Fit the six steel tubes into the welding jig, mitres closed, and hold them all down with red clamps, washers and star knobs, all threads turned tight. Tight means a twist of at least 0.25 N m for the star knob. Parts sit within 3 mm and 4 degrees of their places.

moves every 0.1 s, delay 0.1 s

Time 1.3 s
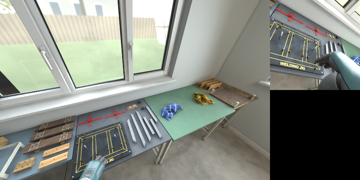C536 R454648276500600499500501600096t515488623i521606624m504606625r487607622l472604602e521644232 E500536

hold
B502499503
B507497512
R500500500 B514493525
B521490537
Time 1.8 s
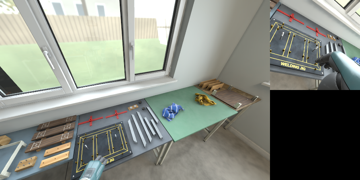C536 R454648276500600500500500600096t515488623i521606624m504606625r487607622l472604602e522644233 E500536

B527487547
B533485556
B537483564
B540482571
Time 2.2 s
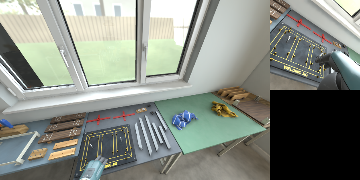C536 R454648276500600499500501600096t515488623i521606624m504606625r487607622l472604602e521644233 E500536

B542481575
B544481576
B544481576
B543482574
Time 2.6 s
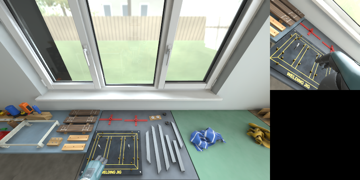C536 R453648276500600499500501600096t515488623i521606624m504606625r487607622l472604602e521644232 E500536

B540483570
B536484564
B532485556
B527487547
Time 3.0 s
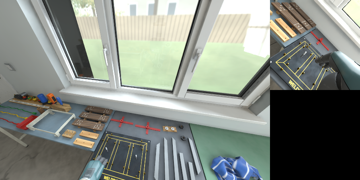C536 R453648275500600499500501600096t515488623i521606624m504606625r487607622l472604602e520644230 E500536

B521490537
B514493526
B507497513
hold
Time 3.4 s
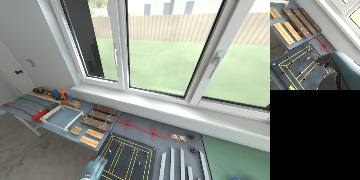C536 R453648275500600499500501600096t515488623i521606624m504606625r487607622l472604602e521644231 E500536

hold
hold
hold
hold
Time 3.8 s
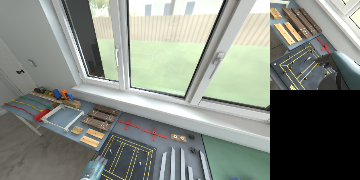C536 R454648276500600499500501600096t515488623i521606624m504606625r487607622l472604602e521644232 E500536

hold
hold
hold
R500502499
R500509499e500509500
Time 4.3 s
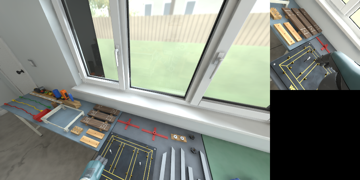C536 R454648276500600499500501600096t515488623i521606624m504606625r487607622l472604602e521644232 E500536

R500518500e500518500
R500523500e501522500
R500525500e502521499
R500523499e501521499
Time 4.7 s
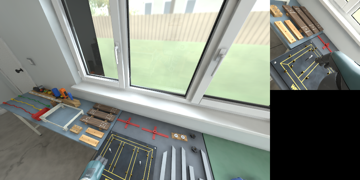C536 R454649276500600499500501600096t515488623i521606624m504606625r487607622l472604602e522644232 E500536

R500519499e499521500
R499512499e496518502
hold
R500500500
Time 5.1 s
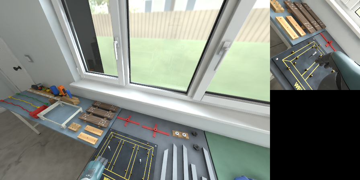C536 R453648275500600499500501600096t515488623i521606624m504606625r487607622l472604602e521644232 E500536

hold
hold
hold
hold
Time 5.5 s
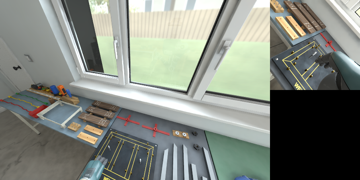C536 R454648276500600499500501600096t515488623i521606624m504606625r487607622l472604602e521644232 E500536

Ri501500500r500495501
Rm501500500r500472499l501485506
Ri502500500m502500500r501440477l505454502
Rr502442452l507437477
Rr505467448l506453454
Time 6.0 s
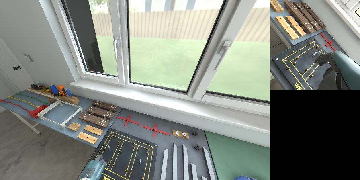C536 R454648276500600499500501600096t515488623i523605624m506606625r488548599l474557603e521644232 E500536

Rr502492471l504482458
Rl500499479
Rr500500498l501500496
Rr500500496l501500497 E496506
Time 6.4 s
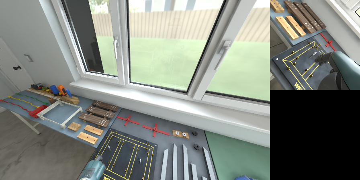C536 R454648276500600499500501600096t515488623i523606624m506606625r490540570l478538562e521644232 E500536

E483527
Rl500501498 E463557
E445585
E437597
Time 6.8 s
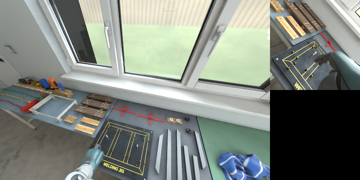C547 R448644271500600499487501599096t515488623i523606624m506606625r490540566l479539560e520640236 E493547

E444587
E463558
hold
hold
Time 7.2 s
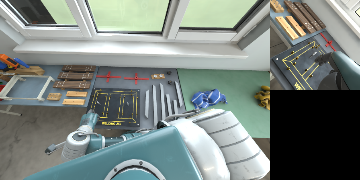C564 R441638264501600499469501595096t515488623i523606624m506606625r490540566l479539560e519634244 E482563

hold
hold
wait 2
R511502506500506500500t500502501i500495501m500498500e506502512
R523504514500512501500t500507501i500489501m500492500e513504517
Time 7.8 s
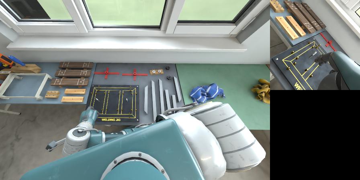C565 R440638264501600499467501594096t515488623i523606624m506606625r490540566l479539560e518633244 E481565

R534505522500518501500t500511501i501486501m500488500e521504500
R542506527500522500500t500513501i501488500m500488500e524503483
R547508529500525499500t500512500i500489500m500488500e525502477
R549508531500526499500t500512500i500489500m500488500e522501478
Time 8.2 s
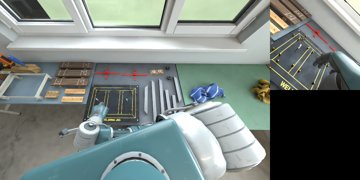C565 R454640272499600499492501600079t515499624i524591626m506595625r490540566l479539560e527635245 E481565

R550508532501527499500t500512500i500488500m500488500e519500481
R550508533501527499500t500512500i500489500m501488500e516500485
R550508533500527499500t500511500i500495500m501488500e512499488
R549508532500527499500t500508500i500495500m500495500e508499491
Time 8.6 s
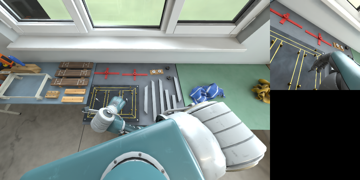C565 R475643287500600499531501595050t515513625i524576626m506580625r490540566l479539560e535635237 E481565

R549508532501527499500t500502500m500496500e504500493
R550508532501526499500t500499500i500499500m500499500e501500496
R550508530500526500500t500506499i500496499m500495499r500501499l500500499e498500499
R551508527500526500500t500502500i500499500m500499500r500501500l501500500e497500501
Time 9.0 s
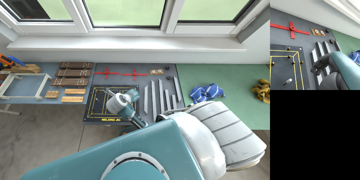C565 R497646301500600500566501575038t515519625i524572626m506573625r490540566l479539560e537635234 E481565

R554508519500525499500t500505499i500497499m500497499r500500499l500500499e501500499
R557507510500523499500t500499500i500502500m500501500r500500501l500500501
R558506498500520499500
R558505489501517499500
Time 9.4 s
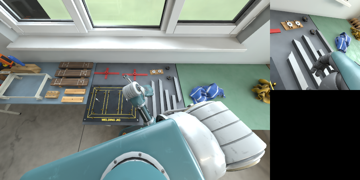C565 R524650310499600499590501543032t515523624i524571625m506571625r490540566l479539559e540634231 E481565

R557504483501516499500e522494478
R556504481500515499500
R556504481500514499500r500500499
R556505481500514499500
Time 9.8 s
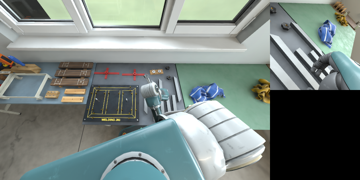C565 R546652304499600500597501523034t515522624i524572625m506571625r490540567l479539560e546632224 E481565

R555507481500514499500e514491482
R553510483500514499500e513492485
R544519486500512499500
R532528489500509500500
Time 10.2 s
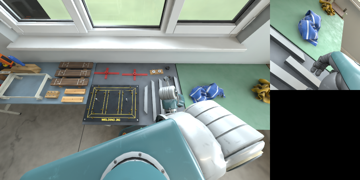C565 R571655297500600500600500502035t515522624i524572625m506571625r490540566l479539560e552628216 E481565

R516529493e501496492
R504524497500501499500e507496495
R500514499e507497499
R499505500e503499501
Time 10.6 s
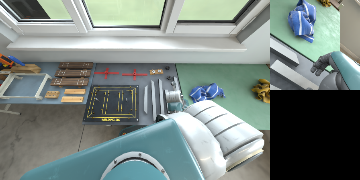C565 R580666293500600500600500494035t515522624i524572625m506571625r490540566l479539560e553626212 E481565

R498500501500500500500e501500501
hold
hold
hold
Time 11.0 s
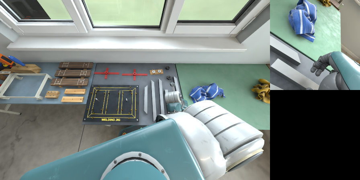C565 R580668294500600500600500494035t515522624i524572625m506571625r490540566l479539560e554626212 E481565

hold
R499499499
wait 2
R499500500
hold
R499502501
R499506501e506500501
R499510501500501500500e510499501
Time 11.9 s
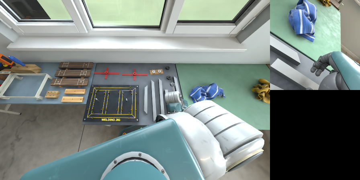C565 R580668294500600500600500494035t515522624i524572625m506571625r490540566l479539560e554626212 E481565

R500512500e511498501
R499511500e510497500
R499510500e510497500
R499507500t500505500i500495500m500495500e510498500
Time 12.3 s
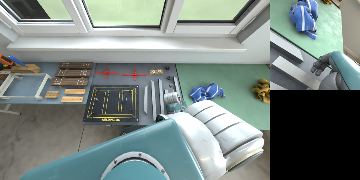C565 R580673294500600500600500493035t515522624i524572625m506571625r490540566l479539560e558625212 E481565

R499505500t500510500i500490500m500490500e510498501
Rt500511500i500489500m500489500e508498501
Rt500503500i500501500m500501500l500500499
Rt501515495i499497498m499497497r500500498l500500498
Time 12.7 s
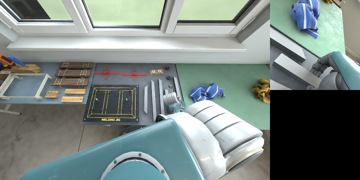C565 R580675294500600500600500493022t515527625i524564625m507564626r490540566l479539560e562624212 E481565

Rt503529487i498489495m499489493r500500497l501500497
Rt504535483i497483493m499483491r500500497
Rt504532485r500500497l501501497
Rt504534484i497479493m499480491r500500497
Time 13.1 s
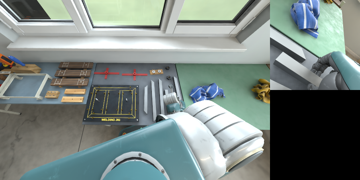C565 R580675294500600500600500493019t515532623i523566625m506566624r490540563l479539557e562624212 E481565

R499492500r500500497l500500498e510497501
R499480499r500500497l500500498e524493503
R498465501500499500500t504535483m500481492l500500498e528492506
R494452504500497500500r500501497l500501498e521496510
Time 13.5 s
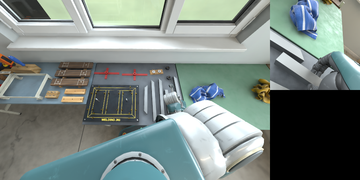C565 R580672294500600500600500493019t515531623i522565625m505564624r490540560l479540554e567623213 E481565

R482452511500491500500e514502517
R468462520500484500500e503510525
R457475527500479500500i498481493r499501499l500501498e483518526
R451488532500476500500e475519526
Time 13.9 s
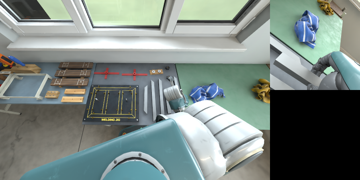C565 R572653299500600500600500506019t515531623i523565625m507565625r491541557l479541552e572624220 E481565

R449497533500474500500e484514528
R449500533500474500500r500502499e489511529
R449500532500473500500e490509530
R447499531501472500500e492507531
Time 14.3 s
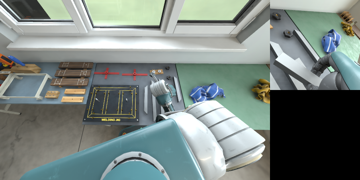C565 R548650314500600499588500547019t515531623i523565625m507565625r490543556l478541551e563632236 E481565

R446499525501470500500e497504528
R445499517500467501500e502501524
R445499507500465501500e506499517
R448499497501464501500e510498512
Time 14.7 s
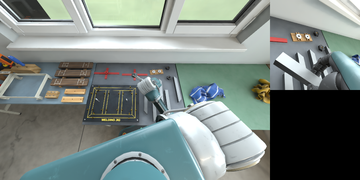C565 R527650323501600499562500578019t515531623i523565625m507565625r490543556l478541551e562633245 E481565

R450500490500464501500e512497510
R452500487500463501500
R452499487500463501500
R452499486500464501500
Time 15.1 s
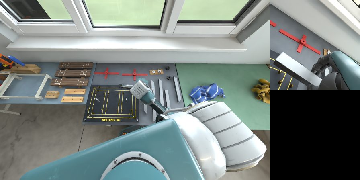C565 R506650321501600500512500599019t515531623i523565625m507565625r490543556l478541551e565632251 E481565

R452499486500464501500
R452499486500463501500
R452499486499463501500
R452500486499464501500
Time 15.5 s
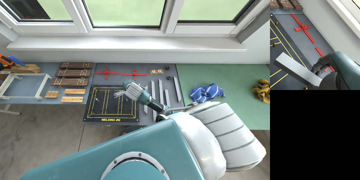C565 R485650315501600501458500591019t515531623i523565625m507565625r490543556l478541551e565631260 E481565

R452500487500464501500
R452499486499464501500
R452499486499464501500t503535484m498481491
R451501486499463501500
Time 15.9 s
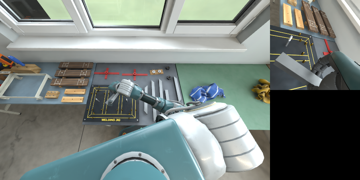C565 R465650310501600501417501556019t515531623i523565625m507565625r490543556l478541551e559629275 E481565

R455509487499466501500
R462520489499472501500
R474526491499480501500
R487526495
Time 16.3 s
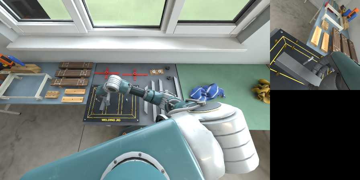C565 R446655305501600501400501509019t515531624i522565625m504564625r490543556l478541551e547626287 E481565

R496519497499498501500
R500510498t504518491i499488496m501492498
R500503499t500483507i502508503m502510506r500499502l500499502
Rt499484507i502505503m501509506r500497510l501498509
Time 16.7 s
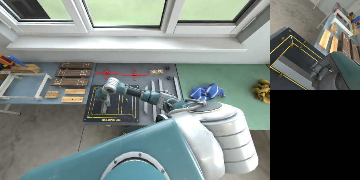C565 R443663304500600500400500500000t516550618i522556623m506552621r490543556l478541551e545626287 E481565

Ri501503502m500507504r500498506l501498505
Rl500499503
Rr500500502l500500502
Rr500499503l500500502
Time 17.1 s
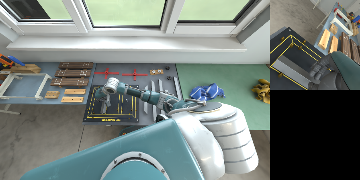C565 R443663304500600500400500501011t515535624i523560626m506560626r490541563l478539557e545626287 E481565

hold
Rr500500502l500500501
Rt500499500r500500501
R499493499t500494500i500506500m500506500
R499482499500500499500t500488500i500511500m500512500
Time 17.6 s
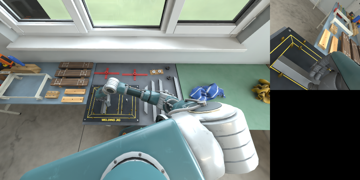C565 R443663304500600500400500501011t515534624i523560626m506560626r490540566l478539559e545626287 E481565

R495473505500500492500i500511500
R488470513500500482500
R484486517500501476500
R485513516501501476500
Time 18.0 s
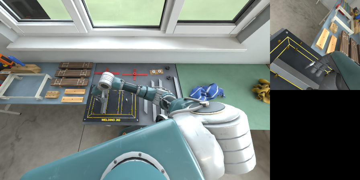C565 R441653307513599500401513501033t515523624i523571626m506571626r490540566l478539559e535622294 E481565

R491526510501500483500
R497524503
R500515499
hold
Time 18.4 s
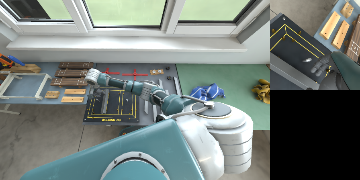C565 R438661312537593500407537501035t515522624i523572626m506572626r490540566l478539559e522617298 E481565

R500501500
hold
hold
R500502499500500499500
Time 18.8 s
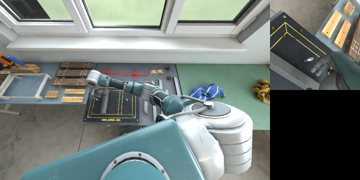C565 R438663312537593500407537501035t515522624i523572626m506572626r490540566l478539559e522617298 E481565

R501506498499500498500
R502510499
R503511499
R504510499
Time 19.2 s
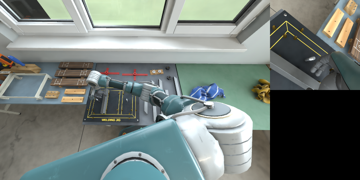C565 R439665312538592499408538501035t515522624i523572626m506572626r490540566l478539559e522618297 E481565

R504509499t500501500i500499500m500499500
R503507499t500507500i500493500m500493500
R501504499t500512500i500488500m500488500
Rt501506499i500497499m500497499
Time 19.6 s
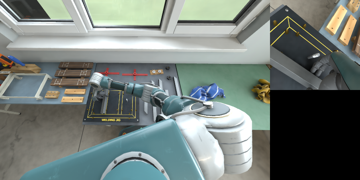C565 R440669312538592499408538501031t515524624i523570626m506570626r490540566l478539559e523619296 E481565

Rt502518494i499492497m500493496r500500497l501500498
R500500499t504533486i498487494m499487492
Rt505539481i498482493m499482491r500500497l501501497
Rt505537482m499483492r500500497
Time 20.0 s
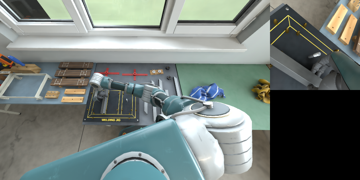C565 R441670312539592499408539501020t515530624i523564625m506564624r490540564l479539558e523619296 E481565

Rt505537482i498482493m500482492r500500497l501500498
Rr500500497l500500498
R499494498500500504500r500500497l500500498
R500484498500500510500
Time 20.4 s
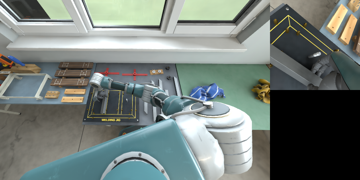C565 R441670312539592499408539501019t515530624i524564624m507564624r490540561l479540555e523619296 E481565

R504477499501500521500t504537482r500501497l500501498
R510477499501500533500
R512486499500500531500
R507501499500500518500r499501499l500501498
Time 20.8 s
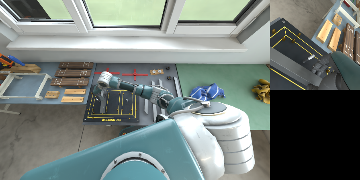C565 R442661312502600500400502501019t515531624i524564624m507564624r490541557l479541552e545624291 E481565

R500509499500500507500
R498506499
Rr500502499
hold
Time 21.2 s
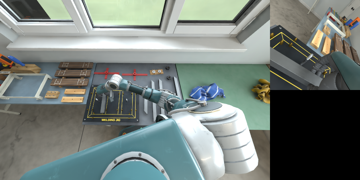C565 R442663312491600500400491501019t515531624i524564624m507564624r490542557l478542551e547625288 E481565

hold
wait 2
R499500498
hold
R500499498
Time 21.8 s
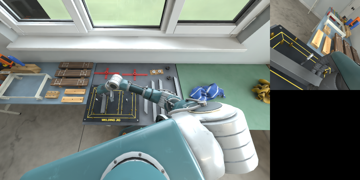C565 R442664312492600500400492501019t515531624i524564624m507564624r490543556l478542551e547625288 E481565

hold
hold
R500502499499501500500
R500505498
R499507498500501500500
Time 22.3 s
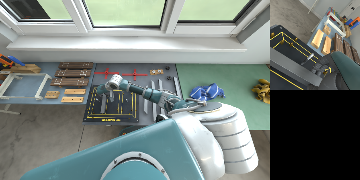C565 R442664312492600500400492502019t515531624i524564624m507564624r490543556l478542551e548625288 E481565

R499509499
R499509499
R500508499
R500506499
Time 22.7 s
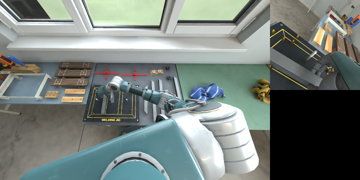C565 R442669311492600500400492503019t515531624i524564624m507564624r490543556l478542551e547626287 E481565

R499505499
hold
hold
hold
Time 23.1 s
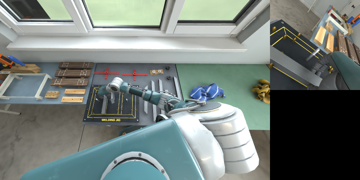C565 R442671311492600500400492503019t515531624i524564624m507564624r490543556l478542551e547626286 E481565

R500500499t502520493i499491498m499491497
Rt499500500i500499500m500499500
Rt500499500i500501500m500501500
Rt500499500i500501500m500501500
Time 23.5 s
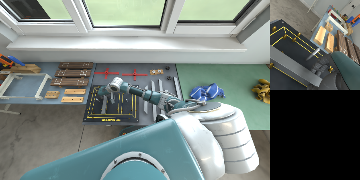C565 R442671311492600500400492503022t515529624i524565625m507565625r490543556l478542551e547626286 E481565

Rt500499499i500502499m500502499
Rt500498500i500502500m500502500
Rt500494500i500505500m500504500r500498503l500499503
Rt500495501r500497504
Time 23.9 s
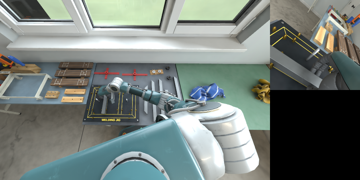C565 R442671311492600500400492503026t515527624i524568625m507568625r490543556l478542551e547626286 E481565

Rt500497500i500502500m499502500r500498507l501498506
Rl500499503
R500493499r500499503
R500482499r500500502l500500502
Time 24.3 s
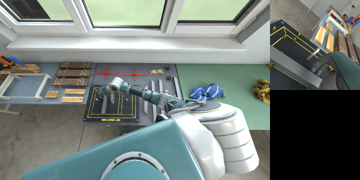C565 R442670311492600500400492503033t515523624i524571625m506571625r490540563l478540556e547626286 E481565

R504470499r500500502
R511460499r500500502
R524462498500501499500t500499500i500501500m500501500r500500502l501500502
R540473498
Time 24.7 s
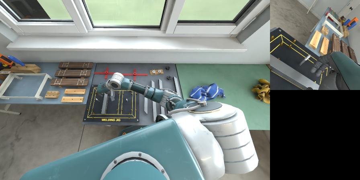C565 R446656311491600500400491503033t515523624i524571625m506571625r490540565l478540558e550624289 E481565

R551485497500500498500
R555493497500500498500
R555499498499501498500
R555501498499501498500
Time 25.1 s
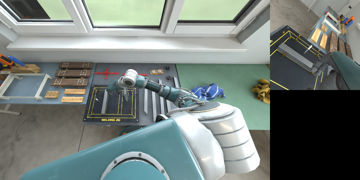C565 R471650311494600500400494504035t515522624i524572625m506571625r490540566l479540559e574617287 E481565

R555500498500501497500
R555500498500501497500e550469484
R555500497
R555501497499501498500
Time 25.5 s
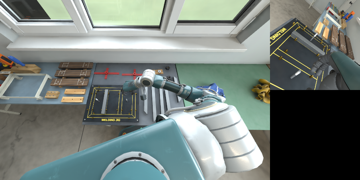C565 R493650311497600500400497506035t515522624i524572625m506571625r490540566l479540559e591608282 E481565

R554504498
R553510498500501498500
R545520498
R530531498
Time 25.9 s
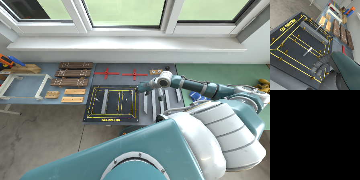C565 R517654310499600500400499507035t515522624i524572625m506571625r490540566l479540559e610587277 E481565

R515534499500500499500
R505529499
R500518499
R499508498
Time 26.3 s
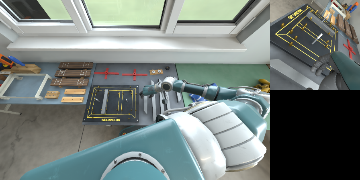C565 R523667310500600500400500507035t515522624i524572625m506571625r490540566l479540559e611585274 E481565

R499501499
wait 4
R499499499
R499499500
hold
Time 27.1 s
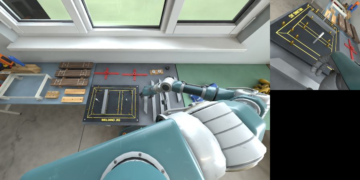C565 R523668310500600500400500507035t515522624i524572625m506571625r490540566l479540559e611587274 E481565

hold
hold
R499504498
R499509498
R499511498
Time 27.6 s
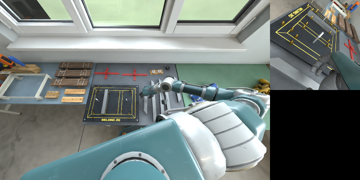C565 R523669310500600500400500507035t515522624i524572625m506571625r490540566l479540559e610588273 E481565

R499511499
R500511499
R499509499t500502500i499499500m500498500
R499506499t500507500i499493500m500492500
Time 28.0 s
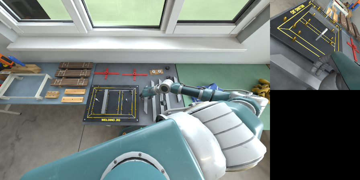C565 R523673310500600500400500507035t515522624i524572625m506571625r490540566l479540559e609590273 E481565

R499503499t500511500i500490500m500489500
Rt500510500i500490500m500493500
Rt501501500i500501500m500500499
Rt502516494i499496498m499494496r500500498l500500499
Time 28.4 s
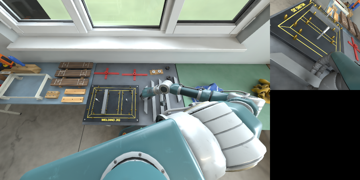C565 R523675310500600500400500507022t515528625i524564625m506564626r490540566l479540559e609592272 E481565

Rt504531487i498488495m499486493r500500497l500500497
Rt505536482i497482493m499481491
Rt504534484r500500497
R499498499t504536483i498480493m499480491r500500497l501501498
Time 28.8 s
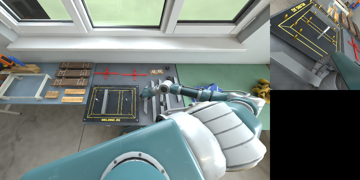C565 R523675310500600500400500507019t515531623i523565625m506565624r490540563l479540557e609592272 E481565

R499489499i498480493l501501498
R498478499r500500497l501501498
R491468497l500500498
R482464494500499500500r500501497l500500498
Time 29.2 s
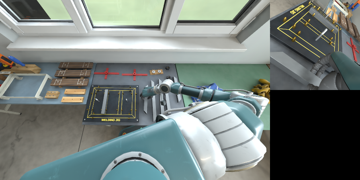C565 R523671310500600500400500507019t515531624i523565625m506564625r490540561l479541555e610589273 E481565

R469472491500497500500
R458484488500496500500r500501498l500501498
R456494488500497500500
R462500489500497500500
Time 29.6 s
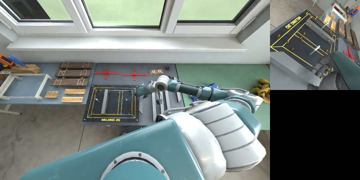C565 R510660307500600500400500503019t515531624i523564625m506564625r490541558l479541552e606594275 E481565

R474506492r499501499
R485510495500499500500
R494507497
Rt503536482r500501499
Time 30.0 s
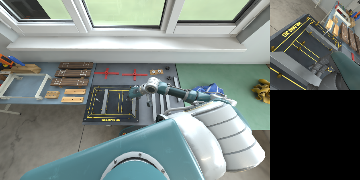C565 R499662304500600500400500500019t515531624i523565625m506564625r490542557l478542551e598605276 E481565

R499499499
hold
R499500499
R499503498500498500500
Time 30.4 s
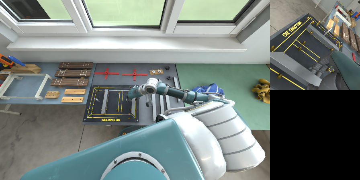C565 R498663304500600500400500500019t515531623i523565625m506564625r490542556l478542551e597606276 E481565

R499506498500497500500
R499508498
R500509498
R500509499
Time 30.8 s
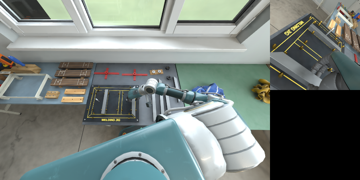C565 R498666303500600500400500498019t515531623i523565625m506564625r490542556l478542551e596606276 E481565

R499508499
R499506499
R499504498
R499502498
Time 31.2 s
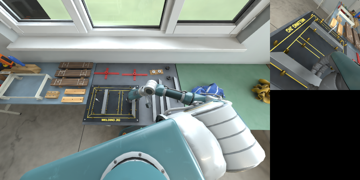C565 R498670303500600499400500498019t515531623i523565625m505564625r490542556l478542551e596608275 E481565

hold
hold
R499501499t501519493i499490497m500490496
Rt500501500i500500501m500499500
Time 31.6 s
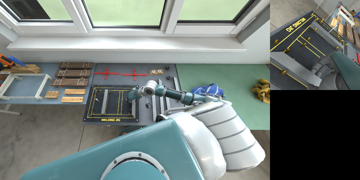C565 R498670303500600499400500498019t515531623i523564625m505564625r490542556l478542551e595608275 E481565

Rt500499500i500501500m500501500
Rt500499500i500502500m500502500
Rt500499500i500502500m500503500
Rt500499500i500503500m500504500
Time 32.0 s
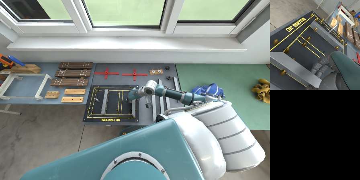C565 R498670304500600500400500498024t515527624i523567625m505565625r490542556l478542551e595608275 E481565

R499500498t500495500i500504500m500507500r500500503l500499502
Rm501507500r500499504l500498505
Rt500497500i501501500m502508501r500497504l500499504
Ri501500500m502507501r500499505
Rl500500502
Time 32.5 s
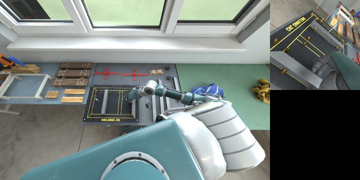C565 R498671304500600499400500498032t514523624i523570625m505569625r490541560l478540555e595608275 E481565

Rm502506500r500500504
R498492497r500500502
R499479497r500500502l501500502e505495501
R507468497m502504501
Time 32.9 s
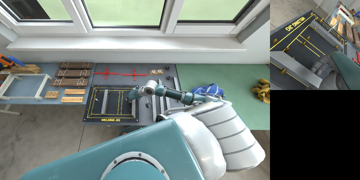C565 R498668304500600499400500499034t514523624i524570625m506574625r490540565l478540557e596607275 E481565

R523463497m501501501r500500501
R540470500501500500500t501499500i500502500m499498500
R552483501m499496499l500499501
R559493501500501500500
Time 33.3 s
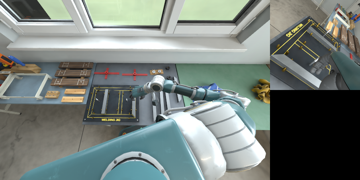C565 R511655304500600500400500498035t515523624i524571625m507575626r490541566l479540559e611587275 E481565

R560498500m499498500
R555500500
R547500501
R542501501500501499500
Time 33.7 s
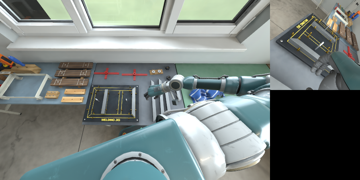C565 R533654304499600500400499499035t515522624i524572625m506572625r490540566l478539559e617560278 E481565

R543502501
R547502501500501500500e501475491
R547506500
R542516499
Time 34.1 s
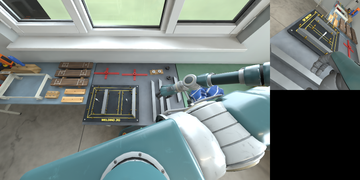C565 R553654305500600500400500500035t515522624i524572625m506572625r490540566l478539559e617541279 E481565

R533526498
R517528499
R504522499500500499500
R499511498
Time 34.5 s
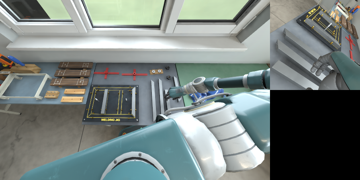C565 R568665306499600500400499501035t515522624i524572625m506572625r490540566l478539559e617547277 E481565

R498503498
R499500499500500500500
hold
hold
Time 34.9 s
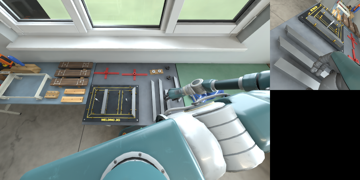C565 R568666305500600500400500501035t515522624i524572625m506572625r490540566l478539559e618548277 E481565

R499503501
R498508501
R499510500
R499511500
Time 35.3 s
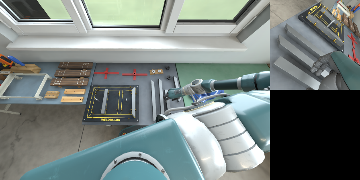C565 R568668306500600500400500501035t515522624i524572625m506572625r490540566l478539559e618550277 E481565

R499510499
R499508499t500501500i500498500m500497500
R499505499t500507500i500492500m500492500
R499503500t500511500i500488500m500488500
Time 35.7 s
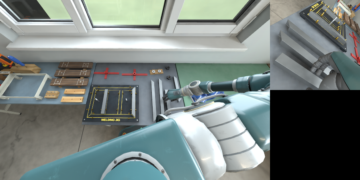C565 R567673306500600500400500501035t515522624i524572625m506572625r490540566l478539559e617554278 E481565

Rt500510500i500497500m501500500
Rt500501499i499500499m500500499
Rt501516494i498494497m500494496r500500498l501501498
R499500499t503529487i498484494m499484493r500500497
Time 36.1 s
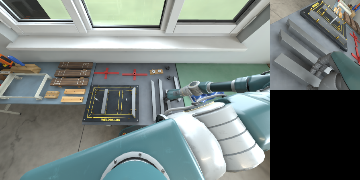C565 R568673306500600500400500501023t515529624i524567625m506567625r490540566l478539559e617555278 E481565

Rt504534484i498481493m499482492l501500497
Rr500500497l500500498
R499497499t504534484i497479493m499481492r500500497l500500498
R499486499l501500498
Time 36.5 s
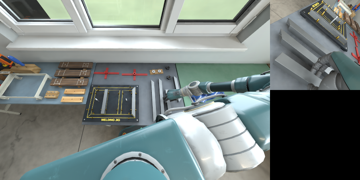C565 R568674306500600500400500501019t516531623i524565625m506565624r490540563l479539556e617555278 E481565

R498472500r500500497l501501498
R496458500
R491449499t504535483r500501497l500500498
R477451499l500500498
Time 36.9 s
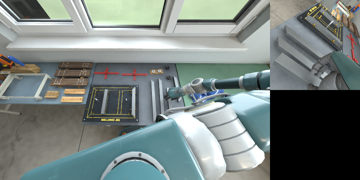C565 R567663306500600500400500501019t515531623i524564625m505564625r490540559l479540554e617545277 E481565

R462461499
R453477498
R450490499r499501499l500501499e497511515
R451497499e498524515
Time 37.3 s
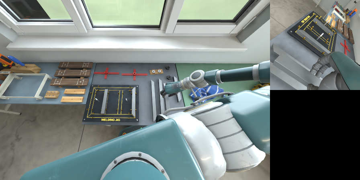C565 R550646305500600500400500501019t515531623i523564625m505564625r490541557l479540552e615535280 E481565

R454498499e500531510
R456499498500500501500r500501499l500501499
R457499499
R457499500501501500500e500587474
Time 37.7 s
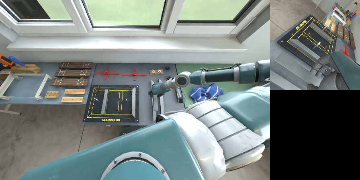C565 R531647304500600499400500500019t515531623i523564625m505564625r490542556l478542551e618559277 E481565

R455498500
R448498499
R442499498
R439499498
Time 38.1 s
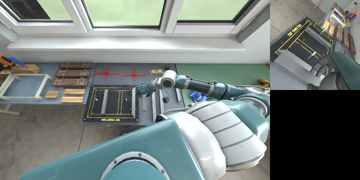C565 R514647305500600500400500501019t515531623i523564625m505564625r490543556l478542551e610587274 E481565

R438499498
R439501498
R441506497
R452518497
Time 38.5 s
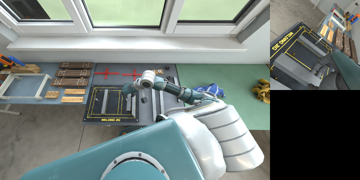C565 R485648304501600500400501501019t515531623i523564625m505564625r490543556l478542551e581616282 E481565

R465529497
R481531498501499501500
R494527498
R500516499t503535483
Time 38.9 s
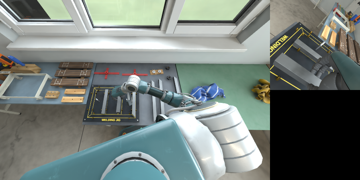C565 R472658304500600500400500500019t515531623i523564625m505564625r490543556l478542551e572622281 E481565

R500505499
R500500499
hold
hold
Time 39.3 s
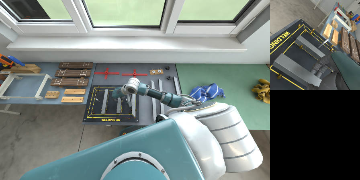C565 R472663304500600500400500500019t515531623i523564625m505564625r490543556l478542551e572622279 E481565

hold
R499502499
R499506498500501500500
R499508498
R499508499
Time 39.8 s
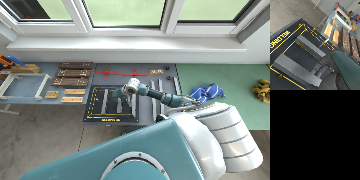C565 R472664303500600500400500501019t515531623i523564625m505564625r490543556l478542551e572623279 E481565

R499508499
R499508499
R500507498
R500505498
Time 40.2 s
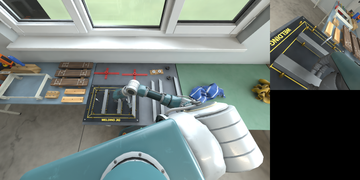C565 R472668303500600500400500501019t515531623i523564625m505564625r490543556l478542551e572623278 E481565

hold
R499500499
hold
hold
R500500499t502527489i498484495m500486494
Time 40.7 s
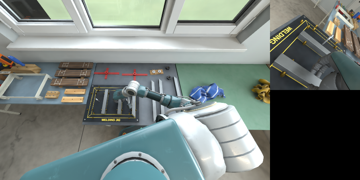C565 R472670303500600500400500501019t515531623i523564625m505564625r490543556l478542551e572623277 E481565

Rt500510497i499495498m500495498
Rt500499500i500501500m500501500
Rt500499500i500502500
Rt500499500i500502500m500502500
Rt500499500i500502500m500502500
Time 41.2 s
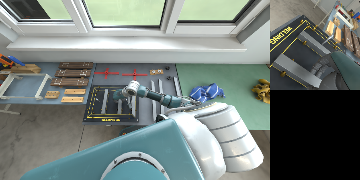C565 R472670303500600500400500501024t514528624i523566625m505566625r490543556l478542551e572623277 E481565

Rt500495500i500504500m500505500r500499501l500499501
Rr500497503
Rm501502500r500498506l501498505
Rt501499501l501499503
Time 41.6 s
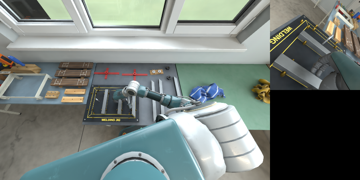C565 R472670303500600500400500501032t514523624i523570625m505571625r490540559l478541553e572623277 E481565

Rl501499506
Rr500500502l500499504
R499497499r500500502l500499504
R499486499r500500502e499500501
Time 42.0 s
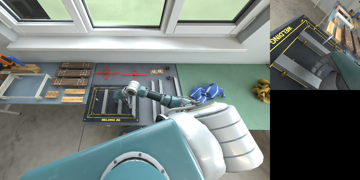C565 R472670303500600500400500501032t515523625i523570625m506570625r490540563l478539558e572623277 E481565

R501473500t500499500i500501500m500501500r500500502
R507461501r500500502
R516455503
R531461507t500499500
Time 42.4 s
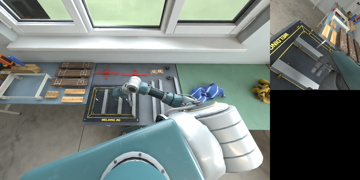C565 R474656304500600500400500501034t515523625i523571625m506571625r490540565l478539559e574622280 E481565

R546474510
R555487512
R557496513e551460489
R557500514e548456486
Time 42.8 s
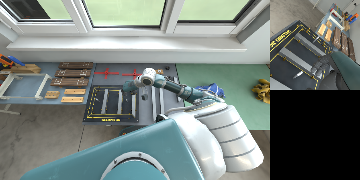C565 R494646309499600500400499501034t515522625i523571625m506571625r490540566l478539559e590609281 E481565

R557501514e544449487
R558501513e540443489
R558500513
R558500513499500499500
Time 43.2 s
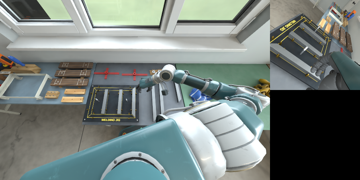C565 R520646316499600500400499501035t515522625i523571625m506571625r490540566l478539559e610588276 E481565

R557500513
R548500511
R539500509
R537500509
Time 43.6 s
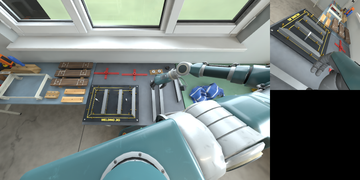C565 R542646321499600499400499501035t515522625i523571625m506571625r490540566l478539559e617556279 E481565

R546500512
R554499512
R558500512
R557501513
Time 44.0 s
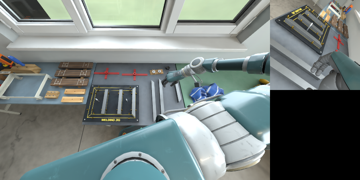C565 R564646327500600500400500501035t515522625i523571625m506571625r490540566l478539559e615540282 E481565

R555508512
R551517511
R537530508
R521540504
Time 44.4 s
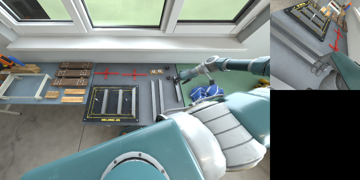C565 R589654334499600500400499501035t515522625i523571625m506571625r490540566l478539559e617549279 E481565

R508538501
R501528499
R499514499
R499504499e499509498
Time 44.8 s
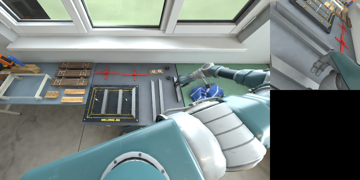C565 R591667334500600499400500501035t515522625i523571625m506571625r490540566l478539559e616564278 E481565

Re500505497
hold
hold
R499503499
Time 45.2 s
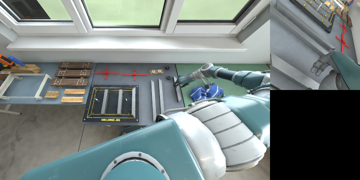C565 R591667334500600499400500501035t515522625i523571625m506571625r490540566l478539559e616564278 E481565

R498508499
R498511499
R499512499
R499511499
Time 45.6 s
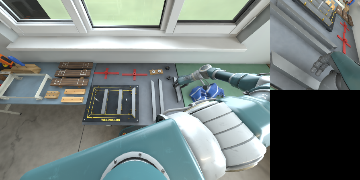C565 R591671334500600499400500501035t515522625i523571625m506571625r490540566l478539559e616568277 E481565

R499508499t500504500i500498500m500498500
R499505499t500509500i500492500m500492500
R500502499t500512500i500488500m500488500
Rt501511498i500495499m500495499r500500499l501500499
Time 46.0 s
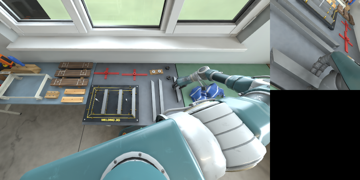C565 R591674334500600499400500501024t515527625i524567625m506567625r490540566l478539559e615573277 E481565

R499500499t503524491i499490496m499491495r500500497l501501498
Rt505538482i497484493m499485491l501500497
Rt505538481i497482493m499482491r500500497
Rt505538481i497480492m499481491r500500497l500500498
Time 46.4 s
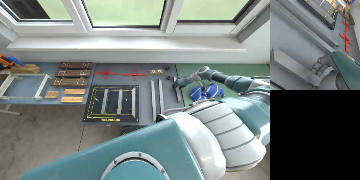C565 R591675334500600499400500501019t515531624i523565625m506565624r490540563l479539557e614573277 E481565

Rl501500498
R499497499r500500497l501501498
R499485499l500501498
R500470499t504537481i498479492r500501497l500500498
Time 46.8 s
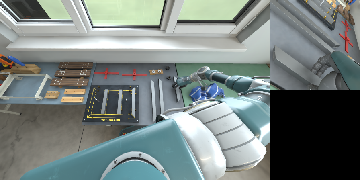C565 R591674334500600499400500501019t515532624i523565625m505565624r490540560l479540554e615573277 E481565

R498456498l500500498
R491447497
R476449495
R460459492r500501499l500501499e496457506
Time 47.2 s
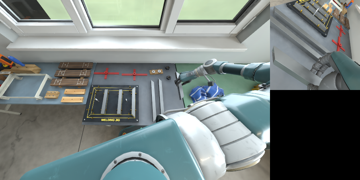C565 R586652333500600500400500501019t515532624i524565625m505565624r490541557l479540552e616546280 E481565

R448476490e499482499
R442489490e500501500
R440497489r499501499l500501499
R439499489
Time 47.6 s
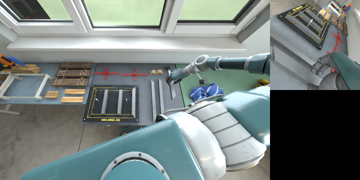C565 R562646329500600499400500501019t515532624i524565625m505565624r490542557l478541551e616543281 E481565

R438499489
R438498489500500501500
R438498490
R438498491501500500500
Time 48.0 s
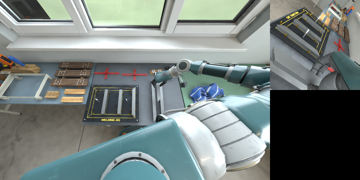C565 R539646325500600499400500500019t515532624i524565625m505565624r490542556l478542551e617560278 E481565

R438499490
R438499490
R438499489
R439498489
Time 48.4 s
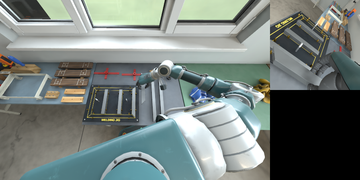C565 R512646321500600500400500500019t515532624i524565625m505565624r490542556l478542551e607589281 E481565

R439498488
R439498488
R439499489
R439499489
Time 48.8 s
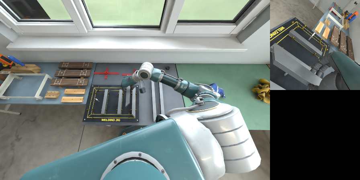C565 R486646316500600499400500500019t515532624i524565625m505565624r490542556l478542551e587608288 E481565

R439498488
R440498488
R440498489
R440498489
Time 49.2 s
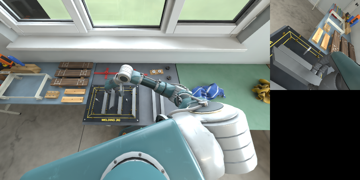C565 R460646312501600499400501500019t515532624i524565625m505565624r490542556l478542551e562618294 E481565

R439498489t503537481r500501500
R439499489
R440503489501499501500
R443509489
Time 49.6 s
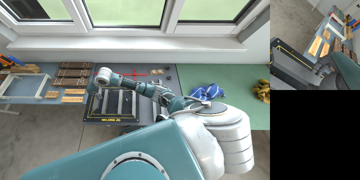C565 R433647307501600499400501500019t514532624i524565625m505565624r490543556l478542551e537621296 E481565

R455522491
R469533494
R486534497
R497526499
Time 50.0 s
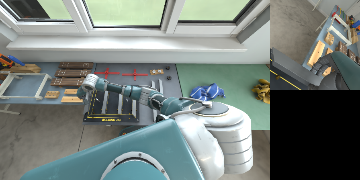C565 R416658304501600500400501499019t514532624i524565625m505565624r490543556l478542551e520620293 E481565

R501514499
R501504499
hold
hold
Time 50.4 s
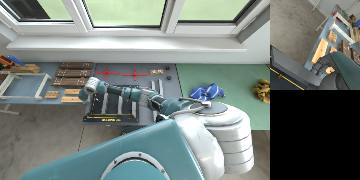C565 R415663304500600500400500499019t514532624i524565625m505565624r490543556l478542551e519621291 E481565

hold
hold
R501499499
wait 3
R500503499500502500500
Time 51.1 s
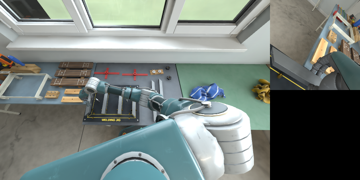C565 R416663304500600500400500499019t514532624i524565625m505565624r490543556l478542551e520622291 E481565

R500507498500503500500
R500509497500502500500
R500509498
R501509499
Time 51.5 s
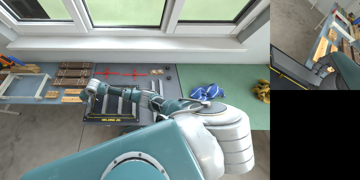C565 R416667304500600500400500502019t514532624i524565625m505565624r490543556l478542551e520623289 E481565

R500508499
R500506499
R500504499
hold
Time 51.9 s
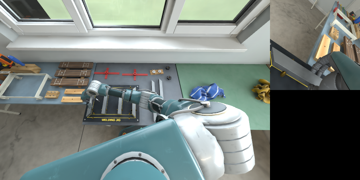C565 R416670304500600500400500502019t514532624i524565625m505565624r490543556l478542551e520623288 E481565

R500500499
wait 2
Rt502520493i498489497m501490497
Rt501500500i500499500m500499500
Rt500499500i500501500m500501500
R500501499t500499500i500502500m499502500
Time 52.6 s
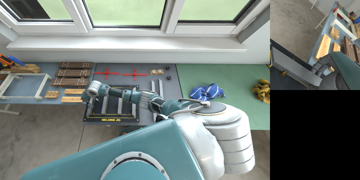C565 R416670304500600500400500502020t514530624i523565625m506566625r490543556l478542551e520623288 E481565

Rt500499500i500502500m499502500
Rt500498500i500503500m500503500
Rt500493500i500505500m500505500r500498503l500499503
Rt501495500i500504500m501503500r500497504
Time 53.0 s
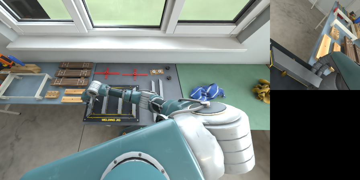C565 R416671304500600500400500502027t514527624i523569625m505569625r490543556l478542551e520623288 E481565

Ri500501500m501501500r500498506l501498506
Rm501499500l500499503
Rl500500503
Rr500500502l500500502
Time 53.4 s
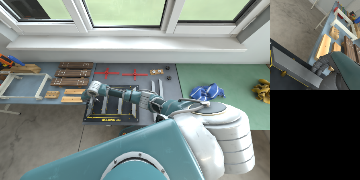C565 R416671304500600500400500502033t515523624i523571625m506571625r490540562l478540556e520623288 E481565

R500492499r500500502
R500479499r500500502
R504466500t500499500i500501500m500501500r500500502l501500501
R510455500r500500502
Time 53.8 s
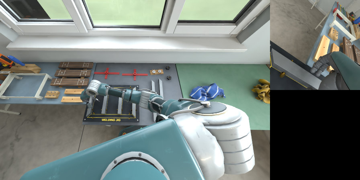C565 R416667304500600500400500502033t515523624i523571625m506571625r490540564l478540558e520623289 E481565

R522455500
R539464501l500499501
R553478501
R559491502
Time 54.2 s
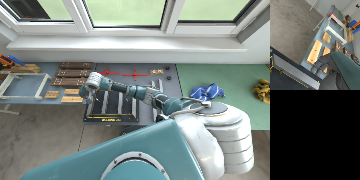C565 R426649304499600500400499502034t515522624i523572625m506572625r490540566l479540559e528621294 E481565

R561499502e556502494
R561502502
R561502501
R561501502
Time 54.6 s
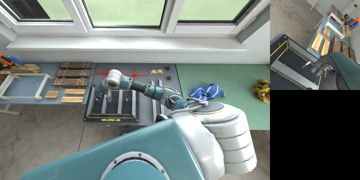C565 R451646306499600500400499502034t515522624i523572625m506572625r490540566l478539560e552622292 E481565

R560501502
R560501502
R560500501
R560500501
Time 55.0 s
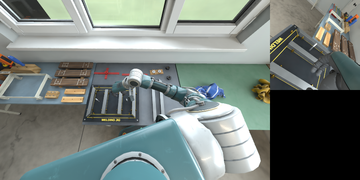C565 R478647307499600500400499502034t515522624i523572625m506572625r490540566l478539560e579614287 E481565

R559501502
R559500502500501499500
R560500502
R560501501
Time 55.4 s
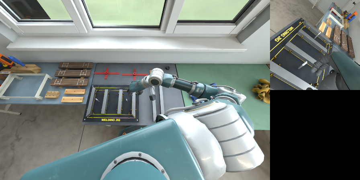C565 R508646309500600500400500503034t515522624i523572625m506572625r490540566l478539560e609587279 E481565

R559506502499500500500
R556513502
R546525502
R530538501
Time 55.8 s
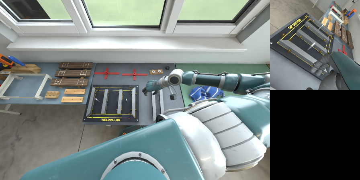C565 R530649310499600499400499503034t515522624i523572625m506572625r490540566l478539560e617562278 E481565

R515540500
R504533498
R499521498501500499500
R498508499
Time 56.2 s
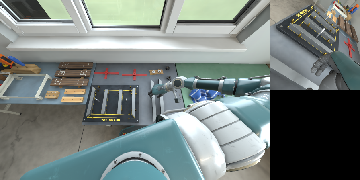C565 R539665310499600499400499503034t515522624i523572625m506572625r490540566l478539560e616568276 E481565

hold
hold
hold
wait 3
R498504498
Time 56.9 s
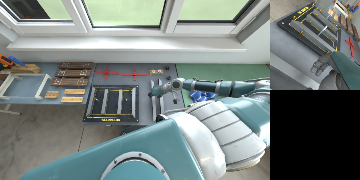C565 R539667310500600500400500503034t515522624i523572625m506572625r490540566l478539560e616570275 E481565

R498509497
R498512498
R499512499
R499511499
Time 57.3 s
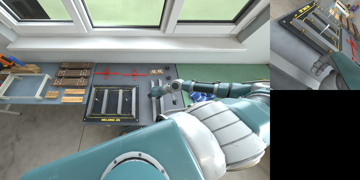C565 R539670310500600500400500503034t515522624i523572625m506572625r490540566l478539560e616574274 E481565

R499509499t500502500i500498500m500498500
R498506499t500508500i500493500m500492500
R499503500t500511500i500489500m500488500
Rt500503500i500499500m500499500
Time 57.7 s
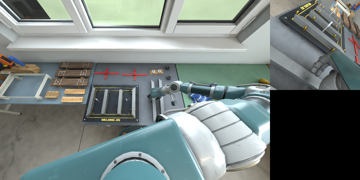C565 R538675310500600500400500503025t515527624i524567625m506567625r490540566l478539560e615578273 E481565

Rt502515495i499494498m500494497r500500498l501501498
Rt504530487i498488495m499487493r500500497
Rt505538482i498481493m499481491l501500497
Rt504536483r500500497l501500497
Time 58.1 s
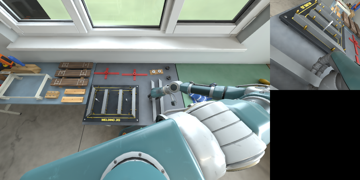C565 R539675310500600500400500503020t515531624i523565625m506565625r490540565l479540558e615578273 E481565

Rt504536483i497480493m500480491r500500497
Rr500500497l500500498
Rt504537482i497481493m499481491r500500497l500500498
R499492499
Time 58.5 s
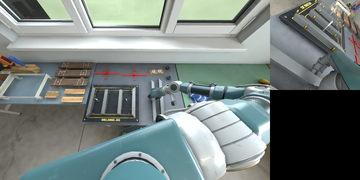C565 R539675310500600500400500503019t515531624i523564625m508564625r490540561l479540555e615578273 E481565

R499479499r500501497l500501498
R498463500
R495449500500501500500
R487448501500506500500r500501498l500501499
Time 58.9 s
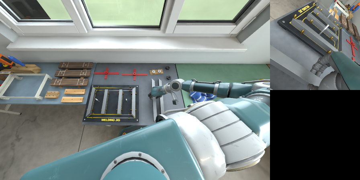C565 R538667310500600500400500503019t515531624i523564625m507565625r490541558l479540553e616570275 E481565

R475458505500513500500
R466468507499517500500
R459480509499521500500t505537482r499502499l500501499
R455492511500524500500
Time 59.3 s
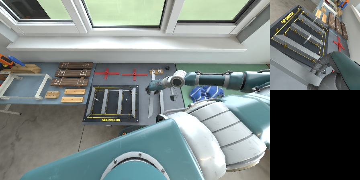C565 R529648312500600500402501519019t515531624i523564625m507565625r490542556l478541552e617561278 E481565

R451497513500527501500e475576497
R446498514500529500500e460579504
R442498516501531500500e442583505
R440498516501532500500e426579505
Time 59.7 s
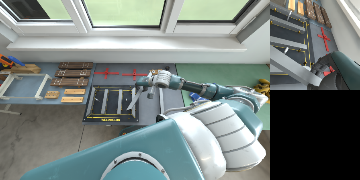C565 R508647318500600499417501555019t515531624i523564625m507565625r489543556l478542551e605594277 E481565

R440499515500533500500e415567505
R439499515500533500500e409552506
R439500515501532500500e407537506
R440502515501532499500e409523505
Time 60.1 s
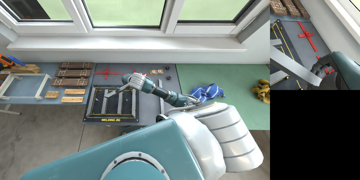C565 R483647325500600499453501588019t515531624i523564625m507565625r489543556l478542551e570623279 E481565

R445509513500529499500e419511502
R456522509500523500500e441504497
R471532505501515500500
R487532502501507500500
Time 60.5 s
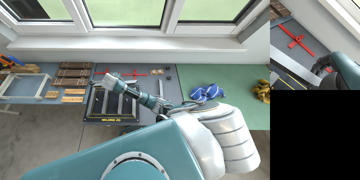C565 R459653332500600499497501600019t515531624i523564625m507564625r489543556l478542551e534630279 E481565

R497524499500502500500
R500513498
hold
R500500499
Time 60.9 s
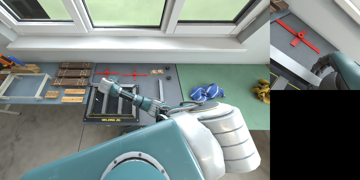C565 R457662332500600500502500600019t515531624i523564625m507565625r489543556l478542551e533631277 E481565

hold
hold
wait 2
R500499498
hold
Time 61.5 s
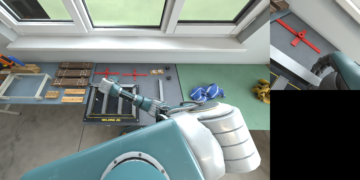C565 R457662332500600500501500600019t515531624i523564625m507565625r489543556l478542551e533631277 E481565

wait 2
R500501499
R501503499
R501505498
R500506498
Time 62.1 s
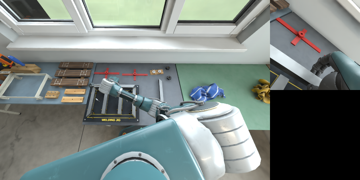C565 R458663332500600500501500600019t515531624i523564625m507565625r489543556l478542551e534631276 E481565

R499506498
R499505498
R499506497
R499508497
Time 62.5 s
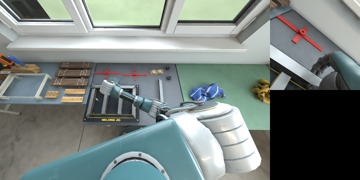C565 R458666332500600500501500600019t515531624i523564625m507565625r489543556l478542551e534631275 E481565

R500508498
R500506499
R500503499
hold
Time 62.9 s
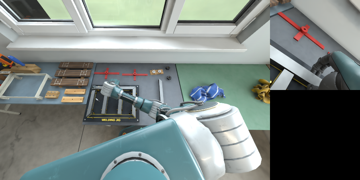C565 R458670331500600500501500600019t515531624i523564625m507564625r489543556l478542551e534632274 E481565

hold
R499500499t502529488i499486495m499486494
Rt500510497i500495499m499495498
Rt500499500i500501500m500501500
Rt500499500i499501500m500501500
Rt500499500i499502500m500502500
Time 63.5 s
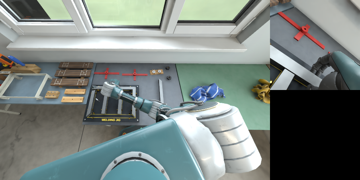C565 R457671332500600500501500600022t515529624i524566625m507566625r489543556l478542551e534632275 E481565

Rt500499500i500502500m500502500
Rt500493500i500506500m500506500r500499501l500499501
Rt500492500m500505500r500499502l501498504
Rt500495500i500503500m500502500r500498506l500499503
Rt500499500r500499504l501498505
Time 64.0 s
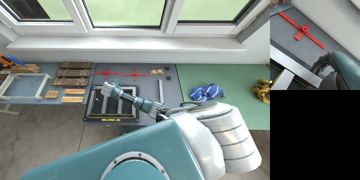C565 R457671332500600500501500600035t515522624i523572625m507572625r490542557l478541553e534632274 E481565

R500499499r501497504l500500503
Rr500499505l500500503
R500497499m500501500l501500502
R500486499500499500500r500501503l501500502
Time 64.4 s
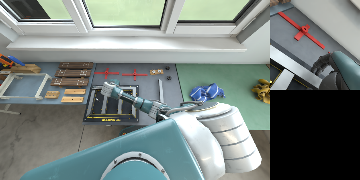C565 R458670332500600500501500600035t515522624i523572625m507571625r490539563l478540557e534632275 E481565

R503473498500498500500e504497508
R517466496500492500500l500499501e521497510
R533466493500485499500l500499501e541497508
R548477491500479500500e563493504
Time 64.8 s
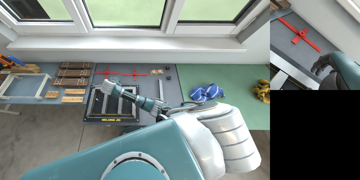C565 R461661331500600500495500600035t515522624i523572625m507572625r490540566l479540559e539631277 E481565

R557491488500475500500e580485499
R561498488500473500500e588473496
R561499488500473500500e589460496
R560500487500473500500e587446497
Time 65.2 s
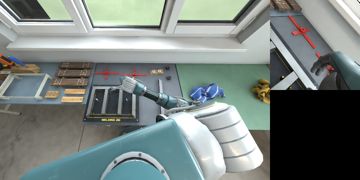C565 R487654326500600500456500590035t515522624i523572625m507572625r490540566l478539559e580619277 E481565

R560501487500472500500
R560501487499472500500
R559500488499474500500
R554500490500477500500
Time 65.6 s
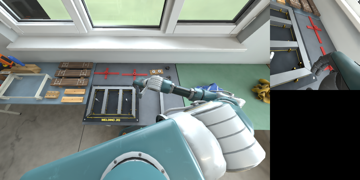C565 R510654322500600500426500567035t515522624i523572625m507572625r490540566l478539559e605595276 E481565

R547500491500479500500
R542500492499481500500
R536501494500485500500
R530501495500488500500
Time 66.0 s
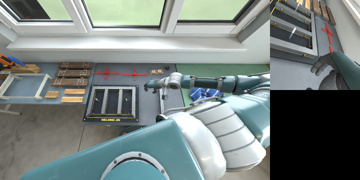C565 R531654318500600499408500540035t515522624i523572625m507572625r490540566l478539559e616563279 E481565

R527501494500488499500
R526502494500488499500
R527510493500487500500
R530519492500485500500
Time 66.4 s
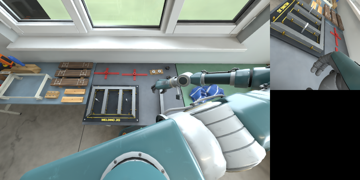C565 R545655316501600500403501522035t515522624i523572625m507572625r490540566l478539559e617551279 E481565

R525524494500487501500
R512525496500493501500
R502520498
R499510498
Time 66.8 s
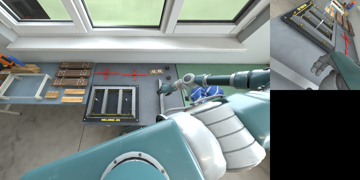C565 R555664314499600500400499506035t515522624i523572625m507572625r490540566l478539559e617555279 E481565

hold
hold
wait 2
R498499500
hold
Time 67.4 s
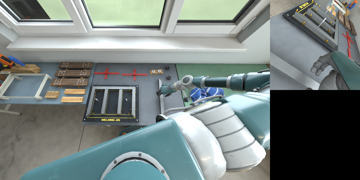C565 R555667314500600500400500506035t515522624i523572625m507572625r490540566l478539559e617557278 E481565

R498499500
hold
hold
R498504499
R498509498500499500500
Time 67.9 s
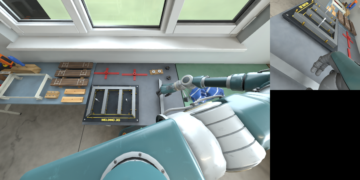C565 R555667314500600500400500506035t515522624i523572625m507572625r490540566l478539559e617558279 E481565

R499512498
R499512499
R499511499
R499509499t500502500i500498500m500498500
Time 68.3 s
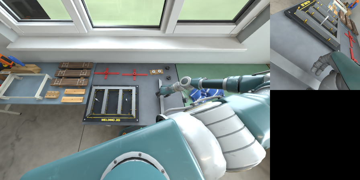C565 R555672314499600500400499505035t515522624i523572625m507572625r490540566l478539559e616563278 E481565

R499506499t500508500i500493500m500492500
R499503499t500511500i500489500m500489500
Rt500503500i500497500m500498500
Rt501510497i500496499m499496498r500500499l501500499
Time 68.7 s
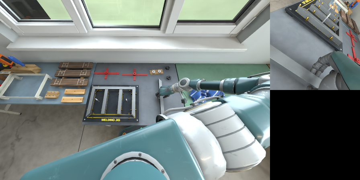C565 R555675314499600500400499505023t515528624i523566625m507566625r490540566l478539559e616565278 E481565

Rt503526490i498490496m499490495r500500497l501500497
Rt505538482i498482493m499482492
Ri498482493m499482492r500500497l501500497
Rt504537483i498480493m499481492r500500497l501500498
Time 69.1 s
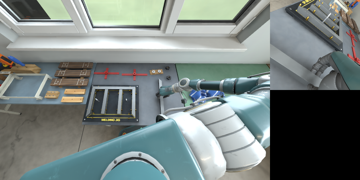C565 R555675314500600500400500505019t515531623i524565625m507565624r490540563l479539557e616565278 E481565

R498497499l500500498
R499487500t504537482r500500497l500500498
R499473500l500500498
R497458499t505537482m498481491r500501497l500501498
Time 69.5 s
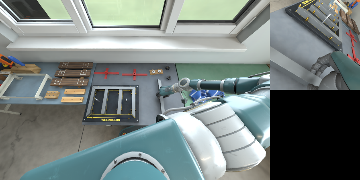C565 R555673314500600500400500505019t515531624i525564625m507565625r490540560l479539555e616563278 E481565

R493448496500498500500
R481449492500491500500
R466457487500485500500r499501498l500501499
R454473482500479500500
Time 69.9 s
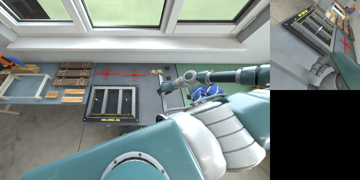C565 R551653312500600500400500499019t515531624i525564625m506565625r491541558l479540553e617546279 E481565

R447488480500476500500
R444496479500475500500t506537482r500502499l500501499e491571506
R444498479500474500500e480576512
R444499479500474500500e468573519
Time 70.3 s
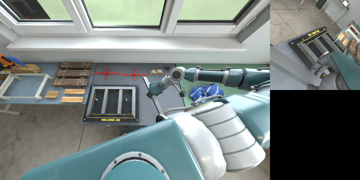C565 R530646304500600500406500465019t515531624i525564625m506564625r490542556l478541551e615565280 E481565

R443499478500474500500e458567524
R443498477500474500500
R444498477500474500500
R444498477500474500500
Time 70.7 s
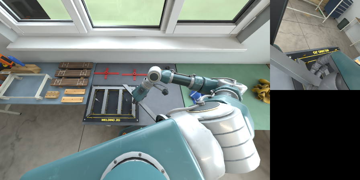C565 R506647295500600500427500432019t515530624i525564625m506564625r490543556l478542551e597595290 E481565

R444498477500474501500
R444498477500474501500
R444499477500475500500
R445501478500475500500
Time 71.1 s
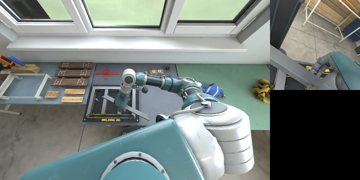C565 R479647284500600500464500407019t516530624i525564625m506564625r490543556l478542551e558612303 E481565

R447506478500476500500
R458518482500481501500
R471529487500486501500
R486530493500493501500i496480492
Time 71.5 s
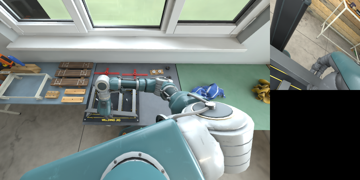C565 R460651277501600500493500400019t515530624i525564625m506564625r490543556l478542551e537614305 E481565

R495524497
R500513499
R500503499500500500500
hold
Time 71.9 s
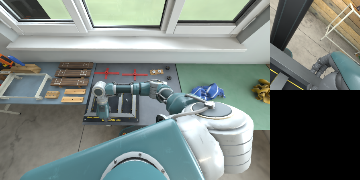C565 R456662275500600500499500400019t516530624i524564625m506564625r490543556l478542551e533616302 E481565

hold
R500500498500499500500
R501503496
R500505497500499500500
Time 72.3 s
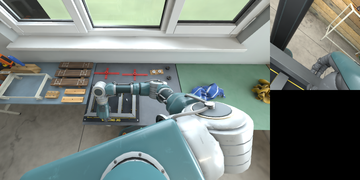C565 R457662275500600500500500400019t516530624i524564625m506564625r490543556l478542551e532616302 E481565

R500506499
R499506500
R500506500
R500506500t504537482
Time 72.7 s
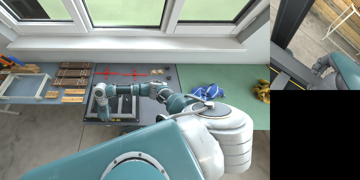C565 R457665275500600500501500400019t516530624i524564625m506564625r490543556l478542551e532617301 E481565

R500508500
R499508500
R499506499
R499503499
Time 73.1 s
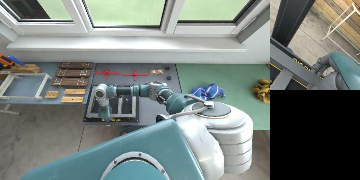C565 R457670275500600499501499400019t516530624i524564625m506564625r490543556l478542551e532618300 E481565

hold
R500499499
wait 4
R500500498
hold
hold
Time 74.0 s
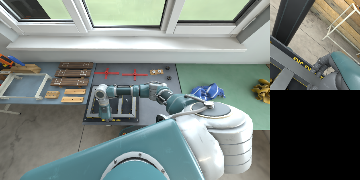C565 R457670275500600500501500400019t515530624i524564625m506564625r490543556l478542551e532618300 E481565

hold
R500501499t501520493i498489497m500491496
Rt500501500i500499500m500499500
Rt500499500i500501500m500501500
Rt500499500i500502500m500502500
Rt500499500i500502500m500502500
Rt500498500i500503500m500503500
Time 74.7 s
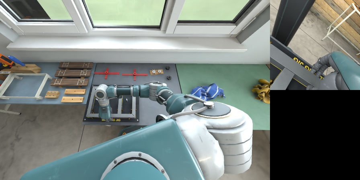C565 R457670275500600499501499400023t515528624i524566625m506566625r490543556l478542551e532618300 E481565

Rt500493500i500506500m500506500r500498504l500499503
Rt500494500i500505500m500504500r500499504
Rt500497500i500502500r500498507l501498506
Rl500499503
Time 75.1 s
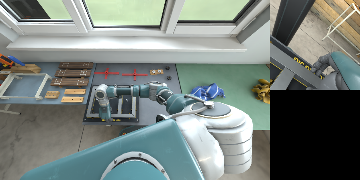C565 R457671275500600500501500400034t515522624i523571625m506571625r490542559l478541553e532618300 E481565

Rr500500503l500500503
Rr500500502l500500502
Rr500500502
hold
R500493499r500500502l501500501
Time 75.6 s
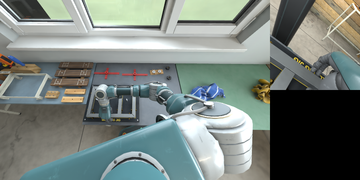C565 R457670275500600500501500400034t515522624i523571625m506571625r490541564l478540558e532618300 E481565

R500480499
R503470507500504500500
R509465519500510500500l500499501
R516471533500516500500t500495500i500505500m500505500
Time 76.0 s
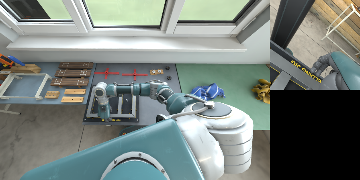C565 R457663277500600500499500400034t515522624i523571625m506571625r490541566l479540559e534616302 E481565

R521483545500521500500
R524494551500524500500
R524498553500526499500
R524500553500526499500
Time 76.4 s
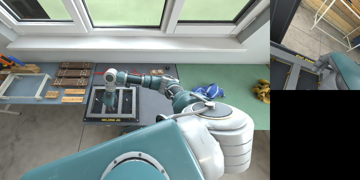C565 R466654295499600500470500405043t515518624i524576625m506576625r490541566l479539560e549612306 E481565

R524500552500525500500
R524501552501525500500
R524500552501526500500
R524500553501526500500
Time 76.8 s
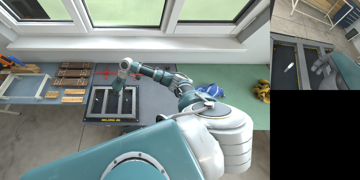C565 R476654319500600499435499424044t515517624i524576625m506576625r490541566l479539560e562608306 E481565

R524500553500525500500
R524500553500525500500
R524499553501525500500
R524500552501525499500
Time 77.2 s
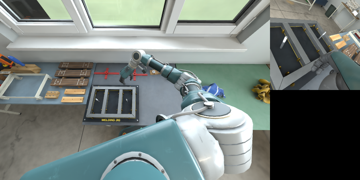C565 R487655342500600499411499454044t515517624i524576625m506576625r490541566l479539560e569605306 E481565

R524502552501526499500
R521510547501523500500
R517521537501518500500
R510527523501512500500
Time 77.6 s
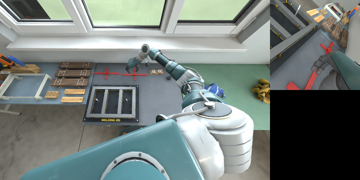C565 R498656365500600499400500490044t515517624i524576625m506576625r490541566l479539560e570603307 E481565

R504526509
R500519500501501499500
R499509498
hold
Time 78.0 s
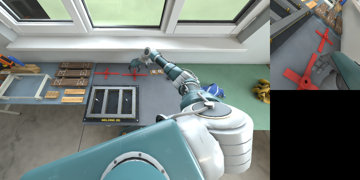C565 R501667372500600500400500501044t515517624i524576625m506576625r490541566l479539560e566605307 E481565

hold
R499499498500500500500
R499502498
R498506499
R498509499
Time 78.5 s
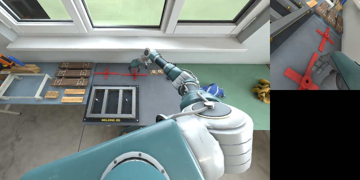C565 R501668372500600500400500502044t515517624i524576625m506576625r490541566l479539560e566605306 E481565

R499511498
R499511498
R500510499
R499507499t500506500i500495500m500495500
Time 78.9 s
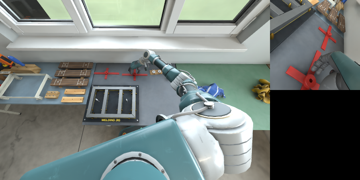C565 R500673372500600500400500501044t515517624i524576625m506576625r490541566l479539560e564607306 E481565

R499504499
R499501499i500495500m500495500
R500500499t500504500i500495500m500495500
Rt500504500i500495500m500495500
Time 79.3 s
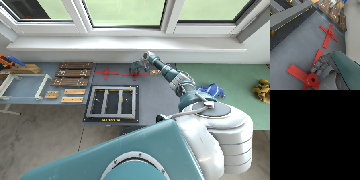C565 R500675372500600500400500501034t515523624i523571625m506571625r490541566l479539560e563607306 E481565

Ri500495500m500495500
Rt500504500i500499500m500495500
Rt500501500i500499500m500499500
Rt501509498i499495499m500496498r500500498l500500499
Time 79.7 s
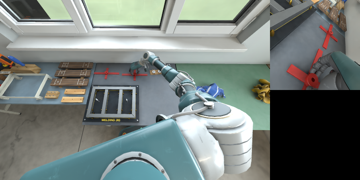C565 R500675372500600500400500501027t515526625i524568626m506566626r490541566l479539560e563608306 E481565

Rt501517495i499491497m500493496r500500497l501500497
Rt501515496m500493497
Rt501516496i499490498m500492498r500500497l501501497
Rm500492498r500500497l501501497
Rt501516495
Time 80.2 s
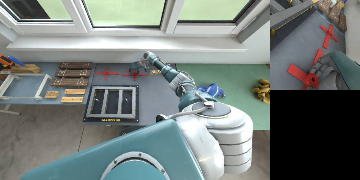C565 R500676372500600500400500501024t515527624i524567625m506566625r490541563l479539557e563607306 E481565

Rt502517495i499490497m500492497r500500497l500500498
R499498499t502518495l500500498
Rm500491497r500501497l500500498
Rt502519494i498490497r500501497l500501498
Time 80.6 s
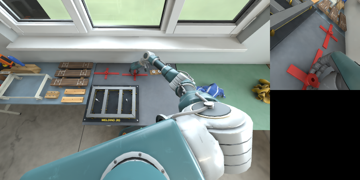C565 R500675372500600500400500502024t515527624i524566626m506565625r490541559l479540553e563607306 E481565

Rt502520494m500491496
Rt502521494i498489497r499501498l500501499
R499496498t502522493m499490496l500501499
R499485498r499501499
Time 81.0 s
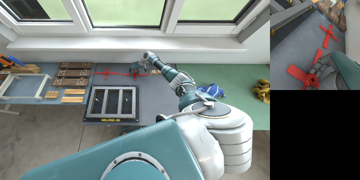C565 R500675372500600500400500501023t515527624i524566626m507565625r490542557l479541551e563607306 E481565

R500471499i498488496r500501499
R499457498500501500500e517486505
R498447493500504500500
R496448480500512500500
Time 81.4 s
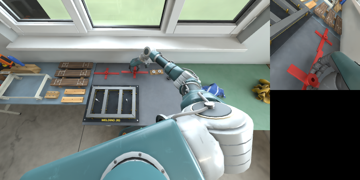C565 R500658371500600500400500504023t515527624i524566625m506565625r490543556l478542551e571602306 E481565

R493457466500521500500
R489474453500529500500e530506472
R486488446500534501500e519519464
R485496443499535501500e510524463
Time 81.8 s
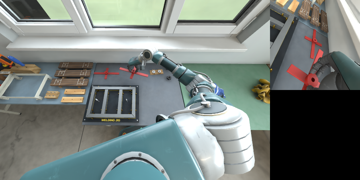C565 R497647356501600500407501537023t515527624i524566625m506565625r490543556l478542551e582602300 E481565

R485497444499535501500e500527465
R486497445500536501500
R486498446500537500500
R486498446500536500500
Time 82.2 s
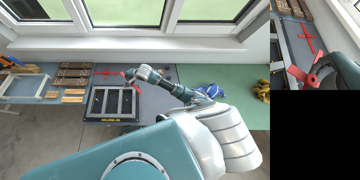C565 R491647329500600500445500583023t515527624i524566625m506565625r490543556l478542551e579619279 E481565

R486499446500536500500
R488501448500534499500
R489505454499529499500
R492511468499520499500
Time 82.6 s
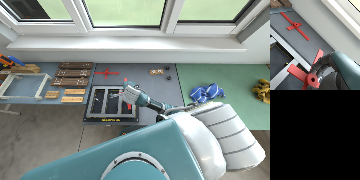C565 R487647310499600500487500599023t515527624i524566625m506565625r490543556l478542551e566629265 E481565

R495515482500511499500
R497511492
hold
hold
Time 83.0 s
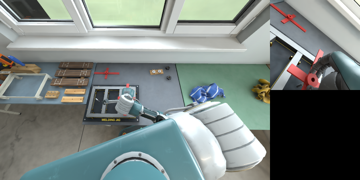C565 R486652303500600500502500600023t515527624i524566625m506565625r490543556l478542551e560633256 E481565

hold
hold
hold
R499499499
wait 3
R500500498500499500500
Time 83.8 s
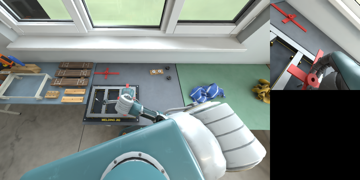C565 R485652303500600500501500600023t515527624i524566625m506565625r490543556l478542551e560633256 E481565

R500501498500498500500
R500502498500497500500
R500503498
R500504499
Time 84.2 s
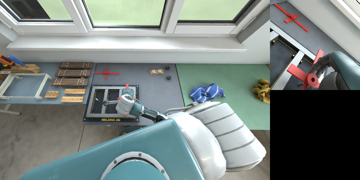C565 R485654303500600500498500600023t515527624i524566625m506565625r490543556l478542551e561633256 E481565

R499504499
R499503499
R500503499
R500504499
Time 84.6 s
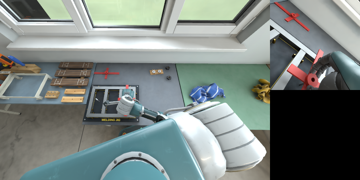C565 R485656303500600500498500600023t515527624i524566625m506565625r490543556l478542551e562632255 E481565

R500504499
R499503499
R499503499
R499504499e503498502
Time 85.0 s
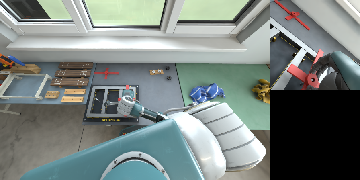C565 R485658303500600500498500600023t515527624i524566625m506565625r490543556l478542551e563632255 E481565

R500504499
R500503499
R499503499
R499504499
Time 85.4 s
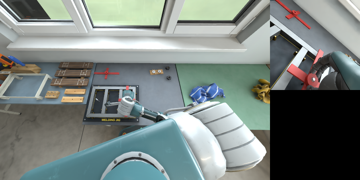C565 R485661303500600500498500600023t515527624i524566625m506565625r490543556l478542551e563632255 E481565

R499504498
R500503499
R500503499
R500504499
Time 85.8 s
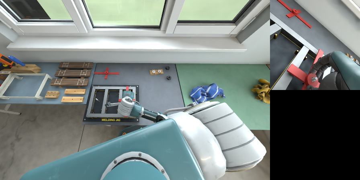C565 R485663303500600500498500600023t515527624i524566625m506565625r490543556l478542551e564632255 E481565

R499504499
R499502499
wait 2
R500501499t500511497i499494498m500495498
Rt500499500i500499500m500499500
Ri500501500m500501500
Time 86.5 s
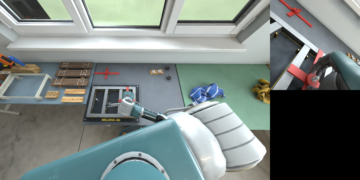C565 R485665303500600500498500600024t515527624i524566625m506565625r490543556l478542551e564632254 E481565

Rt500499500i500502500m500502500
Rt500499500i500502500m500502500
R499500499t500498500i500503500m500503500
Rt500493500i500507500m500508500r500499504l500499503
Ri500506500
Rr500498507l501498506
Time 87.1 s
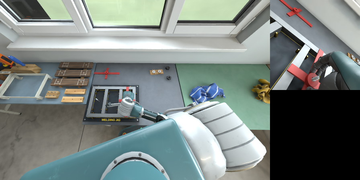C565 R485665303500600500498500600033t515523624i524571626m506570625r490542556l478541551e564632254 E481565

Rm501502500
Rr500500504l500500503
Rr500500502l500500502
Rr500500502l500500502
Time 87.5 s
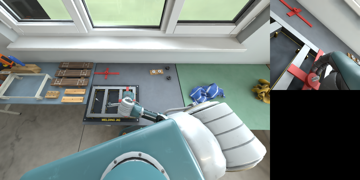C565 R485665303500600500498500600042t515518624i524575626m506575625r490541564l478540557e564632254 E481565

hold
Rr500500502
hold
R499493499
R499481500
R494472507500499500500
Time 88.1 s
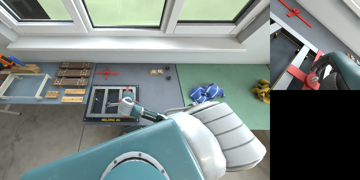C565 R485663303500600500498500600042t515518624i524575626m507575625r490541566l478539559e564632254 E481565

R485469520500496500500e480503526
R475475532500493500500t500499500i500501500m500501500e473501536
R469486542500492500500e471498537
R466495546500491500500e471495536
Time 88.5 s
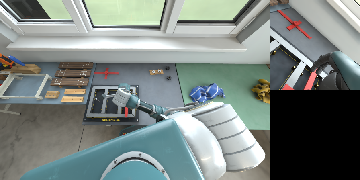C565 R476651316500600500490500599043t515518624i524576626m507576625r490541566l478539559e552633268 E481565

R466498546500491500500e472493536
R466499546501491500500e475489538
R466500546501491500500e480482544
R466500546501491501500e479480542
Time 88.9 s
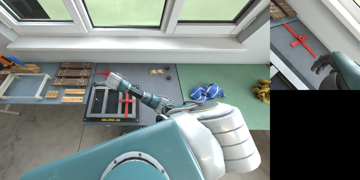C565 R461651337501600499476501597044t515517624i524576626m507576625r490541566l478539559e541627285 E481565

R466500547501491501500e475481534
R466500546500491500500e471480529
R465499546500491500500e469477527
R466503546501491501500
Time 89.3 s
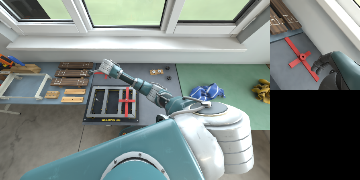C565 R448650355501600499464501593044t515517624i524576626m507576625r490541566l478539559e532621296 E481565

R467509545501491501500
R472519538501492501500
R480530526501495501500
R490535513501497500500e483487506
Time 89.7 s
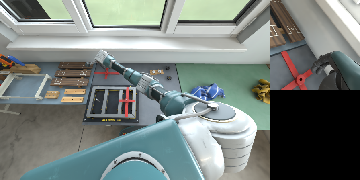C565 R435656373500600499453501588044t515517624i524576626m507576625r490541566l478539559e517610305 E481565

R496531504e493490505
R501521501e498495504
Re499499501
hold
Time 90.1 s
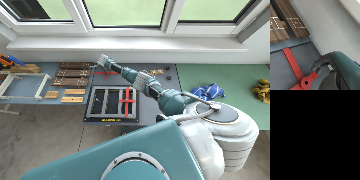C565 R433667375501600499452501587044t515517624i524576626m507576625r490541566l478539559e512605307 E481565

R500500498
hold
hold
R500505499
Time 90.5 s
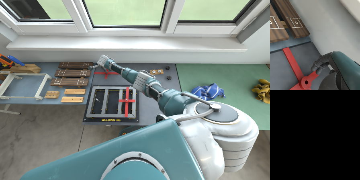C565 R433667375500600500452500588044t515517624i524576626m507576625r490541566l478539559e513606307 E481565

R500510499e496496501
R499512498e496494503
R500512499e495493504
R500512498e495494502
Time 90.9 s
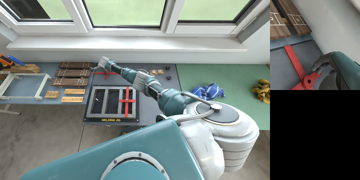C565 R433672375500600500452500588044t515517624i524576626m507576625r490541566l478539559e512605307 E481565

R500510499t500503500i500497500m500497500e494496501
R499506499t500505500i500494500m500495500e495496501
R499503498t500505500m500495500e496496501
R500501498t500504500i500494500m500495500
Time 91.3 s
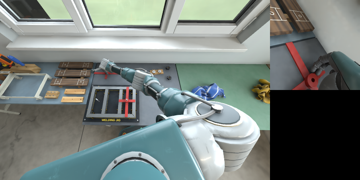C565 R433676376500600500452500588037t515520624i524572626m507573625r490541566l478539559e510603308 E481565

Rt500504500i500494500m500495500
Rt500504500i500494500m500495500
Rt500504500i500497500m500495500
Rt500505500i500500499m500498500
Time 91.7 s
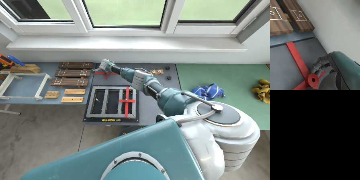C565 R433676376500600500452500588027t515525625i524567626m507567626r490541566l478539559e510603308 E481565

Rt500505500m499500500
Rt501504499i499495499m500497499r500500499
Rt502512496i498490498m500492497r500500497l501500498
Rt502516495i498488497m500490496
Ri499490498r500500497l501500497
Rm499492497r500500497
Ri499492498r500500497l500500498
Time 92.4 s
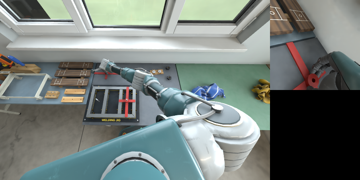C565 R433676375500600500452501588024t515526624i524565625m507565625r490541563l479540557e510603308 E481565

Rr500500497l500500498
R501499499
Rr500500497l500501498
hold
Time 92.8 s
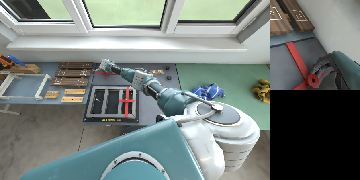C565 R433676375500600500452500588024t515526624i524564625m506565625r490540560l479540554e510603308 E481565

Rm500493498r500501497l500501498
hold
R500492498
R500479498m500493497r499501499l500501499
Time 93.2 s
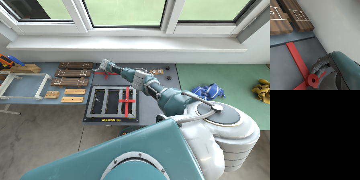C565 R433676375500600500452500588024t515526624i524564625m506565625r490541557l478541552e510603308 E481565

R499463498t501517496i498492498m500492497
R500448497500499500500t502519494i498490497m500491496r500501499
R499445488500493500500t502522494i498489497m500490496r500501499e522491514
R498449474500484500500t502522493e527492513
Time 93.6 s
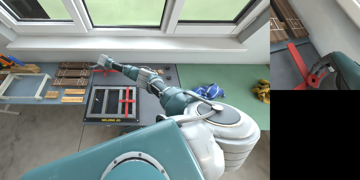C565 R434662375500600500451500587023t515527624i524565626m506565625r490542556l478542551e517602311 E481565

R497463459500475500500e528497508
R496480448500468500500e526501504
R495493442499464500500e522503501
R495498441499463500500e517501501
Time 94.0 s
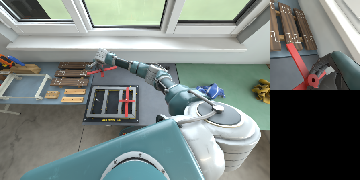C565 R432647356500600501420500561023t515527624i524564626m507565625r490543556l478542551e532601315 E481565

R495499441500463500500
R495499441500463500500
R495499441499463500500
R494499441499463500500
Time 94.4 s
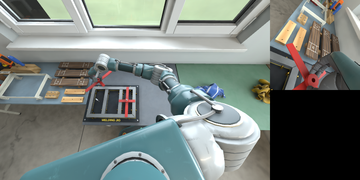C565 R431647334500600501401500516023t515527624i524564626m507565625r490543556l478542551e535602315 E481565

R494501443499464500500
R495503447499467500500
R496508459500474500500
R497514474500484500500
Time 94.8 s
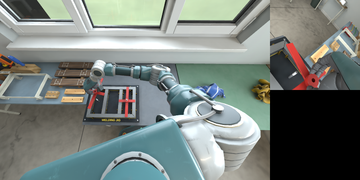C565 R429648308500600500408500460023t515527624i524565626m507565625r490543556l478542551e531602315 E481565

R498514488499493500500
R499506495
hold
R500499499500500500500
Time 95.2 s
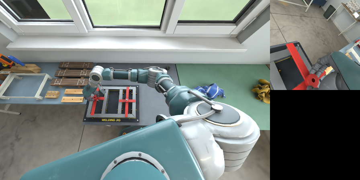C565 R429653304500600500413500451023t515527624i524565626m507565625r490543556l478542551e530604313 E481565

hold
hold
hold
hold
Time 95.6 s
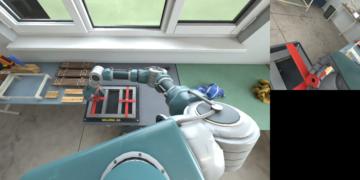C565 R429653304500600500413500451023t515527624i524564626m507565625r490543556l478542551e530604313 E481565

R499500498500499500500
R498502498
R498503498
R499503498
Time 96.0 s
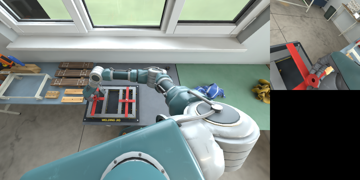C565 R429654303500600499413500450023t515527624i524565626m507565625r490543556l478542551e529604313 E481565

R500503499
R500504499
R499504499
R499503499
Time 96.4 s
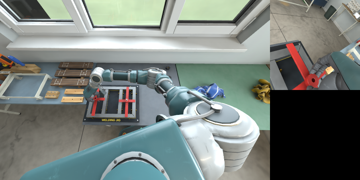C565 R429656303500600499414500450023t515527624i524565626m507565625r490543556l478542551e529605313 E481565

R499503498
R500504498
R500504499
R500504499
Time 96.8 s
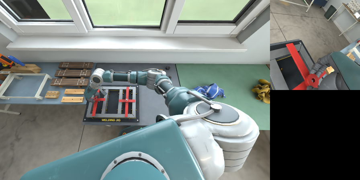C565 R428658303500600500413500450023t515527624i524564626m507565625r490543556l478542551e529605312 E481565

R499503499
R499503499
R500503499
R500504498
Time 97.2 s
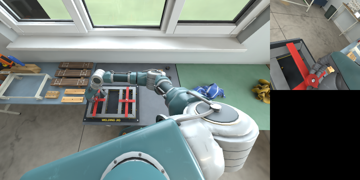C565 R428661303500600499414500450023t515527624i524564626m507565625r490543556l478542551e528606311 E481565

R500504499
R499503499
R499503499
R500504499t501522493m499489495
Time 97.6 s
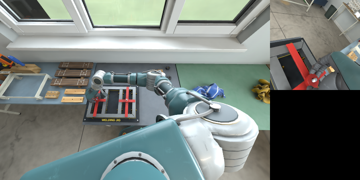C565 R428663303500600499413500450023t515527624i524564626m507565625r490543556l478542551e528607310 E481565

R500504499
R499503499
R499501499
R500500499
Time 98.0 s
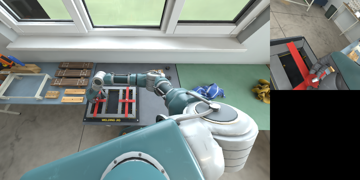C565 R428665303500600499414500450023t515527624i524564626m506565625r490543556l478542551e528608310 E481565

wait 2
R500500499t500511497i499494498m500495498
Rt500499500i500499500m500499500
Ri500501500m500501500
Rt500499500i500502500m500502500
Rt500499500i500502500m500502500
Rt500498500i500503500m500503500
Rt500492500i500509500m500508500r500500503l501498502
Rt500494500m500507500r500499503l500499503
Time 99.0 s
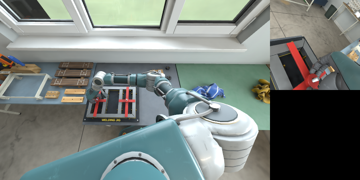C565 R428665303500600500413500450030t514523624i524568626m506569626r490543556l478542551e528608310 E481565

Rr500498507l500498506
Rr500499504l500500504
Rt501500500r500500504
Rr500500502l501500502
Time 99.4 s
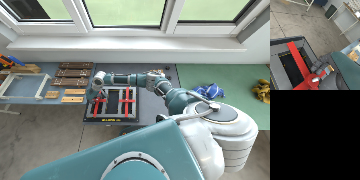C565 R428665303500600500413500450042t514518624i524575626m506575626r490541562l478540557e528608310 E481565

Rr500500502l500500502
Rr500500502
Rr500500502l500500501
hold
R500493499r500499501
R500482499l501499501
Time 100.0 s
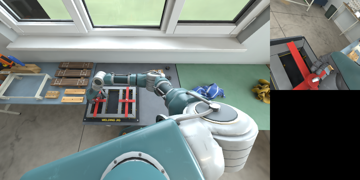C565 R429665303500600499413500450042t515518624i524576626m506575626r490541566l478540559e528608310 E481565

R508472504501501500500
R520469511501503500500e523486515
R534474519500504500500t500501500i500499500m500499500
R543485525500505500500
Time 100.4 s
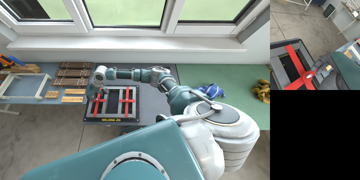C565 R437652309500600501412500453042t515518624i524575626m506575626r490540566l479539560e538602315 E481565

R548495528500506500500
R549499528500507499500
R548500528501507499500
R548500528501506500500
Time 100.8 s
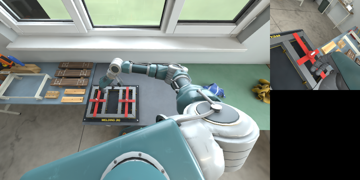C565 R458650321500600501407500462041t515519624i524575626m506574626r490540566l479539560e558599315 E481565

R549501528501506500500
R549500528501507500500
R548500528501507499500
R548500528502507499500e534484490
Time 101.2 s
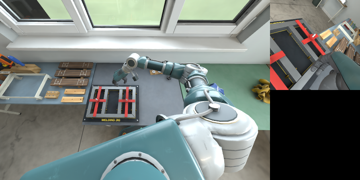C565 R477650333500600503404500471041t515519624i524575626m506574626r490540566l479539560e572596312 E481565

R548500529502507500500e532483489
R549500528502506500500e529485488
R549500528501506500500e525487488
R549500528501507500500e522488489
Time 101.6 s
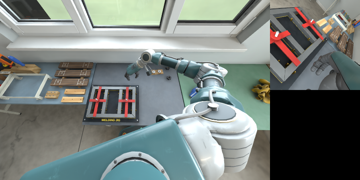C565 R501650348500600505402501481041t515519624i524575626m506574626r490540566l479539560e588588306 E481565

R548500529502507500500e519488490
R548500528502506500500
R548499528501506500500
R549500528501507500500
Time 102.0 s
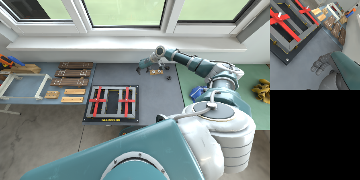C565 R520650359500600507400500490041t515519624i524575626m506574626r490540566l479539560e595584302 E481565

R548503528501507500500
R547507528501506500500
R538517525501505500500
R522530518
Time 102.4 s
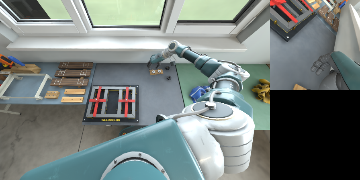C565 R541653372500600508400500500040t515519624i524575626m506574626r490540566l479539560e597582300 E481565

R508535510500501499500
R501529504
R499518501
R499507499
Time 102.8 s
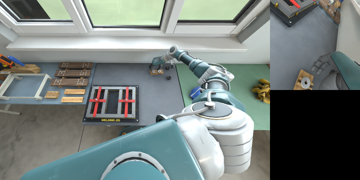C565 R545667377500600508400500502040t515519624i524575626m506574626r490540566l479539560e590590302 E481565

hold
hold
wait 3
R499498499
hold
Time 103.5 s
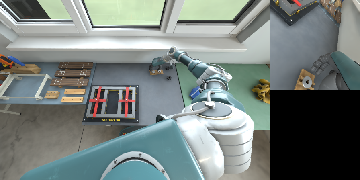C565 R545667377500600508400500502040t515519624i524575626m506574626r490540566l479539560e589590303 E481565

hold
R499499499
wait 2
R498501499e498498502
R498503500500501500500
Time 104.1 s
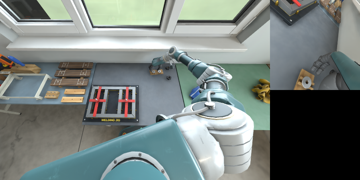C565 R545667377500600508400500502040t515519624i524575626m506574626r490540566l479539560e589590303 E481565

R499504500
R499505499
R499505499
R499505499
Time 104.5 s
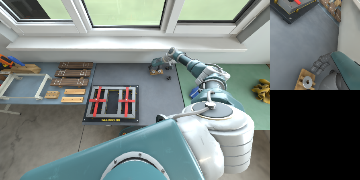C565 R544669377500600508400500503040t515519624i524575626m506574626r490540566l479539560e588590304 E481565

R500505499
R500505499
R499505499
R499505499
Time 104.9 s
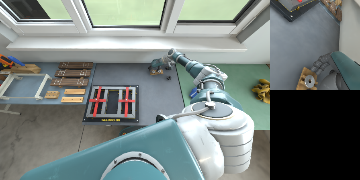C565 R544672378500600508400500503040t515519624i524575626m506574626r490540566l479539560e586592304 E481565

R500504499
R500504499
R499503499
R499503499
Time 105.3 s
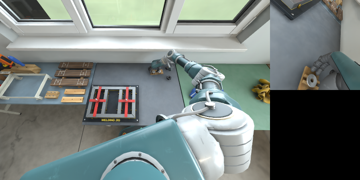C565 R544675378500600508400500503040t515519624i524575626m506574626r490540566l479539560e585593304 E481565

R499502499
R499499498
R500499499i499500500
R500499499
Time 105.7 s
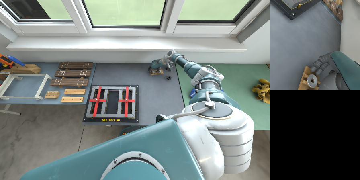C565 R544675378500600508400500503040t515519624i524575626m506574626r490540566l479539560e585594304 E481565

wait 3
Rt500502500i500497500m500497500
Rt500505500i500494500m500494500
hold
Rt500504500i500494500m500494500
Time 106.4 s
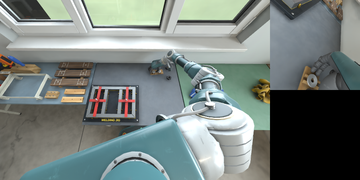C565 R544675378500600508400500503036t515521624i523572626m506572626r490540566l479539560e585593304 E481565

Rt500504500i500494500m500494500
Rt500504500i500494500m500494500
Rt500504500i500494500m500494500
Rt500502499i500498499m500499499
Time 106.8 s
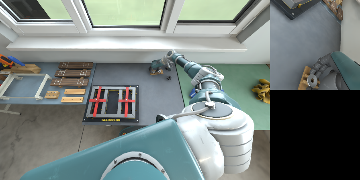C565 R544675378500600508400500503025t515525625i523565626m506565626r490540566l479539560e585593304 E481565

Rt500508498i500497498m500497498r500500498l500500499
Rt501513497i499495498m500496497r500500497l500500497
Rt501514497m500494498l501500497
Ri499494499m500494498r500500497
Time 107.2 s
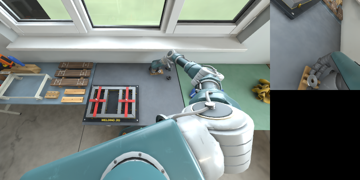C565 R544675378500600508400500503023t515526624i524564625m506564625r490540564l479539558e585593304 E481565

Ri499493498r500500497l501501497
Rm500493497
Rr500500497l500500498
Rr500500497l500500498
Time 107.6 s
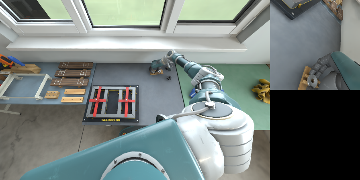C565 R544675378500600508400500503022t515526624i524563625m506564625r490540561l479540555e585593304 E481565

hold
hold
R499485498m500494498r500501498l500501498
R499470496
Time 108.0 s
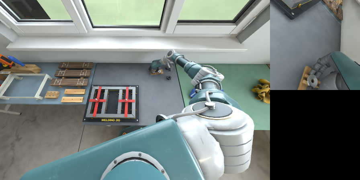C565 R544675378500600508400500503022t515526624i524563625m506563625r490540558l479540553e585593304 E481565

R499457491
R496452483r499501499l500501499
R485458471
R473470460
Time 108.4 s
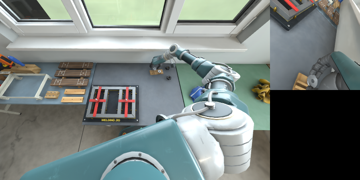C565 R544658374501600509400500503022t515526624i524563625m506564625r490541557l478541551e595585300 E481565

R465484454i499494499r500502500e518484487
R461494453e512488491
R459498453
R459499452
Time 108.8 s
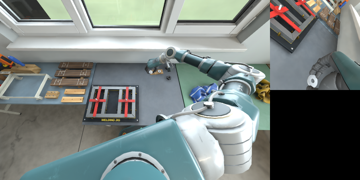C565 R530650356501600509400501503022t515526624i524563626m506564625r490543556l478542551e603578295 E481565

R459500452500501500500
R460499452
R459499452
R459500453
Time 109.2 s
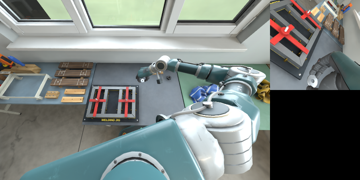C565 R511650333501600509400501503022t515526624i524563626m506564625r490543556l478542551e603581294 E481565

R460500453
R460499453
R463502456
R467505461
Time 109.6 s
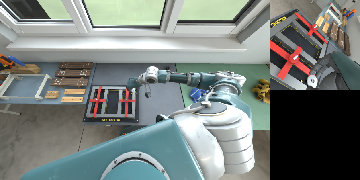C565 R495650315501600509400501503022t515526624i524563626m506564625r490543556l478542551e597590295 E481565

R477510473
R487514484
R495510493
R498503497
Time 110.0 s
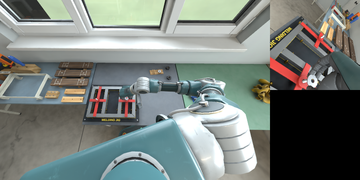C565 R485654303502600509400501504022t515526624i524563626m506564625r490543556l478542551e590601294 E481565

hold
hold
R500500499500501500500t502513497i499494498r500500499
hold
R499501499
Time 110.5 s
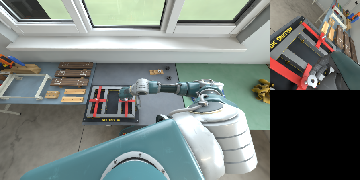C565 R485655303501600508400501504022t516526624i524563626m506564625r490543556l478542551e589601293 E481565

R499503500
R499505500
R499504499
R499503499
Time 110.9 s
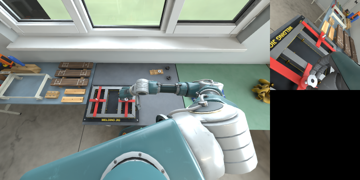C565 R485657303501600508400501504022t516527624i524563626m506564625r490543556l478542551e589602293 E481565

R499503499
R500503499
R500503499
R499504499
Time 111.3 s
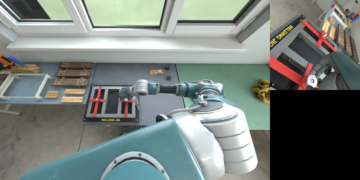C565 R485658303501600508400501504022t516527624i524563626m506564625r490543556l478542551e589602293 E481565

R499505498
R499505499
R500506499
R500505499
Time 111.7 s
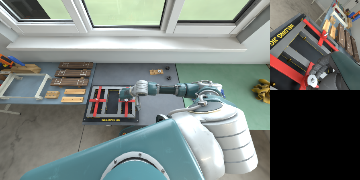C565 R485660303501600508400501504022t516527624i524563626m506564625r490543556l478542551e589603292 E481565

R499504499
R499504498
R500499499
Rt500513496m500496499
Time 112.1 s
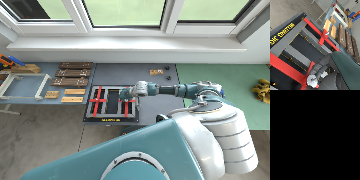C565 R484662303501600509400501504022t517526625i524563625m506563624r490543556l478542551e589604292 E481565

hold
hold
hold
hold
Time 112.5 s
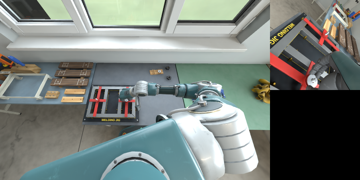C565 R485661303501600508400501504022t516527624i524563626m507564625r490543556l478542551e589603292 E481565

Rt500508498i500496499m500497499
Rt500501500i500499500m500499500
Rt500499500i500501500m500501500
Rt500499500i499502500m500501500
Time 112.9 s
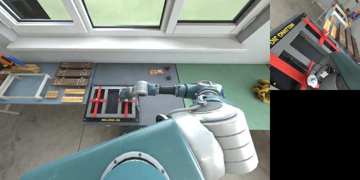C565 R485661303501600508400501504024t516525624i524564626m507564625r490543556l478542551e589603292 E481565

Rt500498500i500502500m500502500
R499498499t500498500i500503500m500503500
R501488500t500494500i500508500m500508500r500499502l500499502
R504477503500501500500t500496500r500499504l500499503
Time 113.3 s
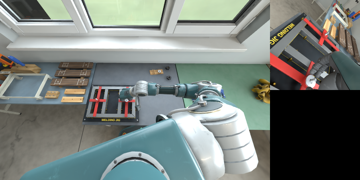C565 R485661303501600508400501504029t516523624i524567626m507567625r490543556l478541551e589603292 E481565

R515474514t499498500r500497505l501498506
R528478526500501500500r500499506l500500504
R537487534500501500500t499500500m500501500l500500502
R541495538500501500500r500500504l500500502
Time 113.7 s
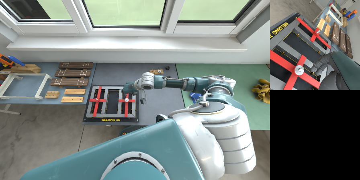C565 R496650314501600508400501506039t515520624i524574626m507573625r490541563l478540556e598590294 E481565

R541499540500502500500
R541499540500502500500r500500502
R542500539500502500500l500500502
R542500539
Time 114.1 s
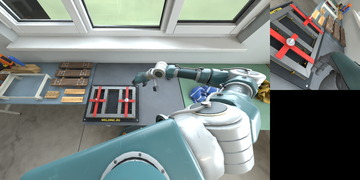C565 R512650330501600508400501508039t515520624i524574626m507574626r490540565l478540558e605580292 E481565

R541500539500501500500l501500501
R541500539500502500500
R542500538
R542500538501501499500
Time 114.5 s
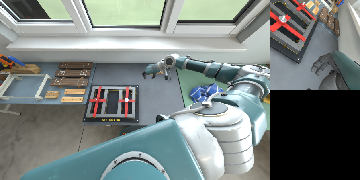C565 R533650350501600508401500511039t515520624i524574626m507574626r490541566l479540559e608573290 E481565

R541500538501501499500l500499501
R540501539500502500500
R539505540
R536512538501501500500
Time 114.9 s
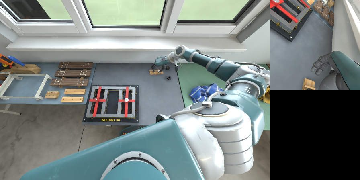C565 R549651365501600508401500513039t515520624i524574626m507574626r490540566l479539560e607575292 E481565

R524524531501501499500
R512534522e474523518
R504532512e477519515
R500524505e483514509
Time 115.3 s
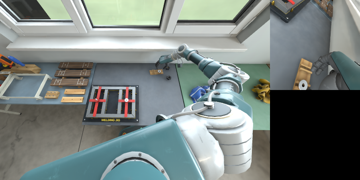C565 R558662378501600508401500514039t515520624i524574626m507574626r490540566l479539560e597584298 E481565

R499513500
hold
hold
hold
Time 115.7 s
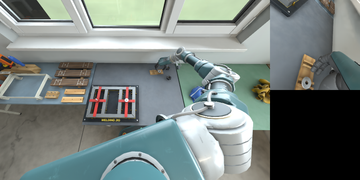C565 R558668379501600509401500514039t515520624i524574626m507574626r490540566l479539560e593588301 E481565

hold
R500501499
R500503499
R499504499
R499504499
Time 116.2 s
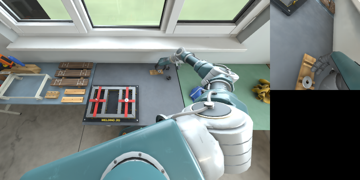C565 R558669379501600509401500514039t515520624i524574626m507574626r490540566l479539560e593588301 E481565

R500504499500501500500
R500504499
R499504499500500500500
R499504499
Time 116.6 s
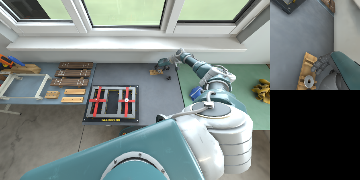C565 R558671379501600508401500515039t515520624i524574626m507574626r490540566l479539560e592589301 E481565

R499504499
R499504499
R500504499
R500504499
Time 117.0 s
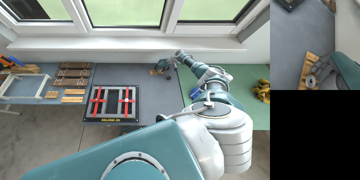C565 R558673379501600508401500515039t515520624i524574626m507574626r490540566l479539560e590591302 E481565

R499503499
R499502499
R499501499
R499501499
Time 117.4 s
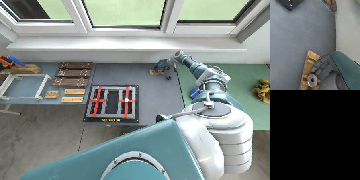C565 R558675379501600508401500515039t515520624i524573626m507574626r490540566l479539560e589592302 E481565

R500502499
R499499499i500501500
hold
hold
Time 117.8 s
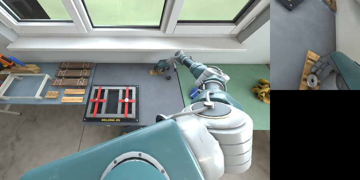C565 R558675380501600508401500515039t515520624i524573626m507574626r490540566l479539560e588592302 E481565

R500499498
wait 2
Rt500502500i500497500m500497500
Rt500505500i500495500m500495500
Ri500494500m500495500
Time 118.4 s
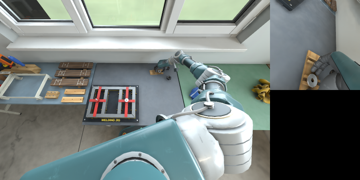C565 R558675379501600508401500515038t515520624i523574626m507573625r490540566l479539560e589592302 E481565

Rt500504500i500494500m500494500
Rt500503500i500494500m500494500
Rt500503500i500494500m500494500
Rt500504500i500494500m500494500
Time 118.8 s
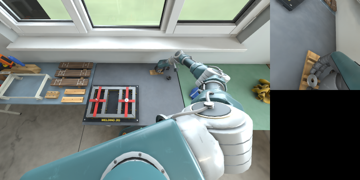C565 R558675379501600508401500515026t515525624i524566626m507566626r490540566l479539560e589592302 E481565

Rt500499500i500493499m500500499
Rt500504499i500497499m500498499l500500499
Rt501510498i499497499m499496498r500500498l500501498
Rt501512498i499498499r500500497l501500497
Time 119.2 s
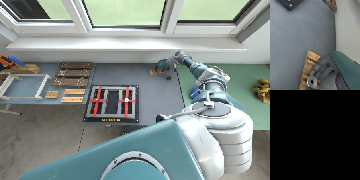C565 R558675379501600508401500515025t515524625i524562626m507564625r490540566l479539560e589592302 E481565

Rt501509498l501500497
Rt501509498i499496499m500495498r500500497l501500497
Rr500500497
Rl500500498
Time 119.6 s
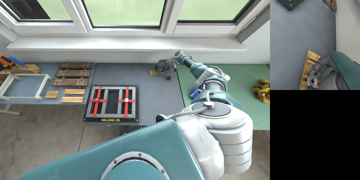C565 R558675379501600508401500515023t515526624i524563626m506564625r490540563l479539556e589592302 E481565

Rr500500497l500500498
hold
Rr500501497l500501498
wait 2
R499485497t500509498r499501499l500501499
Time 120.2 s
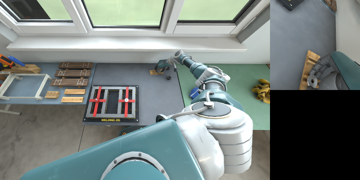C565 R558675379501600508401500515022t515526624i523563626m506564625r490541558l479540553e589592302 E481565

R499470494
R499457488
R495452480r500501499l500501499
R480458473
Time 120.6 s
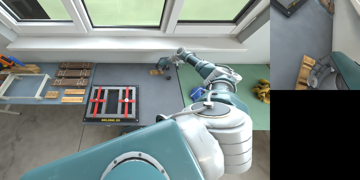C565 R558661376502600509401500515023t515526624i523563626m506564625r490542557l478541552e600582296 E481565

R463470468500501500500t500511497i500495498m500494498r500501499
R451484468t500510497m500495498e509487494
R445494469t500509498i500496499e502496499
R443498471500501501500e496503504
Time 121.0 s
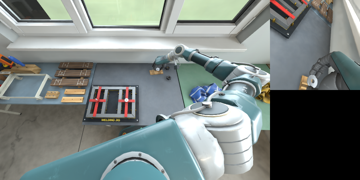C565 R544651365502600509401501516022t515526624i524563625m506564625r490543556l478542551e605576293 E481565

R444499470
R445498470
R444499469500501500500
R444499471
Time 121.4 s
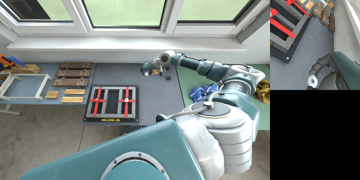C565 R517651351502600509401501516022t515526624i524563626m506564625r490543556l478542551e601581297 E481565

R444500471500501501500
R445499471
R445499470500501500500
R445499470500502500500
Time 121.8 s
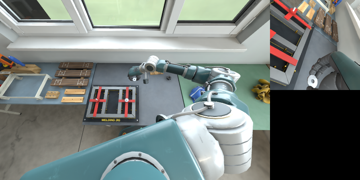C565 R493650338502600509402500518022t515526624i524563626m506564625r490543556l478542551e589592302 E481565

R444499470
R444499471500501500500
R445499471e453524509
R445500471500501500500
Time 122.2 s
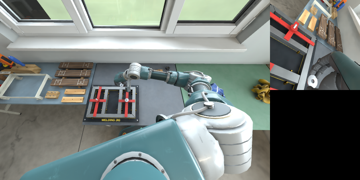C565 R472650327502600508402500520022t515526624i524563626m506564625r490543556l478542551e575602304 E481565

R445500471
R445500470500501500500
R446500470
R449502472501501500500
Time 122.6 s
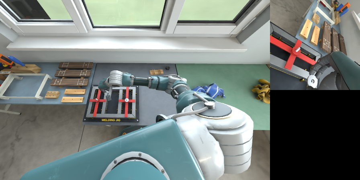C565 R448650314503600508402501521022t515526624i524563626m506564625r490543556l478542551e552612305 E481565

R455506475
R469511483
R483515490500500501500t501511497i499495498m500494498
R494511496t501510498i499496499m500495498
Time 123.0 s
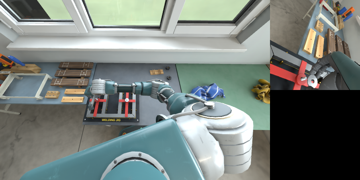C565 R429654304503600509402501522022t515526624i524563626m506564625r490543556l478542551e533617301 E481565

Rt501509498
hold
hold
hold
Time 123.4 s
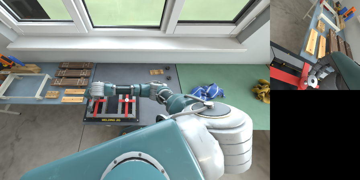C565 R428656304502600508402500522022t515526624i524563626m507564625r490543556l478542551e533617300 E481565

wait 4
R500502499
R500504498
R500504498
R499503498
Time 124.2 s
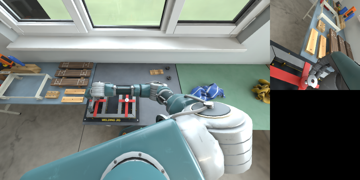C565 R428657304502600508402500522022t515526624i524563626m507564625r490543556l478542551e533618300 E481565

R499503498
R499503499
R500503499
R500504499
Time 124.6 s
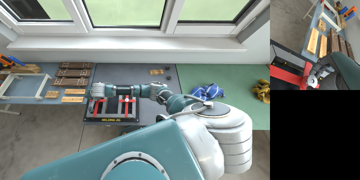C565 R428659304502600508402500522022t515526624i524563626m507564625r490543556l478542551e533618299 E481565

R500505499
R499506499
R499506499
R500505499e500499501
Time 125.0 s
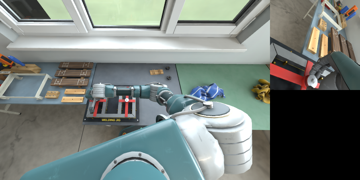C565 R428661304502600508402500522022t515526624i524563626m507564625r490543556l478542551e533619299 E481565

R500504499e500499502
R500504499500501500500
R500499499500500500500
R500499499t500511497
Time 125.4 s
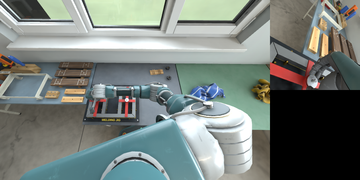C565 R428662304502600508402500522022t516526624i524563626m507563625r490543556l478542551e533619299 E481565

hold
hold
hold
hold
Rt500507499i499497499m500496499
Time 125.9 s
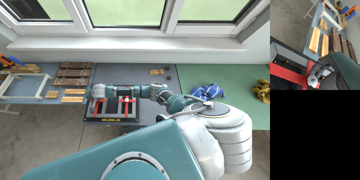C565 R428662304502600508402500522022t515526624i524563626m507564625r490543556l478542551e533618299 E481565

R500500499500501499500t500502500i500499500m500499500
Rt500499500i500501500m500501500
Rt500499500i500501500m500501500
Rt500498500i500502500m500502500
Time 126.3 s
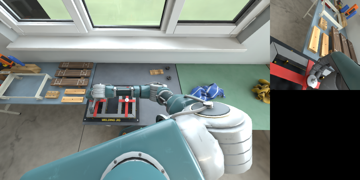C565 R428662304503600508403501523025t515525624i524564626m507565626r490543556l478542551e533619299 E481565

Rt500498500i500503500m500503500
Rt500494500i500508500m500508500r500499502l500499501
Rt500496500i500508500r500499504l501498503
Rt500498500l501498506
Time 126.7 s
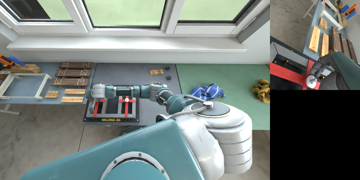C565 R428662304503600508403501523037t515520624i524571626m507572626r490542558l478541552e533619299 E481565

Rr500499506l500500504
Rl500499502
Rr500499505l500500502
Rr500500502
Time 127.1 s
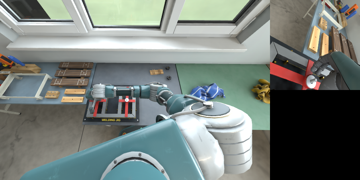C565 R428662304503600508403501523039t515520624i524574626m507573626r490541563l478540556e533619299 E481565

Rr500500502
R500496499l501500502
R501485499500501500500
R504475502500505501500
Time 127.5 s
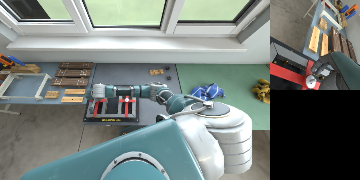C565 R429659304503600508403501523039t515520624i524574626m507573626r490540566l479540559e533618300 E481565

R516474509501516502500l500499501
R530479515501526502500t500497500i500503499m500503499
R542489521501530502500t500492500i500508499m500508499
R549497525501530502500i500507500m500507500
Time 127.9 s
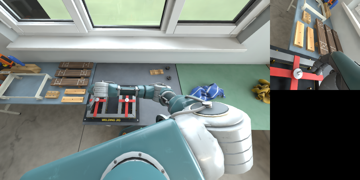C565 R438650309502600508413497549041t515519624i524575625m507575625r490540566l479539560e538620298 E481565

R553501526501524502500e541501491
R555501526501518501500
R555500526500514501500
R554500525500512501500
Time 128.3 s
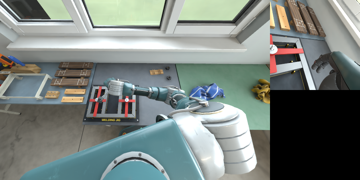C565 R461650321502600509434495575054t515512624i524581626m507581625r490540566l478539560e555621294 E481565

R554500525501511500500
R554501525501510500500e547480495
R554501525500510501500e546476495
R554500525500511501500e543475492
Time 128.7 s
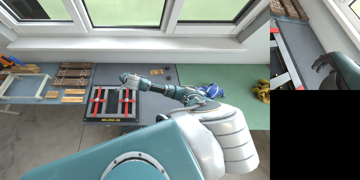C565 R485651332502600509447493584054t515512624i524581626m507581625r490540566l478539560e576614291 E481565

R554499525501511501500e540473491
R554500525501510500500
R554500525501510500500
R554500526501511501500
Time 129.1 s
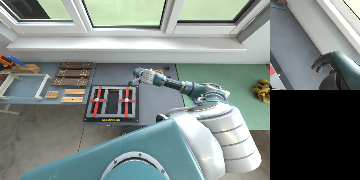C565 R512650345502600509463492593054t515512624i524581626m507581625r490540566l478539560e597600286 E481565

R555500526500511501500
R555500525500511501500
R554500525501511501500
R554500525501511501500e518468496
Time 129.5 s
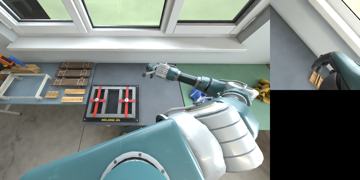C565 R536651357501600510479491597054t515512624i524581626m507581625r490540566l478539560e607587282 E481565

R554499525501511501500e515470497
R554499525500511501500
R554500525500510501500
R553501526501510501500
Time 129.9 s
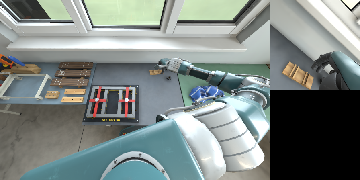C565 R557651368501600510494490599054t515512624i524581626m507581625r490540566l478539560e611578281 E481565

R551506528501510501500
R545513530500509500500
R528525530500506500500
R512533527501503500500
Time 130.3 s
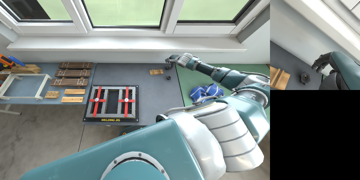C565 R578657383500600510508490599054t515512624i524581626m507581625r490540566l478539560e609580283 E481565

R502531519
R498523510
R498512503
hold
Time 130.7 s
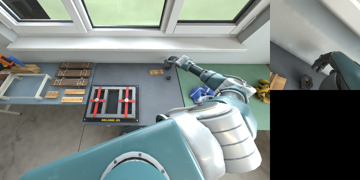C565 R580667388500599510509490599054t515512624i524581626m507581625r490540566l478539560e603589286 E481565

hold
hold
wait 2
R498498498
hold
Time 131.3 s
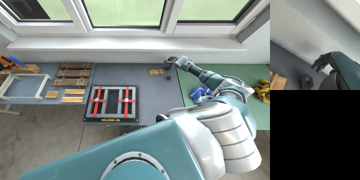C565 R580668389501599511509489599054t515512624i524581626m507581625r490540566l478539560e603590287 E481565

hold
R500500499
R501504501500499500500
R501508502500498500500
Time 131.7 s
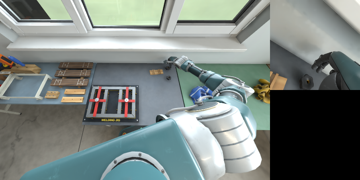C565 R579668389501599511509489599054t515512624i524581626m507581625r490540566l478539560e603590287 E481565

R501510501
R499511500
R499511500
R499509500t500504500i500497500m500497500
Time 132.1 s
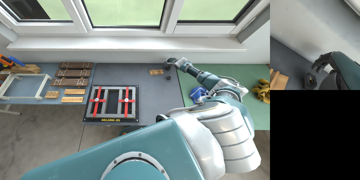C565 R580673390500599510507490599054t515512624i524581626m507581625r490540566l478539560e600592288 E481565

R499505499t500506500i500495500m500495500
R500503499t500506500i500495500
Rt500505500i500494500m500495500
Rt500504500i500494500m500495500
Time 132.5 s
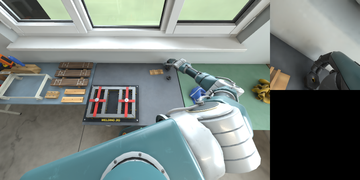C565 R580675390500599510507490599044t515518624i524576626m507576625r490540566l478539560e599594288 E481565

Rt500503500i500494500m500495500
Rt500503500i500494500m500495500
R499499498t500499500i500494500m500495500
Rt500502500i500498500m499499500
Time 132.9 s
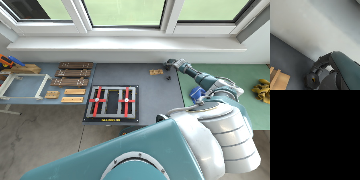C565 R580675390500599510507490599036t515520624i524570626m507571626r490540566l478539560e599595288 E481565

Rt501508499i499497499m499498499r500500499l500501498
Rt501515497i499496498m500497498r500500497l501500497
R499497498t501515497i499494498m500495498l501501497
R499487496t501514497i499492498m500494498r500500497l501501497
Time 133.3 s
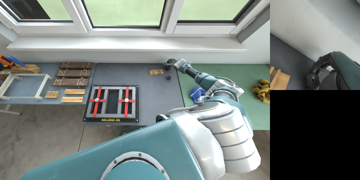C565 R580675390500599510507490599034t515521624i524570625m506570625r490540564l479539558e599594288 E481565

R499473493r500500497
R500462484l500500498
R499456475499499500500r500500497l500500498e528459487
R493455467499496500500
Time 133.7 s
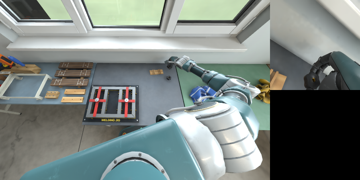C565 R580663385501599511507489599034t515521624i524570625m506570625r490540561l479540555e605588285 E481565

R485459462499493501500r500501497l500501498
R473470460498487501500
R462482460498482500500
R455492461498478500500r500501498l500501498
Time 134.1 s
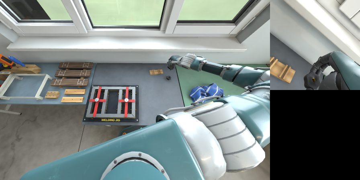C565 R571648370499600509492491599034t515521624i524570625m506570625r490541558l478541553e615566280 E481565

R452497462498476500500
R452499463499475501500
R452500463499476501500r499501499
R452500463499476501500
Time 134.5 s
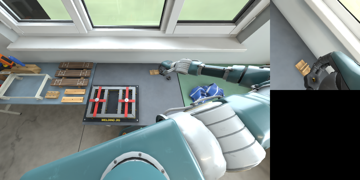C565 R551647354497600507458493590034t515521624i524570625m506570625r490542556l478542551e616560279 E481565

R452499464499476501500
R452499464499476501500
R452499464499476502500
R452500464500476502500
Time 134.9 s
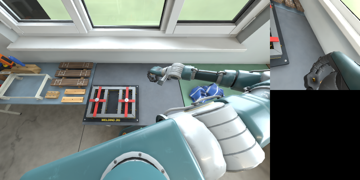C565 R528647336493600503426493566034t515521624i524570625m506570625r490543556l478542551e615568281 E481565

R452500464501475502500
R452499464501475501500
R452499464501476501500
R452500464501476501500
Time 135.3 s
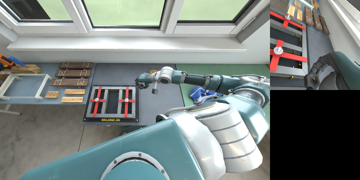C565 R510647323491600501408491539034t515521624i524570625m506570625r490543556l478542551e610578283 E481565

R452500464501476501500
R455502466501478501500
R461505470502481500500
R474510480501487500500
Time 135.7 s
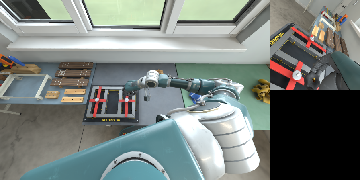C565 R488648306490599500401490502034t515521624i524570625m506570625r490543556l478542551e596597291 E481565

R486514489500493500500
R495510495
R498503497
hold
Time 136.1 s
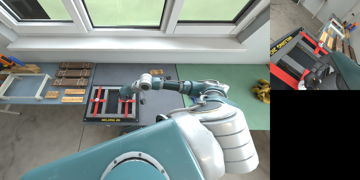C565 R484652303490599499401490496034t515521624i524570625m506570625r490543556l478542551e592600291 E481565

hold
hold
R500502500
R500504500
R500505499
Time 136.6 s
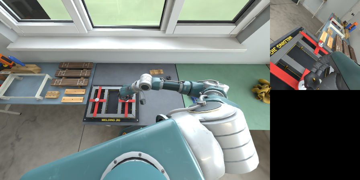C565 R484653304490599499401490496034t515521624i524570625m506570625r490543556l478542551e592600291 E481565

R499504499
R499502499
R500502499
Rt500513498
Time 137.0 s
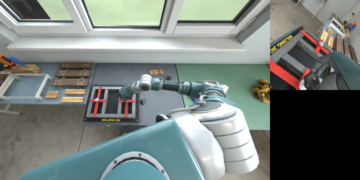C565 R484654304490599499401490496034t515521624i524570625m506570625r490543556l478542551e592601291 E481565

R499502498
R499502498
R499502499
R499503499
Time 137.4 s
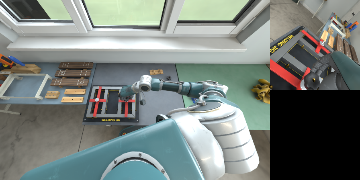C565 R485656304490599499401490496034t514521624i524569625m506570625r490543556l478542551e592601291 E481565

R499504499
R500504499
R500504499
R499504499
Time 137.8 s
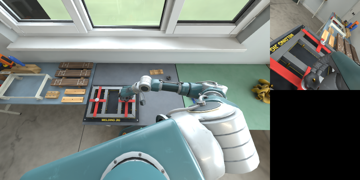C565 R485657304490599499401490496034t514521624i524569625m506570625r490543556l478542551e592602290 E481565

R499502499501500500500
R499499499
R499500499500500500500
R499500499
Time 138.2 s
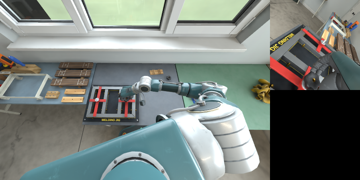C565 R484658304490599499401490496034t514521624i524569625m506570625r490543556l478542551e592602290 E481565

hold
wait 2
R499500499500517500500
R499500498500535500500
R499500498501543501500t502514497i499494499e496535447
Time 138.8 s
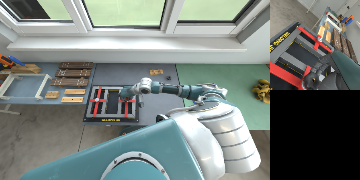C565 R485658303491600501401491513034t514521624i524569625m506570625r490543556l478542551e592603288 E481565

R498500499501545501500
R499499499501547500500
R499499500500546500500t503512498m500495499
R499499499500532500500t501505499i500498499m500498499
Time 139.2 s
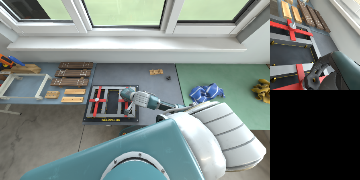C565 R484657304493600507431490571034t513521624i523569625m506570625r490543556l478542551e586620263 E481565

R500499499501514500500t499500500i500501500m500501500
Rt500499500i500501500m500501500
Rt501498500i500502500m500501500
R499500500496500497500t501498500i500502500m500502500
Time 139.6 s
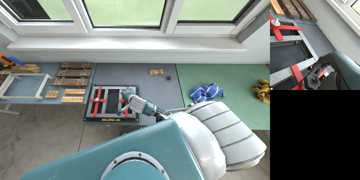C565 R485657304494599509447490584037t512519624i524570626m507572625r490543556l478542551e578626252 E481565

R498500500492500494500t500496500i500505500m500504500
R496500503493500495500t501494500i500509500m500508500r500497503l500499501
R493500507r500498506l501498505
R486500505499498500500t502498500m500504500r500499505l500498504
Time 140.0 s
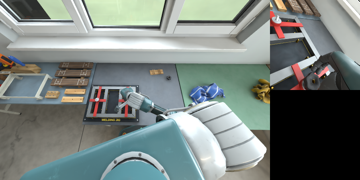C565 R484657305500600500446500584051t513513624i524579625m507579625r490540559l478541552e573629256 E481565

R477499502500495500500r500500503l501499506
R475499508501494500500r500500502
R480500516501494500500t503509500r500500502l501499504
R492500522500495500500t500511500r500500502l500500502
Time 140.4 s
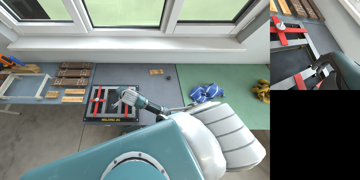C565 R475657309500600500440500580059t519507624i524580625m507580625r490540563l479539558e565631263 E481565

R505500523500494500500t497511500r500500502l500500501
R516500516501494500500t493507500r500500502
R523501505501494500500t491501500r500500502
R522502491500494500500t492496500
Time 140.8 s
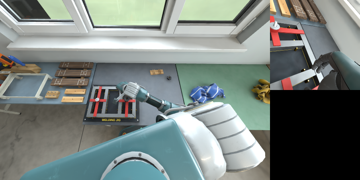C565 R479657315500600500435500576043t518522624i524580625m507580625r490540565l478539559e568628267 E481565

R516501480500493500500t495492500
R504501475500494500500t499490500
R492501474500494500500t502489501
R481501479500494500500t506492501
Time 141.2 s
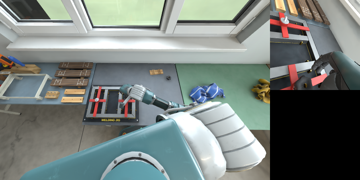C565 R483657308500600500428500569050t506516623i524580625m507580625r490540566l478539559e577625265 E481565

R474500488500494501500t511497501
R474500502500494501500t512505501
R480500515500494500500t509511501
R492500522500495500500t503513500
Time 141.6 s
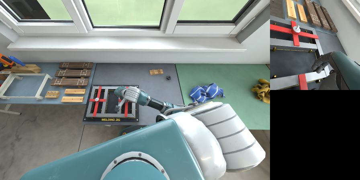C565 R474658306500600500422500562063t519503624i524580625m507580625r490540566l478539559e571627267 E481565

R505500523500495501500t497513500
R517501516501494500500t494508500
R524501505501493500500t492501500
R522502491500493500500t491495500
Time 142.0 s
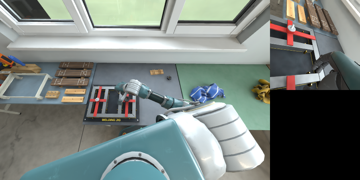C565 R477657314500600500417500556041t521524623i524580625m507580625r490540566l478539559e573625273 E481565

R517502479500494500500t493489501
R505502472500494500500t497486501
R493501471500494500500t502487501
R481501478499494500500t508492501
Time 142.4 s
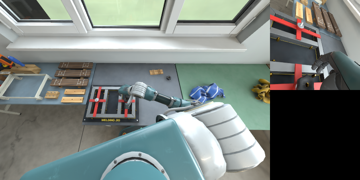C565 R482658306500600501412500548053t506513623i524580625m507580625r490540566l478539559e581621271 E481565

R474500489499494500500t511499501
R475500503500494500500t510506501
R480500514501494500500t505511501
R493500521500495501500t499513501
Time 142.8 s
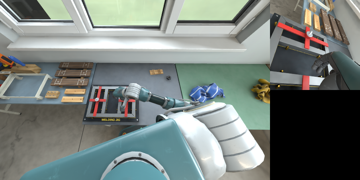C565 R473658304501600500408501540063t522502624i524580625m507580625r490540566l478539559e574624274 E481565

R506501523500494501500t495512500
R518501517501494500500t492505500
R524502506501494499500t490498500
R523502491500493500500t490492500
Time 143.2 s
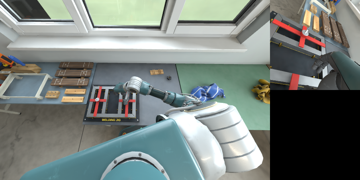C565 R476657311500600500406500533040t519525624i524580625m507580625r490540566l478539559e576621280 E481565

R518502478500493500500t494488501
R506502472500494500500t499487501
R493501471500494500500t504489501
R482500479500494500500t508495500
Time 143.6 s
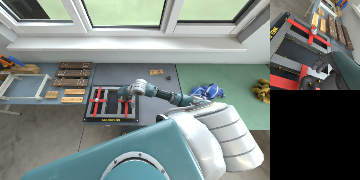C565 R480658303500600501403500522058t506507624i524580625m507580625r490540566l478539559e582617278 E481565

R475500489499494500500t510502501
R476500503500495500500t508509501
R480500514500495501500t502513500
R493500521500494501500t496515500
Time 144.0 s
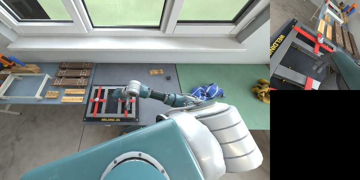C565 R472658302501600500401501516062t524503624i524580625m507580625r490540566l478539559e576620281 E481565

R506501524501494500500t493511500
R518502517501494500500t491502500
R525502506500493500500t490495500
R524503491500493500500t492489501
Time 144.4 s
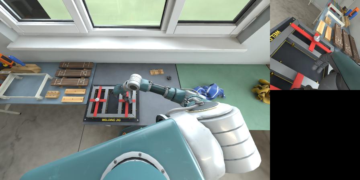C565 R477658309500600500400500506039t514526623i524580625m507580625r490540566l478539559e579615286 E481565

R518502479500494500500t497486501
R506501473500494500500t501488501
R495501471500494500500t506492501
R494501476t509498501
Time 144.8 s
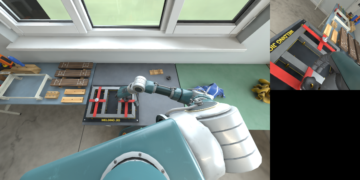C565 R481658302500600501400500498058t506508623i524580625m507580625r490540566l478539559e583613285 E481565

R500500482499499500500t510505501
R508500500t508509501
R515500521t503506500
R512500521t499504500
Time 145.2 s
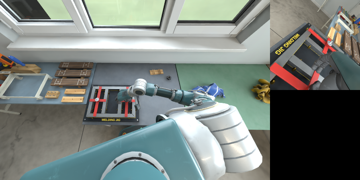C565 R483658300500600500400500495055t517511624i524580625m507580625r490540566l478539559e585613284 E481565

R505500508
hold
hold
R499500499
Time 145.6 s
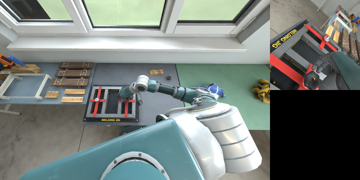C565 R485658304500600500400500496052t515513624i524580625m507580625r490540566l478539559e587610285 E481565

hold
R499500499500502500500t500504500i500495500m500495500
R499500498500506500500t500505500
R500500498501508500500i500495500m500495500
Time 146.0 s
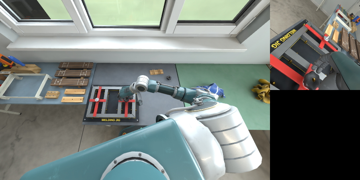C565 R485658304500600500400500498048t515515624i524578625m507578625r490540566l478539559e587610285 E481565

Rt500504500i500495500m500495500
Rt500504500i500495500m500495500
Rt500504500i500495500m500495500
R499500499t500504500i500495500m500499500
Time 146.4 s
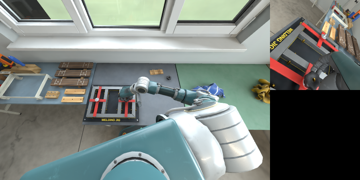C565 R485658304500600500400500504037t515520624i524572626m507572626r490540566l478539559e587611283 E481565

Ri500498499m500498499
Rt501519496i499491498m499490497r500500498l500500499
Rt503534488i498483495m499483493r500500497l501500497
Rt504540483i497479493m499480491
Rt504539484m499480492r500500497
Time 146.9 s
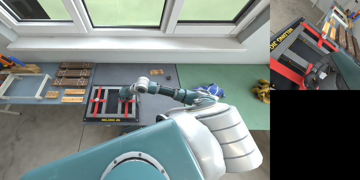C565 R485659304500600500400500504032t515523624i524570625m506570625r490540564l479539557e587611283 E481565

R499500499500505500500t504540483i497478493m499479492r500500497l501500498
R499499499500516500500i498478493l501500498
R499499499500524500500r500500497l500500498
R499500499500528500500l500500498
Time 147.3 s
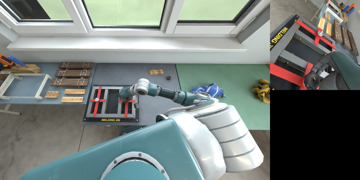C565 R485659303500600500403500524032t514523624i524569625m507570625r490540560l479539555e587614277 E481565

R499499500500529500500
R499499500500528500500t507540483m499478491r500501498l500501498
R499499500500528500500
R500499500501528500500
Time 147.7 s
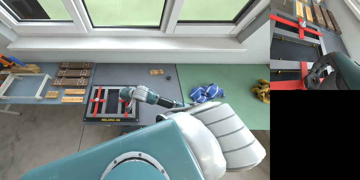C565 R485659304500600499418500558031t512523624i524569625m507570625r490540558l479540553e583620267 E481565

R500499500501528499500t509540482r500501499l500501499
R499499500500529499500
R499499500500529500500
R500499500501528500500t511541483m497478491r500501499l500501499
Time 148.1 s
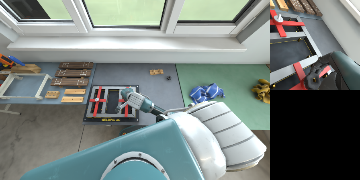C565 R485659304500600499450500587031t511523624i524568625m508570625r490541557l478541552e573629253 E481565

R500499500501525499500
R500499499500519499500
R500499500500513499500t513541483i497481494r499501499
R500500499500499500500
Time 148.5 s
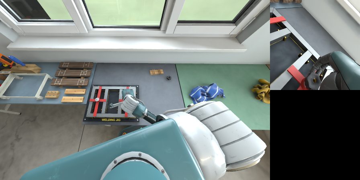C565 R485659304500600500480500598031t509523624i524567625m507571625r490542556l478542551e562633242 E481565

Rt515542482
hold
hold
hold
Rt513536486i497483494m499481492
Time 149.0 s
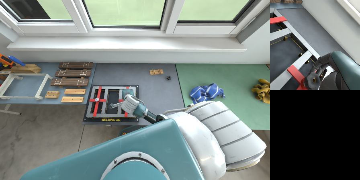C565 R485659304500600500476500597032t511523624i524568625m506571625r490543556l478542551e562633242 E481565

Rt506516496i499493498m500492497
Rt500499500i500501500m500500501
Rt500499500i500501500m500501500
Rt500499500i500502500m499501500
R500498500t501499500i500502500m500502500
R503489501500500499500t501496500i500504500m500504500r500500501
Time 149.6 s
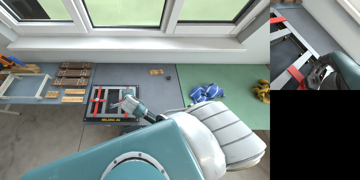C565 R485659304500600500477500597037t511520624i525570625m506573626r490543556l478542551e562633242 E481565

R509479505t503490500i499509500m500509500r500499502l500499501
R523480514t503492500r500498506l500498503
R538487523500499500500t503499500i499503500m500501499r500499504l501498506
R547494528t501499500i500503500m500501499r500499506l501499504e544483514
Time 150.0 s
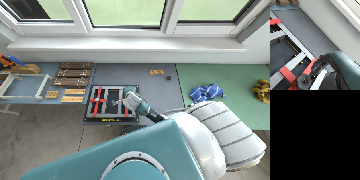C565 R490652307500600500477500597052t513513624i524578625m506581626r490542558l478541552e564632245 E481565

R550497530500499500500t501500500r500499505l501498503
R550499530l501499503
R550500530500499500500
R550500530r500500501
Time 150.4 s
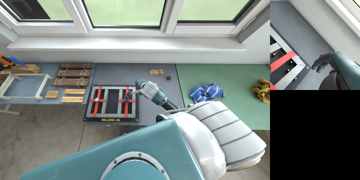C565 R511651320500600499475501597054t515513624i524581625m506582625r490540565l479539557e583623250 E481565

R550500530501499500500r500500501l500500501
R550500529l500500501
R550500529500499499500
R550500530500499499500
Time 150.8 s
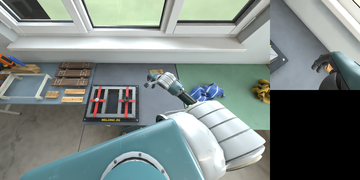C565 R534651334500600500473500596054t515512624i524581625m506582625r490540566l479539559e599610252 E481565

R550499530
R550499530500499500500
R550501530
R549505529501499500500
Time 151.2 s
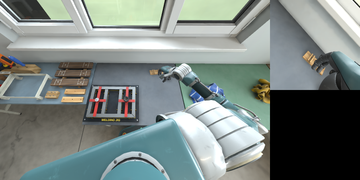C565 R556651347500600499472501596054t515512624i524581625m506582625r490540566l479539559e609597256 E481565

R546511527
R536523521
R524534513500500499500
R511533505
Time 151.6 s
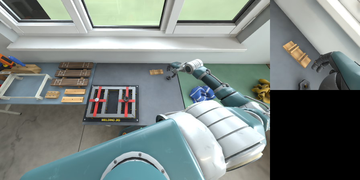C565 R575656360499600500471500596054t515512624i524581625m506582625r490540566l479539559e612591261 E481565

R502525501
R498513498
R498503498
R499500498
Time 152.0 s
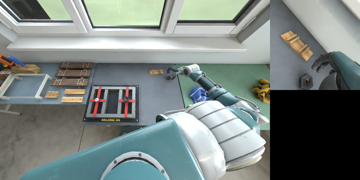C565 R578667361500600500471500596054t515512624i524581625m506582625r490540566l479539559e609596263 E481565

hold
R499500499
R498504500500499500500
R498508502
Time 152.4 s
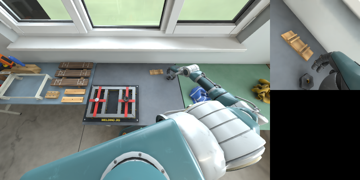C565 R578668361500600500470500596054t515512624i524581625m506582625r490540566l479539559e609596263 E481565

R499510502
R499512499
R499511499
R499509499t500503500i500497500m500498500
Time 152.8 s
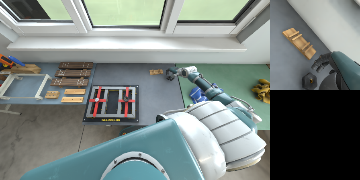C565 R578673362500600499470501595054t515512624i524581625m506582625r490540566l479539559e607598264 E481565

R499505498t500505500i500495500m500496500
R500502499t500505500i500495500m500496500
R500501499t500504500i500495500m500495500
Rt500504500i500495500m500496500
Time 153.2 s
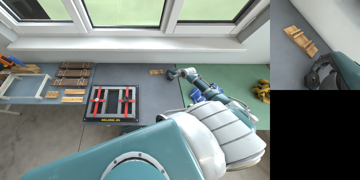C565 R578675362500600499470501595045t515517624i524576625m506578625r490540566l479539559e605600264 E481565

Ri500495500m500496500
Rt500503500i500495500m500496500
Rt500503500i500495500m500496500
Rt500499500i499500500m500496500
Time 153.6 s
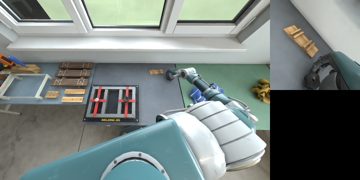C565 R578676362500600500470501595036t515520624i524570626m506572625r490540566l479539559e605600264 E481565

Rm500496500
Ri500501500m500496500
Rt500504500i500497500m499500500
Rt500510499i500495499m500499499r500500498l500501499
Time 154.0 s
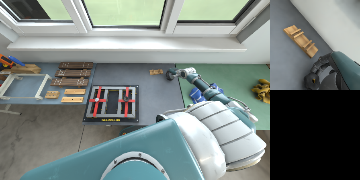C565 R578676362500600500470501595037t515518624i524570626m506569625r490540566l479539559e605600264 E481565

Rt501515498i499493499m500497499r500500497l501500497
Ri499493498m500495498l501501497
Rt501513497i499492498m500493498r500500497
Rr500500497l501501498
Rl500500498
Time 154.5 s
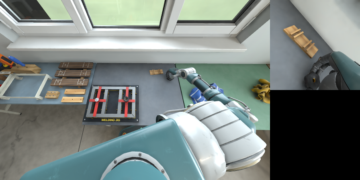C565 R578676362500600499470501595033t515521624i523569625m506570625r490540562l479540556e605600264 E481565

R499496499r500500497l500500498
R499485499
R499471499r500501497l500501498
R497457497500499500500
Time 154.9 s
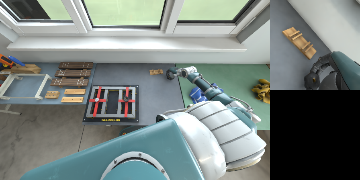C565 R578671362500600500470500595033t515521624i523569625m506569625r490540559l479540554e606599264 E481565

R492448496500498500500
R478450491500493500500r500501498l500501498
R463459485500488500500
R451476480500485500500
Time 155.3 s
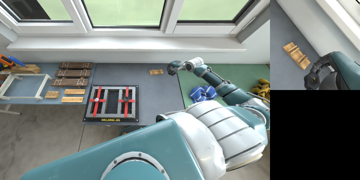C565 R569649359500600500460500592033t515521624i523569625m506569625r490541557l478542551e614586263 E481565

R444490478500483500500r500502499
R442498478500482501500
R441499477500482501500
R441500477500482501500
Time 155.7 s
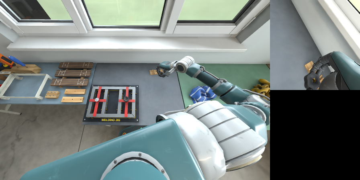C565 R544647349500600500438500578033t515521624i523569625m506569625r490543556l478542551e612588268 E481565

R441499477500481500500
R441499477500481500500
R441499477500482501500
R441500477500482501500
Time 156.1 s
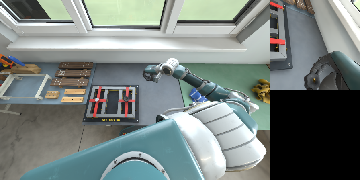C565 R522647340501600500420500561033t515521624i523569625m506569625r490543556l478542551e606595273 E481565

R441499477500482500500e467530518
R442499477500482500500e463528519
R442499476500482500500e461524519
R442499477500482500500
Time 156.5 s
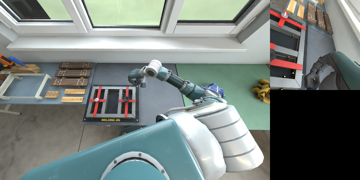C565 R497647330501600500407500537033t515521624i523569625m506569625r490543556l478542551e592608281 E481565

R442499477500482501500
R442499477500482501500
R442499477500482500500
R442499477500482500500
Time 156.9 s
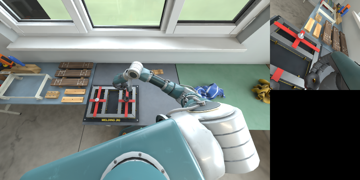C565 R472647321500600500400500510033t515521624i523569625m506569625r490543556l478542551e572617290 E481565

R442500477500482501500
R442500476500482501500
R443500476500482500500
R446502478500483500500
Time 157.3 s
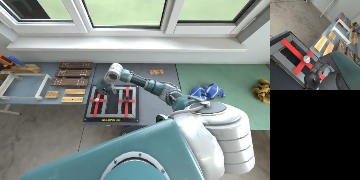C565 R447647311500600500402500482033t515521624i523569625m506569625r490543556l478542551e549619297 E481565

R452505481500485501500
R467511487500490501500
R482514492500495500500
R494510496500498500500
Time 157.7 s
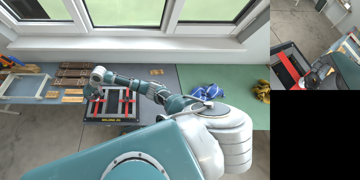C565 R430651304501600500407500463033t515521624i523569625m506569625r490543556l478542551e530617300 E481565

hold
R500500499
hold
hold
R499502499
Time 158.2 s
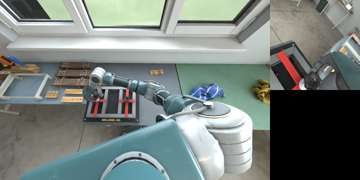C565 R428652304500600500407500462033t515521624i523569625m506569625r490543556l478542551e528618299 E481565

R499505499
R499505498
R500503498
R500502499
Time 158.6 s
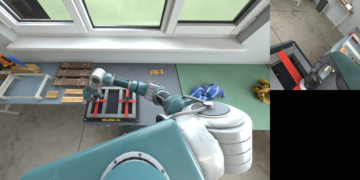C565 R428654303500600500407500462033t515521624i523569625m506569625r490543556l478542551e527618298 E481565

hold
R499502499
R499502499
R500502499
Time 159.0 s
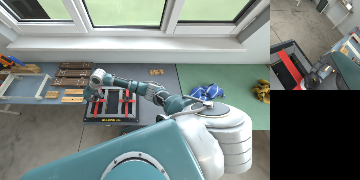C565 R428655303500600500407500462033t515521624i523569625m506569625r490543556l478542551e527618298 E481565

R500502499
R500503499
R499504499
R499504499
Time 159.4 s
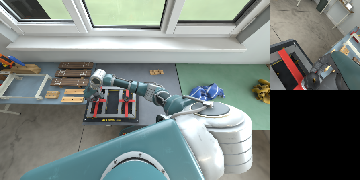C565 R428656303500600500407500462033t515521624i523569625m506569625r490543556l478542551e528619298 E481565

R500504499
R500503499
hold
hold
R500501499500519500500e506512485
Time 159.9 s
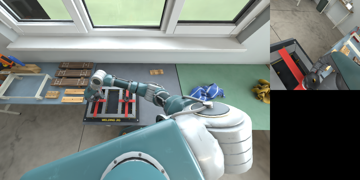C565 R428658304500600500407500462033t515521624i523569625m506569625r490543556l478542551e528619297 E481565

R500501498500539500500
R500501498501546500500
R499501499501547500500t503514498i500494499
R499501499500547500500
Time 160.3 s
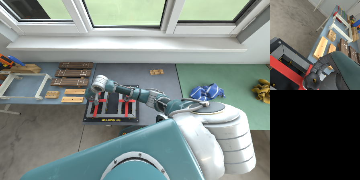C565 R428658304500600500400500507033t513521624i523568625m507570625r490543556l478542551e530625288 E481565

R499501498500544501500t503511499i500495500m499495499
R500500498501527500500t501504500i499499500m500498500
R500500498501510500500t500499500i499501500m500501500
R500501499i500501499
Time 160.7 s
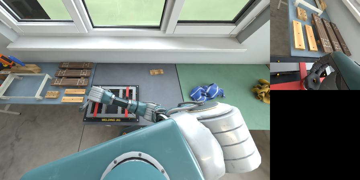C565 R428658304500600500420500560034t513521624i524569626m506570625r490543556l478542551e526631272 E481565

Rt501498499i500502499m500502499
Rt501498500i500503500m500502500
Rt501494500i500507500m500507500r500499501l500499501
R496500501i500509500m500508500r500499502
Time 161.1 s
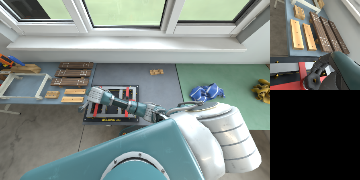C565 R428658304500600500421500562042t513517624i523573625m507574625r490543556l478542551e526632272 E481565

R492500503t501496500i500507500m500506500r500498506l501498505e494495511
R483499499500497500500t501499500r500499504l501499504e490492518
R477500496500495500500r500497504l501498504e485489521
R474499500500494500500t503505500r500498503l501499503e484487524
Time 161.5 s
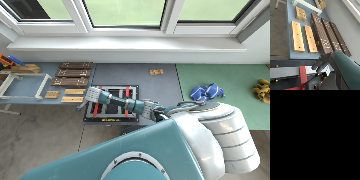C565 R423658304500600500419500559058t513507624i524580625m507580625r490541561l479540555e523630276 E481565

R477499510500494500500t502509500r500499503e486484528
R487500519500495500500t500511500r500500502l500500502e495484530
R499500523500495501500t497510500r500500502e504488525
R513500519500494500500t493506500r500500502l500500501
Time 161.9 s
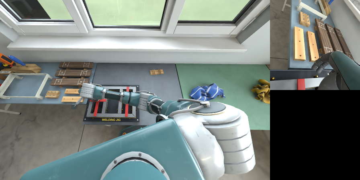C565 R416658309500600500415501553049t522515624i524580625m507580625r490539564l479539558e518624287 E481565

R523500511500493500500t492500500r500501501l500500501
R525501498501493500500t492494500r500501501
R522502485500494500500t495489501
R511502475500494500500t499488501
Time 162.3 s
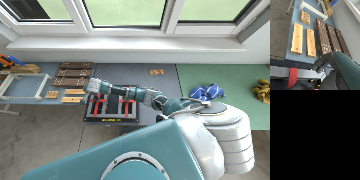C565 R424658311501600500411500545041t511523623i524580625m507580625r490540566l479539559e525622291 E481565

R499501472500494501500t503488501
R486500475500494501500t507492501
R477500483500494500500t510498501
R474500496500494500500t510505501
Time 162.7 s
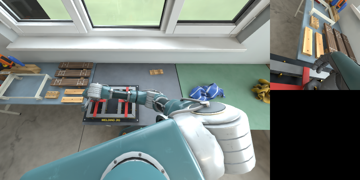C565 R422659302500600500407500537062t509503624i524580625m507580625r490540566l479539559e527624290 E481565

R477499509500494500500t507510500
R488499519500494500500t502513500
R500499523500494501500t497512500
R513500519500494501500t494507500
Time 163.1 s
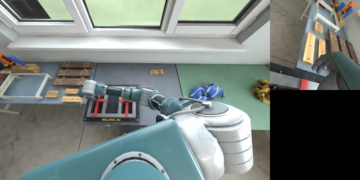C565 R416658308500600500404500528048t525517624i524580625m507580625r490540566l479539559e521620294 E481565

R523501511500494500500t491500500
R526503498500494500500t490492501
R524503486500494500500t492485501
R513503474500494500500t498482502
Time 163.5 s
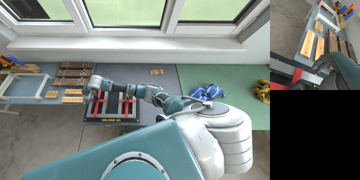C565 R424658309500600500402500520042t508523623i524580625m507580625r490540566l479539559e529620295 E481565

R500502470500494500500t504485501
R487500475500494500500t508492501
R478500483500494500500t510499501
R475500496500494500500t508505501
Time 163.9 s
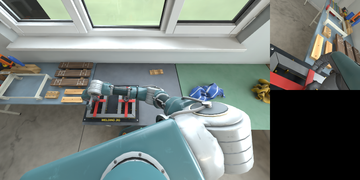C565 R422659300500600500401500512063t511502624i524580625m507580625r490540566l479539559e527621295 E481565

R478499509500494500500t504510501
R488499518500494501500t499513500
R499500524500494501500t494513500
R513501521501494500500t492506500
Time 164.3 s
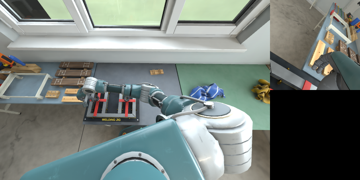C565 R415659304500600499400500503050t526515624i524580625m507580625r490540566l479539559e521618297 E481565

R524502513501493500500t490498500
R528503498500493500500t490491500
R525503485500494500500t494484501
R513502474500494500500t499484501
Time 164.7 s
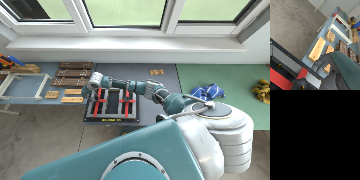C565 R423659307500600500400500494042t509523623i524580625m507580625r490540566l479539559e526616300 E481565

R500500470499494500500t505488501
R487500475499494500500t508495501
R478500484500494500500t510502501
R476500497500494500500t507508501
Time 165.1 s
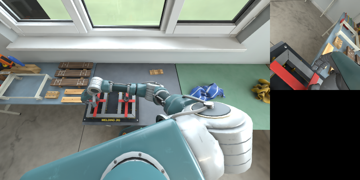C565 R420659297501600500401501485064t516501624i524580625m507580625r490540566l479539559e524617299 E481565

R478500509500494501500t501512501
R488500519500494501500t495514500
R500500525501494500500t490510500
R514501521501493500500t487502500
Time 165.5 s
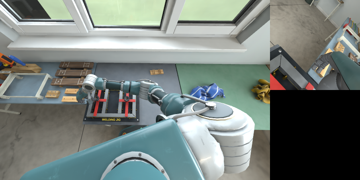C565 R415659302500600500403500478045t525520624i524580625m507580625r490540566l479539559e519615301 E481565

R524502512500493500500t489494500
R527502497500494500500t494489501e523501506
R523501484500494501500t500487501
R513501475499494500500t504489501
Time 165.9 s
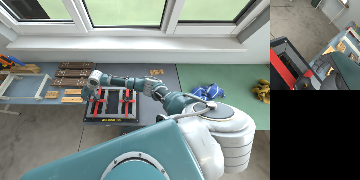C565 R423659305500600501405500469047t506518623i524580625m507580625r490540566l479539559e525613303 E481565

R503501472499494500500t508494500
R502500477500496500500t510500501
R506500487t509505501
R507500508t507508501
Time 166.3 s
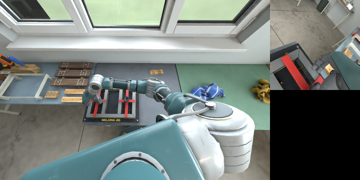C565 R426659296500600500407500462058t514507624i524580625m507580625r490540566l479539559e528615303 E481565

R506500525t501505500
R503499521t498503500
R501500507
Rt499501500
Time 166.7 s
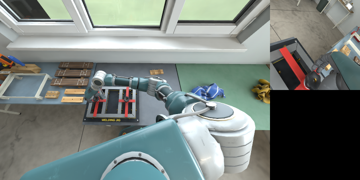C565 R428659303500600500407500462052t516512625i524580625m507580625r490540566l479539559e530613304 E481565

hold
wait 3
R500501499
hold
hold
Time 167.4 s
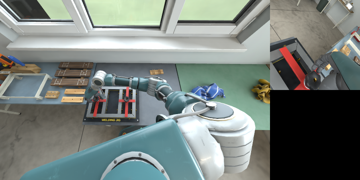C565 R429659303500600500407500462052t515513625i524580625m507580625r490540566l479539559e530613305 E481565

hold
R499497500500505500500t500505500i500495500m500496500
R499495500500509500500
R499496499500507500500t500505500i500495500m500496500
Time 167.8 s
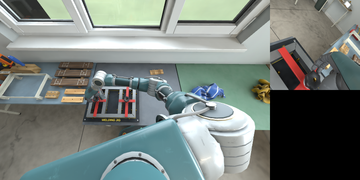C565 R429659304500600500406500467047t515515625i524578625m507578625r490540566l479539559e531614304 E481565

Rt500504500i500495500m500496500
Rt500504500i500496500m500496500
Rt500504500i500496500m500496500
Rt500505500i500496500m500496500
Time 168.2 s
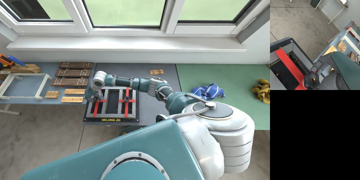C565 R428658304500600500404500471037t515520625i524572625m506573625r490540566l479539559e531614304 E481565

Rt500500499i500501500m500496500
Rt500507498i500497499m500498499
Rt502524494i499489498m499491497r500500498l500501498
Rt503538487i498482495m499484494r500500497l501500497
R500500499500502500500t504541484i498480494m499481493l501501497
R500500499500511500500t504541483i498479493m499480492r500500497l501501497
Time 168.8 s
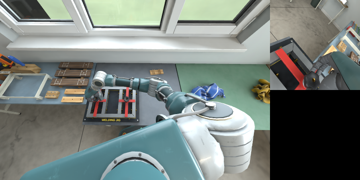C565 R428658304500600500404500471032t515523624i524570625m506571625r491540564l479539557e531614304 E481565

R499500499500522500500r500500497
R499500499501527500500i497479493l500500498
R499500499501528500500t506541483r499500497l500500498
R499500499500529500500
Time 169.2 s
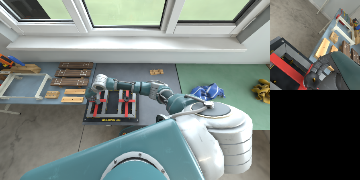C565 R428658304500600500400500498032t514524624i524570625m506571625r491540561l479540555e533618300 E481565

R499500499500529500500r500501497l500501498
R499499499500528500500
R499499500500528500500
R499499500501528500500t509541483m500479492r500501499l500501499
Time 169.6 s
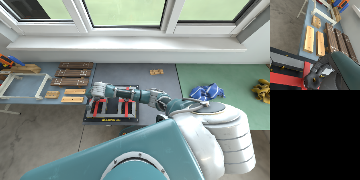C565 R429658304500600499408501539032t512524624i524569625m506571625r490541558l479541552e532625289 E481565

R499499500501528500500
R499499500501529500500
R500499500501528500500t512541482i497481494r499501499
R500499500501521500500e487501491
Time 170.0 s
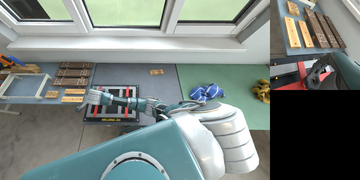C565 R428658304500600500436500577031t510524624i524568625m508571625r490542557l478542551e524630276 E481565

R500499500500513500500e492497503
R500499500500510500500t515541482m497478491r500501499e494496505
R500500499500500500500e500500500
hold
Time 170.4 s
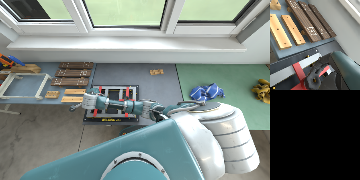C565 R429659304500600500451500587031t509523624i524568625m508571625r490542556l478542551e522629277 E481565

Rt516542482
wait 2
Rt515541483m499479491
Rt508520495i499491498m500489497
Rt500499500i500501500m500499500
Rm500501500
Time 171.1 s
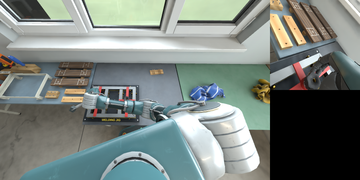C565 R428658304500600500447500585032t511523624i524569625m506571625r490543556l478542551e523629276 E481565

Rt500499500i500502500m499502500
Rt501499500i500502500m500502500
R500497499t501498500i500503500m500503500
R502486498501499500500t503491500i500509500m500508500r500499502l500500502
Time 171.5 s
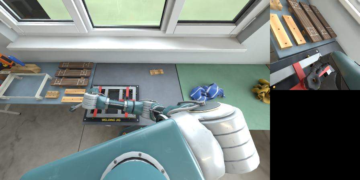C565 R429658304500600500448500586038t510520624i524571625m506574626r490543556l478542551e522629276 E481565

R504473497501497500500t503491500i500509500m500509500r500498506l500499503
R510461494500492499500t503494500i500506500m500505500r500499505l501497504
R517452490500487499500t502499500m500500499r500499503l501498505
R522452487500483500500m500498500r500498503l500500503e511494519
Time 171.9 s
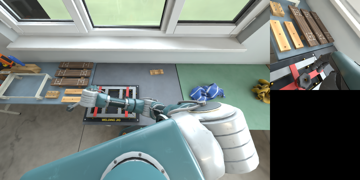C565 R433642302500600500439500579054t514512624i524580625m506582625r490541561l479539556e524628280 E481565

R523456487500482500500t501501500r500498503l500500503e512493520
R519466489500485499500r500499503e509493517
R514477491500488499500e508492517
R507488494r500501502l500500501e505494513
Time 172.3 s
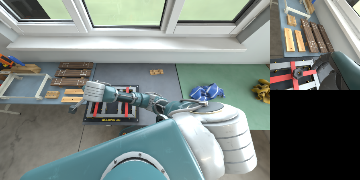C565 R441627297500600501422500563052t515513624i524580625m506581626r490539564l478539558e528625288 E481565

R502496497499498500500
hold
R499500499
hold
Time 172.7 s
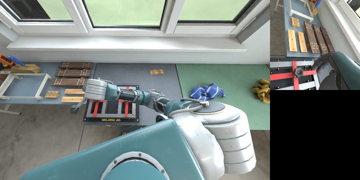C565 R442626297500600500421500562052t515513624i524580625m506581626r490540566l478539559e529625289 E481565

hold
hold
hold
hold
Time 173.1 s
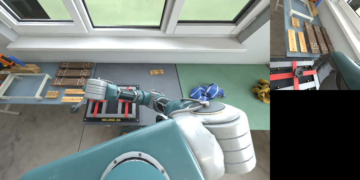C565 R442626297500600500421500562052t515513624i524580625m506581626r490540566l478539559e529625289 E481565

hold
hold
hold
hold
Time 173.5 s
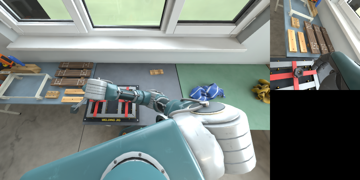C565 R442626297500600500421500562052t515513624i524580625m506581626r490540566l478539559e529625289 E481565

done
